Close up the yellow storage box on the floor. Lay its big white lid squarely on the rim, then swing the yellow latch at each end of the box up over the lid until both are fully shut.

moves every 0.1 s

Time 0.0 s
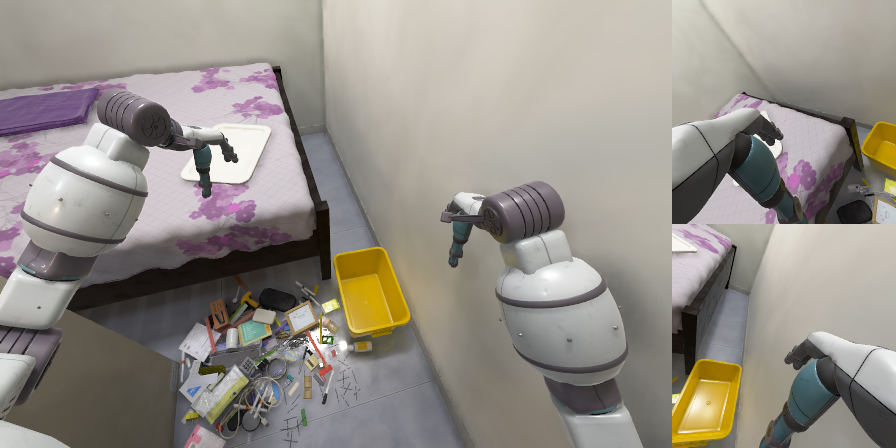C551 R570633349499600500521500598119t521486652i530630654m506630655e603637232 L421619391501600500478500402119t521513652i530370654m506370654e367615275

hold
Li499500500m500502500
Li497500500m500524498
Li494500500m500554482
Li493500499m502565454
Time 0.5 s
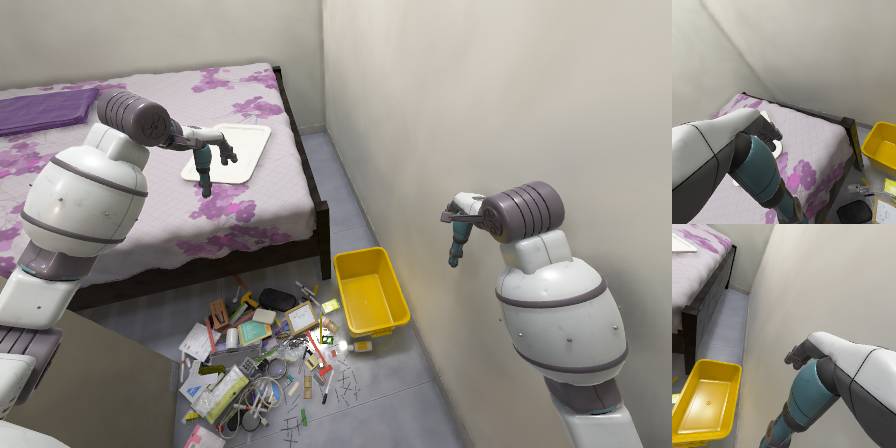C551 R570633349499600500521500598119t521486652i530630654m506630655e603637232 L421619391501600500478500402108t521514652i527370653m506400650e367615275

Lm503546449
Lm502519465
hold
Lm500501493
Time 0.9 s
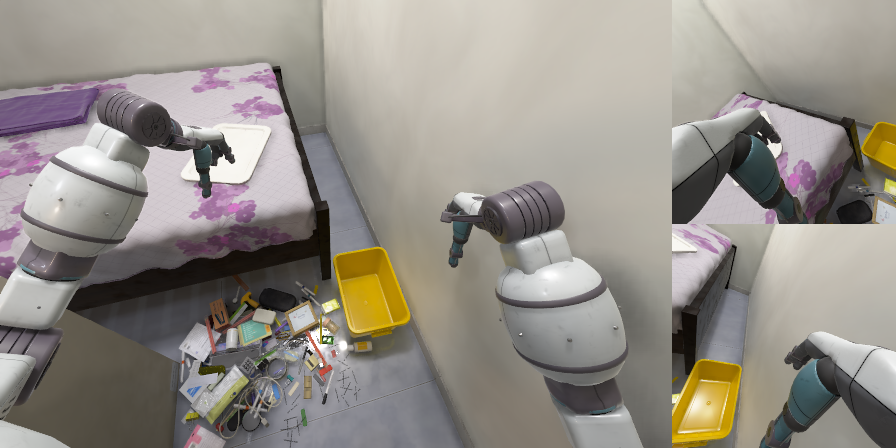C551 R570633349499600500521500598119t521486652i530630654m506630655e603637232 L421619391501600500478500402083t521514652i522374654m508446598e367615275

Li500501500m500500495
R499502497501500500500 L498502503t500497501i500504501m500500496
R498506493503499500500 L495505507t500493501i500506500
R497512485506498499500 L489511514500499500500t500490501i499506499
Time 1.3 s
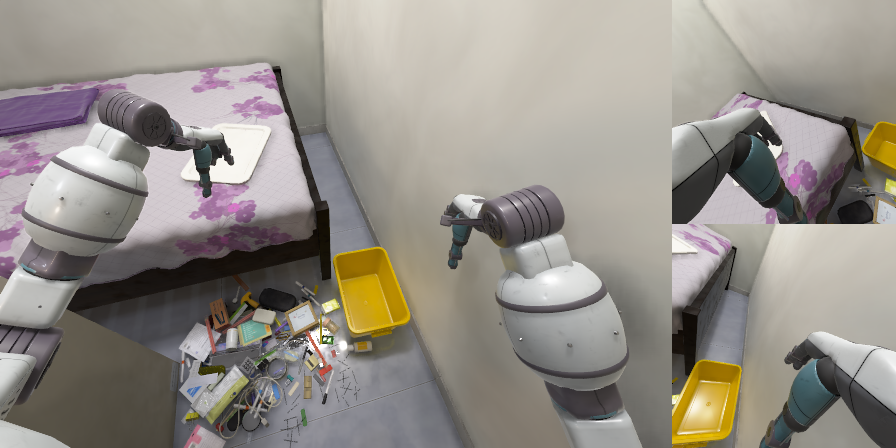C551 R569634348499600502521498598119t521486652i530630654m506630655e603638230 L420620393501600500478500402076t522510653i522381656m508446593e368615275

R495518477509497499500 L483516522t500490501i500507499
R493523471510496499500 L479520528500498500500t500490500i500508499
R492525468511496500500 L477522531t500490500i500509500
R492526468512496500500 L477523532501498500500t500490499i500510495
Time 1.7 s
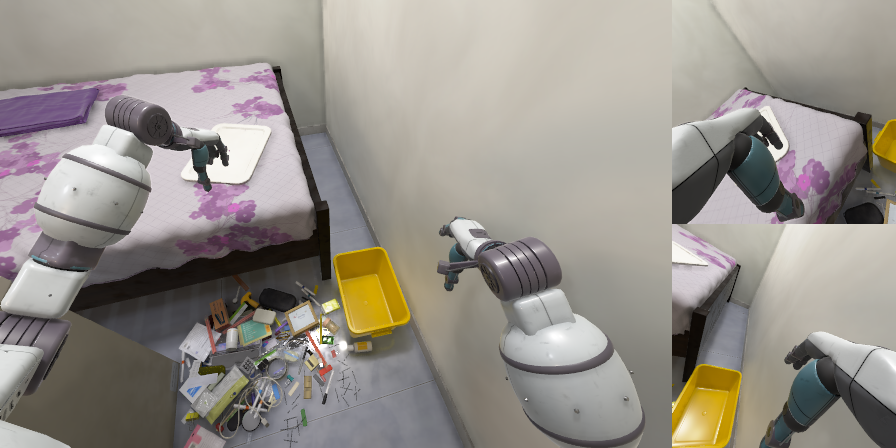C551 R567643337500599516516484597119t521486652i530630654m506630654e604640206 L412628404501600499480499402057t522497653i522392655m508446593e369614279

R492526468513496499500 L476523532501498501500t500491499i501510490
R493526468513496499500 L476523531501498501500t500491493i502509485
R492526467512496499500 L476523532501498501500t502489486i502507488
R492527468512495499500 L477523532501498500500t502490483i501503492
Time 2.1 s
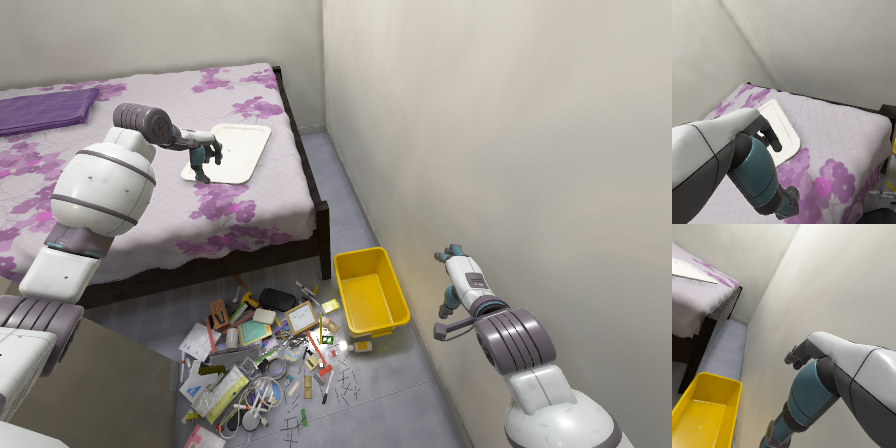C551 R563653324500594534510467594119t521486652i530630654m506630654e601638177 L402638417501600499483499401036t523483646i524406639m508446593e373613285

R492527468512495500500 L477524532501498500500t501495490i501502496
R493527468512496500500 L476523532501498501500t500497496i500499500
R493527468512496499500 L477523532501498501500t500498500i500502500m500500499
R493528468513496499500 L477523532501498501500t500500498i500501499m501500500
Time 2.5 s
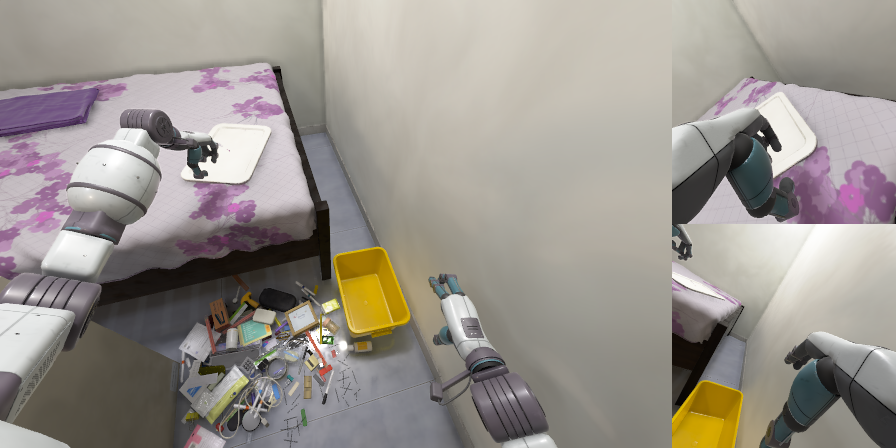C551 R560664312498587550503450587119t521486652i530630654m506630654e593632152 L392648431501600499485499401029t524476636i524407637m508446593e378610294

R493528468513496500500 L477523531501498501500t500501501i500501500m501500500
R493528468512496500500 L477522531502498501500t500497500i500503499m500500498
R493528468512496499500 L478522530502498501500t500499498i500500499m499500500
R493528469512496499500 L482518525501498501500
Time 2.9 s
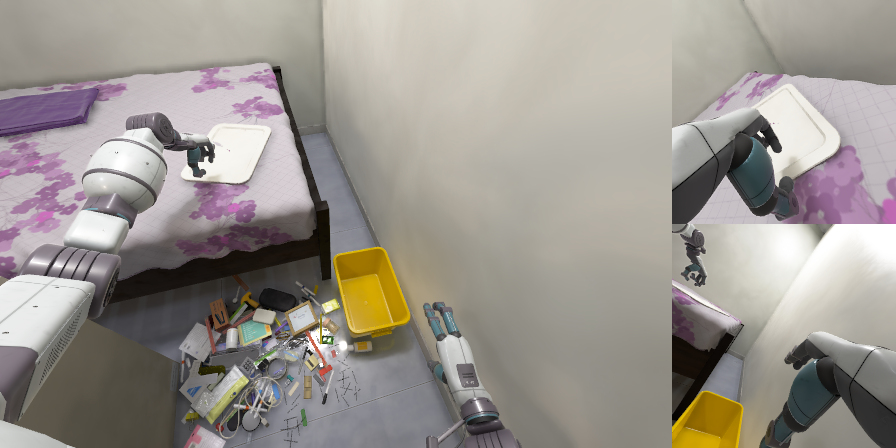C551 R557674299495576565498435576119t521486652i530630654m506630654e575627133 L382658444501600499488499401026t524475635i525410635m509446592e385604306

R494527471511497499500 L488512517
R495522476509497500500 L494507509
R496516483506498500500
R498509491503499500500 L499500501
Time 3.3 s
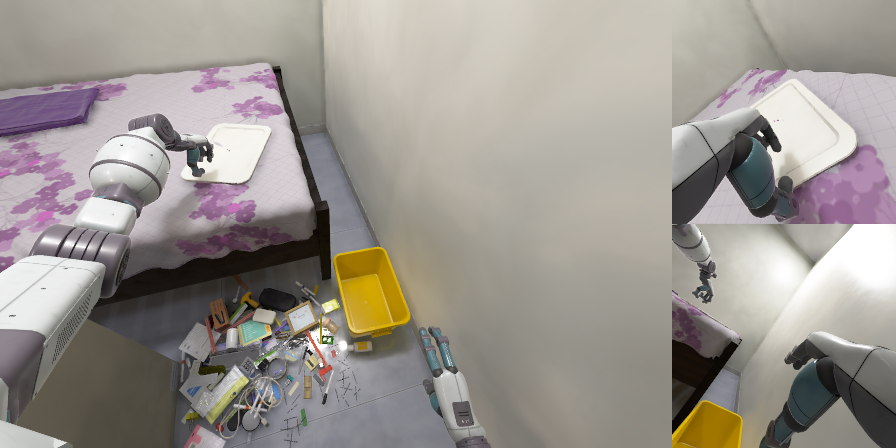C551 R555683289493567574494425566119t521486652i530630654m506630654e561625127 L379661449500600500489500401028t524475633i525409635m508446593e389601312

hold
hold
L500500500
hold
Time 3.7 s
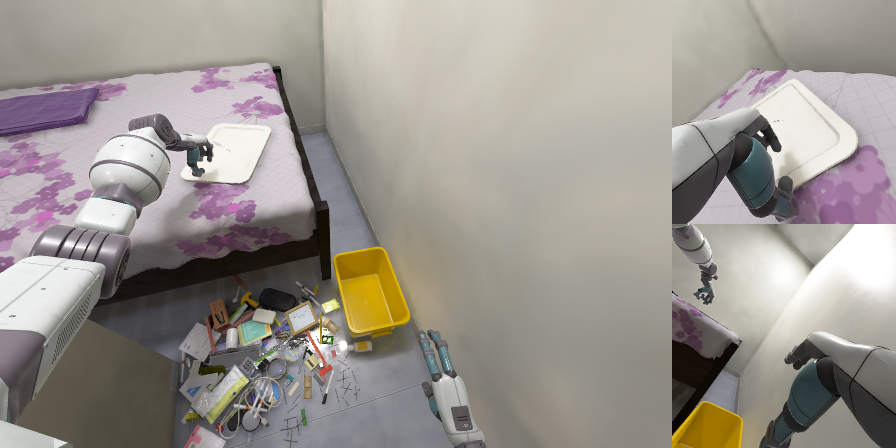C551 R554684288493566575494425566119t521486652i530630654m506630654e560625126 L379661449500600500489500401028t524475633i525409635m508446593e389601311

L500505500
L501513499
L501522498
L501528498
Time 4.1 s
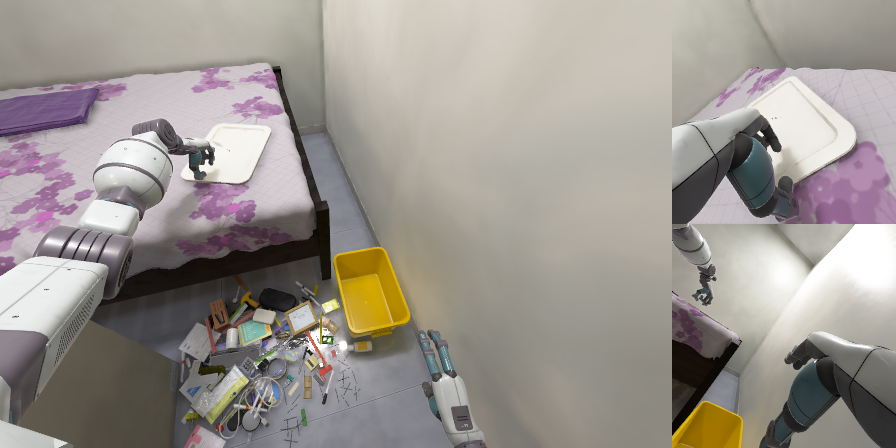C551 R554684288493566575494425566119t521486652i530630654m506630654e561625126 L379666448500600500489500401028t524475633i525409635m508446593e390602311

L501528498
L501524499
L500516495
L500509488
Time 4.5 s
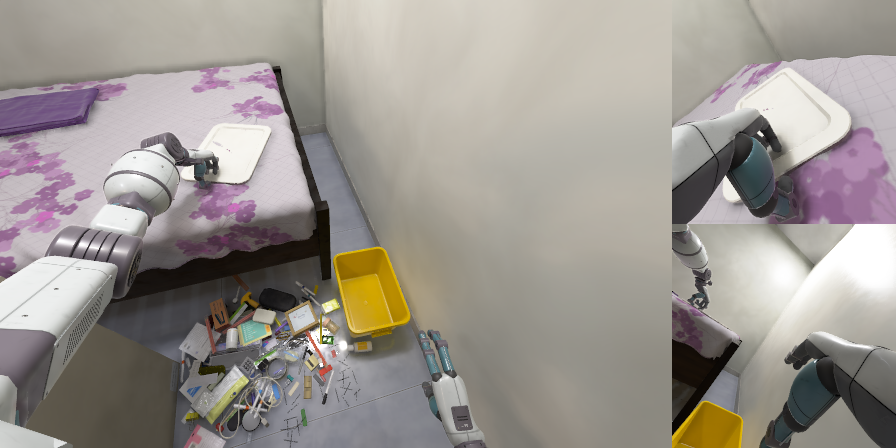C551 R554684288493566575494425566119t521486652i530630654m506630654e560625126 L379676447500600500489500401028t524475633i525408635m508446593e393603312

L500504479
L499504472500499500500i500500501
L499504467499498500500
L499504463499498500500
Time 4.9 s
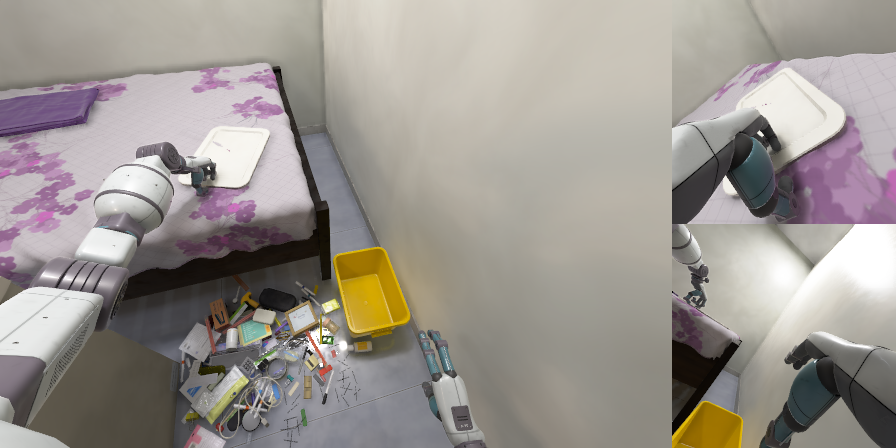C551 R554684288493566575494425566119t521486652i530630654m506630654e561625126 L379676437500600501491501400029t524475633i524406635m508446593e385612299

L500504461499498500500i500503501
L500504461i500504501
L500504462498499499500
L499504462498498499500i500505500
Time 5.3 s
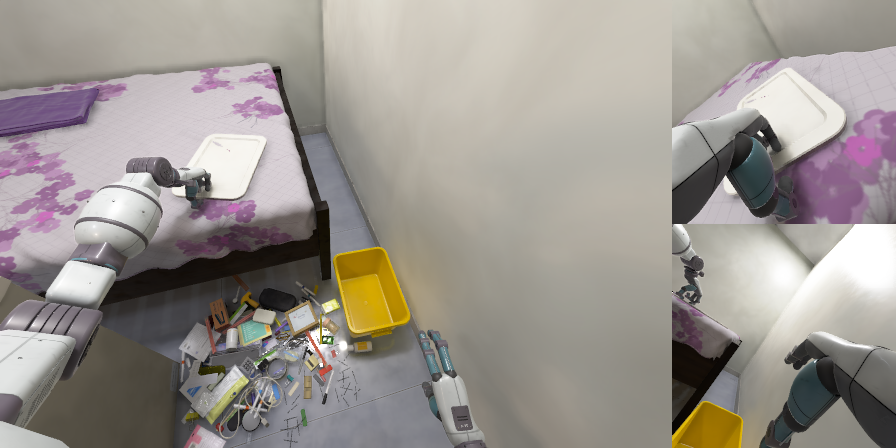C551 R554684288493566575494425566119t521486652i530630654m506630654e561625126 L379676422500600502493502400029t524476633i524407636m508446593e376618282

L500505461498498500500
L500505461498498500500
L500505461i500504500
L500505462499499500500
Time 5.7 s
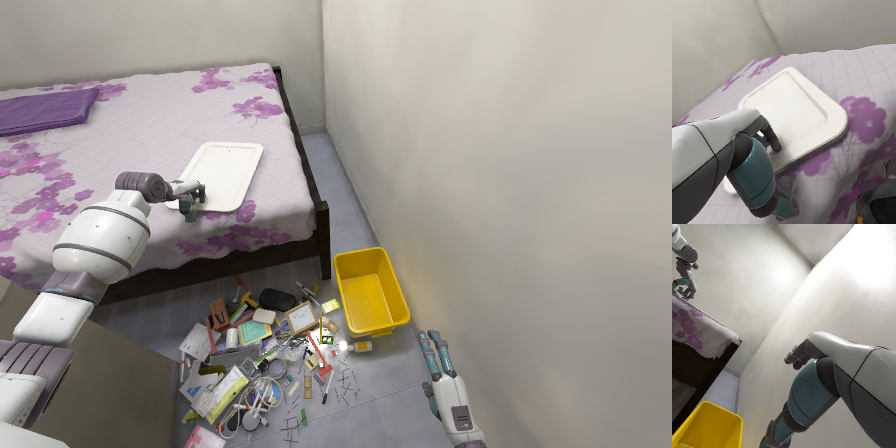C551 R554684288493566575494425566119t521486652i530630654m506630654e561625126 L379676407500600501496501400028t524476633i524408635m508446593e370621267

L500504467498499500500
L500503473
L500493485i500503500
L500478498
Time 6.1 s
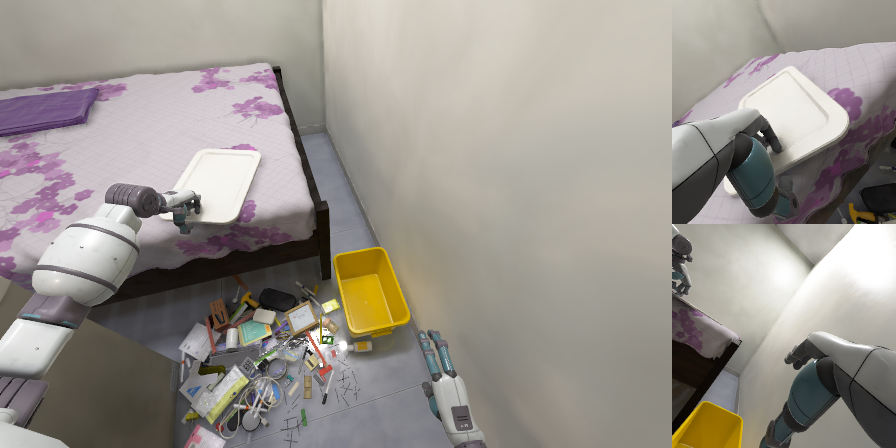C551 R554684288493566575494425566119t521486652i530630654m506630654e561625126 L379675396500600500497500400027t524476633i525410635m508446593e366622256

L501468515
L504468527
L507479538i500498500
L509490547i500497500
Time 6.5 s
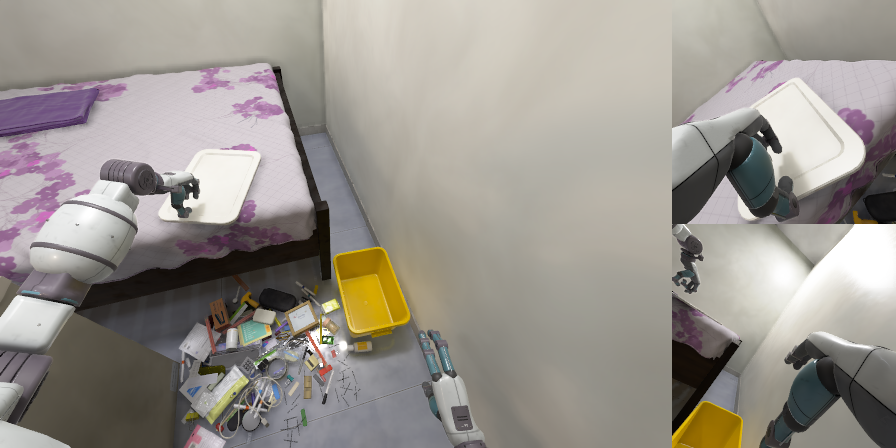C551 R554683288493566575494425566119t521486652i530630654m506630654e560625127 L380663406500600500497500400027t524476633i525411635m508446593e367618268

L510497552
L511499553
L511498553
L511498553
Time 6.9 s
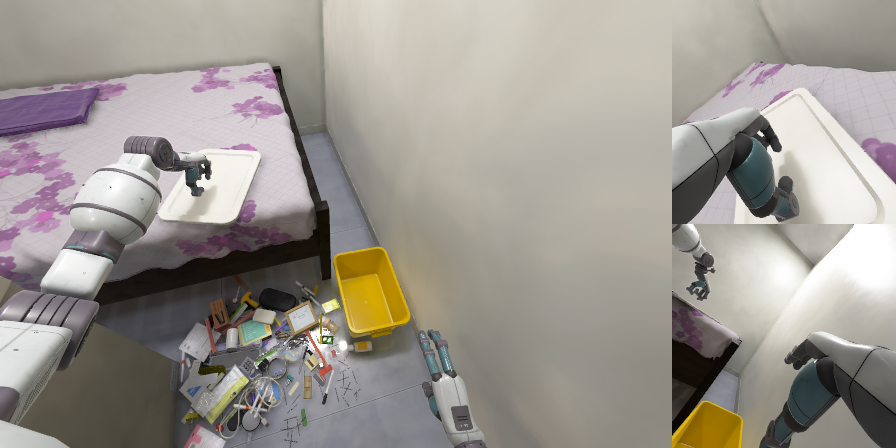C551 R554683288493566575494425566119t521486652i530630654m506630654e560625126 L385662428500600499497499400028t524476633i525409635m508446593e378614290

L511498554
L511499553
L510499550502499500500
L509499545
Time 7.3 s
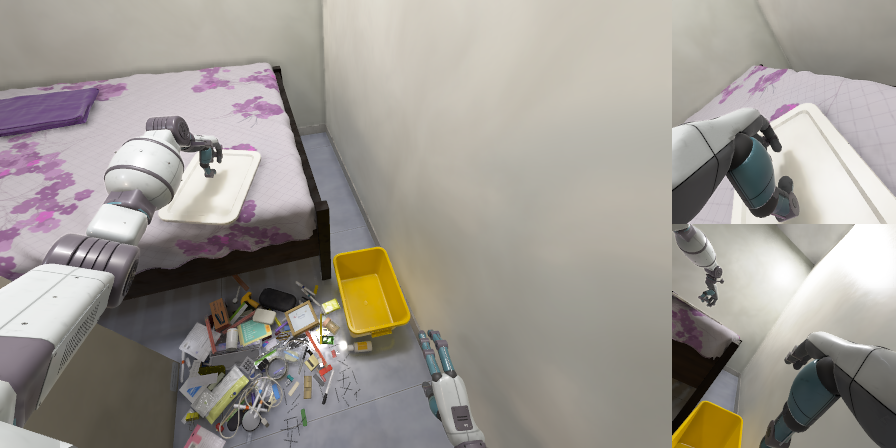C551 R554684288493566575494425566119t521486652i530630654m506630654e560625126 L389661450501600499497499400028t524476633i525409635m508446593e393603312

L508500534
L506500522501500501500
L503501511
L500500505
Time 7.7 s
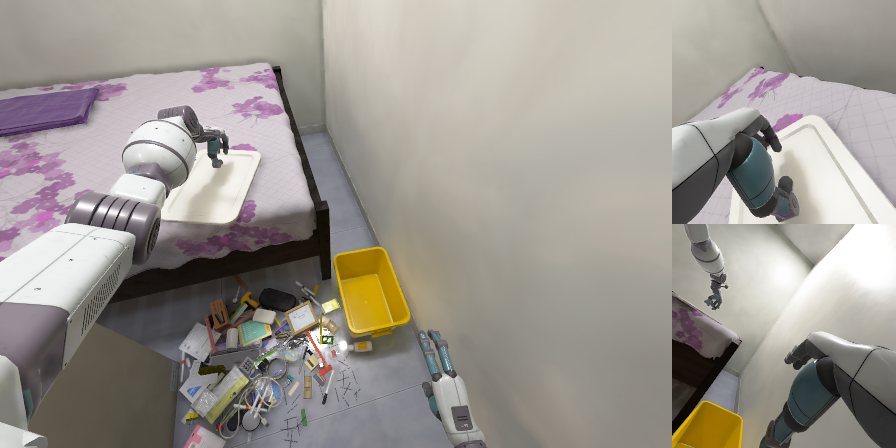C551 R554684288493566575494425566119t521486652i530630654m506630654e560625126 L391661461501600500497500400028t524476633i525408635m508446593e402593324

hold
hold
hold
L500500500
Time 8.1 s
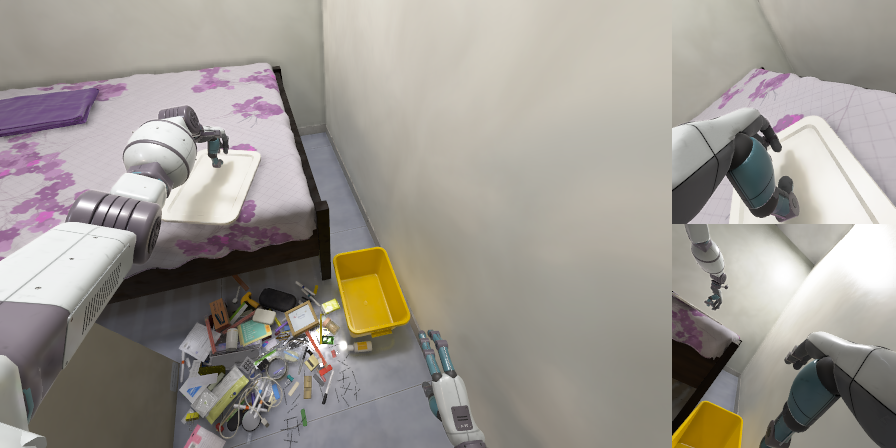C551 R554684288493566575494425566119t521486652i530630654m506630654e561625126 L391661461500600500497500400028t524476633i525409635m508446593e402593324

R500501500
R500503500
R500505500e499504500 L500499500e498507499
R500505499e501506499 Le497510498
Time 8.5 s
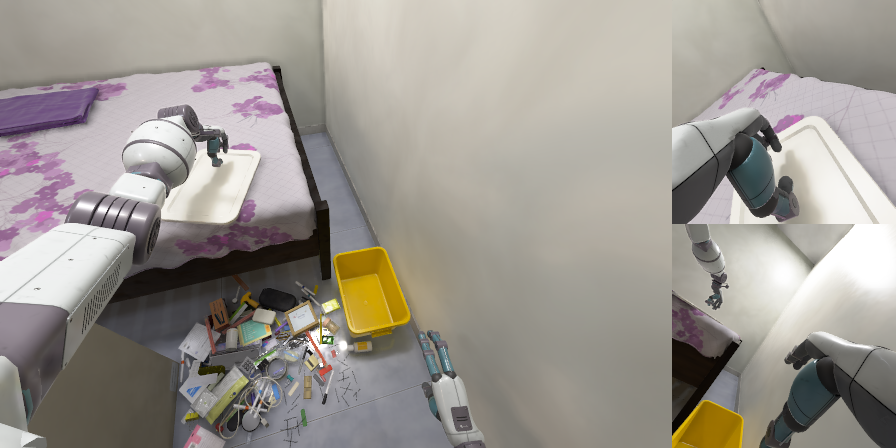C551 R554684287493566575494425566119t521486652i530630654m506630654e560625126 L391660461500600500498500400028t524476633i525408635m508446593e402592323

R500506499e502506499
R500507500e501506500 Le497508499
R500509500e501508501 Le497509499
R500510500e501509501 Le496511499
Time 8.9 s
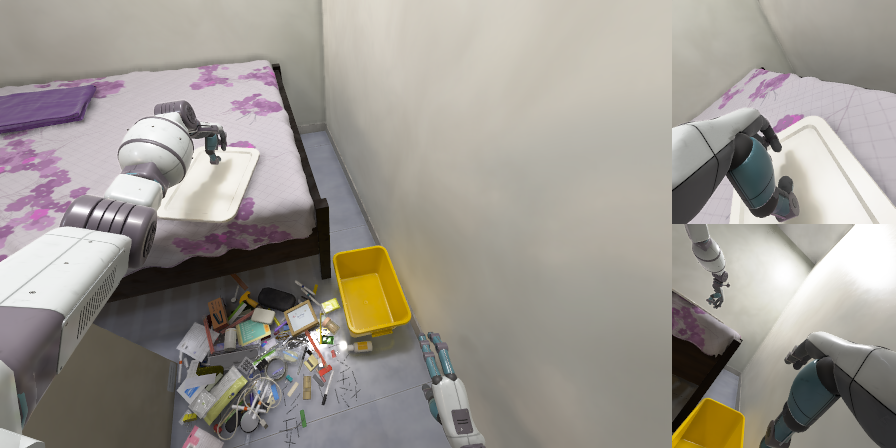C551 R554684286493566575494425566119t521486652i530630654m506630654e561624125 L391656460500600500497500400028t524476633i525409635m508446593e401593322

R500512500e501510501 Le495512499
R500513500e501511501 Le495513499
R500513500e501512501 Le495514499
R500514500e501513501 Le496515499
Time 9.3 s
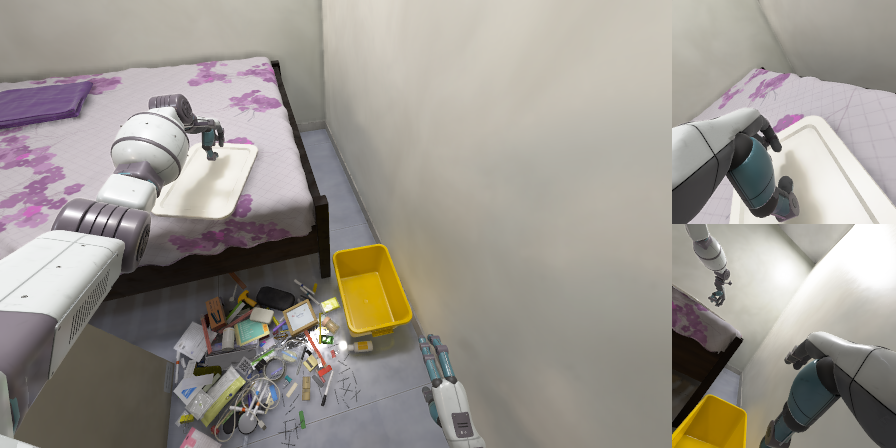C551 R554684285493566575494425566119t521486652i530630654m506630654e561623124 L391650459500600500497500400028t524476633i525409635m508446593e398593320

R500516500e501514501 Le495515500
R500517500e501514501 L500499500e495516500
R500518500e500515501 Le495516500
R500518500e500516501 L500499500e495517500
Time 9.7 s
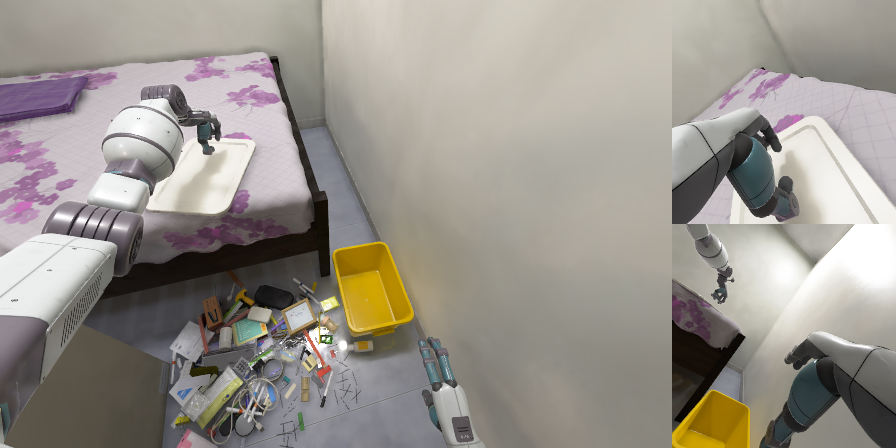C551 R553684283493566575494425566119t521486652i530630654m506630654e561622123 L390643457500600500497500400028t524476633i525409635m508446593e396593318

R500519500e501517501 Le494518501
R500520500e501518501 Le494518501
R500521501e501518502 Le494518502
R500521501e500518502 Le495518502
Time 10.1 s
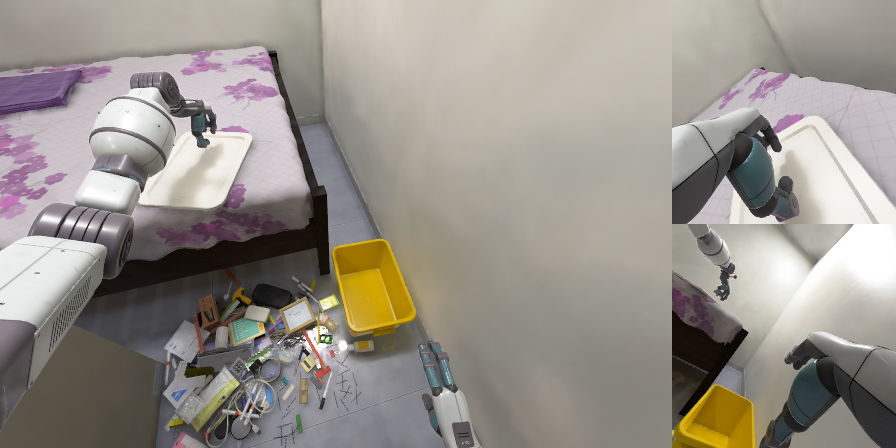C551 R553684281493566575494425566119t521486652i530630654m506630654e560620121 L390634455500600500497500400028t524476633i525409635m508446593e393591316

R500522500e500518502 Le495518503
R500523499e500518502 L500499500e495518503
R500524500e500519502 Le495518503
R500524500e500519502 Le495518504
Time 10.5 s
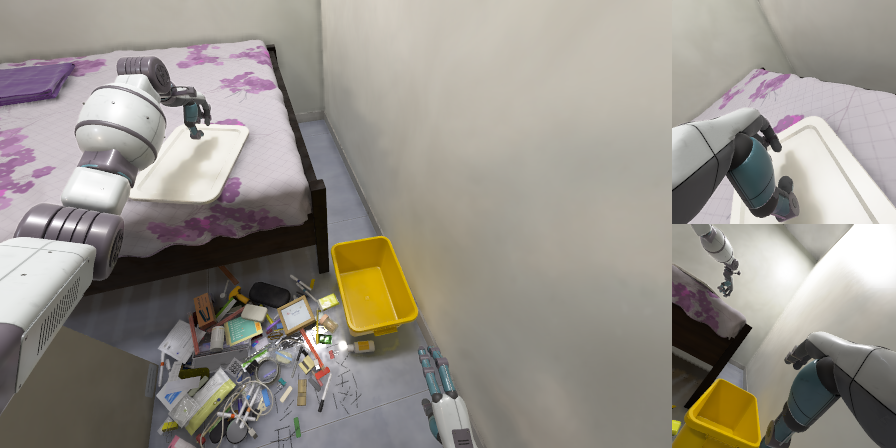C551 R552684278493566575494425566119t521486652i530630654m506630654e560618120 L389624452500600500497500400028t524476633i525409635m508446593e390590315

R500524500e500519502 Le495518504
R500523500e500519502 Le495518505
R500522500e501519502 L500499500e496519505
R500522500e501519501 Le496519505
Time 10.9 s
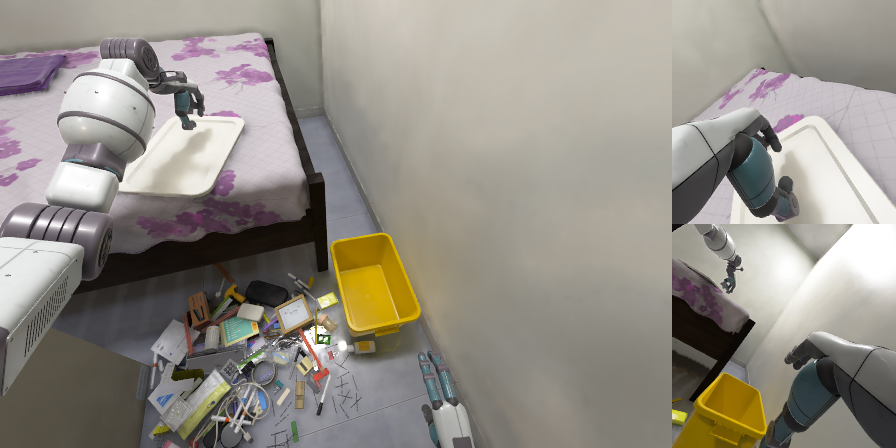C551 R552684275493566575494425566119t521486652i530630654m506630654e559616117 L389614449500600500497500400028t524476633i525409635m508446593e387588313

R500521500e501518501 Le496518506
R500520500e500518501 Le496518506
R500521500e500519501 Le496518506
R500522500e501519502 Le496518507
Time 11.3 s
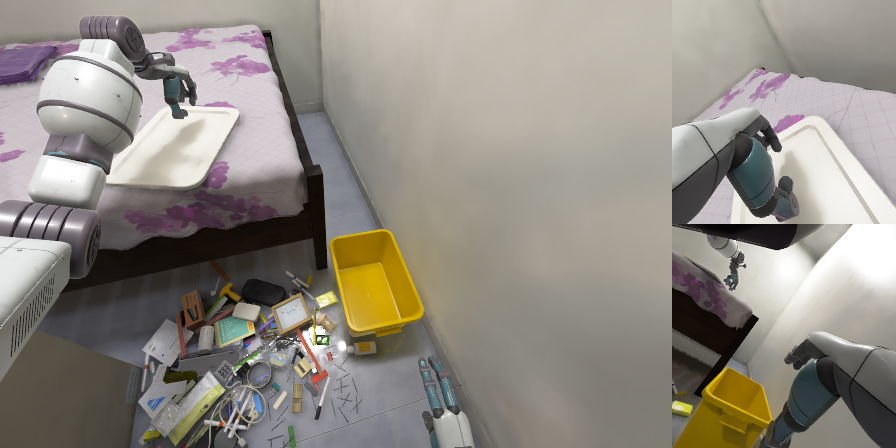C551 R551682272493566575494425566119t521486652i530630654m506630654e558613114 L388603446500600500497500400028t524476633i525409635m508446593e385585312

R500522501e501519502 Le496518507
R500521501e501519502 Le496518507
R500522500e500519502 L500500500e497517508
R500521500e501518502 L500501500e497517508
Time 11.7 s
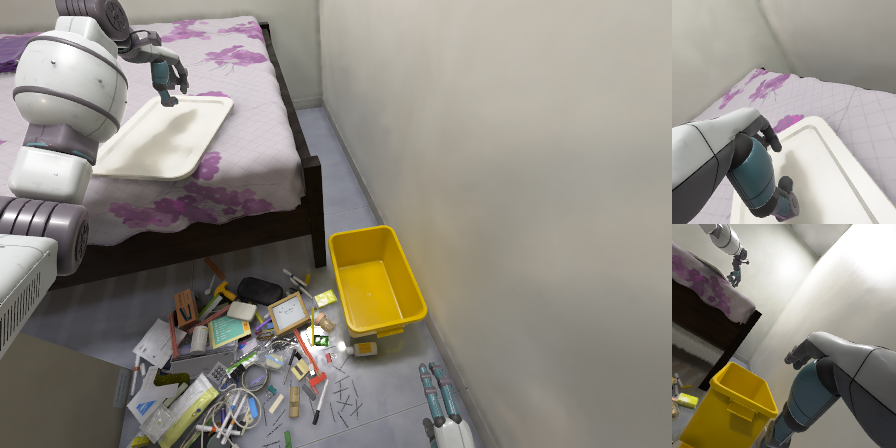C551 R550680268493566575494425566119t521486652i530630654m506630654e558611112 L387592442500600500497500400028t524476633i525409635m508446593e382581312

R500520500e501518501 Le497516508
R500520500e501518501 Le497516508
R500520500e500518502 Le498516508
R500519501e500518502 Le498515508
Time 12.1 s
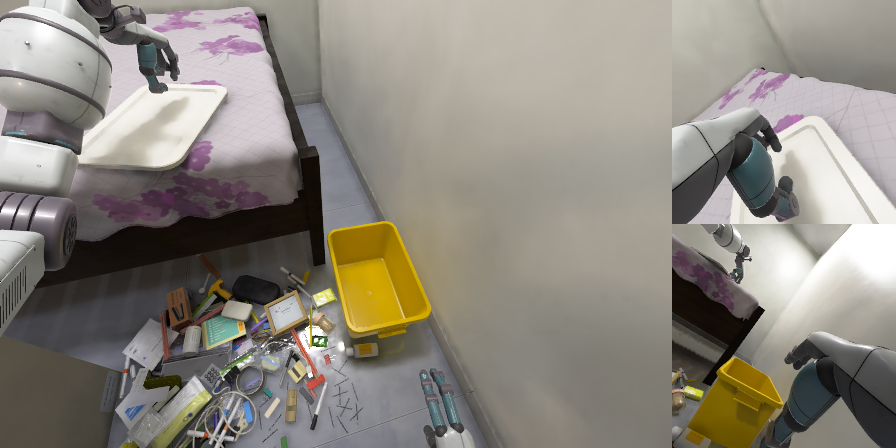C551 R549678265493566575494425566119t521486652i530630654m506630654e558607109 L386582439500600500497500400028t524476633i525409635m508446593e380578311

R500519501e501517502 Le498515508
R500519500e501517502 L500501500e499514508
R500518500e501515501 L500501500e499513508
R500516500e501514501 Le499511507
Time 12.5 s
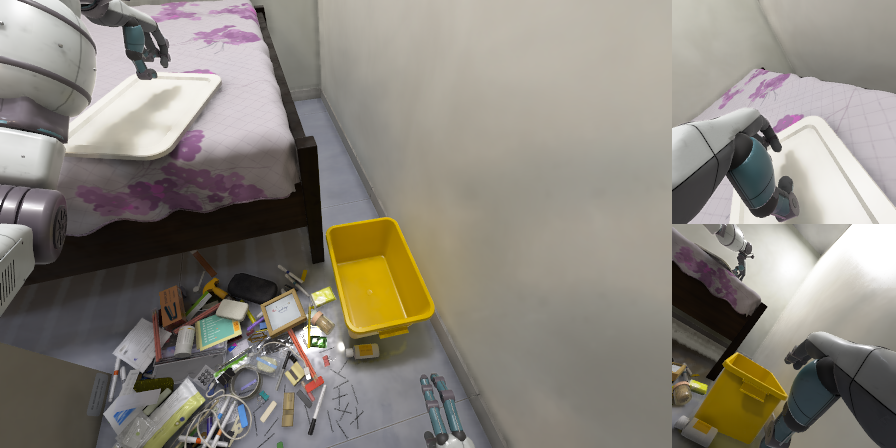C551 R549676262493566575494425566119t521486652i530630654m506630654e557605106 L386572436500600500497500400028t524476633i525409635m508446593e379574312

R500515500e501513502 L500500500e499509506
R500514500e500512502 Le500508505
R500514501e500511503 Le500507504
R500513501e500510503 Le500506504
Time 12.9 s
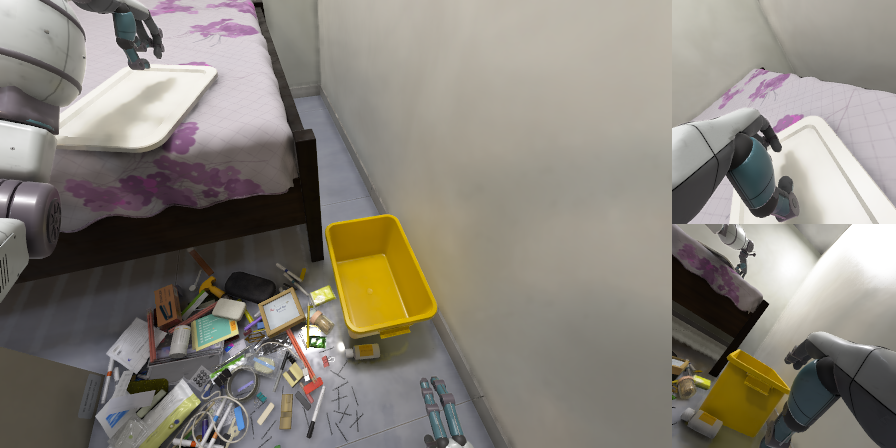C551 R548676261493566575494425566119t521486652i530630654m506630654e557604106 L385567434500600500497500400028t524476633i525409635m508446593e378572313

R500512500e501509502 Le500504503
R500511499e501507502 L500501500e500504503
R500509500e501506502 Le500503502
R500508500e500506502 Le500503502
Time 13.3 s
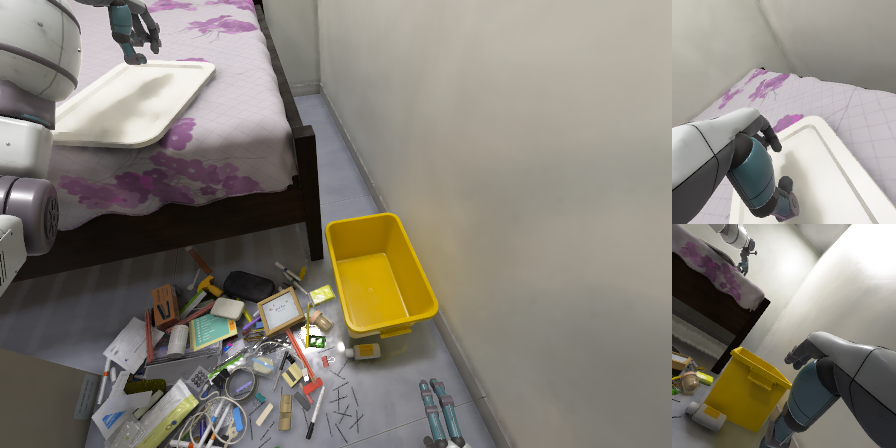C551 R548678260493566575494425566119t521486652i530630654m506630654e557605106 L385564434500600500497500400028t524476633i525409635m508446593e378571313

R500507500
R500506500e501504501 Le500501501
R500504500e502503501
R500503500e501502501
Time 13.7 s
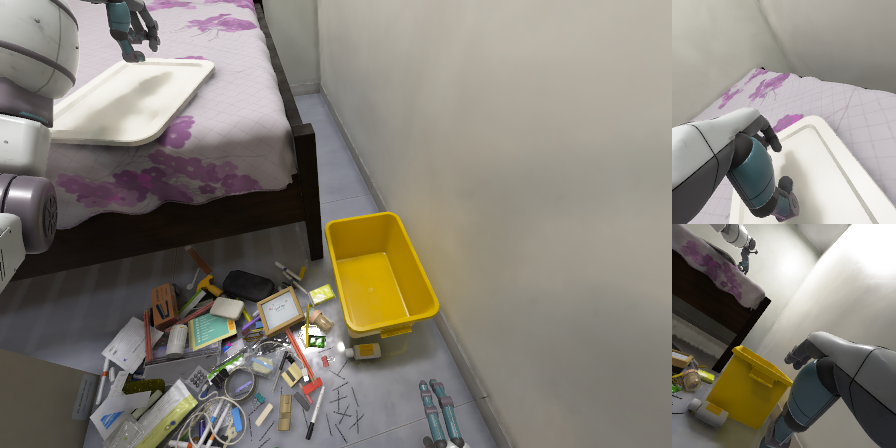C551 R548679260493566575494425566119t521486652i530630654m506630654e557605106 L385563433500600500497500400028t524476633i525409635m508446593e378571314

hold
hold
hold
L499500508
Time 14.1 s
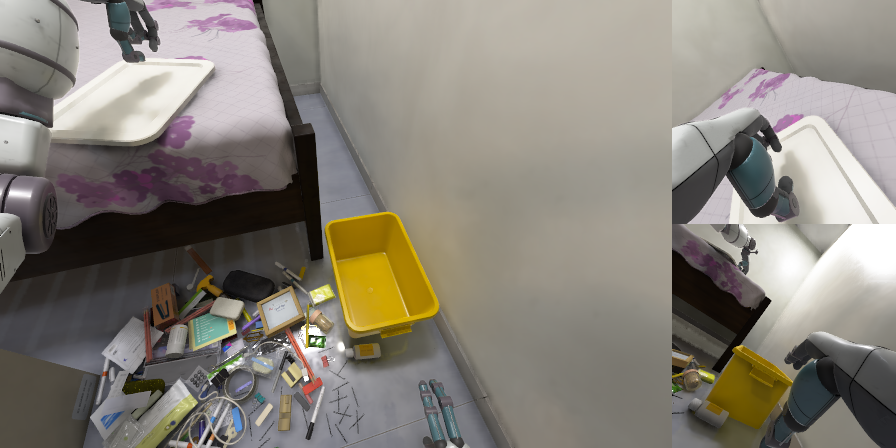C551 R548679260493566575494425566119t521486652i530630654m506630654e557605106 L385563434500600500497500400028t524476633i525409635m508446593e378571314

L496500517500501500500
L494500530500502500500
L491501541500503500500
L490500547501503501500
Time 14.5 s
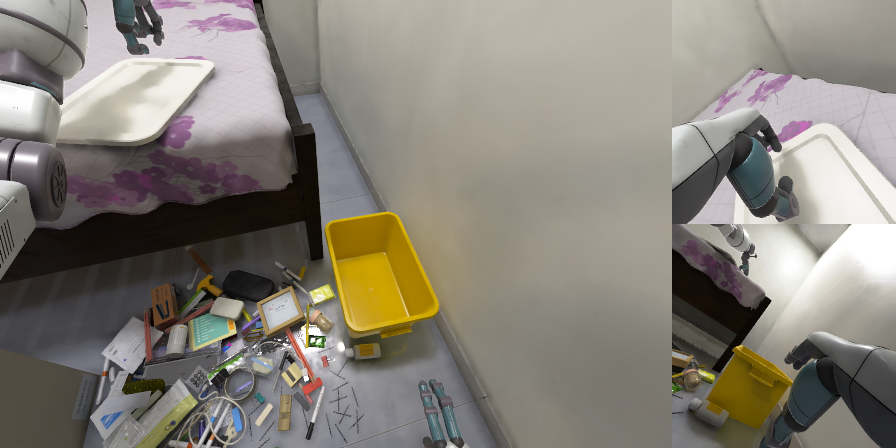C551 R548679260493566575494425566119t521486652i530630654m506630654e557605106 L382563448501600499494499400028t524476633i525409635m508446593e384562321

L491500546501502501500
L493500536
L495499524
L496500512502500501500
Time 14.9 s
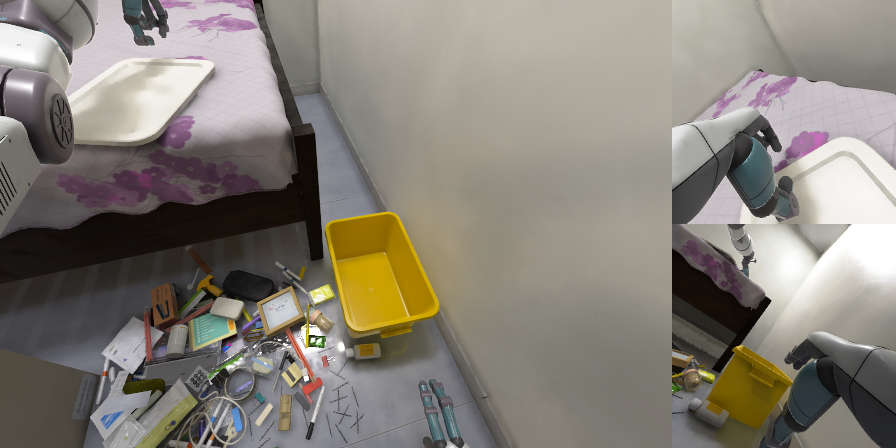C551 R548679260493566575494425566119t521486652i530630654m506630654e557605106 L379563461500600499493499400028t524476633i525408635m508446593e395543330

L498500505
hold
hold
L500507500
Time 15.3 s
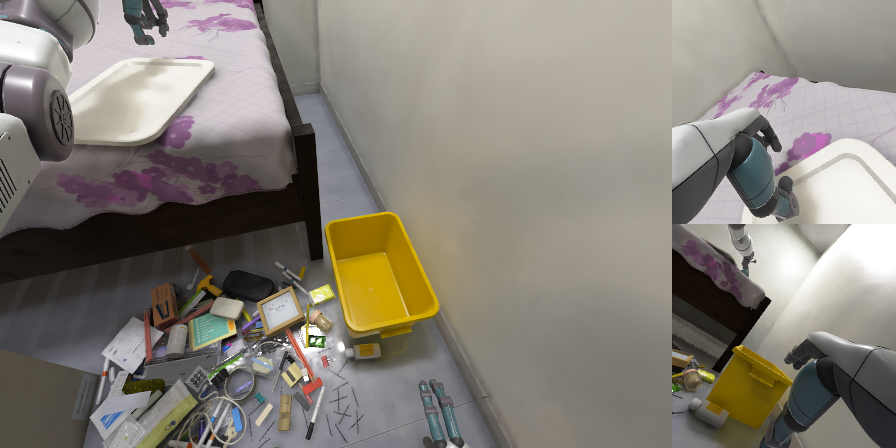C551 R548679260493566575494425566119t521486652i530630654m506630654e557605106 L379563462500600500493500400028t524476633i525408635m508446593e395542331

L500516500
L500525501
L500528501
L500526501
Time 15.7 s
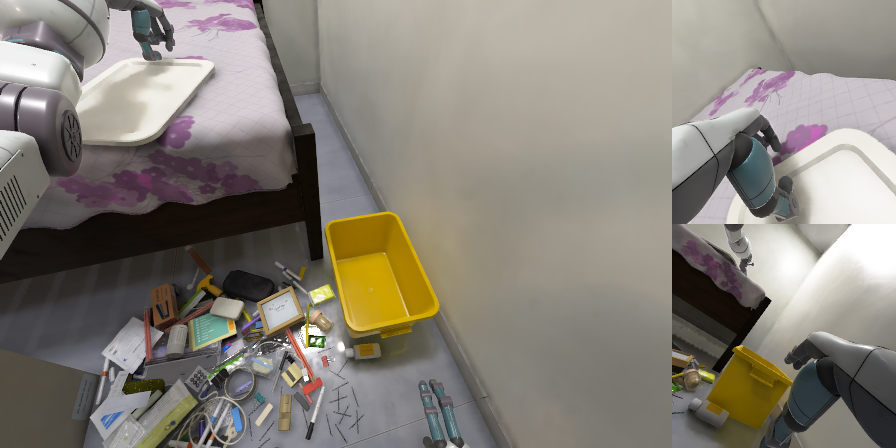C551 R548679260493566575494425566119t521486652i530630654m506630654e557605106 L379573462500600500493500400028t524476633i525408635m508446593e395548329

L500521500
L500515500
L500510500
hold
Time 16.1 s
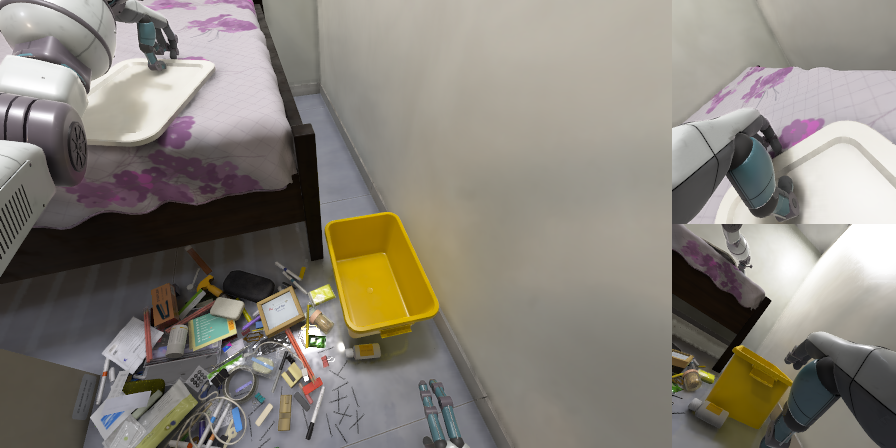C551 R548679260493566575494425566119t521486652i530630654m506630654e557606107 L379578462500600500493500400027t524475632i525408635m508446593e394552329

hold
Lt500497501i500504500
Lt500496501i500505500
Li500505500
Lt501496501i501505500
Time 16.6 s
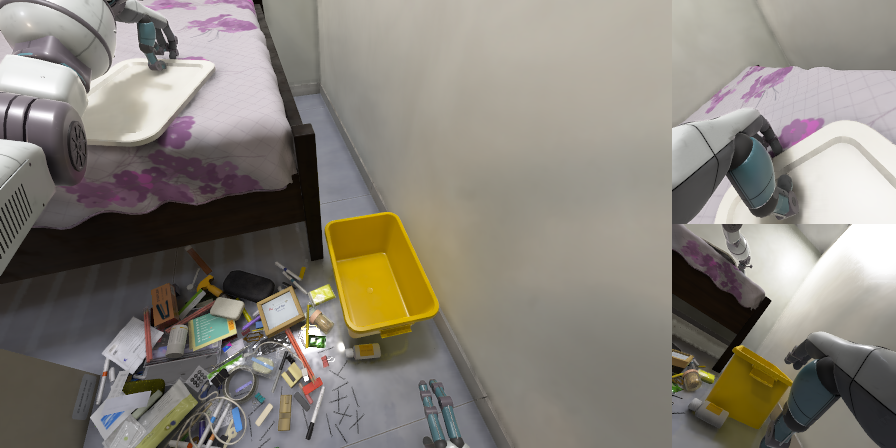C551 R548679260493566575494425566119t521486652i530630654m506630654e557606107 L379578462500600500493500400023t524473632i525413635m508446593e394551329

Li501505500
Lt501496501i500500499
Lt500496501i499499500
Lt500496501i500499500
hold
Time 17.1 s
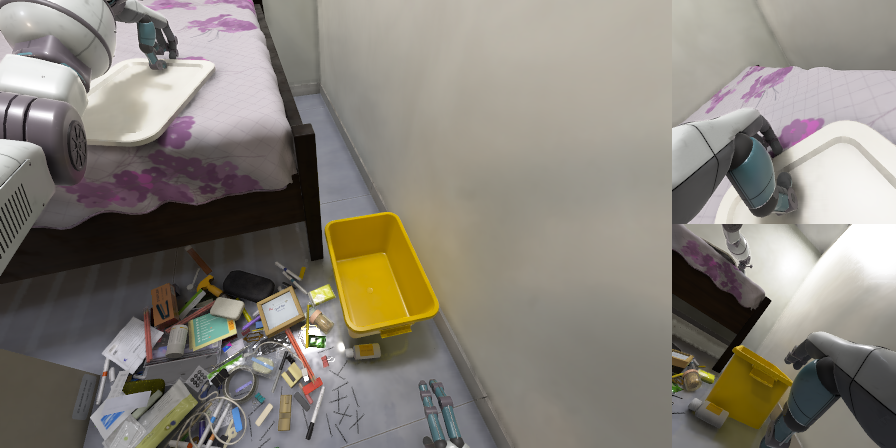C551 R548679260493566575494425566119t521486652i530630654m506630654e557606107 L379578462500600500493500400019t524469633i525414635m508446593e394551329

Lt500496501
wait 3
L500507501
hold
hold
Lt501500500i500504499
Lt501494498i501509497m501500497
Lt502488496i502514494m501501496
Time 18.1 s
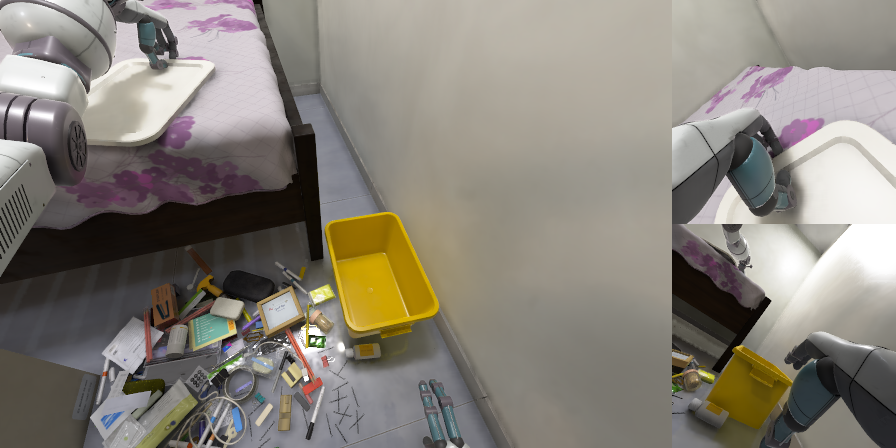C551 R548679260493566575494425566119t521486652i530630654m506630654e557606107 L379578462500600500493500400014t524466632i525416635m508446592e394551329

Lt502488496i503514494m500500496
Lt501488497m500500496
Lt501490498i502512496m500500496
Lt501492499m500500496
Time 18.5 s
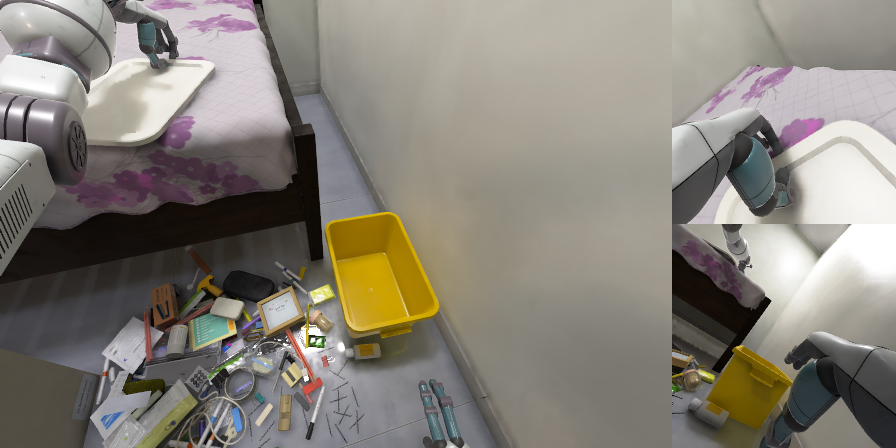C551 R548679260493566575494425566119t521486652i530630654m506630654e557606107 L379578462500600500493500400012t524463631i526417635m509446586e394551329

Lt501495500i501509497m500500496
Lt501498501i501506498m500499497
L500505500t500501501i500504498m500499500
L500502500i500503499m500500503
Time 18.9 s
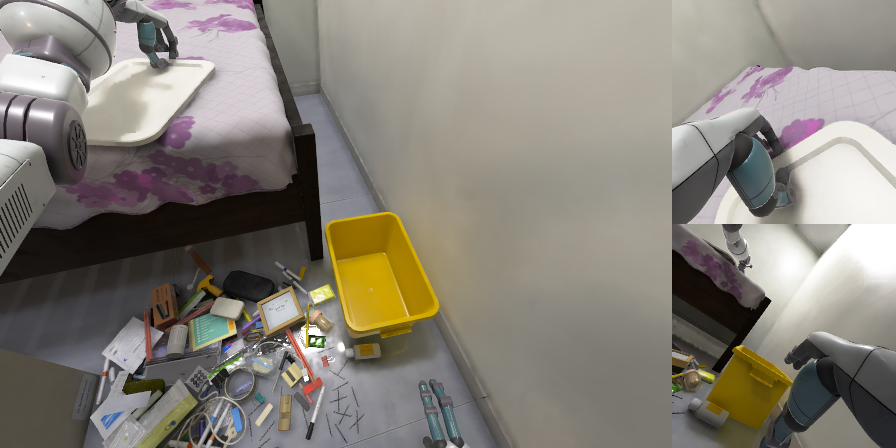C551 R548679260493566575494425566119t521486652i530630654m506630654e557606107 L379578462500600500493500400012t524463631i526417635m509445582e394551329

L500500500
L500498500m500500503
L500496500502500500500t501499501i501504499m500500503
L500494500503500500500t500498500
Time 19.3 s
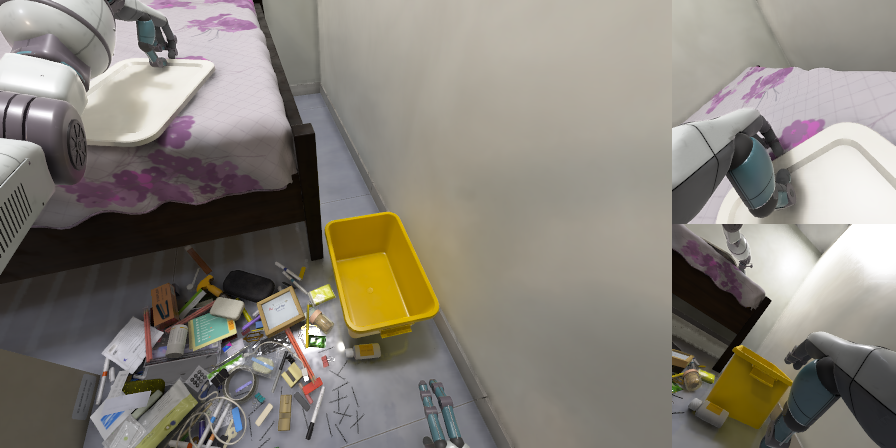C551 R548679260493566575494425566119t521486652i530630654m506630654e557605106 L379577462500600501493501400012t524465633i526419634m509446587e394551329

L499491499503500500500
L500488499504500500500t500496499
L500486499505500499500
L499484499505500499500
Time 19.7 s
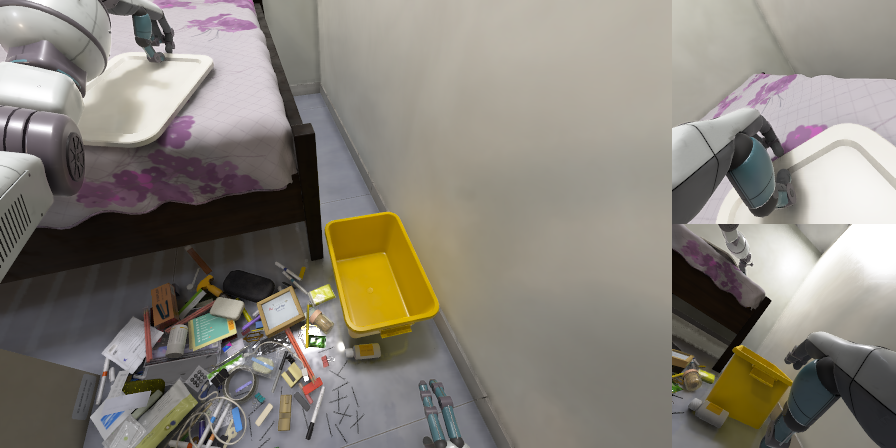C551 R548679260493566575494425566119t521486652i530630654m506630654e557605106 L379573462500600507493507400012t524465633i526419635m509446588e392555327

L499475498508500499500
L500461495512500499500
L500452493516500499500
L499448492517500499500
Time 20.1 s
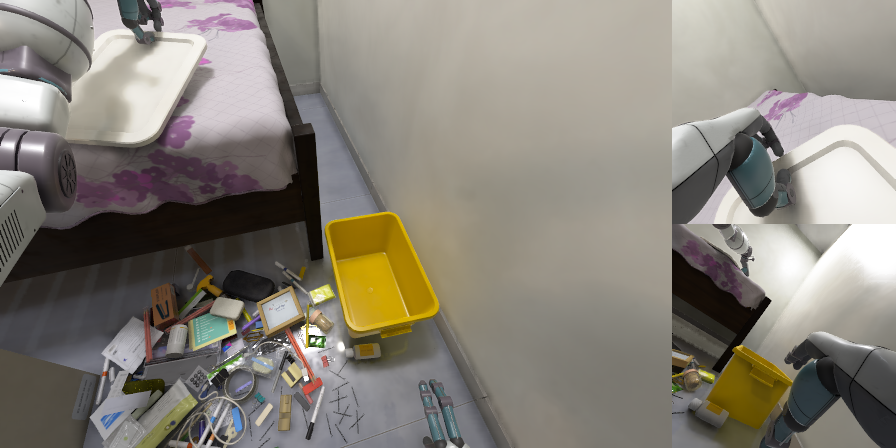C551 R548679260493566575494425566119t521486652i530630654m506630654e558605106 L379558461501597524493524403012t524465633i526419635m509446588e387561322

L500448490517501498500
L499448488518501498500
L499449486518500498500
L499450484517500498500i500502500
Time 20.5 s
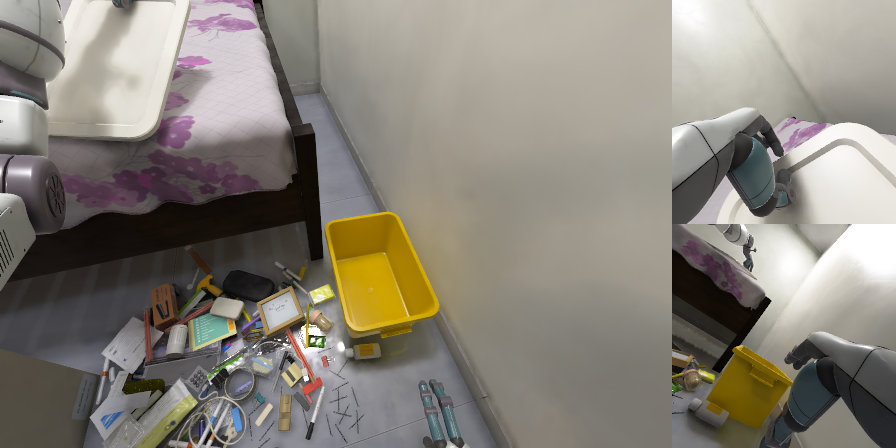C551 R548679260493566575494425566119t521486652i530630654m506630654e558605106 L379535457503588548493548413012t524464633i526419635m509446588e381567317

L499451483517500498500
L498452480518500499500t501496498
L498455478518500499500i500502499
L499457476518500498500
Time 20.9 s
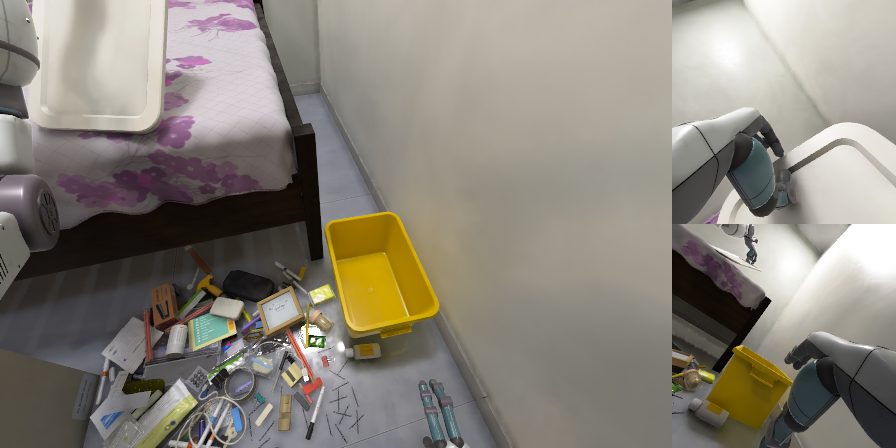C551 R548679260493566575494425566119t521486652i530630654m506630654e558605106 L378514449504572569495569428011t524464633i526419635m509446588e377572312

L499459474518500498500
L498461470518500499500
L497463466518499499500
L497465462518499499500
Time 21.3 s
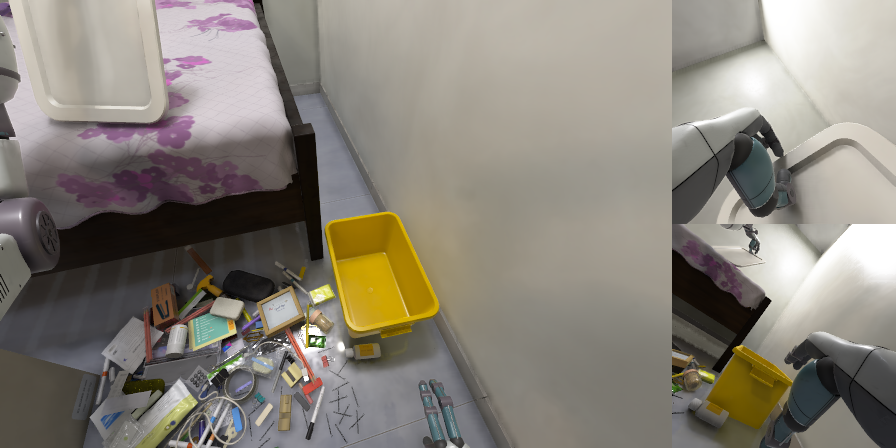C551 R548679260493566575494425566119t521486652i530630654m506630654e558605106 L377496437505551586497586449012t524465633i526419635m509446588e375580307

L498466461518499499500
L498466460517499499500
L498469462516500499500
L497472466515500499500
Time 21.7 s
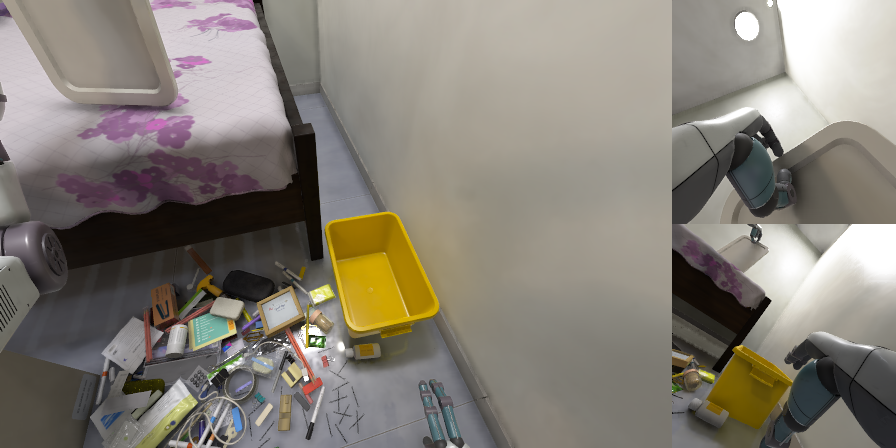C551 R548679260493566575494425566119t521486652i530630654m506630654e557605106 L376481421504528596498596472012t525465633i526420634m509446588e375587301

L497478475512499499500
L499485484508499499500
L500492492504500500500
L500497497
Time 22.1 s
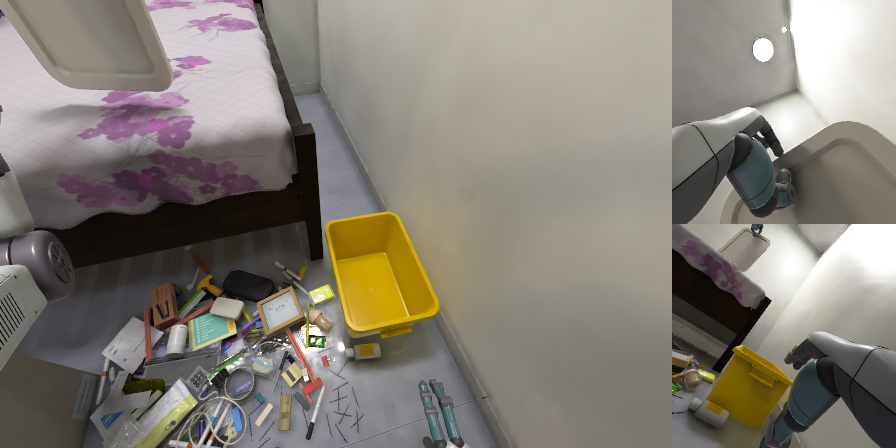C551 R548679260493566575494425566119t521486652i530630654m506630654e557605106 L376474413503515599499599485012t525465633i526419635m509446588e376590300

hold
L500499500
hold
hold
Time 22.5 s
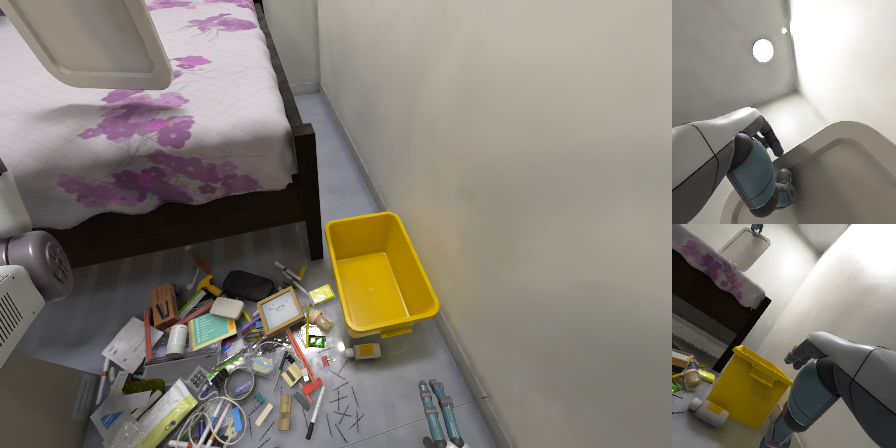C551 R548679260493566575494425566119t521486652i530630654m506630654e558605106 L375474413504515599499599485012t525465633i526419635m509446588e375590300

L504500499
L508500497
L515499494500499500500
L522498491e521509510
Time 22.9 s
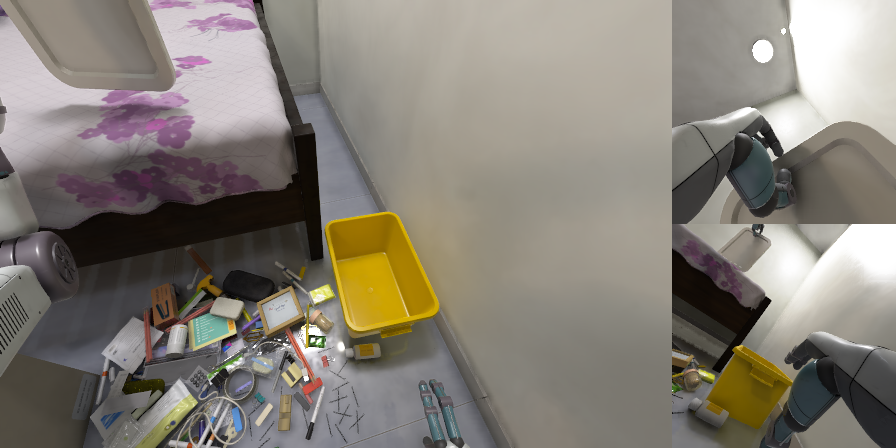C551 R548679260493566575494425566119t521486652i530630654m506630654e558605106 L379474411503515599499599485012t524465633i526419635m509446588e378592300

L531498488500498500500
L538499485
L544499483500498500500
L547499481500498500500
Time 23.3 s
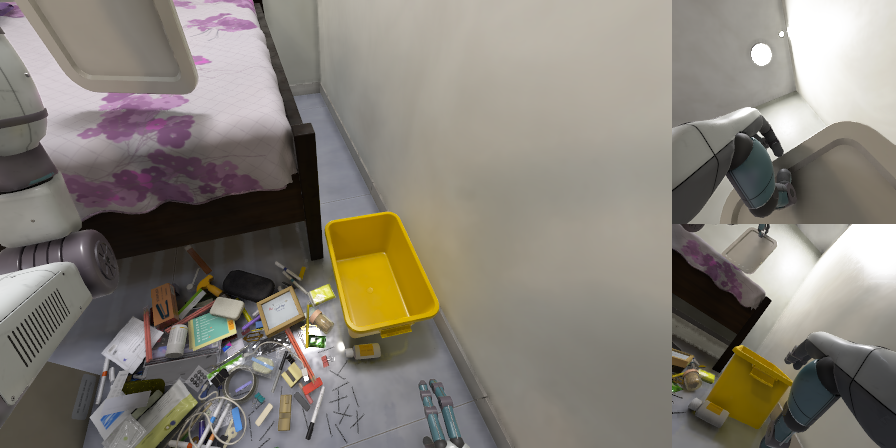C551 R548679260493566575494425566119t521486652i530630654m506630654e558605106 L394473405501514599500599486012t524465633i526419635m509446588e390597305

L549499481499498500500
L549498481499498500500e540509513
L549498481500498500500
L549499481500498500500
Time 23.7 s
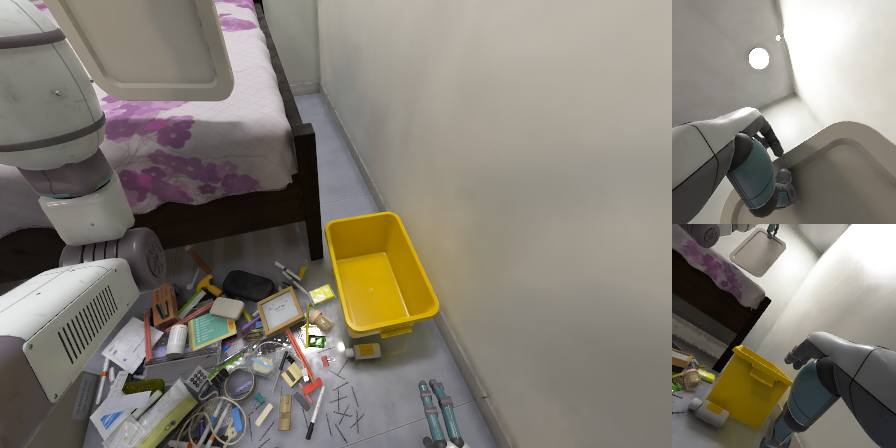C551 R548679260493566575494425566119t521486652i530630654m506630654e557605106 L414473397498515599500599485012t524465633i526419635m509446588e407601310

R500500500 L548499481500498500500
L549498481499498500500
L549498481499498500500
L548498481500498500500
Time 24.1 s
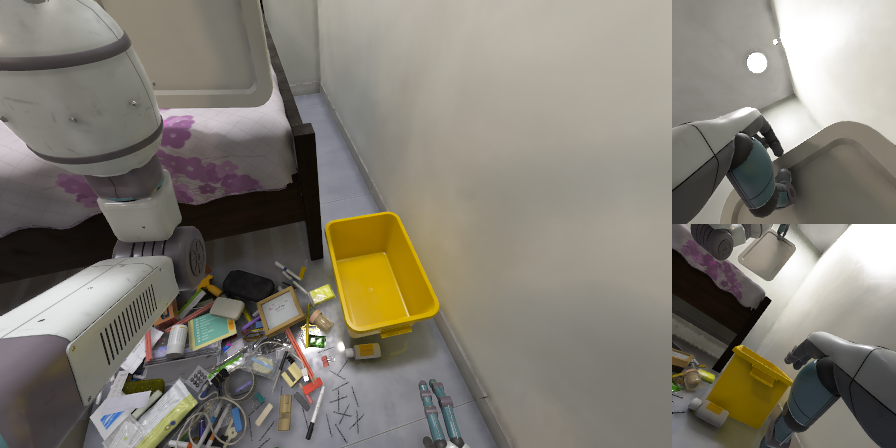C551 R548679260493566575494425566119t521486652i530630654m506630654e557605106 L435473389494515599501599485012t524465633i526419635m509446588e424602314

L548499481500498500500
L549499481500498500500e526499504
L549498481500498500500e507493506
L547498482499498500500e505491508
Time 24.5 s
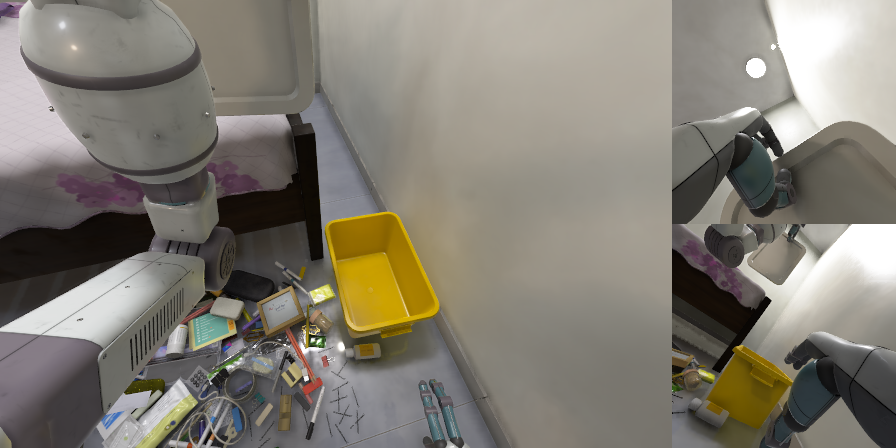C551 R548679260493566575494425566119t521486652i530630654m506630654e557605106 L455472381491514599501599486012t524465633i526419635m509446588e436602316

L548498481499498500500e508488510
L549499481500498500500e508486510
R500500500 L548500481500498500500e504483512
L548502481e511484511
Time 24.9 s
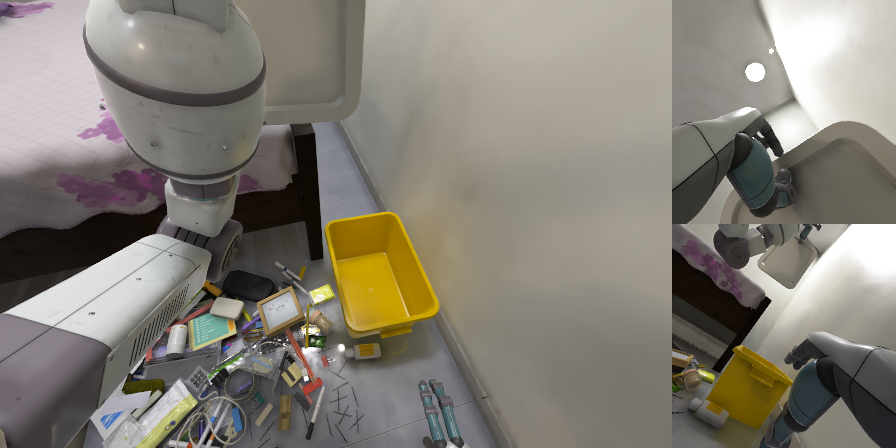C551 R548679260493566575494425566119t521486652i530630654m506630654e557605106 L476472372487514598502599486012t524465633i526419635m509446588e439596320

L547506479499499500500e511486510
L546511478499498500500e506485510
L542516477e503487508
L539522477499499500500e504492505
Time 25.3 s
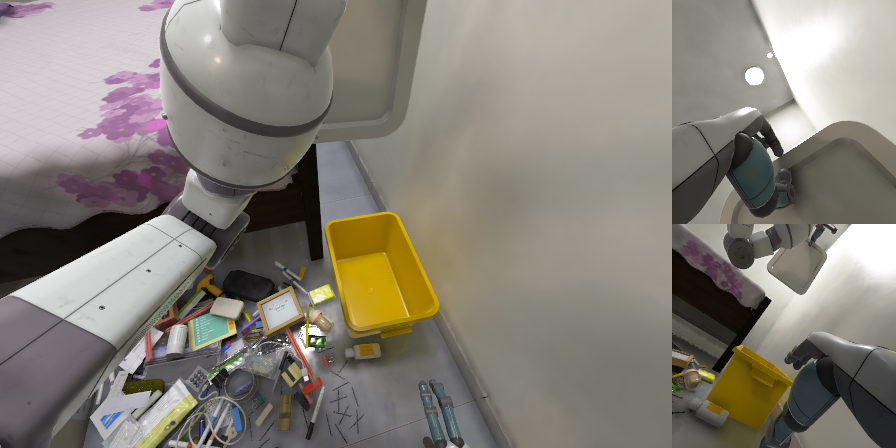C551 R548679260493566575494425566119t521486652i530630654m506630654e557605106 L495477363484515598502599486012t524465633i526419635m509446588e442591324

L535528476e503499501
L530533476500499500500e507510494
L525537477e510521487
L522540478e509527482
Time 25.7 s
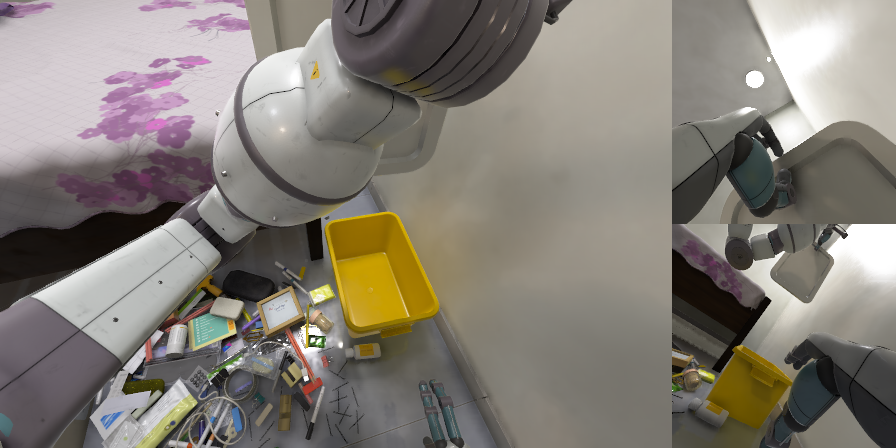C551 R548679260493566575494425566119t521486652i530630654m506630654e557605106 L508490353483514598502599486012t524465633i526419635m509446588e444594321

L518543478e505529479
L515544479499499500500e502529478
L515544479e500528478
L515544479e500526477
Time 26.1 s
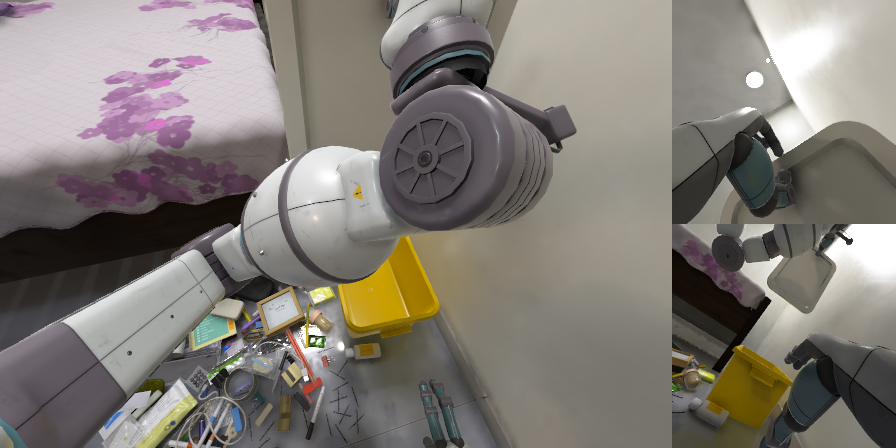C551 R548679260493566575494425566119t521486652i530630654m506630654e557605106 L515509343482514597502599486012t524465633i526419635m509446588e445606312

L515544478e499526476
L515544479e499525475
L515544479499499500500e499525475
L515544479e499523475
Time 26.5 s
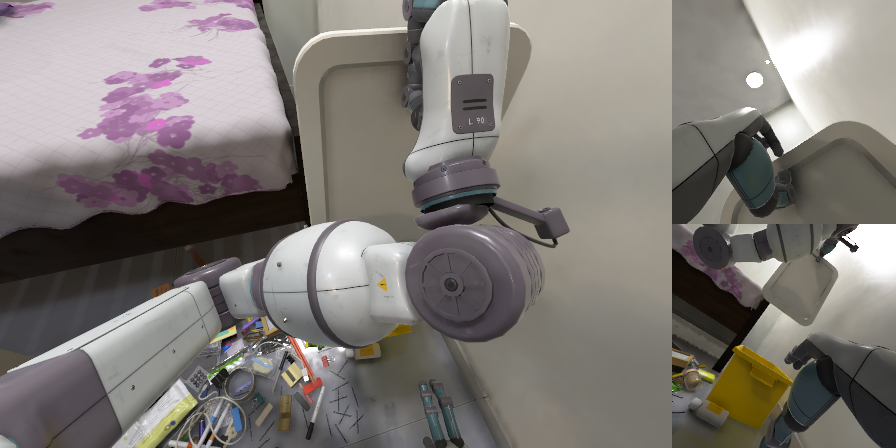C551 R548679260493566575494425566119t521486652i530630654m506630654e558605106 L521528334482514597503599486012t524465633i526419635m509446588e444617302

L515544479e500524472
L515544479e501527466
L516544479e501525467
L516544479500499500500e500519472
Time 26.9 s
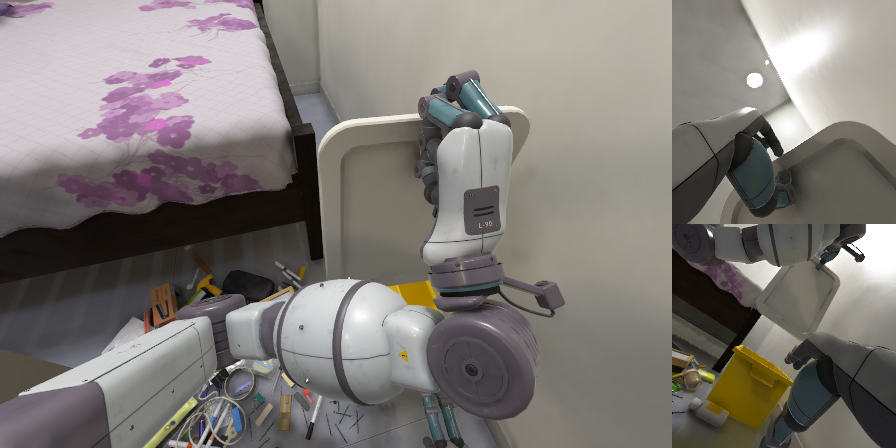C551 R548679260493566575494425566119t521486652i530630654m506630654e557605106 L528547325482515597503599485012t524465633i526419635m509446588e443628289

L515544479e499515476
L515543479e499514477
L514541480e501513478
L513539481e502511480
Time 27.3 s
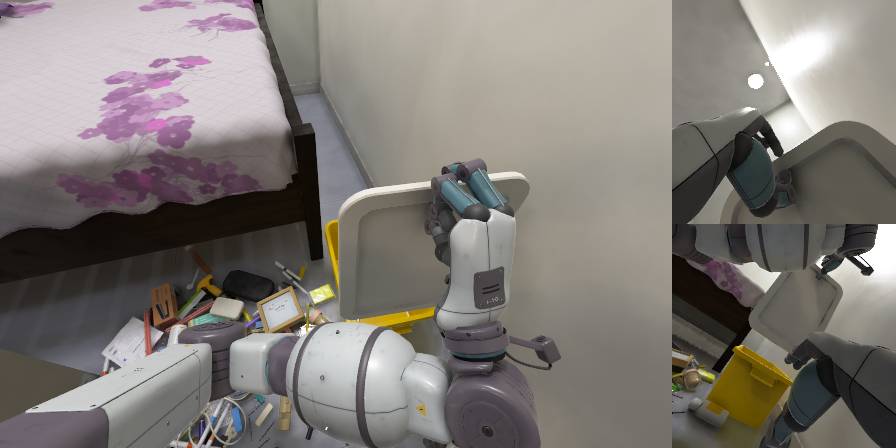C551 R548679260493566575494425566119t521486652i530630654m506630654e557605106 L534565316481514597503599486012t524465633i526419635m509446588e442634279

L511534483499499500500e502509483
L510529486e503507485
L508523489e503506488
L506517491
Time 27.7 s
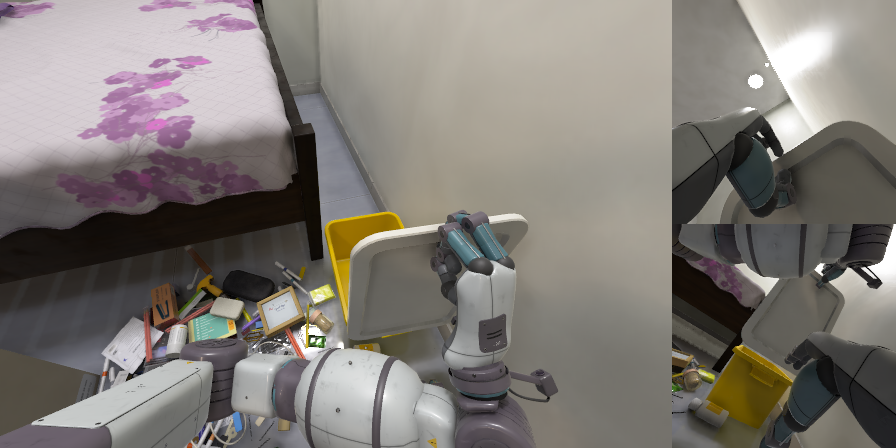C551 R548679260493566575494425566119t521486652i530630654m506630654e557605106 L538578309480514597503599486012t524465633i526419635m509446588e443637273

L505511494
L503506496
L501503499
L500501500
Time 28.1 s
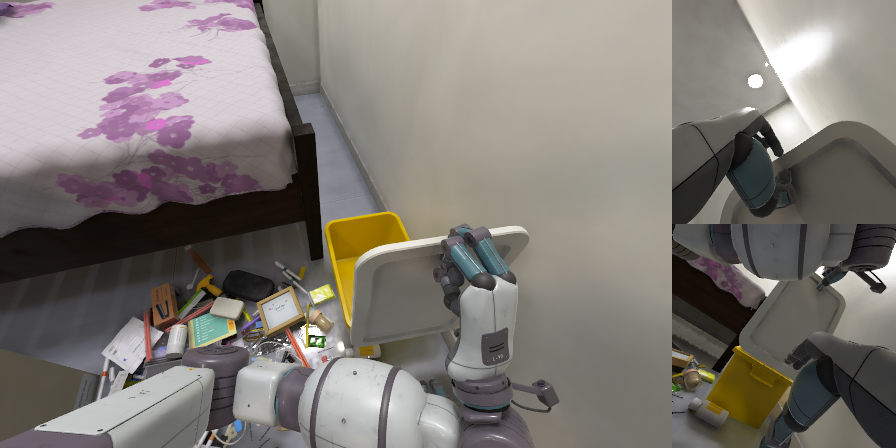C551 R548679260493566575494425566119t521486652i530630654m506630654e557605106 L540582307480515597503599486012t524465633i526419635m509446588e443638271

hold
hold
L500504501e498502495
L500510502e496506486
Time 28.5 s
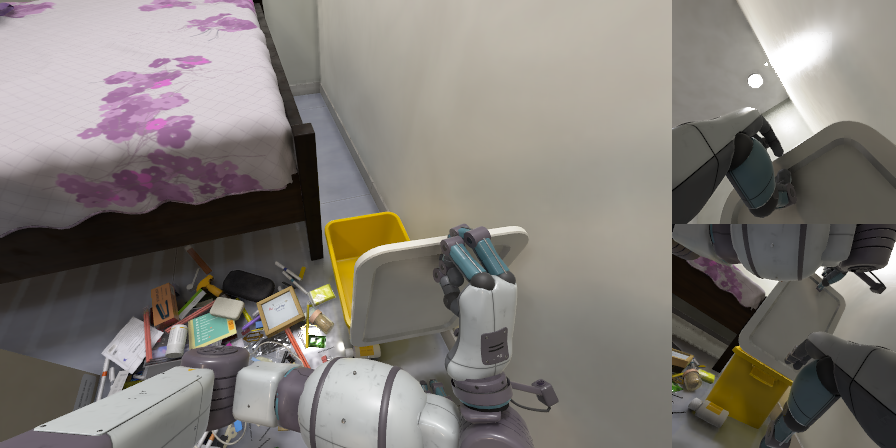C551 R548679260493566575494425566119t521486652i530630654m506630654e557605106 L540583308480515597503599485012t524465633i526419635m509446588e443638270

L500519504e493509479
L500525508
L496522523499500500500
L493515540498500500500e485494514
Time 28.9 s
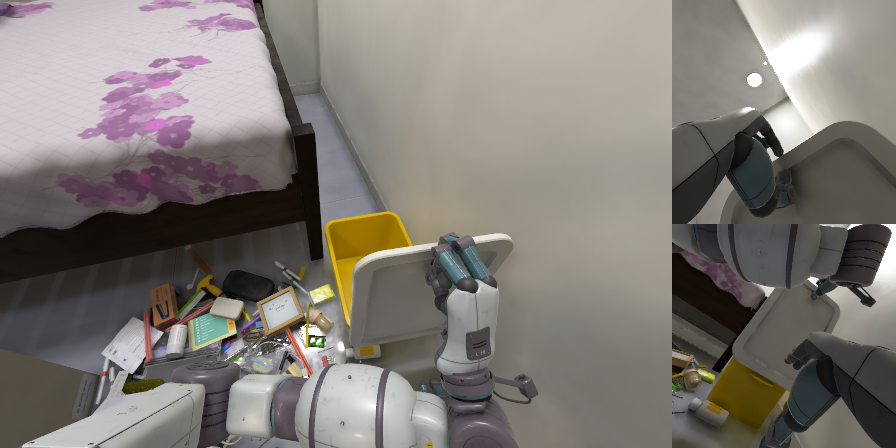C551 R548679260493566575494425566119t521486652i530630654m506630654e557605106 L539592313480515597503599485012t524465633i526419635m509446588e439640265

L490510550495500499500t500495498i500502500e486492518
L489508552491500498500e488493515
L488509552487500497500e492494511
L488512552484501496500e494495509
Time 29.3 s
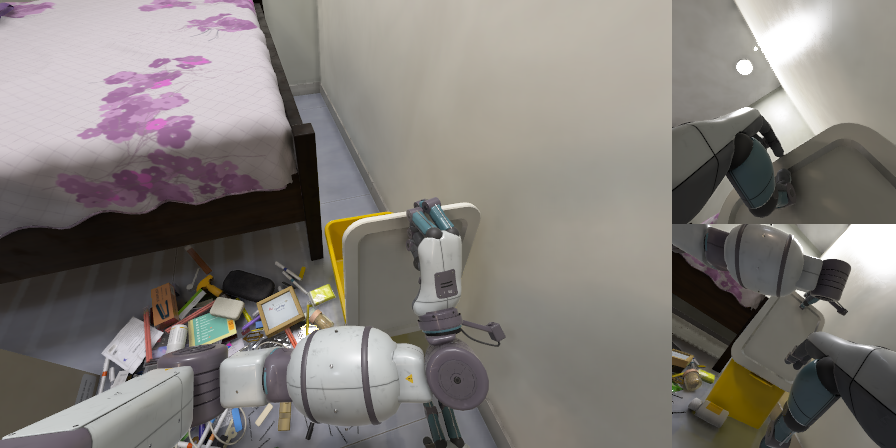C551 R548679260493566575494425566119t521486652i530630654m506630654e558605106 L535597334480527594505596474011t524465633i526419635m509446588e434637272

L489516551482501496500e496497507
L489519550481500496500e498497506
L490522548482500496500e499497506
L490524547482501496500e499496507
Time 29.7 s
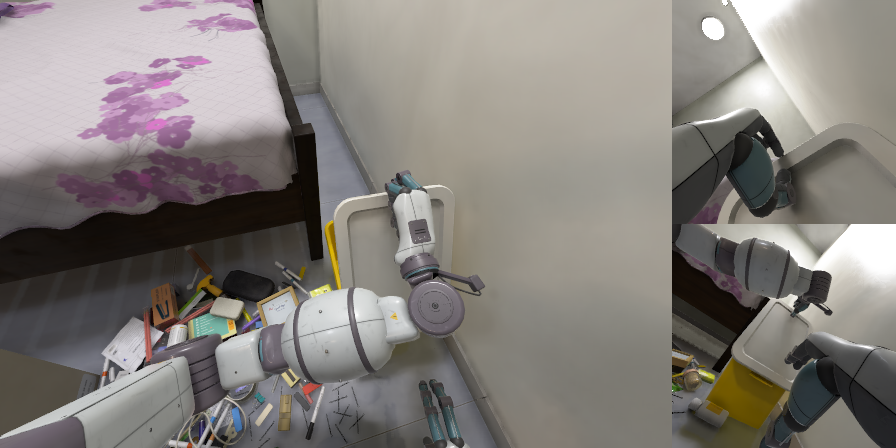C551 R548679260493566575494425566119t521486652i530630654m506630654e558605106 L530606356482551584510586450011t524464633i526419635m509446588e434636275

L490528545482501496500e499497507
L490531543482500496500e500497507
L491534540482501496500e502496507
L491535539482501496500e502496507
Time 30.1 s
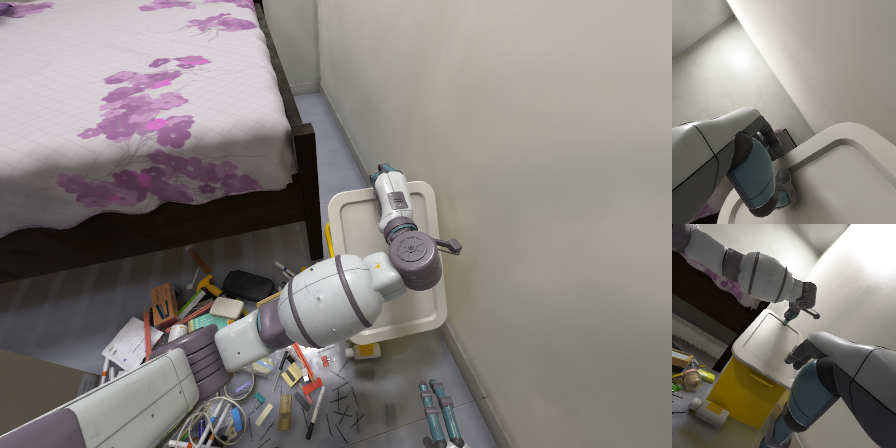C551 R548679260493566575494425566119t521486652i530630654m506630654e557605106 L526620373485572568514570430011t524464633i526419635m509446588e434634278

L492535535483501496500e502495509
L494534531484500496500e499492514
L495531526486500496500e499492514
L495527524488501497500
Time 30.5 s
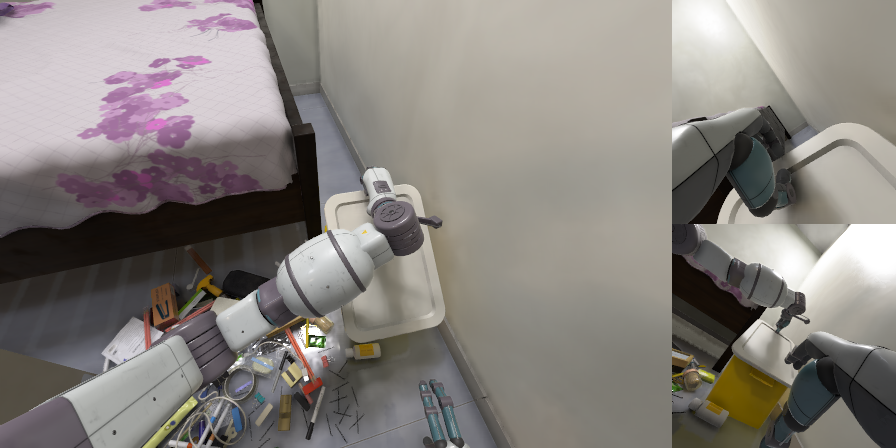C551 R548679260493566575494425566119t521486652i530630654m506630654e558605106 L523636386489586550518552416011t524464633i526419635m509446588e435631283

L495528525488501497500
L494529528488500497500
L494528528489500497500
L494527525490501497500e504492512
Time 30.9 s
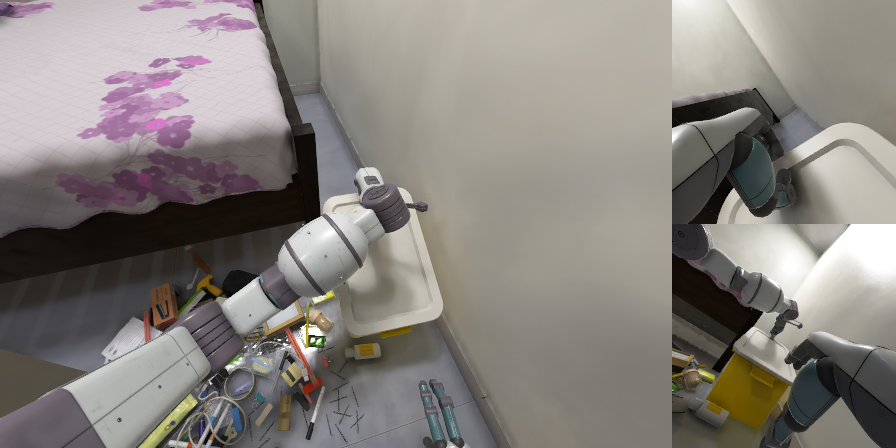C551 R548679260493566575494425566119t521486652i530630654m506630654e557605106 L521648397492593535519536409011t524464633i526419635m509446588e438629286

L495532521489501497500e505493511
L496537518488500497500e508494509
L497542513487500497500e511495507
L497541511487500497500e511495506
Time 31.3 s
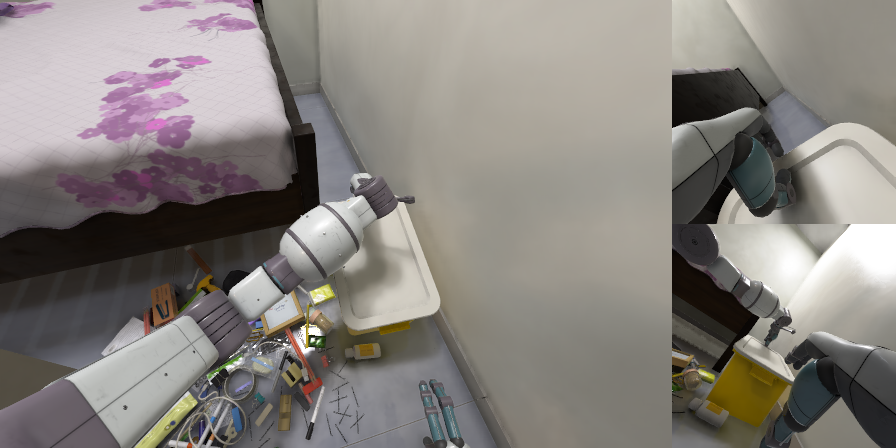C551 R548679260493566575494425566119t521486652i530630654m506630654e557605106 L520665404495598518520519404011t524464633i526419635m509446588e441627290

L498537508489500497500e510496506
L499532505491500497500e509497505
L499525503492500498500
L500518502494500498500
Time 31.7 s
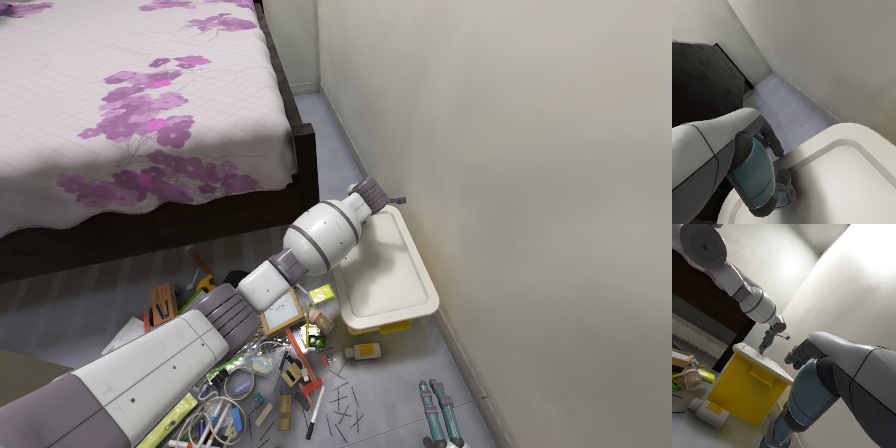C551 R548679260493566575494425566119t521486652i530630654m506630654e557605106 L519679406499600504520504402011t524464633i526419635m509446588e446625293

L500513501
L499509500498500499500
L499509500
hold
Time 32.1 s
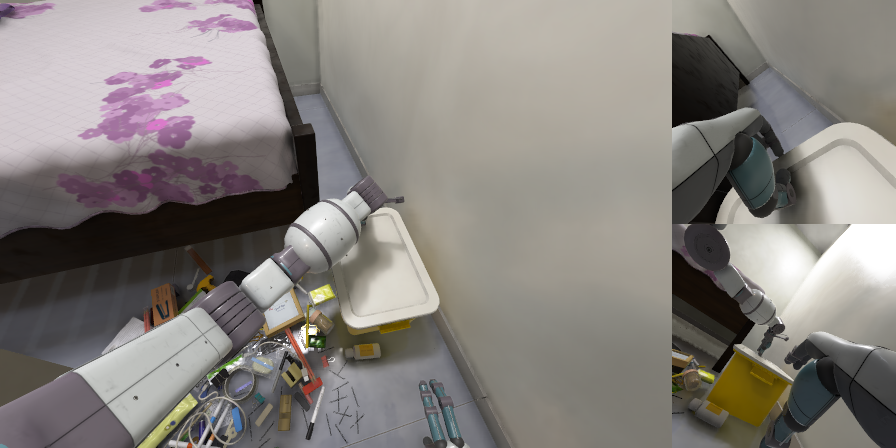C551 R548679260493566575494425566119t521486652i530630654m506630654e558606107 L520681407500600500520500402011t524464632i526419635m509446588e447624294

hold
hold
L498507499
hold
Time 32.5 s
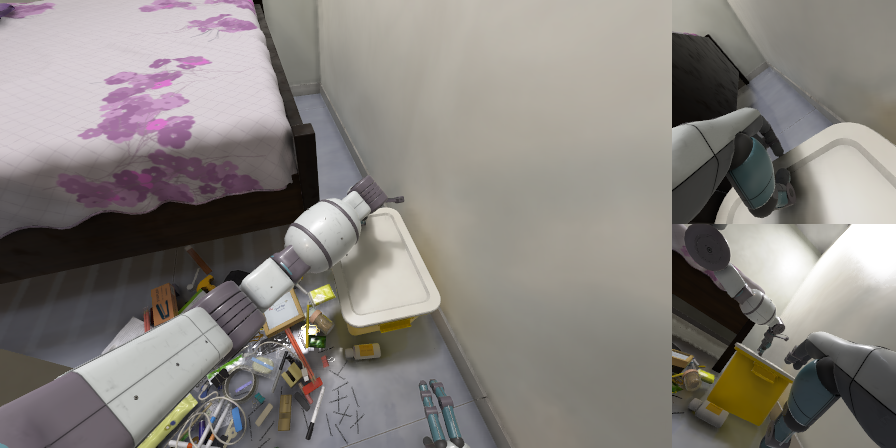C551 R548679260493566575494425566119t521486652i530630654m506630654e558605107 L520681407500600500520500402011t524464632i526419635m509446588e447624294

hold
hold
hold
hold
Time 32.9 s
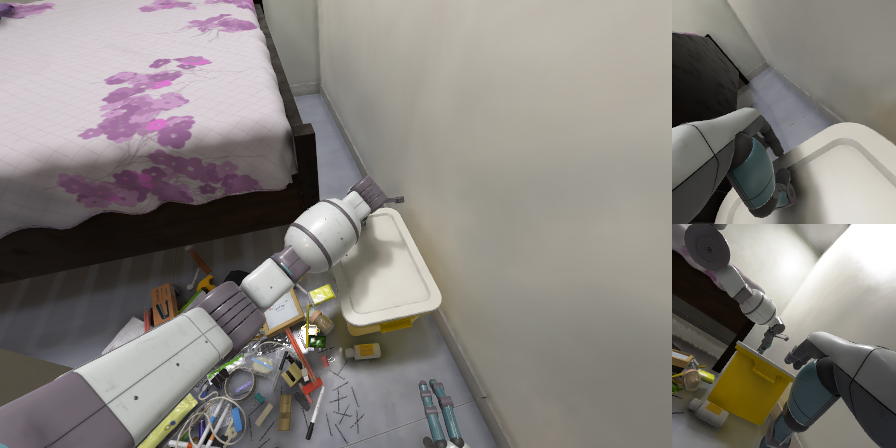C551 R548679260493566575494425566119t521486652i530630654m506630654e558605107 L520682407500600500520500402011t524464631i526419635m509446588e447624294

hold
Lt501497501i501504499
hold
L499505499501500501500
L500502499502500501500
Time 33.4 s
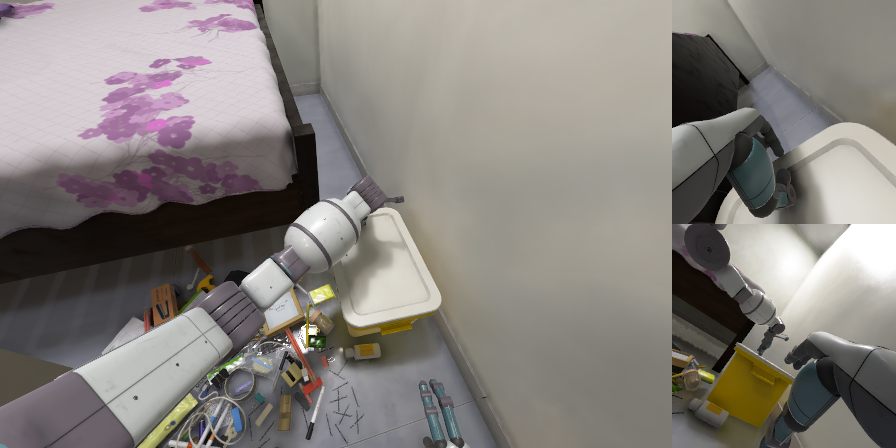C551 R548679260493566575494425566119t521486652i530630654m506630654e558605107 L520681407500600500520500402012t524465632i526419635m509446588e447624294

L501500498503500501500
L501500496503500501500
L500501495503500501500
L500502495
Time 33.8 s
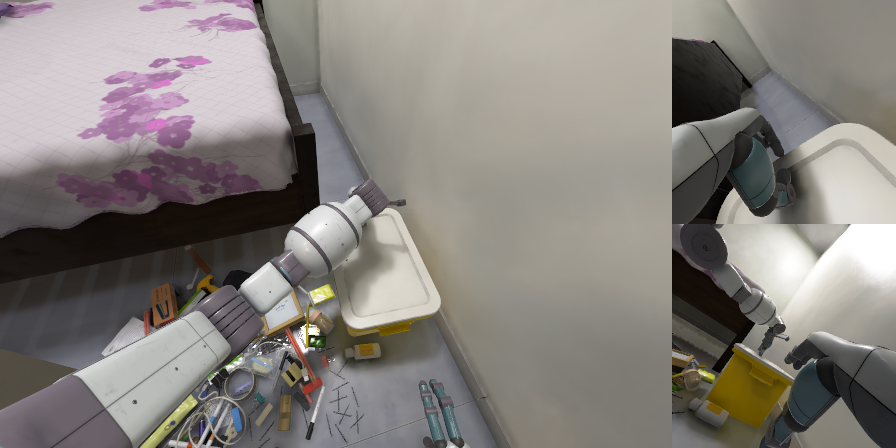C551 R548679260493566575494425566119t521486652i530630654m506630654e558605106 L520681405499600504520504402011t524464633i526419636m509446588e446626292

L500503495
L500504495
L500505496499500500500
L500506498498500500500
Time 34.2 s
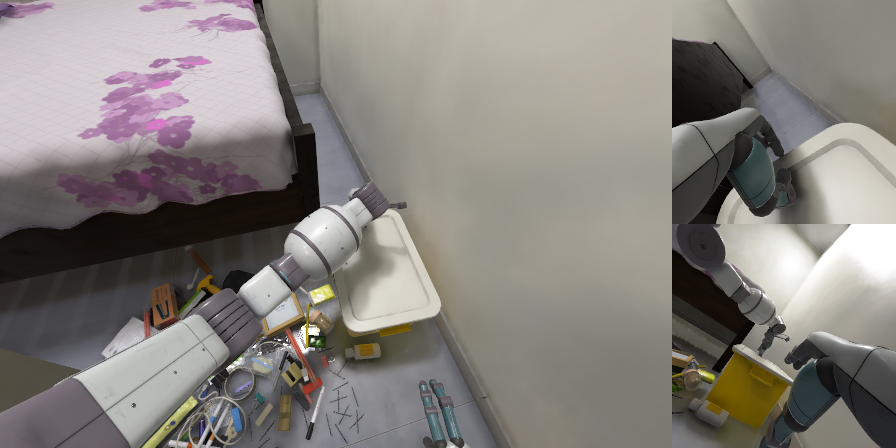C551 R548679260493566575494425566119t521486652i530630654m506630654e558605107 L520681404499600504520505402011t524464633i526419635m509446588e446626291

hold
L499506499499500500500
hold
hold
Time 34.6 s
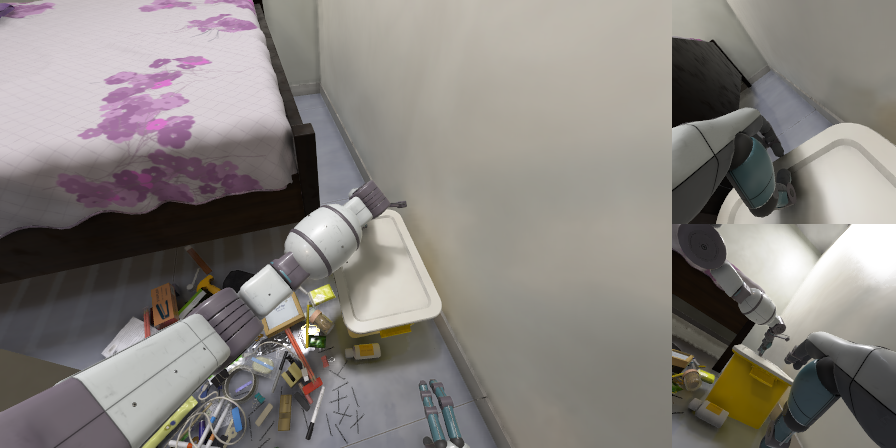C551 R548679260493566575494425566119t521486652i530630654m506630654e558605107 L521681404500600503520503402012t524465633i526420635m509446588e446626291

hold
hold
Lt500495499i500502500
Lt500496499
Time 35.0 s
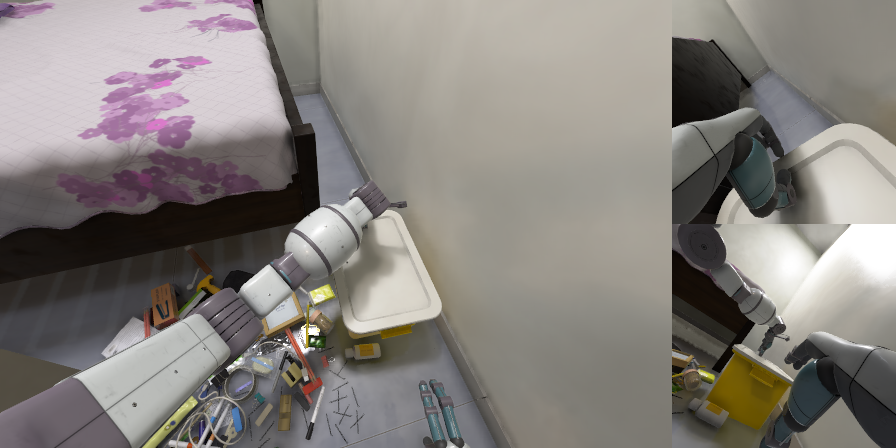C551 R548679260493566575494425566119t521486652i530630654m506630654e558605107 L521681404500600503520503402012t524465633i526420635m509446588e446626291

R500501501 L498505501t500498500i500501500
R500501502501500500500 L499503503t500501500i500500499
R499501505503500500500 L499502503i500499500
R498501508504500500500 L499502503t500501500
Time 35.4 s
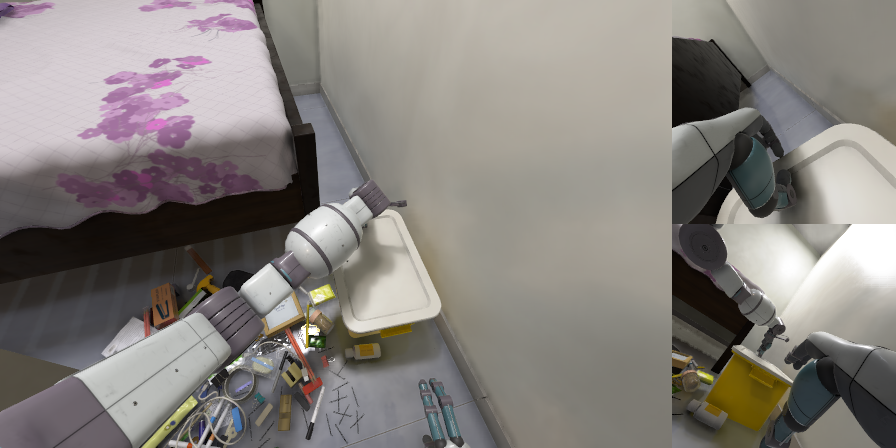C551 R548679261493565576494424564119t521486652i530630654m506630654e557607107 L521681404499600503520503402013t524466633i526420635m509446588e446626292

R498501510504500501500 L499501503t500502500i500498500
R499501511505500501500 L499501503t500503500i500497500
R498502512506500500500 L499501503t500507501i499493500m500500501
R498502512506500500500 L499500503t501508500i499491500m500500503
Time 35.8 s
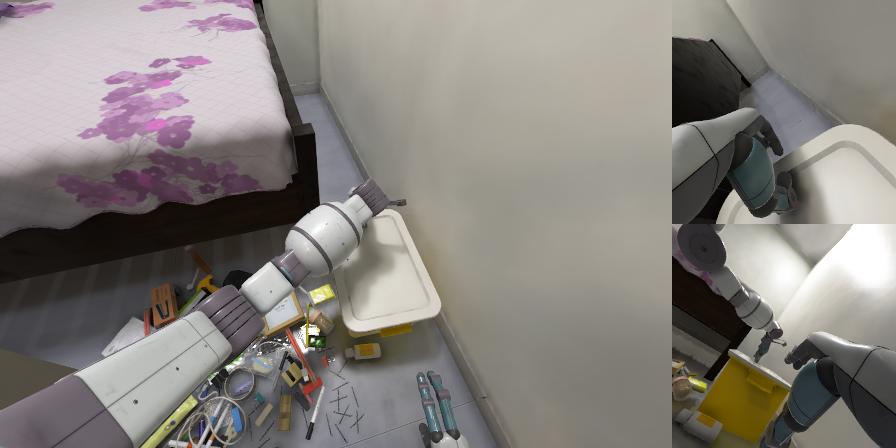C551 R547679266493559581495419558119t521486652i530630654m506630654e555611111 L520681405499600503520503402019t524470633i526416635m509446588e447625292

R498501512505500501500 L499499502t499511504i498491502m500500504
R499502511505500501500 L500498501t500507503
R498502512506500500500 L500493501t500501501m500500502
R498502512506500500500 L500489500
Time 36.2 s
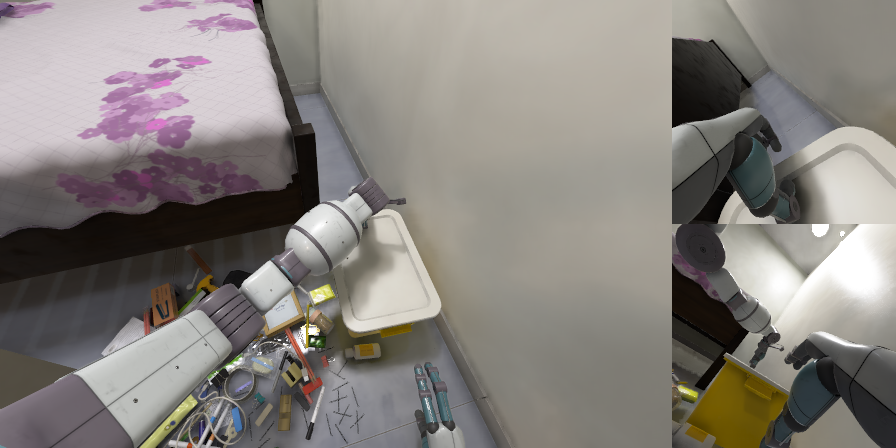C551 R546680271492552585495414551119t521486652i530630654m506630654e553616116 L520680406499600503520503402033t524479636i524407637m509446592e447625292

R498501512506500501500 L500482500e495497504
R498501512505500501500 L500477499t500498498i500501498e494496505
R498502512505500500500 L501479493500505500500t500495498i501504498
R498502512505500500500e503511514 L503486483499511500500t500497500i500502500
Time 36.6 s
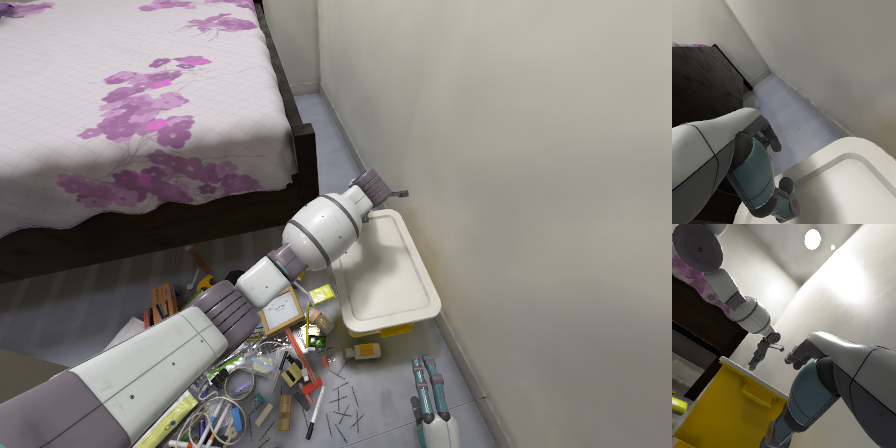C551 R545680276492544589496410544119t521486652i530630654m506630654e551621122 L520671405499600503518503402028t524476633i524408635m509446593e444624294

R498501512506500501500e507511514 L504494477499516500500t500501500i500501500
R498501512506500501500e508511515 L505499475499517500500t500499500i500502500
R499502512505500500500e506510515 L505503474499518500500t500498500i501505498m500500499
R498502512505500500500e506510515 L505503474499518500500t500501500i500501500m500500501
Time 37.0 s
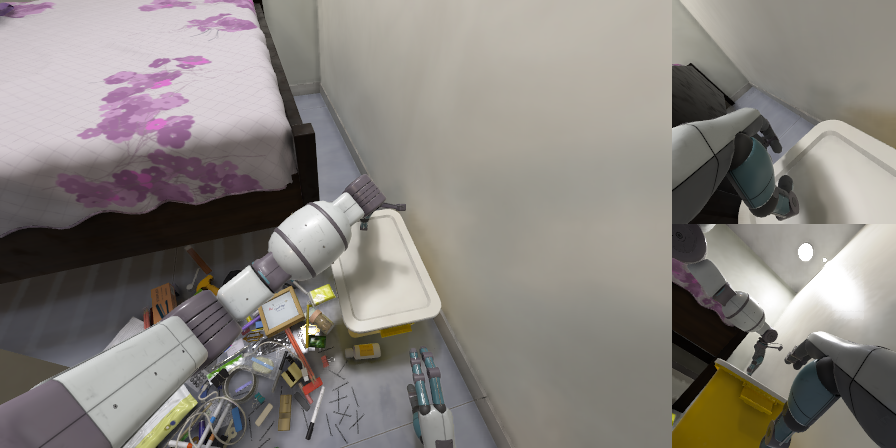C551 R545680281492536593497407536119t521486652i530630654m506630654e554626128 L522670394499600503494503400025t524474634i525412635m509446592e434627290

R498501512506500501500e506510515 L505503474499518500500t500499500m500500501
R498502512505500501500e507510516 L505503474499518500500i500499500
R498502513505500500500 L504502474499518500500t500498500
R498502513506500500500 L505503474499518500500
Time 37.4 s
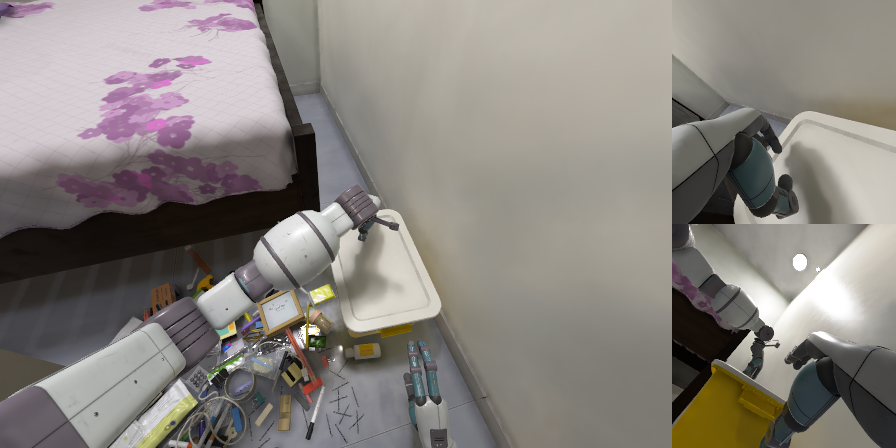C551 R544681287492529595497404528119t521486652i530630654m506630654e556630135 L524671383499600503468502405024t524473634i525412635m509446593e424628287

R498502514506500501500 L504504474498518500500
R498502515505500501500e504511519 L505503474498518499500
R497502515504500500500e509509518 L505502474499518499500
R498501514503500500500e510507516 L505503474499517500500
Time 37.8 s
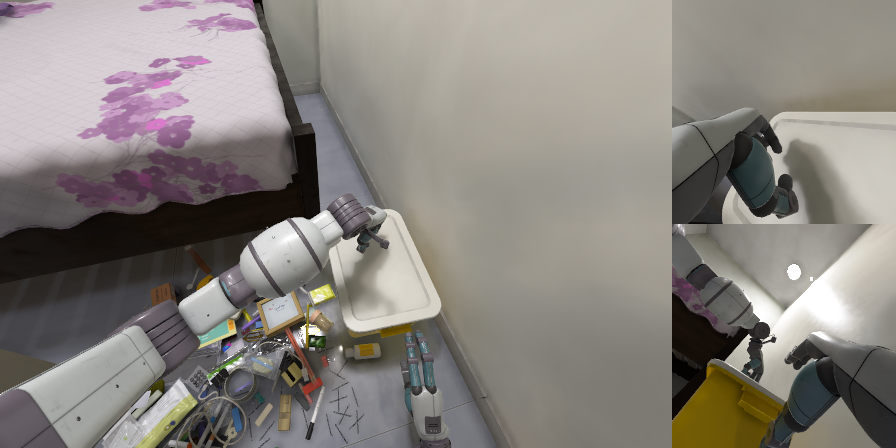C551 R543681293492521598498402520119t521486652i530630654m506630654e557635143 L526672372500600502444502417023t524473634i525412635m509446593e416627285

R498501512503500500500 L505503474498518500500
R498502510 L504502475498518500500
R498501511501500500500 L505503475499518500500
R498501510 L505505475499517500500
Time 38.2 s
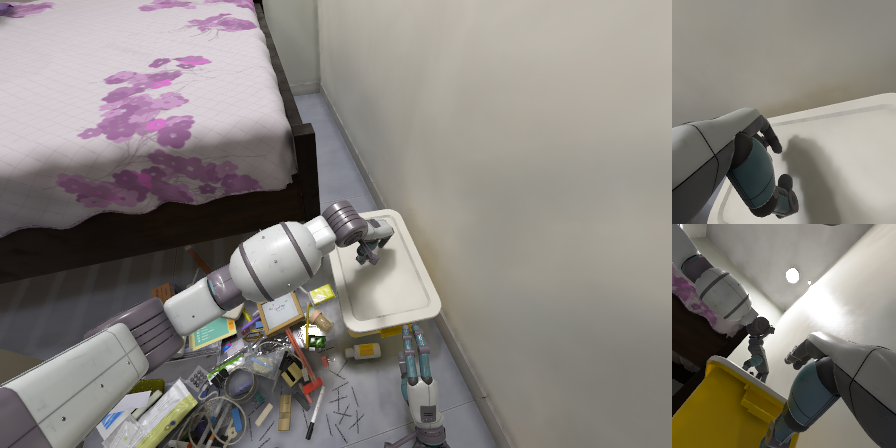C551 R542681298492517598498402517119t521486652i530630654m506630654e558637148 L528673361499600501425500434023t524473634i525412635m509446593e410624286

R498502510 L505511478498515499500
R498501510 L503518485498511499500e493496502
R498501509 L501523491499507500500
R499501506e507502507 L500523497
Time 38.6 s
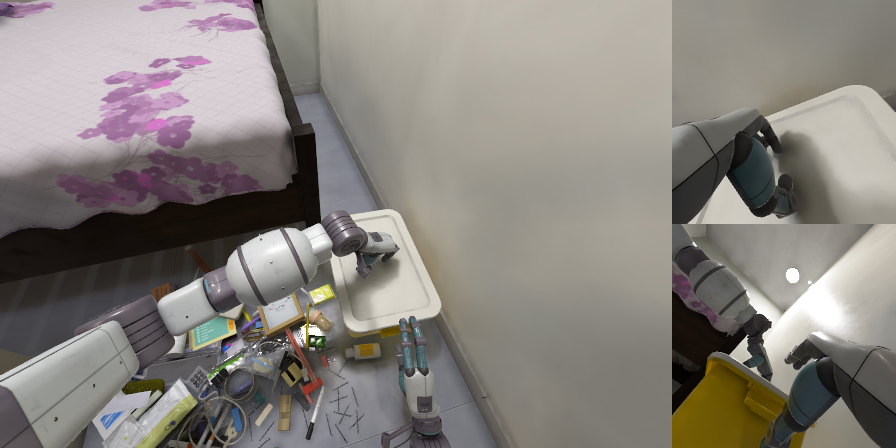C551 R541682302492517598498401517119t521486652i530630654m506630654e557639152 L530680354500600500415500448023t524473634i525412635m509446593e407623286

L500520499
R500500502 L499518500
R499501501 L498518499i499499502
L497518498m500500499
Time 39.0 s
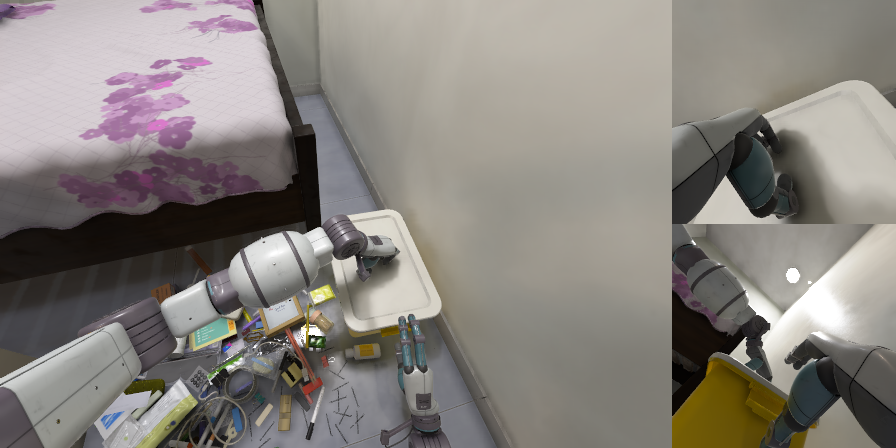C551 R541682304492517598498401517119t521486652i530630654m506630654e559639153 L530682355500600500414501448023t524472632i525412633m509446593e408624287

Lt501498501i500501502m500500497
L497518498t501496500i500503501m500501496
Lm500500496
Lt501498501m500500496
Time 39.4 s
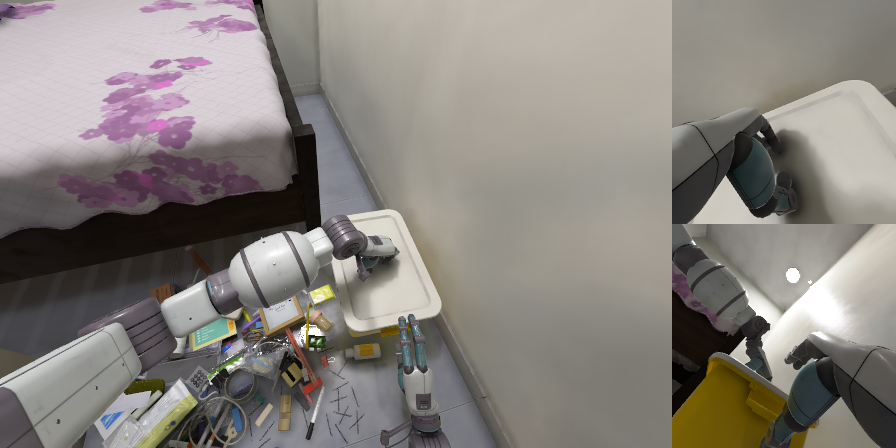C551 R541682303492517598498401517119t521486652i530630654m506630654e559639153 L530683355501600500415501448019t524469630i526414632m509446589e408624286

Lm500500496
R501503501 Lt500500502i499500503m500500496
Lt500502502i499499503m500500496
Lt500503503m500499499
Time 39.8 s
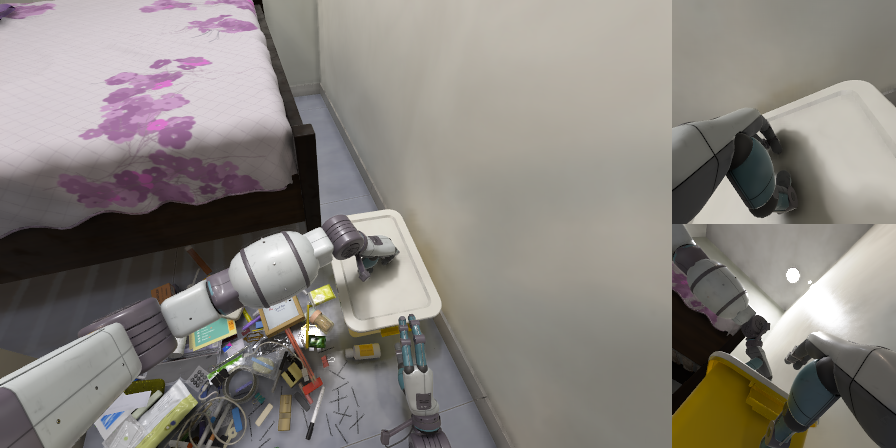C551 R541682304492517598498401517119t521486652i530630654m506630654e559639154 L531683355501600500415501448018t524468630i526415632m509445584e408624286

Li499498503m500500501
Lm500500503
R499501505 Lt500503503m500500504
R498501516 Lm500500504
R497501524 Lm500500503
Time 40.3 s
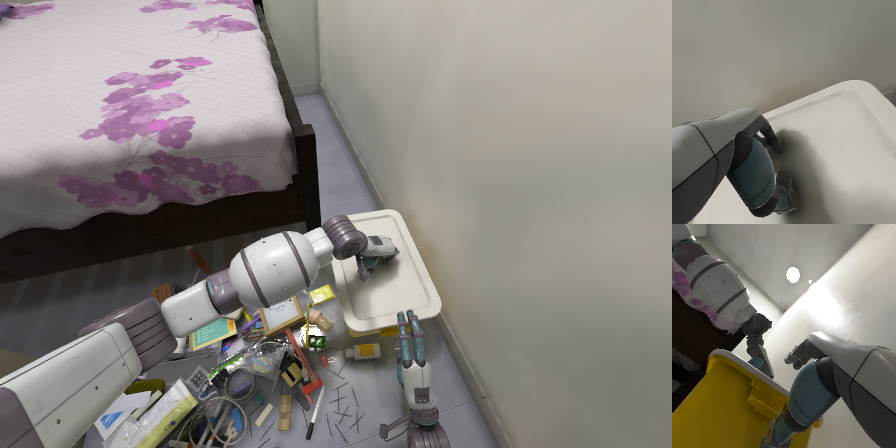C551 R541682308492517598498401517119t521486652i530630654m506630654e559640156 L531683355501600500415501448018t524468630i526414632m509446588e408624286

R496501525 Lm500500502
R496498520500500500500 Lm500500502
R498492511
R500488502
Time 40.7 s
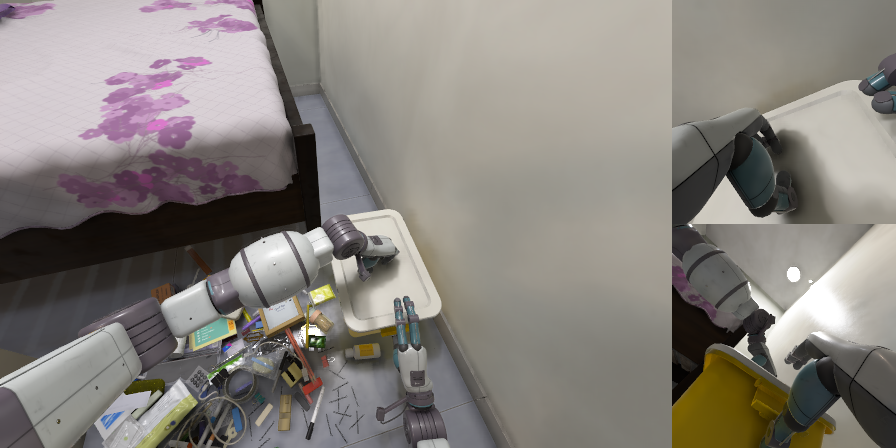C551 R539680315492517598498401517119t521486652i530630654m506630654e558643162 L531683355501600500415501448018t524468630i526415632m509446591e408624286

R501490494 Lm500500501
R501493491
R502493490
R502492490t501504501
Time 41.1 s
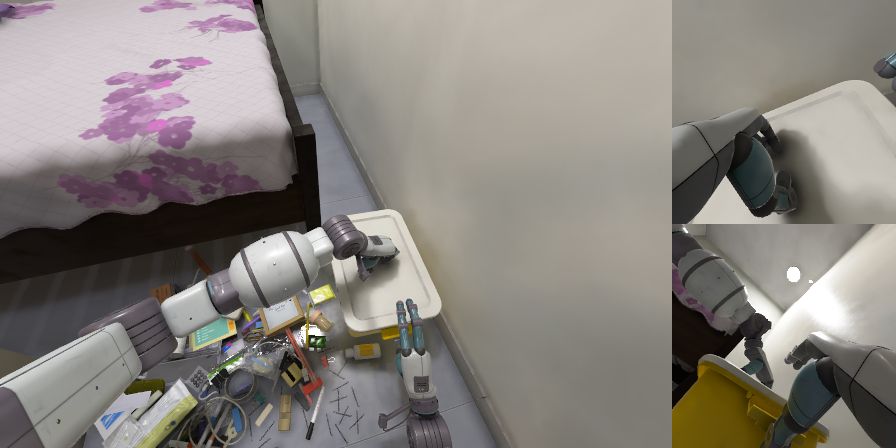C551 R540676310492517598498402517119t521482650i530630654m506630654e559641157 L531683355501600500415501448018t524468630i526415632m509446591e408624286

R502490492t501506502 Lt500504503
R501488494t501507502
R501487496
R501487498t501505502
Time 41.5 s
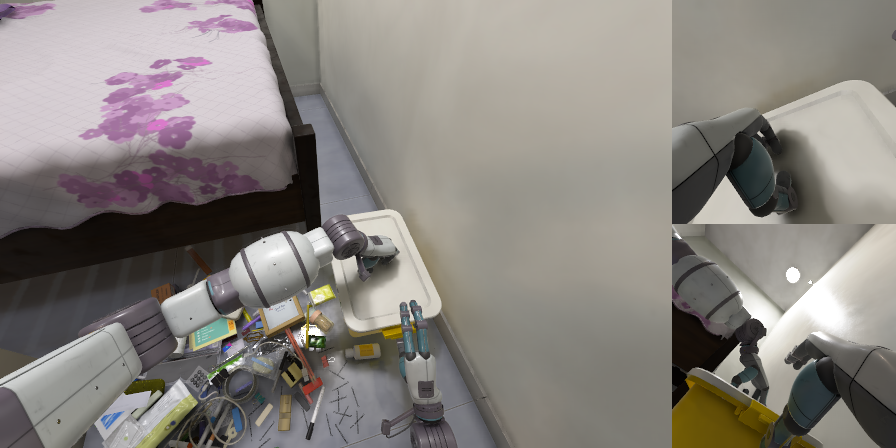C551 R541670308492517598498401517119t522488652i530630654m506630654e560639152 L531683355501600500415501448018t524469630i526415632m509446591e408624286

R500488499t500500501
R499489501t500498500
R499490503
R500491504
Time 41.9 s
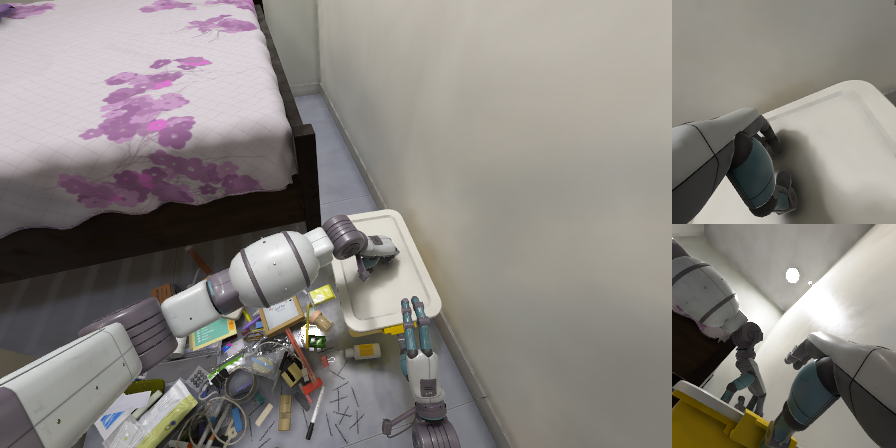C551 R540665308492517598498401517119t521483651i530630654m506630654e560638150 L531683355501600500415501448018t524469630i526415632m509446591e408624286

R500494505
R499495506t500505502
R499495507t500507503
R499496507t500510504
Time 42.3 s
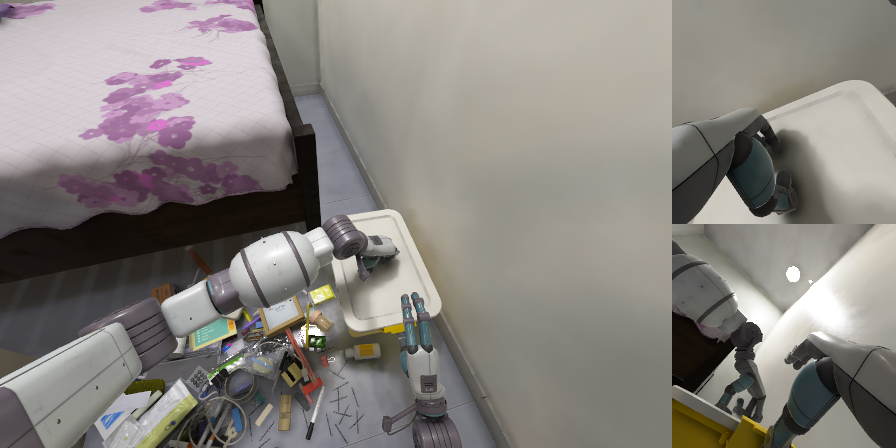C551 R540664310492518598498402518119t521477648i530630654m506630654e560638150 L531683355501600500415501448018t524469630i526415632m509446591e408624286

R499497506t501513505
Rt501516506
Rt501516505
Rt501517505
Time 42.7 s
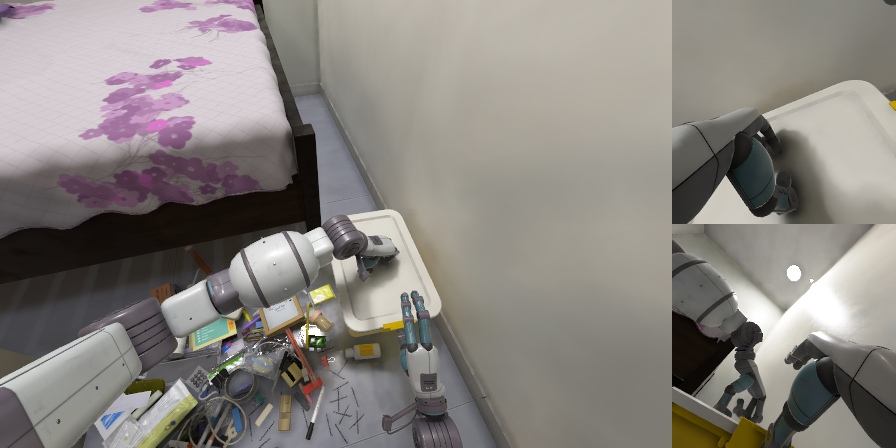C551 R540663310492519598498402519119t520481649i530630654m506630654e560638150 L531683355501600500415501448018t524469630i526415632m509446591e408624286

Rt502517505
Rt502516505
R501500501t501512505i500498501m500497500
R502499495t501511503i500494501m500494500
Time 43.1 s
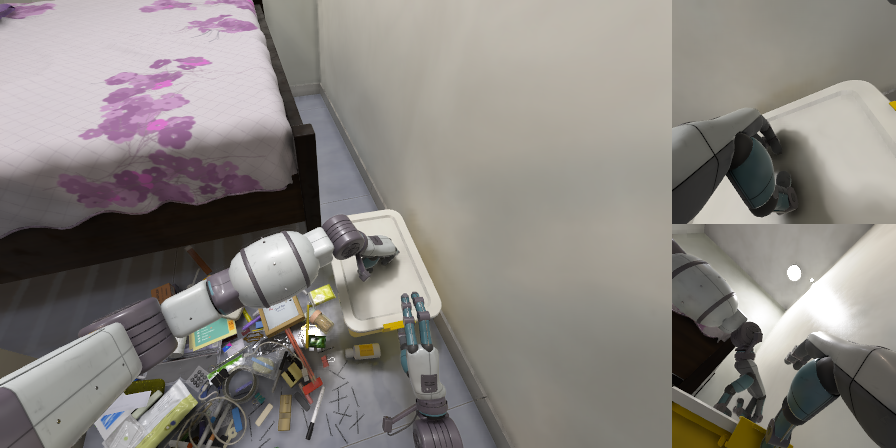C551 R540663309492519598498402519119t521486651i530628654m506628654e560637149 L531683355501600500415501448018t524469630i526415632m509446591e408624286

R503495487501500501500t501505503i500491501m500491500 L497514498
R503484482495500500500i500491500m500490500 L497510498
R503474484489500499500i500491500m500489500 L497501498
R501469494485500499500i500490500m500489500 L497487500499498501500
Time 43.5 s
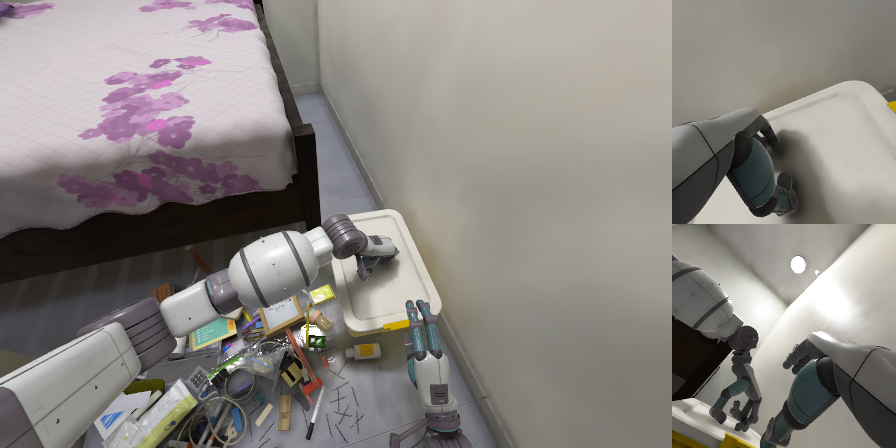C551 R542655303492529595497404529104t522490653i530615655m506615654e561632139 L530681354500600500415500448021t524471633i525413634m509446591e408624286

R499472504484500499500i500490500m500489500 L497477506498495500500
R497480512483500498500i500490500m500490500 L498474514496490500500i500499501m500500502
R497491518483500498500i500490500m500490500 L497481519494486500500
R496500522482500499500t500504501i500500499m499500500 L497488522493484500500m500500501
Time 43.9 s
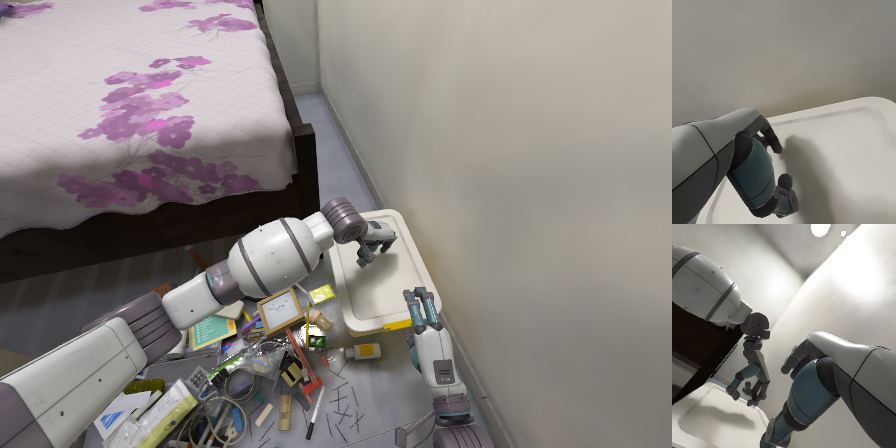C551 R540650308492553585495415552091t522490653i530602655m506602654e561631136 L529672360501600493424496435023t524472633i525412635m509446593e409623288

R495505525482500499500t500513502i500497500m500499500 L496492523493484500500
R495507526482500498500t500502500m500497500 L497493522493484500500
R495509527482500498500t499501499i500495500m500495500 L496493523493484500500e513497510
R495509528482500498500t499501499m500496500 L496493522493484500500
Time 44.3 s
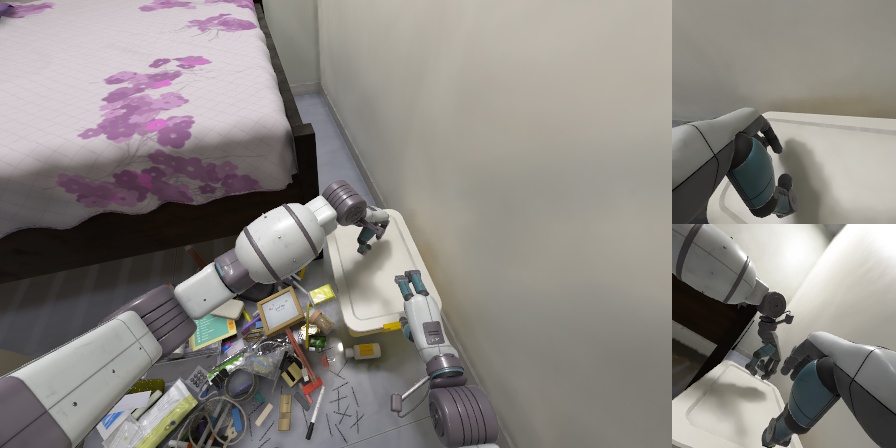C551 R538654319494573568493432573083t521496654i530599655m506600655e559637148 L527669369504598482441488420023t524472633i525412635m509446593e415622291

R494509528482500499500t500507499i500498500 L495494522493484500500
R494509528482500499500t500509500e499517547 L496494522493484500500
R495510528482500498500t500510500e510514552 L496493522493484500500
R496510528482501498500t500511500e519511556 L496494521493484501500
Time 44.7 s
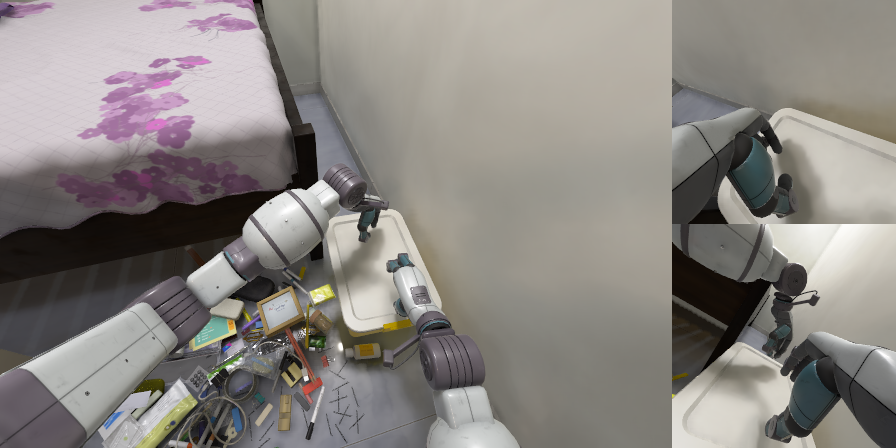C551 R536659330496588547492453588070t521508654i530598655m506598655e558645169 L526666378510596472462478410023t524472633i525412635m509446593e421621295

R495510528482501499500t500511500e523508560 L496494522493484501500
R495510529482500499500t500505500i500495500m500497500e525505563 L496494522493484500500
R496510529482500498500t500500499i501500500m501500500e521501565 L495494522494484500500
R495510529482500498500t500502500i500501500m500501500e514498565 L496493521494484500500
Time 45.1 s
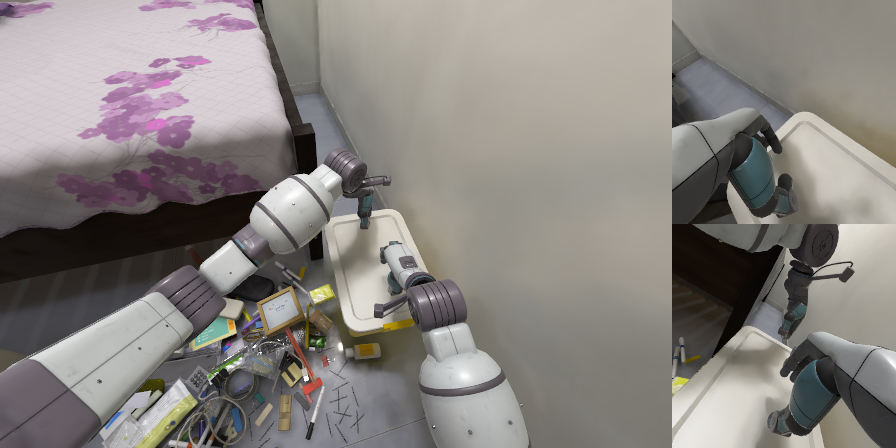C551 R534664341499598522492478597062t521514653i530596655m506597655e567647195 L524664387517592466484468407023t524472633i525412635m509446593e428619299

R494512528482500499500t500503500e516494564 L496494521493484501500
R495516525484500499500e513492557 L495494521493484500500
R498521520488500499500 L496494521493485500500
R498524511493500500500 L495494520494485500500
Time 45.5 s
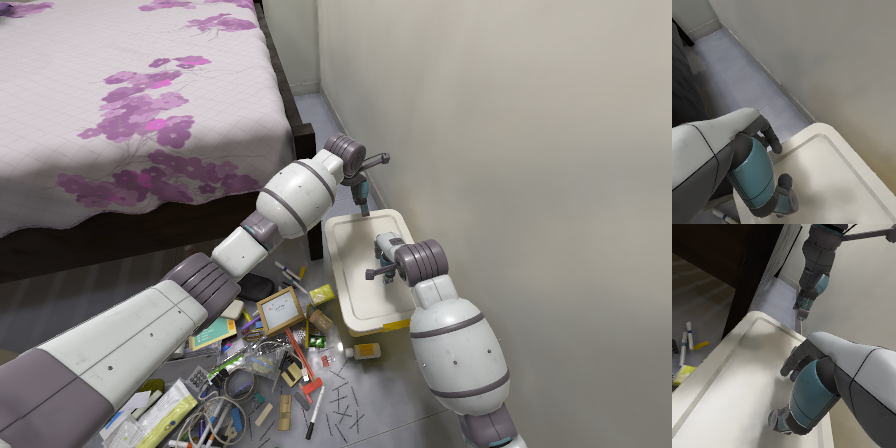C551 R532672350500600501492499600061t522517653i530598655m506599655e572644217 L523661396526588460505458410023t524472633i525412635m509446593e435615304

R499525504 L497494518495487501500
R500520500 L497497513496490501500
R500514499 L499497508498494500500
R501514498 L499501503499498500500
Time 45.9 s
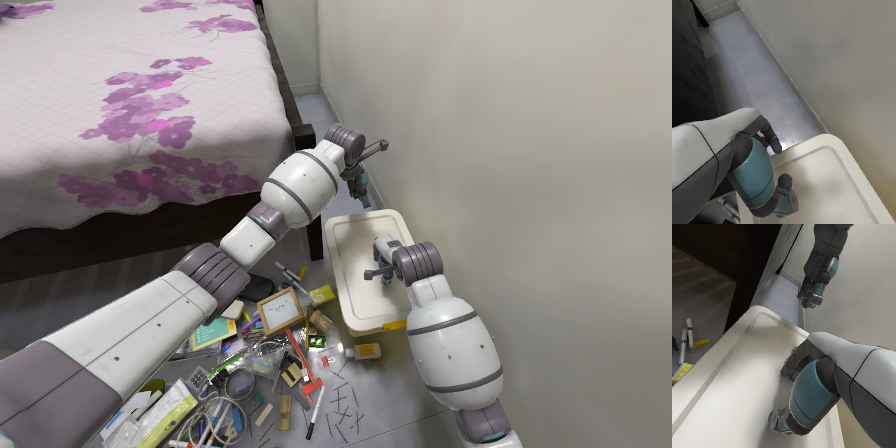C551 R532676351500600501492499600060t521518653i530597654m506599654e570645219 L522659401531586460516453413023t524472633i525412635m509446593e440613308

Ri500501500
Rm500499500
Ri501501500
hold
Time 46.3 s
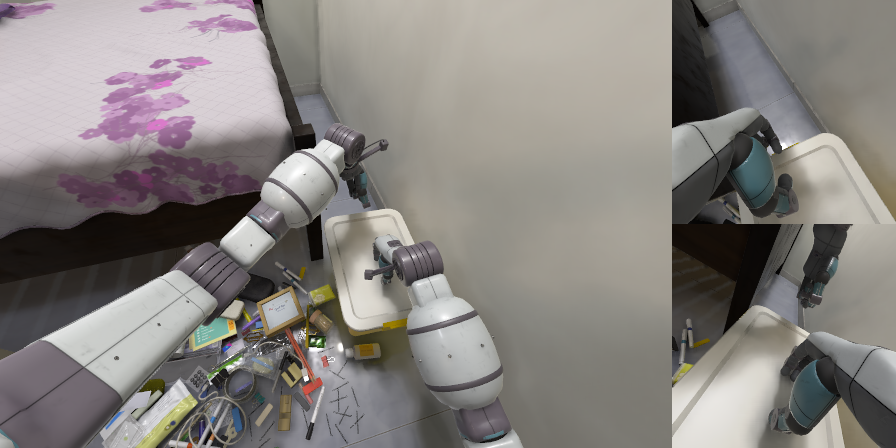C551 R532676351499600500492500600059t522519653i530599654m506599654e570645219 L522659401531586459516453413023t524472633i525412635m509446593e440612308

L500502501
Ri500500501 L500503501
Rt499498501
L501503501
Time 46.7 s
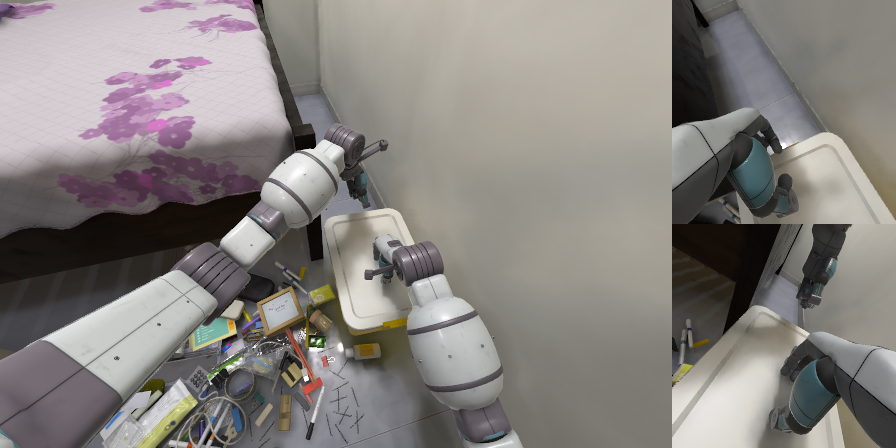C551 R532676352499600501492499600058t522520653i530600655m506598654e570645219 L522660401531586459516453413023t524472633i525412635m509446593e440612308

hold
Rt499495500i500498500
hold
Rt499494500
Rt499494501i501497500
Rt500493501 Lt501500500i500498501
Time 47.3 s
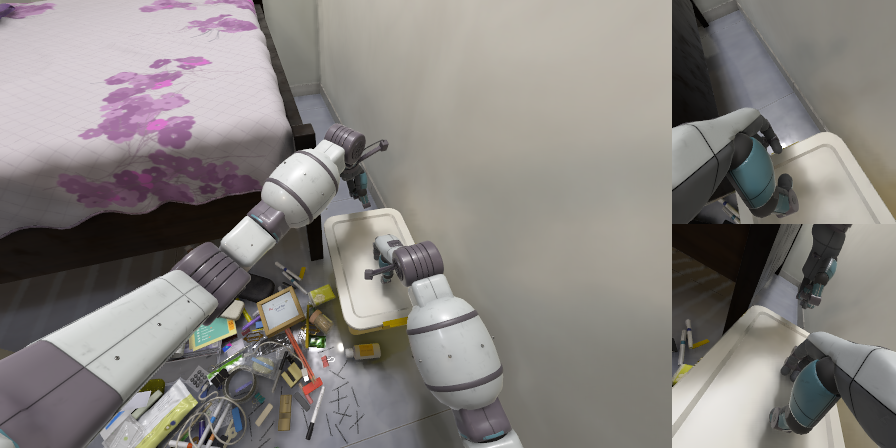C551 R532676352499600501492499600058t521521653i530600655m506598654e570645219 L522660401531586459516453413023t524472633i525412635m509446593e440612308

Ri501496500 Lt523488504i499483506m499499512
Rt500492501i500496500 Lt550465498i501459509m498478546
Rt499491501 Lt557442482i504432495m497420559
Lt536429464i509437482m498380525
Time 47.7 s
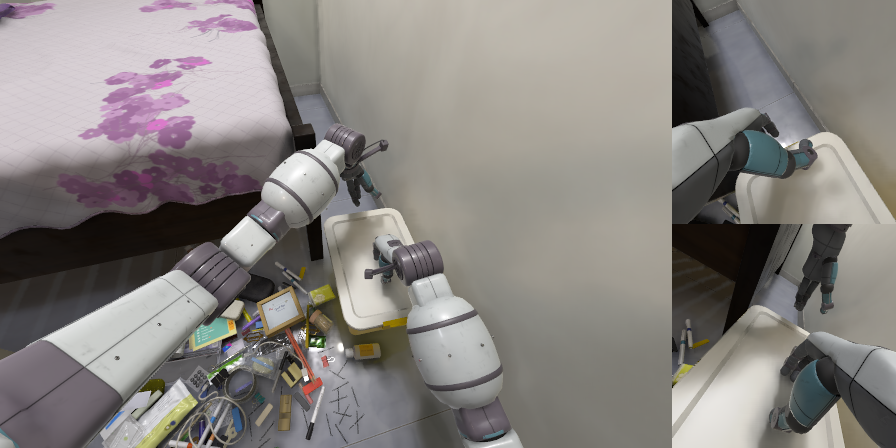C551 R532676352499600500492500600058t521520653i530599655m506598654e570645219 L522660401531586459516453413035t584428626i527351640m506394655e440612308

Rt500491500 Lt499432459i511459477m500393482
Rt500490500i500496499 Lt486457472i509483486
Lt490484489i504497497m501488490
Lt496498501i500514510m500509507
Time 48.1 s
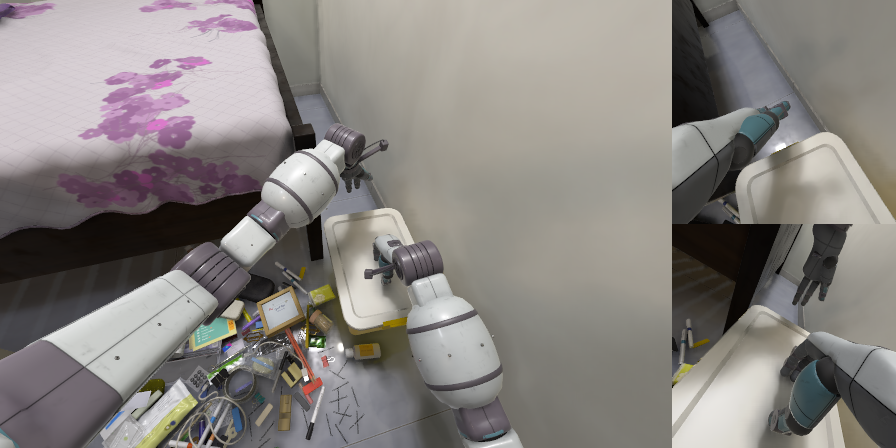C551 R532676352499600500492500600061t521516653i530597654m506598654e570645219 L522660401531586459516453413033t579374591i537326623m506315631e440612308

Ri500498500 Lt501503503i497542518m500533518
Lt502504504i497559508m500559513
Rm500500501 Lt503505505i498550497m501561500
Rt500497501i500499501 Lt505506504i499530491m501543490
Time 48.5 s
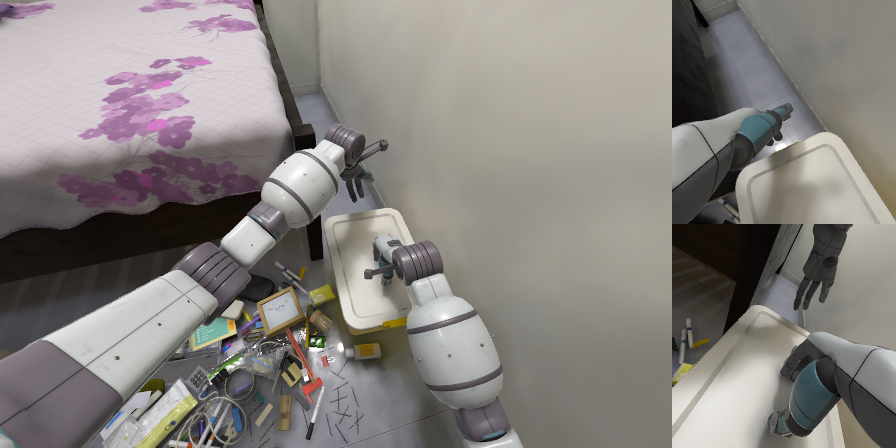C551 R532676352500600500492500600064t521513653i530597654m506598654e570645219 L522660401531586459516453413000t580379597i533391634m507384643e440612308

Rt500498501
Rt500499501
Rt501500500
L500504502500499501500
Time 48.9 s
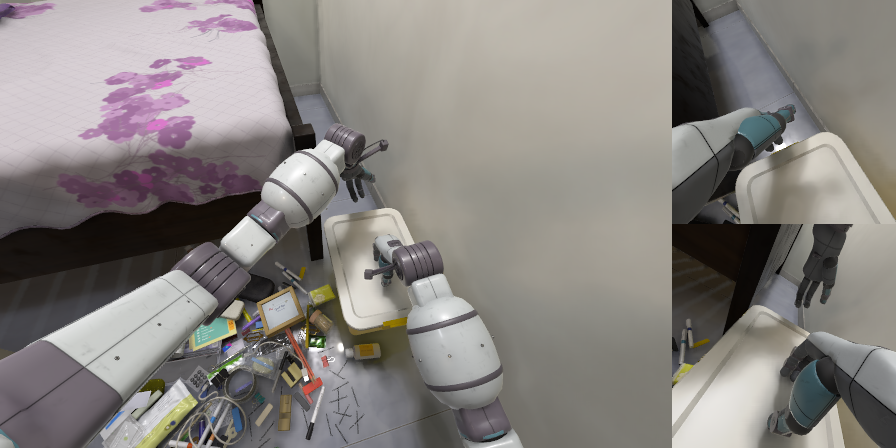C551 R532676352499600501492499600064t521513654i530597655m506598655e570645219 L522660401530586459516453413000t584382598i533399630m507395638e440612308

Rt501505499i500497499m500498499 L500509505500498502500
Rt501510499i500495499m500497499 L502517509500496503500
L503530514501493506500
L503538516501492507500
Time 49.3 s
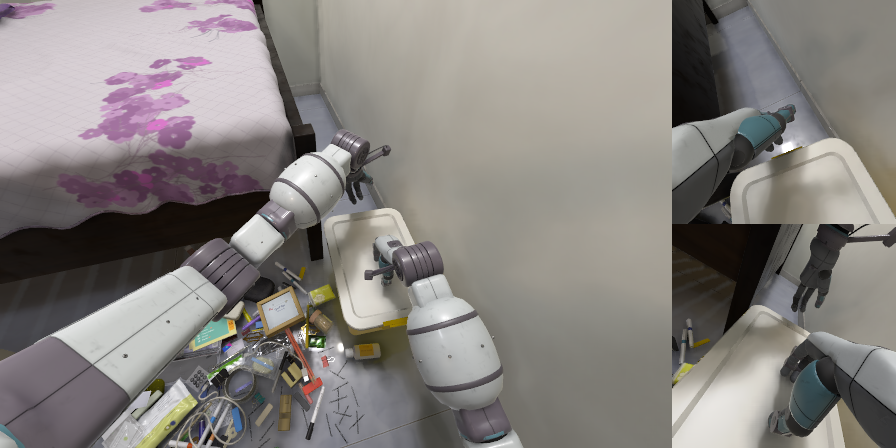C551 R532677351499600500492500600060t521516653i530597654m506596654e570645219 L523668406528588462526455414000t584382598i533399630m507395638e445611309

Rt501507500i500496500 L502539510501494505500
Rt501505500i500498500m500501500 L501536504
Rt501503500 L500535500
Rt500501500i500499500 L500534498e504503497
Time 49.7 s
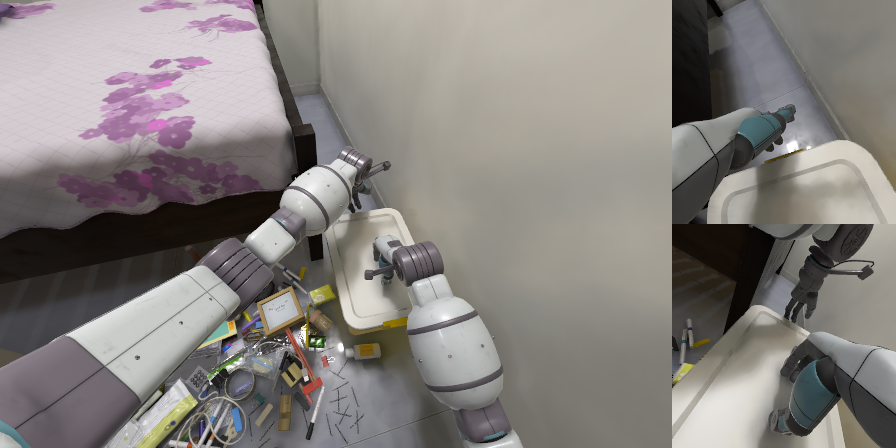C551 R532677351499600500492500600059t521517653i530597654m506596654e570645219 L523683407527589463530456415000t584382598i533399630m507395638e451610309

Ri500500501m500501501 L501531496
Rt500500501 L501528495
L502523492
Rm500502500 L502518491
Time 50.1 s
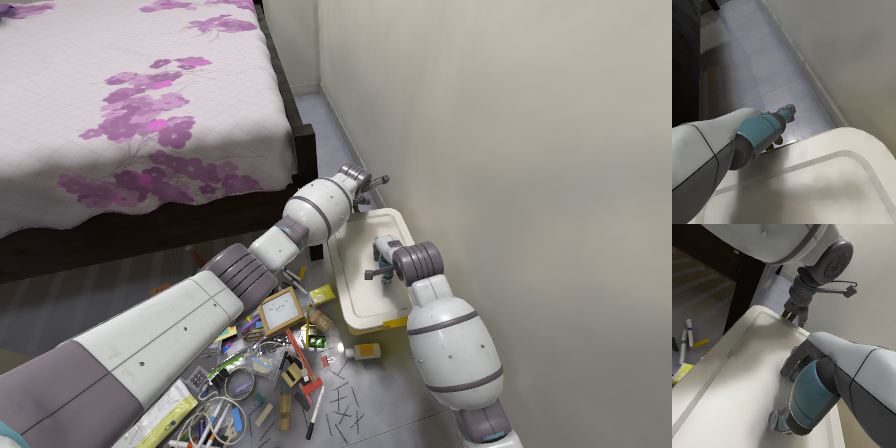C551 R532676351499600500492499600059t521517653i530597655m506596654e570645219 L523693404527589464530456415000t584382598i533399630m507395638e453612307

Ri500501500 L502510490
Rt500499500 L502503491
L501497495
L500494499
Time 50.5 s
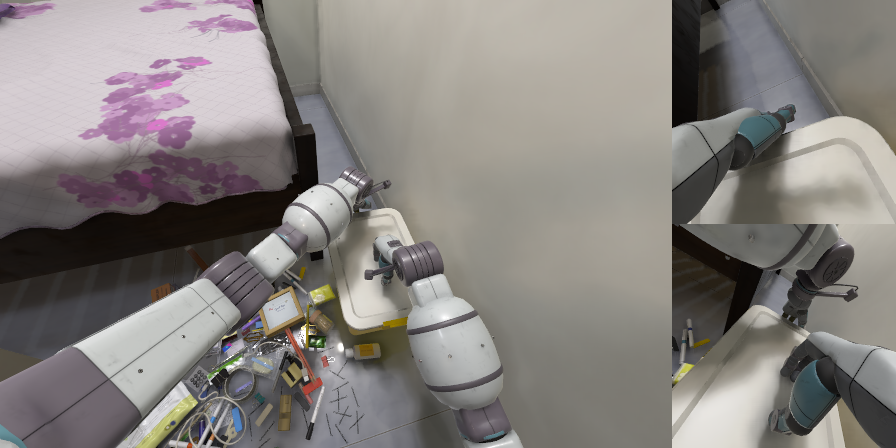C551 R532677351499600500492500600060t521517653i530597654m506598654e570645219 L524693401527589464530457415000t584382598i533399630m507395638e451615304

L499493505
L498493508i500501499
L499490510
L499489508
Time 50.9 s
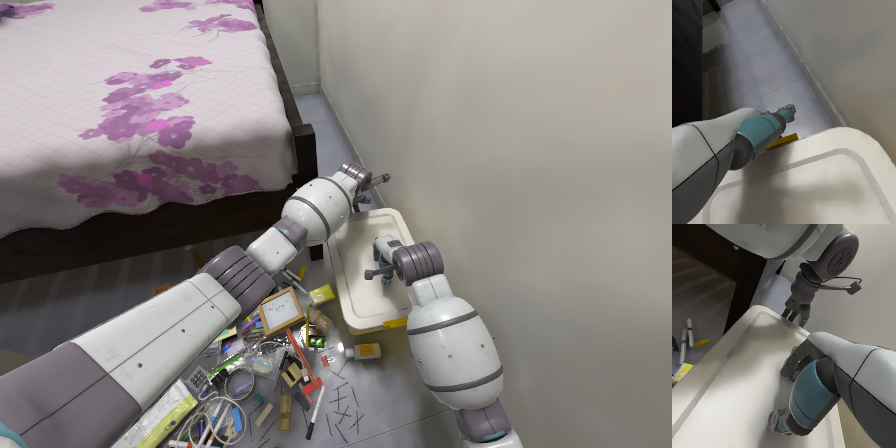C551 R532676351499600500492500600060t521517653i530597654m506598654e570645219 L523689405527589464530456415000t584382598i533397630m507394638e452613306

L499488506i500504499
L499491505i500504499
L499500507i499505499m499504499
L500509507m499505498
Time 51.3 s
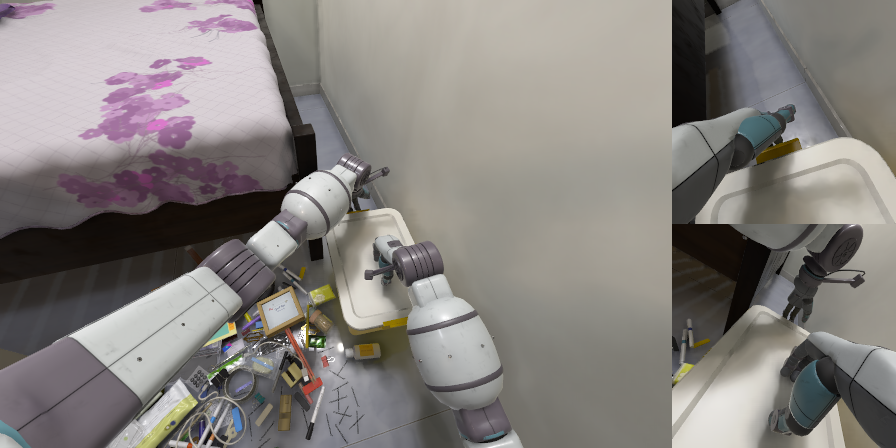C551 R532677351499600500492500600060t521517653i530597654m506598654e570645219 L523687408527589464530456415000t584382598i533401629m507394638e452611308

L500517501i500503499
L501518495i500499500m500500499
L502514489m500499501
L503505488500501501500i500498501
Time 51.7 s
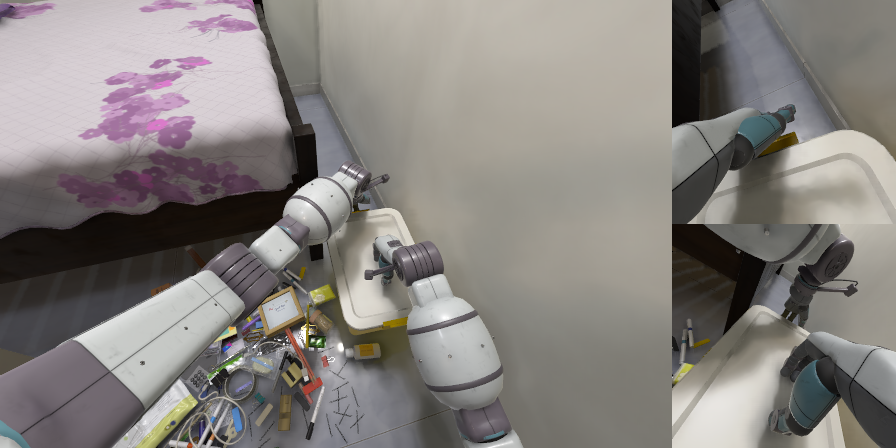C551 R532677351499600500492500600060t521517653i530597654m506598654e570645219 L523692405527589464530457415000t584382598i533401629m506395637e453612307

L500497491500503502500
L498491497499505502500
L496489500499507502500
L496489501499507502500e492494507
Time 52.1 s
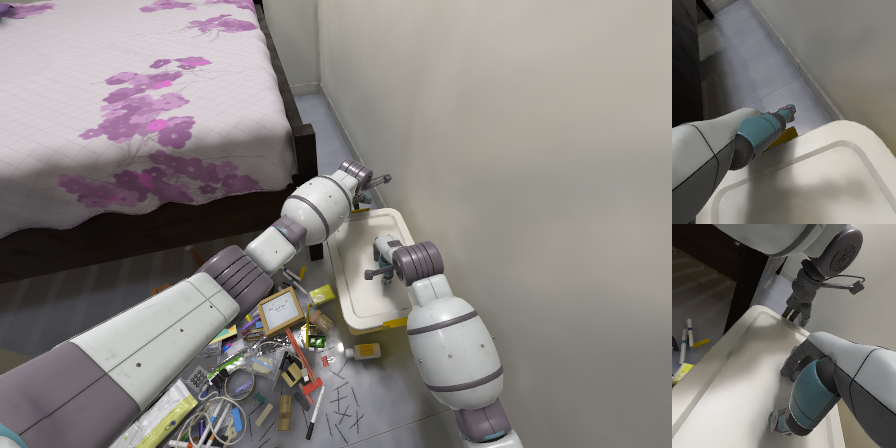C551 R532677351499600500492500600060t521517653i530597654m506598654e570645219 L522688403521590462525457413000t584382598i533400630m506395638e451613307

L497489501499507502500
L496490500498507502500
L497493498498507502500
L497494498499506502500
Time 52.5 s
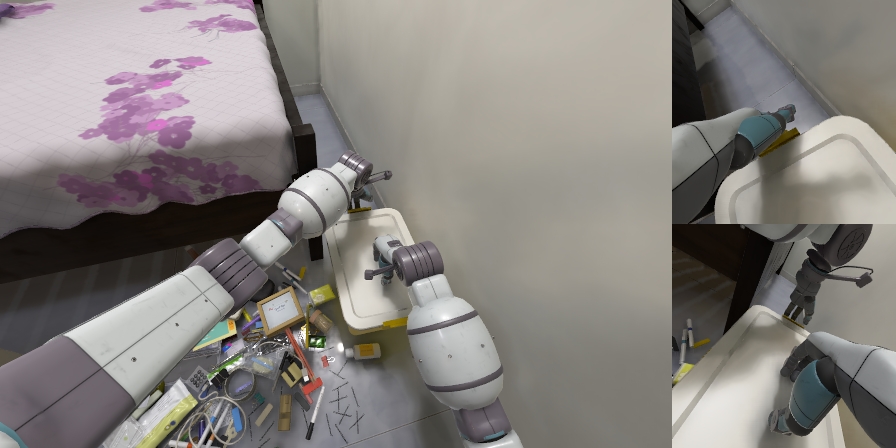C551 R532676351499600500492500600060t521517653i530597654m506598654e570645219 L520683403514590459517457412000t584382598i533399630m506395638e448611309

L499495498
L500496497
L502498496i500502499
L502499497
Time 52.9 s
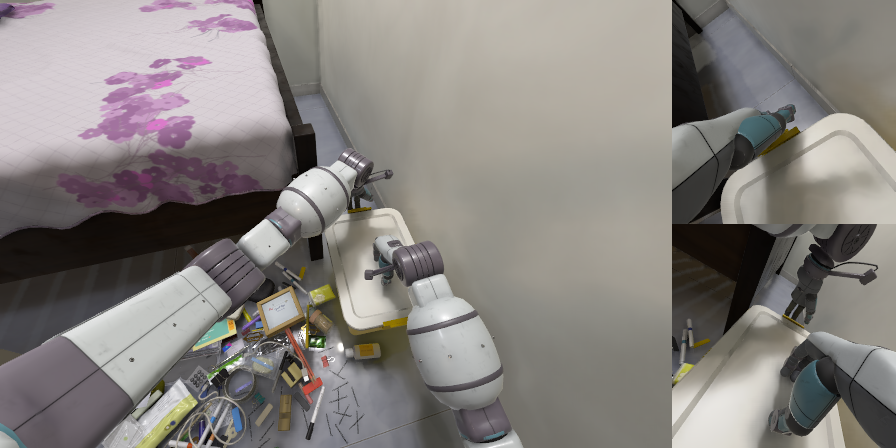C551 R532676351499600500492500600060t521517653i530597654m506598654e570645219 L520681401513590458516456411000t584382598i533395631m506394638e447611309

Li500505498
L501500498i500506498
Li500507498m501502499
Li500508498
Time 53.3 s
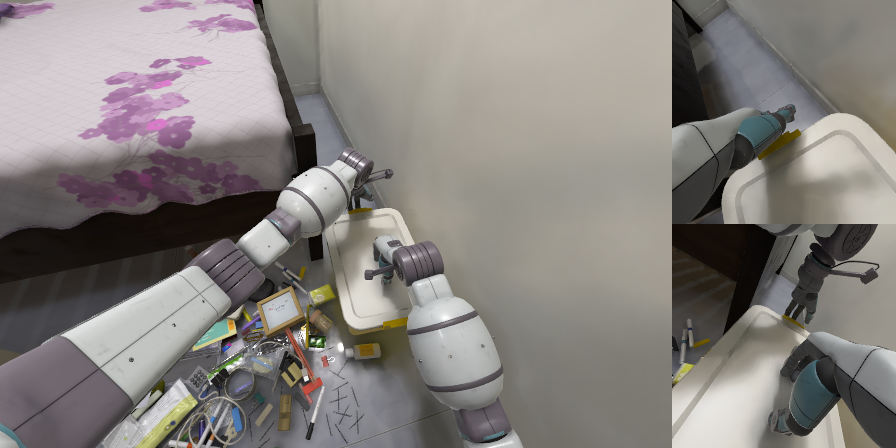C551 R532676351499600500492500600060t521517653i530597654m506598654e570645219 L520681401513590458516456411000t584382598i533397629m507394637e447611309

hold
Li500507499
R501511497 L501502500
R501504497 L500501504
R501493496501500499500 L500500507i499506499
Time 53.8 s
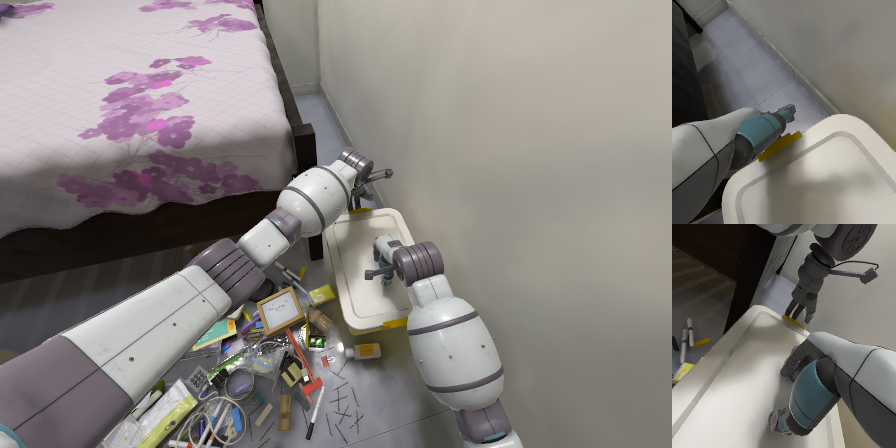C551 R532676351499600500492500600060t521517653i530597654m506598654e570645218 L520681402513590458516456411000t584382598i533401629m507395637e447610309

R501479494503500500500
R502470489507500500500t500501500 L500499502i500498501m499499500
R503478481512500501500 Li500496501
R504490474516499501500 Li500496501
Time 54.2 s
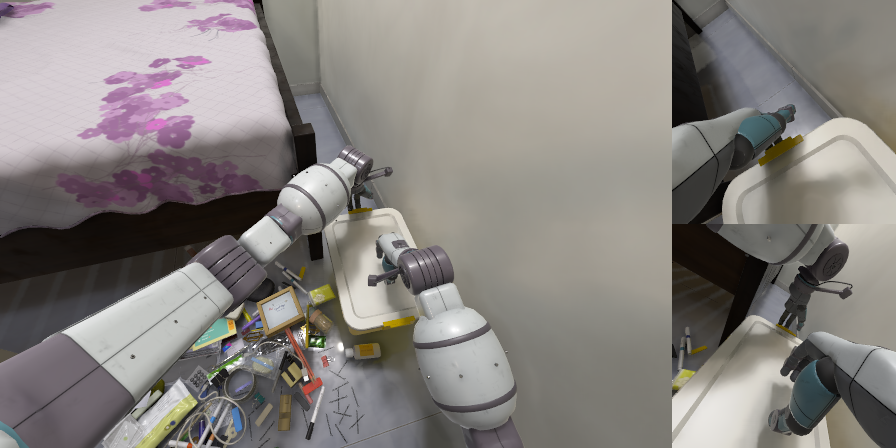C551 R533667346499599510492490599061t521517653i530598654m506598654e572645210 L520681403513590458516456411000t584382598i533402629m507395637e448610309

R505496471518499501500
R505497470519500502500
R505499470519500502500
R505499471519500502500 L500500500
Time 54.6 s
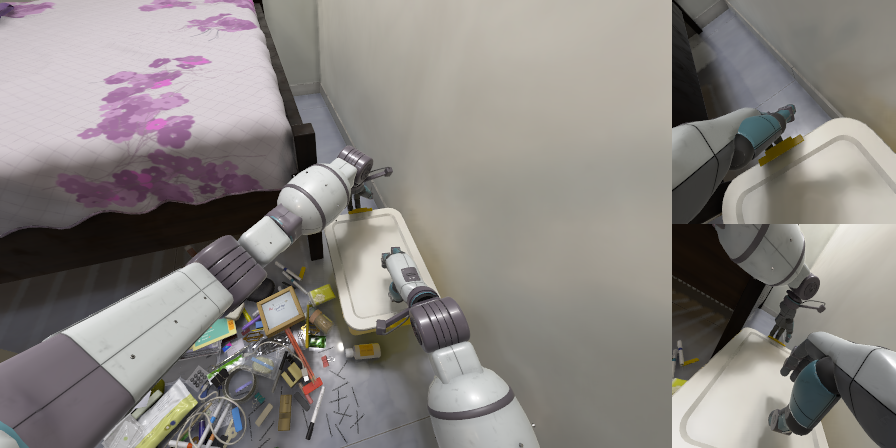C551 R535665335497593536492464593060t521517653i530598654m506598654e574644184 L520681403513590458516456411000t584382598i533400630m506395637e448610309

R505499471519500501500
R505499471519500501500
R505499471519500502500
R505499471519499502500
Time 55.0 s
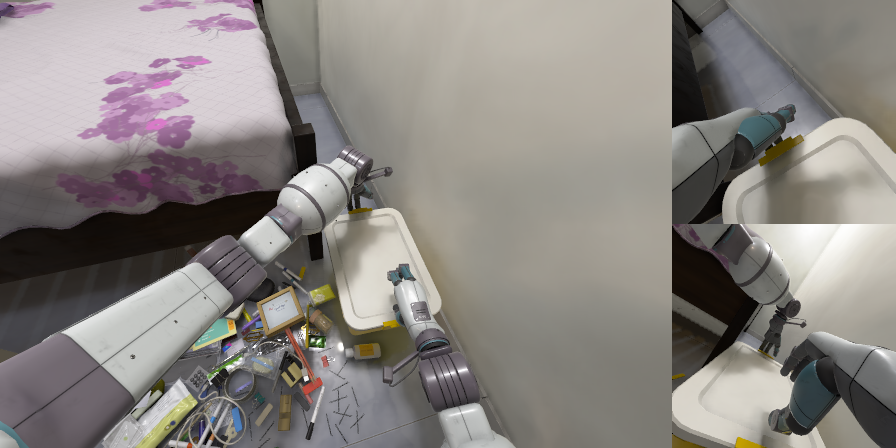C551 R537664324494580559493441580060t521517653i530598654m506598654e570640160 L520681403513590458516456411000t584382598i533400630m506395637e448610309

R505500471519500501500
R505500472519500501500
R505501472519500502500
R505501472519500502500
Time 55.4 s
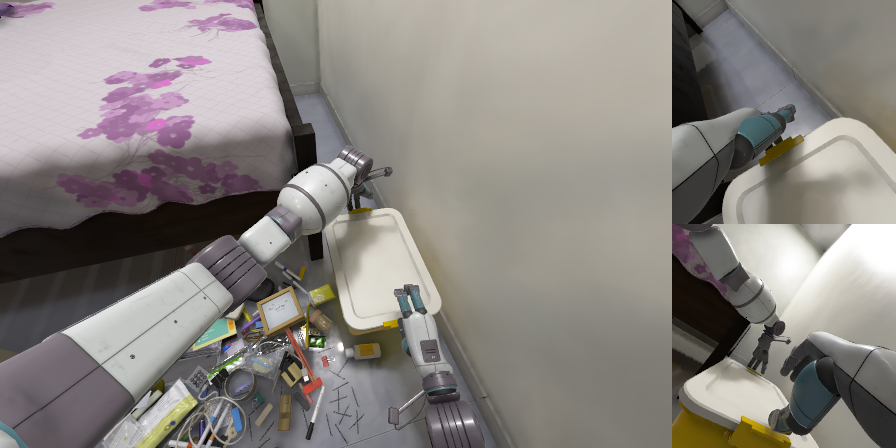C551 R539663313493561579494421561060t521517653i530598654m506598654e559635143 L520681403513590458516456411000t584382598i533400630m506395637e448610309

R505501472519500502500
R505502474519500502500
R505506477519500502500
R503512483519500501500
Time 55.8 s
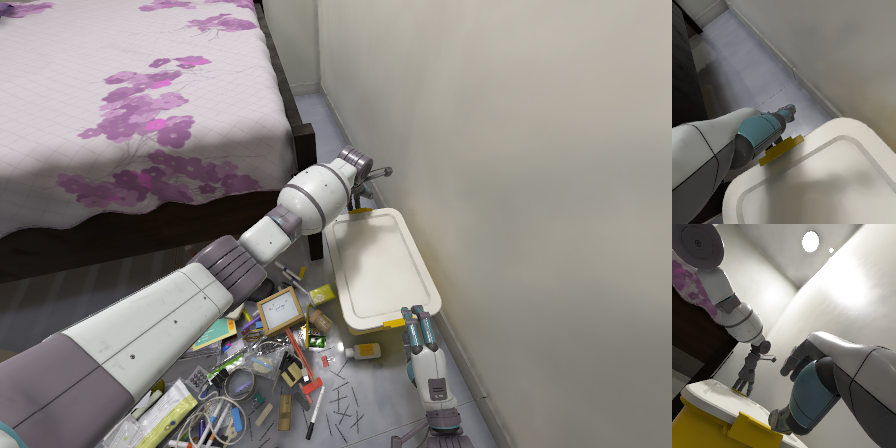C551 R541663303491538592497407538060t521517653i530598654m506598654e549632137 L520681403513590458516456411000t584382598i533400630m506395637e448610309

R501521493518500501500e491511520
R500524503515500502500e502515529
R498517512509500501500e512514527
R497507516504500500500e515510521 L501500499
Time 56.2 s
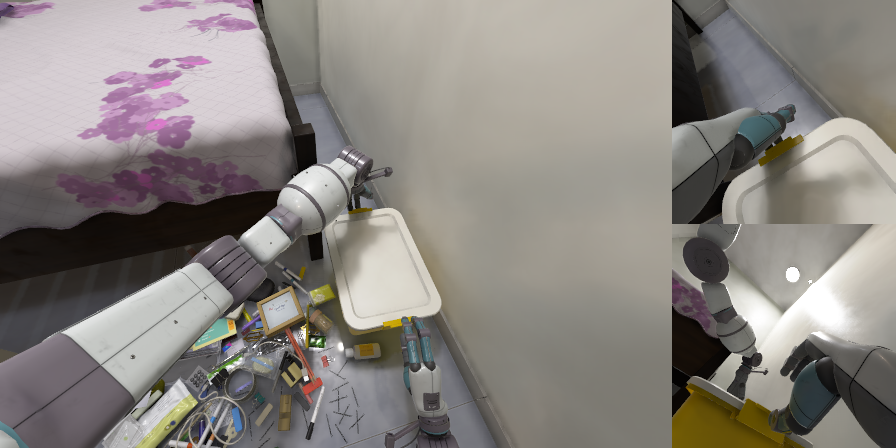C551 R541670303491517598499402517060t521517653i530598654m506598654e549637146 L520681403513590458516456411000t584382598i533400630m506395637e448610309

R497500515e513506514 L502500494
R497499513e511503509 L503500490
R497498511e509502507 L503501488
R496496510e508502507 L504503488
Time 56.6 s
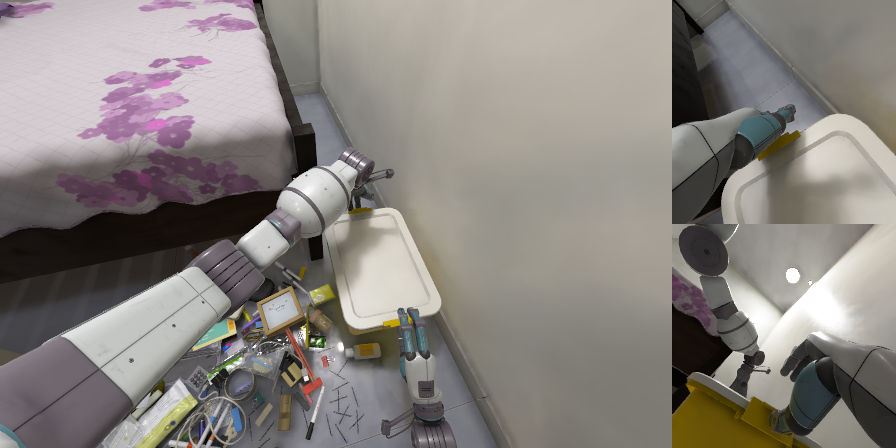C551 R540670308491517598498402517061t520516653i530598654m506598654e554639150 L520680401513590459516457411000t584382598i533395630m506392637e446611308

R496496512t502502500e507503509 L506506485m501503500
R496497513e506505512 L507508483i501508500m501506500
R496497515t505505501e506506515 L508509482i501511500m501509500
R497498516t506507501e505507518 L508511482m500512500
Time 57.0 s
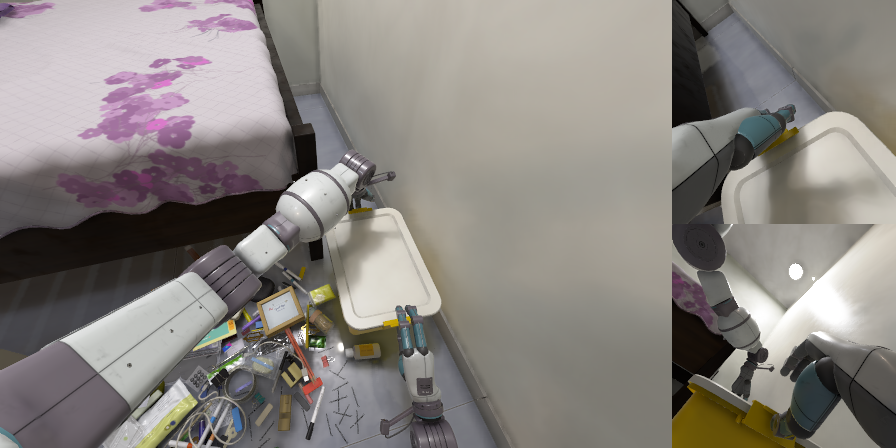C551 R539669309491521597498402521065t516513652i530598654m506598654e558638150 L521680399513591461517459410000t584382598i533388630m507386638e445613306

Rt508508502e501508519 L508511482i500517499m500514500
R498499515t509510502 L507511483496502500500i500520499m500516499
Rt510511502 Li500522498m500518499
Rt511514501 Li499523498m500520498
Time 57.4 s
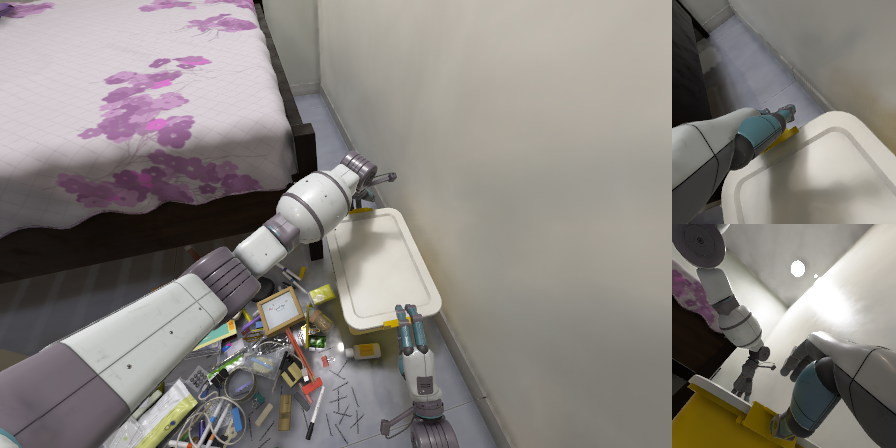C551 R539669309491523597497403523067t516511653i530598654m506598654e559638149 L521680399513592462517460410000t584382598i534388630m507386638e445614306

Rt512515501 L507511484i499525497m499521498
Rt513516500 Lm499522497
R497499516508500502500t513518500 Li499525496m499522497
R497499516t514519500 Li499527496m500522496
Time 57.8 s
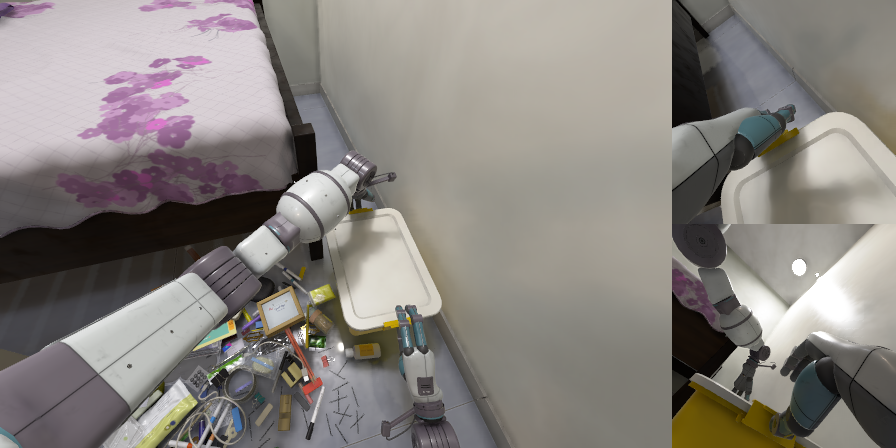C551 R539669308491524597497403524066t517512653i530598654m506598654e559637148 L521680399513591462517460410000t584382598i533391630m507389638e445613306

L507510483i499528495m500522496
R501499516t515520499 L506509488i500528494m500522495
R506500516t515521499 L505509494i500528494m500522495
R510501514t514522499 L504508500i499526494m500519495
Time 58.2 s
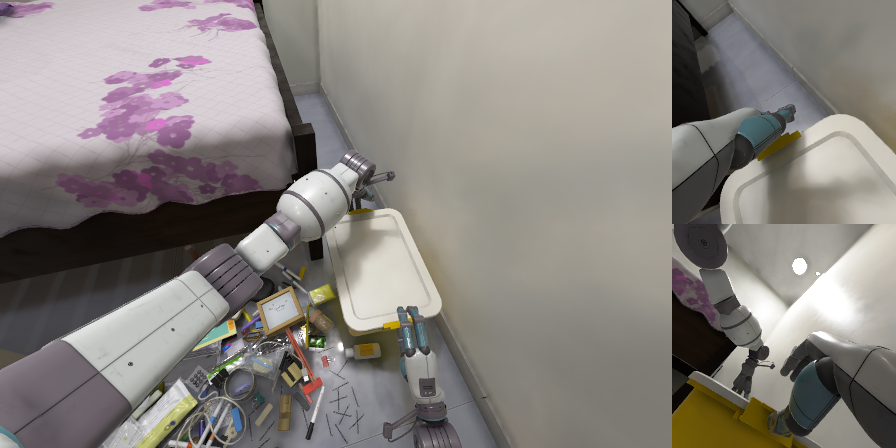C551 R540670308491525596497403525064t523514653i530598654m506598654e560637148 L520681400513591460517459411000t584382598i534400629m507398637e446612307

R511500512t510522498 L503505503
R510499508t505521498 L501503506m500509496
R509499502 L499501509i499513497m500504498
R506498496t500516498 L498499511i500511497m500499499
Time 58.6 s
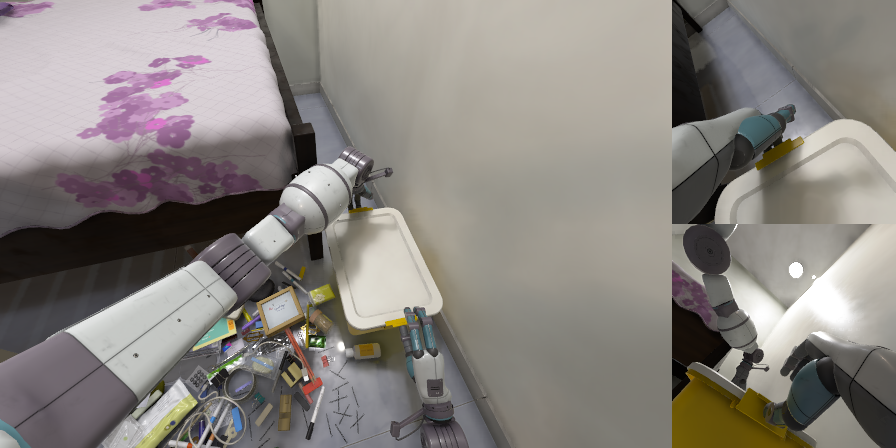C551 R545670307490521597497402521053t532525653i530598654m506598654e563637149 L520683405513590458517456412000t584382598i532415627m507411634e450608310

R504498490t498511498 L497497512i500505499m500492502
R502496485t495501500i500503500m500503500 L497494512i500499501m500487503
R500500500500500500500t493491501i500507500m500507500 L500500500500500500500i500488504m500488503
Rt492478501i500510500m500509500 Li500485504
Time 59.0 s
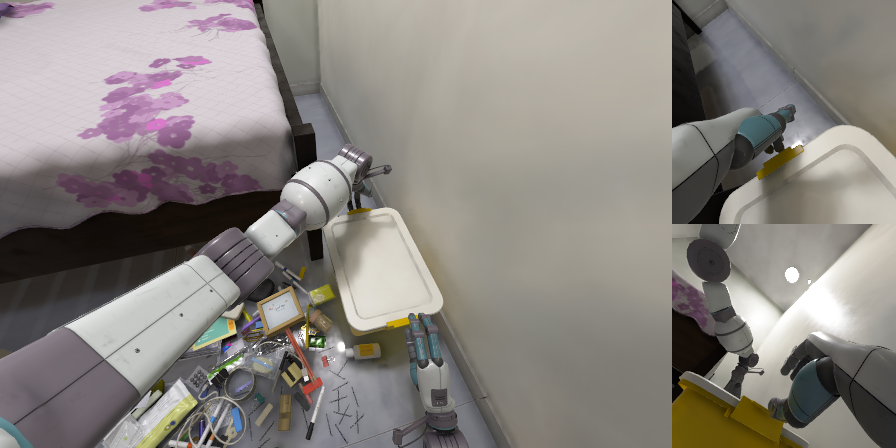C551 R546670305491518598498402518051t527530653i530601655m506601654e563637148 L520682407513590458516456412000t584382598i533416627m506398637e452607312

Rt494476500i500511500m500510500 Li500487503
Rt497479500i500510500m500510500 Li501490501
Rt499484500i500510500m500511500
Rt500487500i500510500m500511500
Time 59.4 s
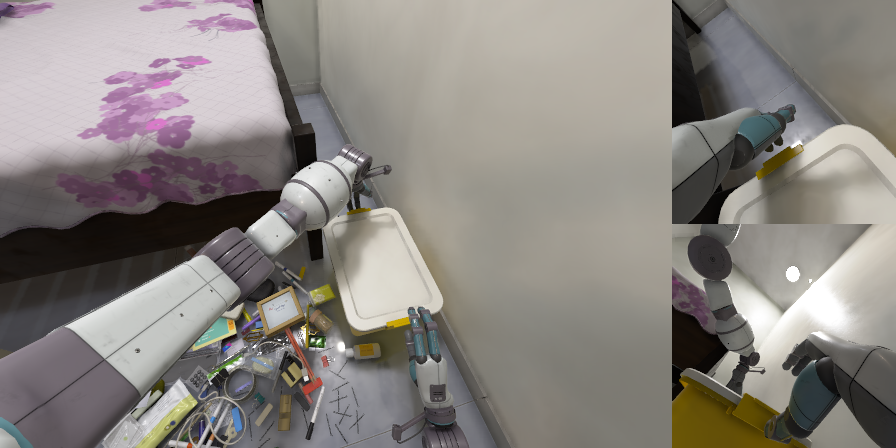C551 R545670306490518598498402518092t522502653i530615655m506615654e563637149 L520682407513590458516456412000t584382598i533401630m506396637e451607312

Rt500490500i500511500m500511500 Li500499500
Rt500489499i500509500m500511500
Rt500492499i500507499m500508500
hold
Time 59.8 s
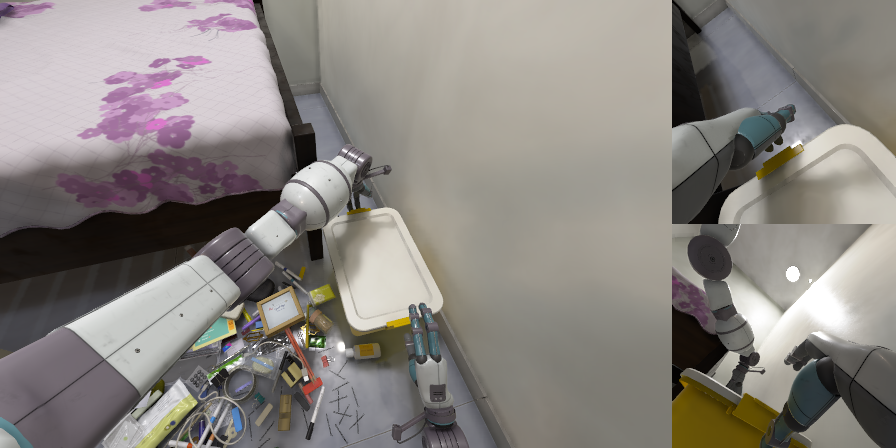C551 R545670306491518598498402518119t522488652i530628654m505629654e563637149 L519682407513590458516456412000t584382598i533400630m506396637e451607312

hold
hold
hold
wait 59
R501498495 L505498500
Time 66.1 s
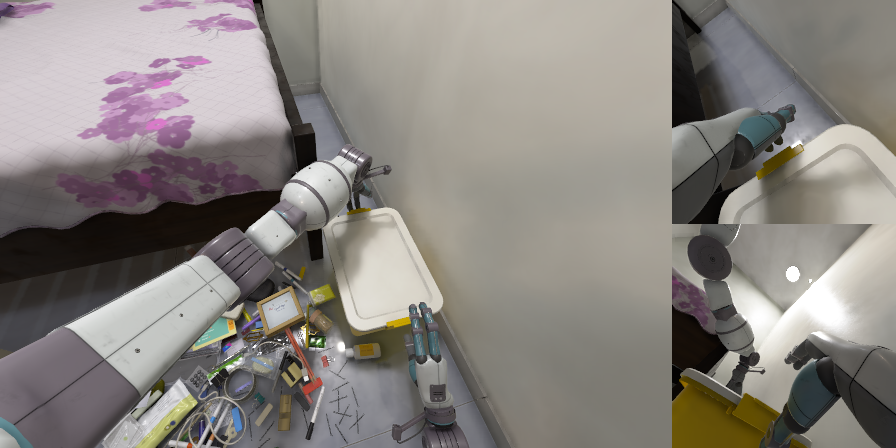C551 R546670306491518598498402518119t522486652i530630654m505630654e563637149 L519682407513590458516456412000t584382598i533400630m506396637e451607312

R502496489 L510494499
R504493483 L513483499
R505490478 L512473498
R506484475 L510465496
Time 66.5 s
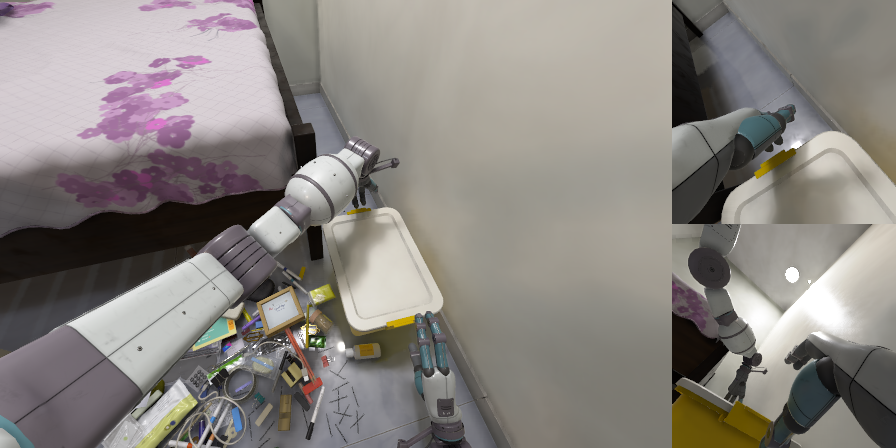C551 R547667298491519598498402519119t522486652i530630654m505630654e564634142 L525674406513590458516456412000t584382598i533400630m506396637e453606312

R506478474 L507462492
R506472474 L505460483
R505469475 L506460474
R505471477 L505464471e485507495
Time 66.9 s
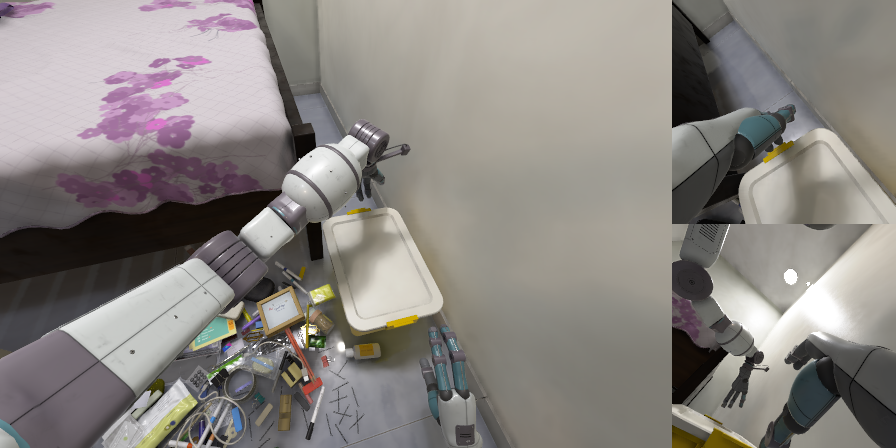C551 R550655287491519598498402519119t522486652i530630654m505630654e566625130 L527657398513590459516457411000t584382598i533400630m506396637e448608311

R505475480 L504469475e483500501
R503482486 L503478481e485495504
R502489492 L501487489e490494505
R501495497 L501495495e496496503
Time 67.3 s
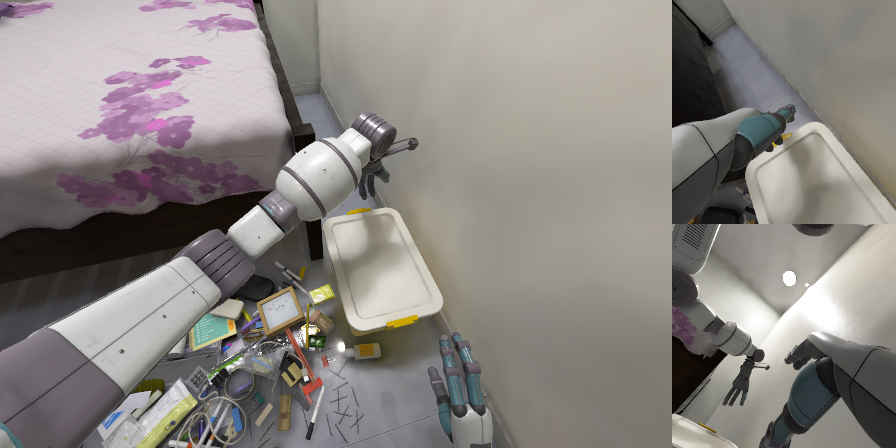C551 R551648282491519598498402519119t522486652i530630654m505630654e568619123 L528649391513590458516457411000t584382598i533400630m506396637e442608312

hold
hold
hold
R500500500
L500499500
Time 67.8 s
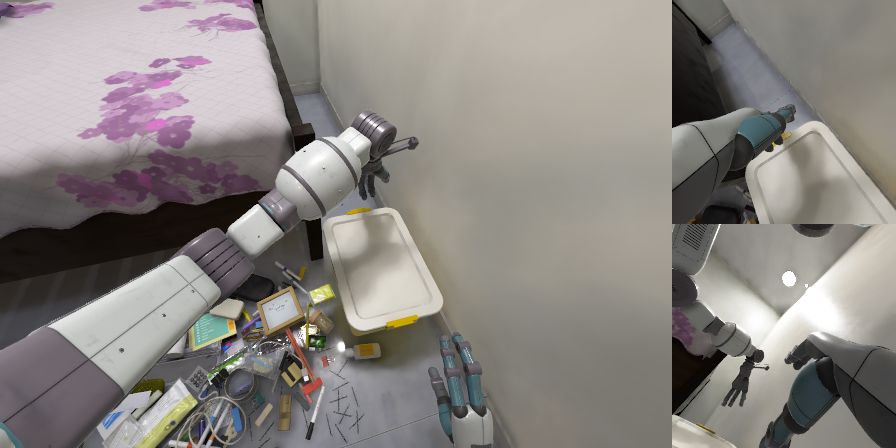C551 R551648281491518598498402518119t522486652i530630654m505630654e568619122 L528649391513590458516456412000t584382598i533400630m506396637e442607312

R500499499 L500498500
L500498500
R500499500
hold
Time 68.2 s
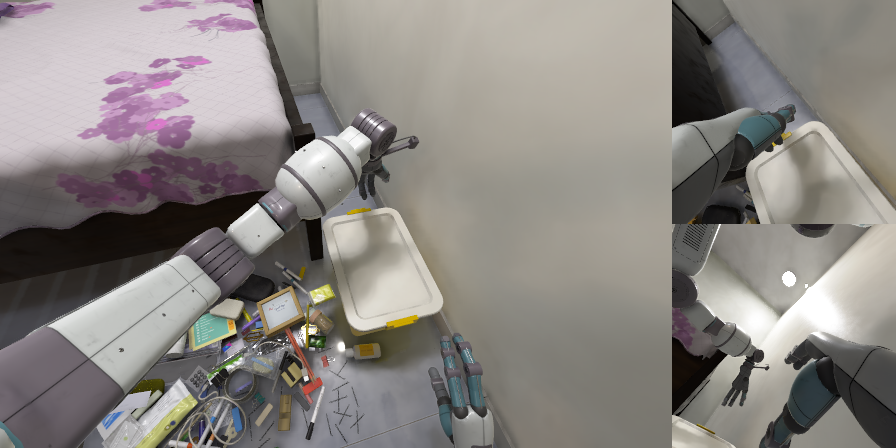C551 R551647281491518598498402518119t522486652i530630654m505630654e568619122 L528648391513590457516456412000t584382598i533400630m506396637e442607312

R500500500
hold
hold
hold
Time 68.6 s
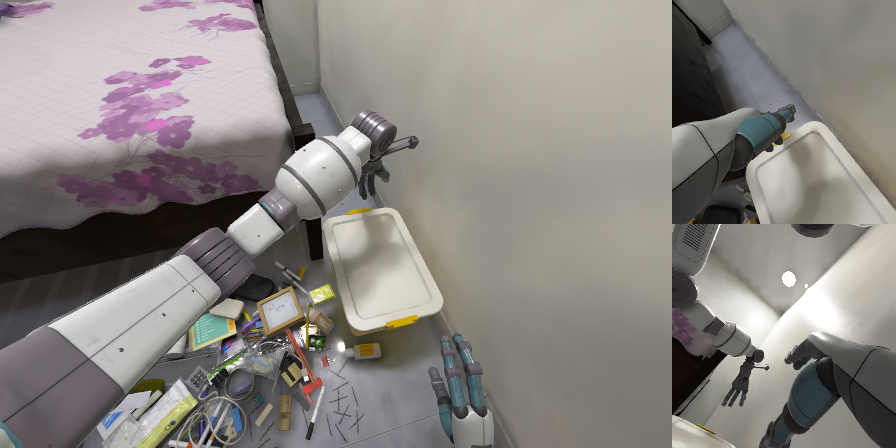C551 R551647281491518598498402518119t522486652i530630654m505630654e568619122 L528648391513590457516456412000t584382598i533400630m506396637e442607312

hold
hold
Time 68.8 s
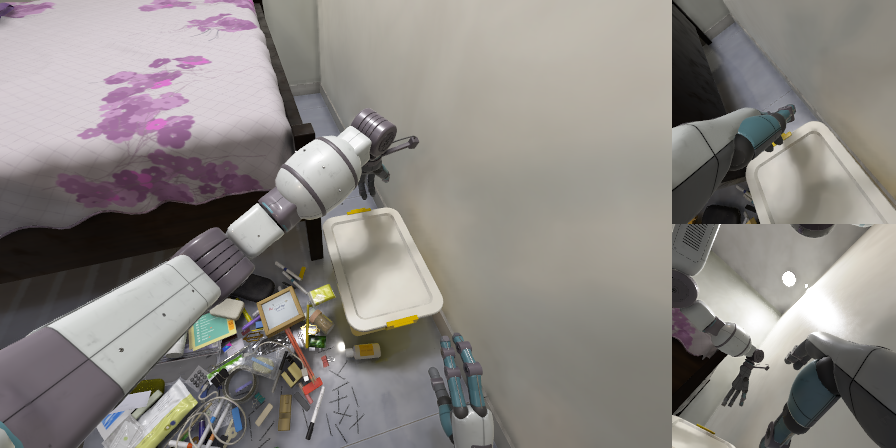C551 R551647281491518598498402518119t522486652i530630654m505630654e568619122 L528648391513590457516456412000t584382598i533400630m506396637e442607312

hold
hold
hold
hold
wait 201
done
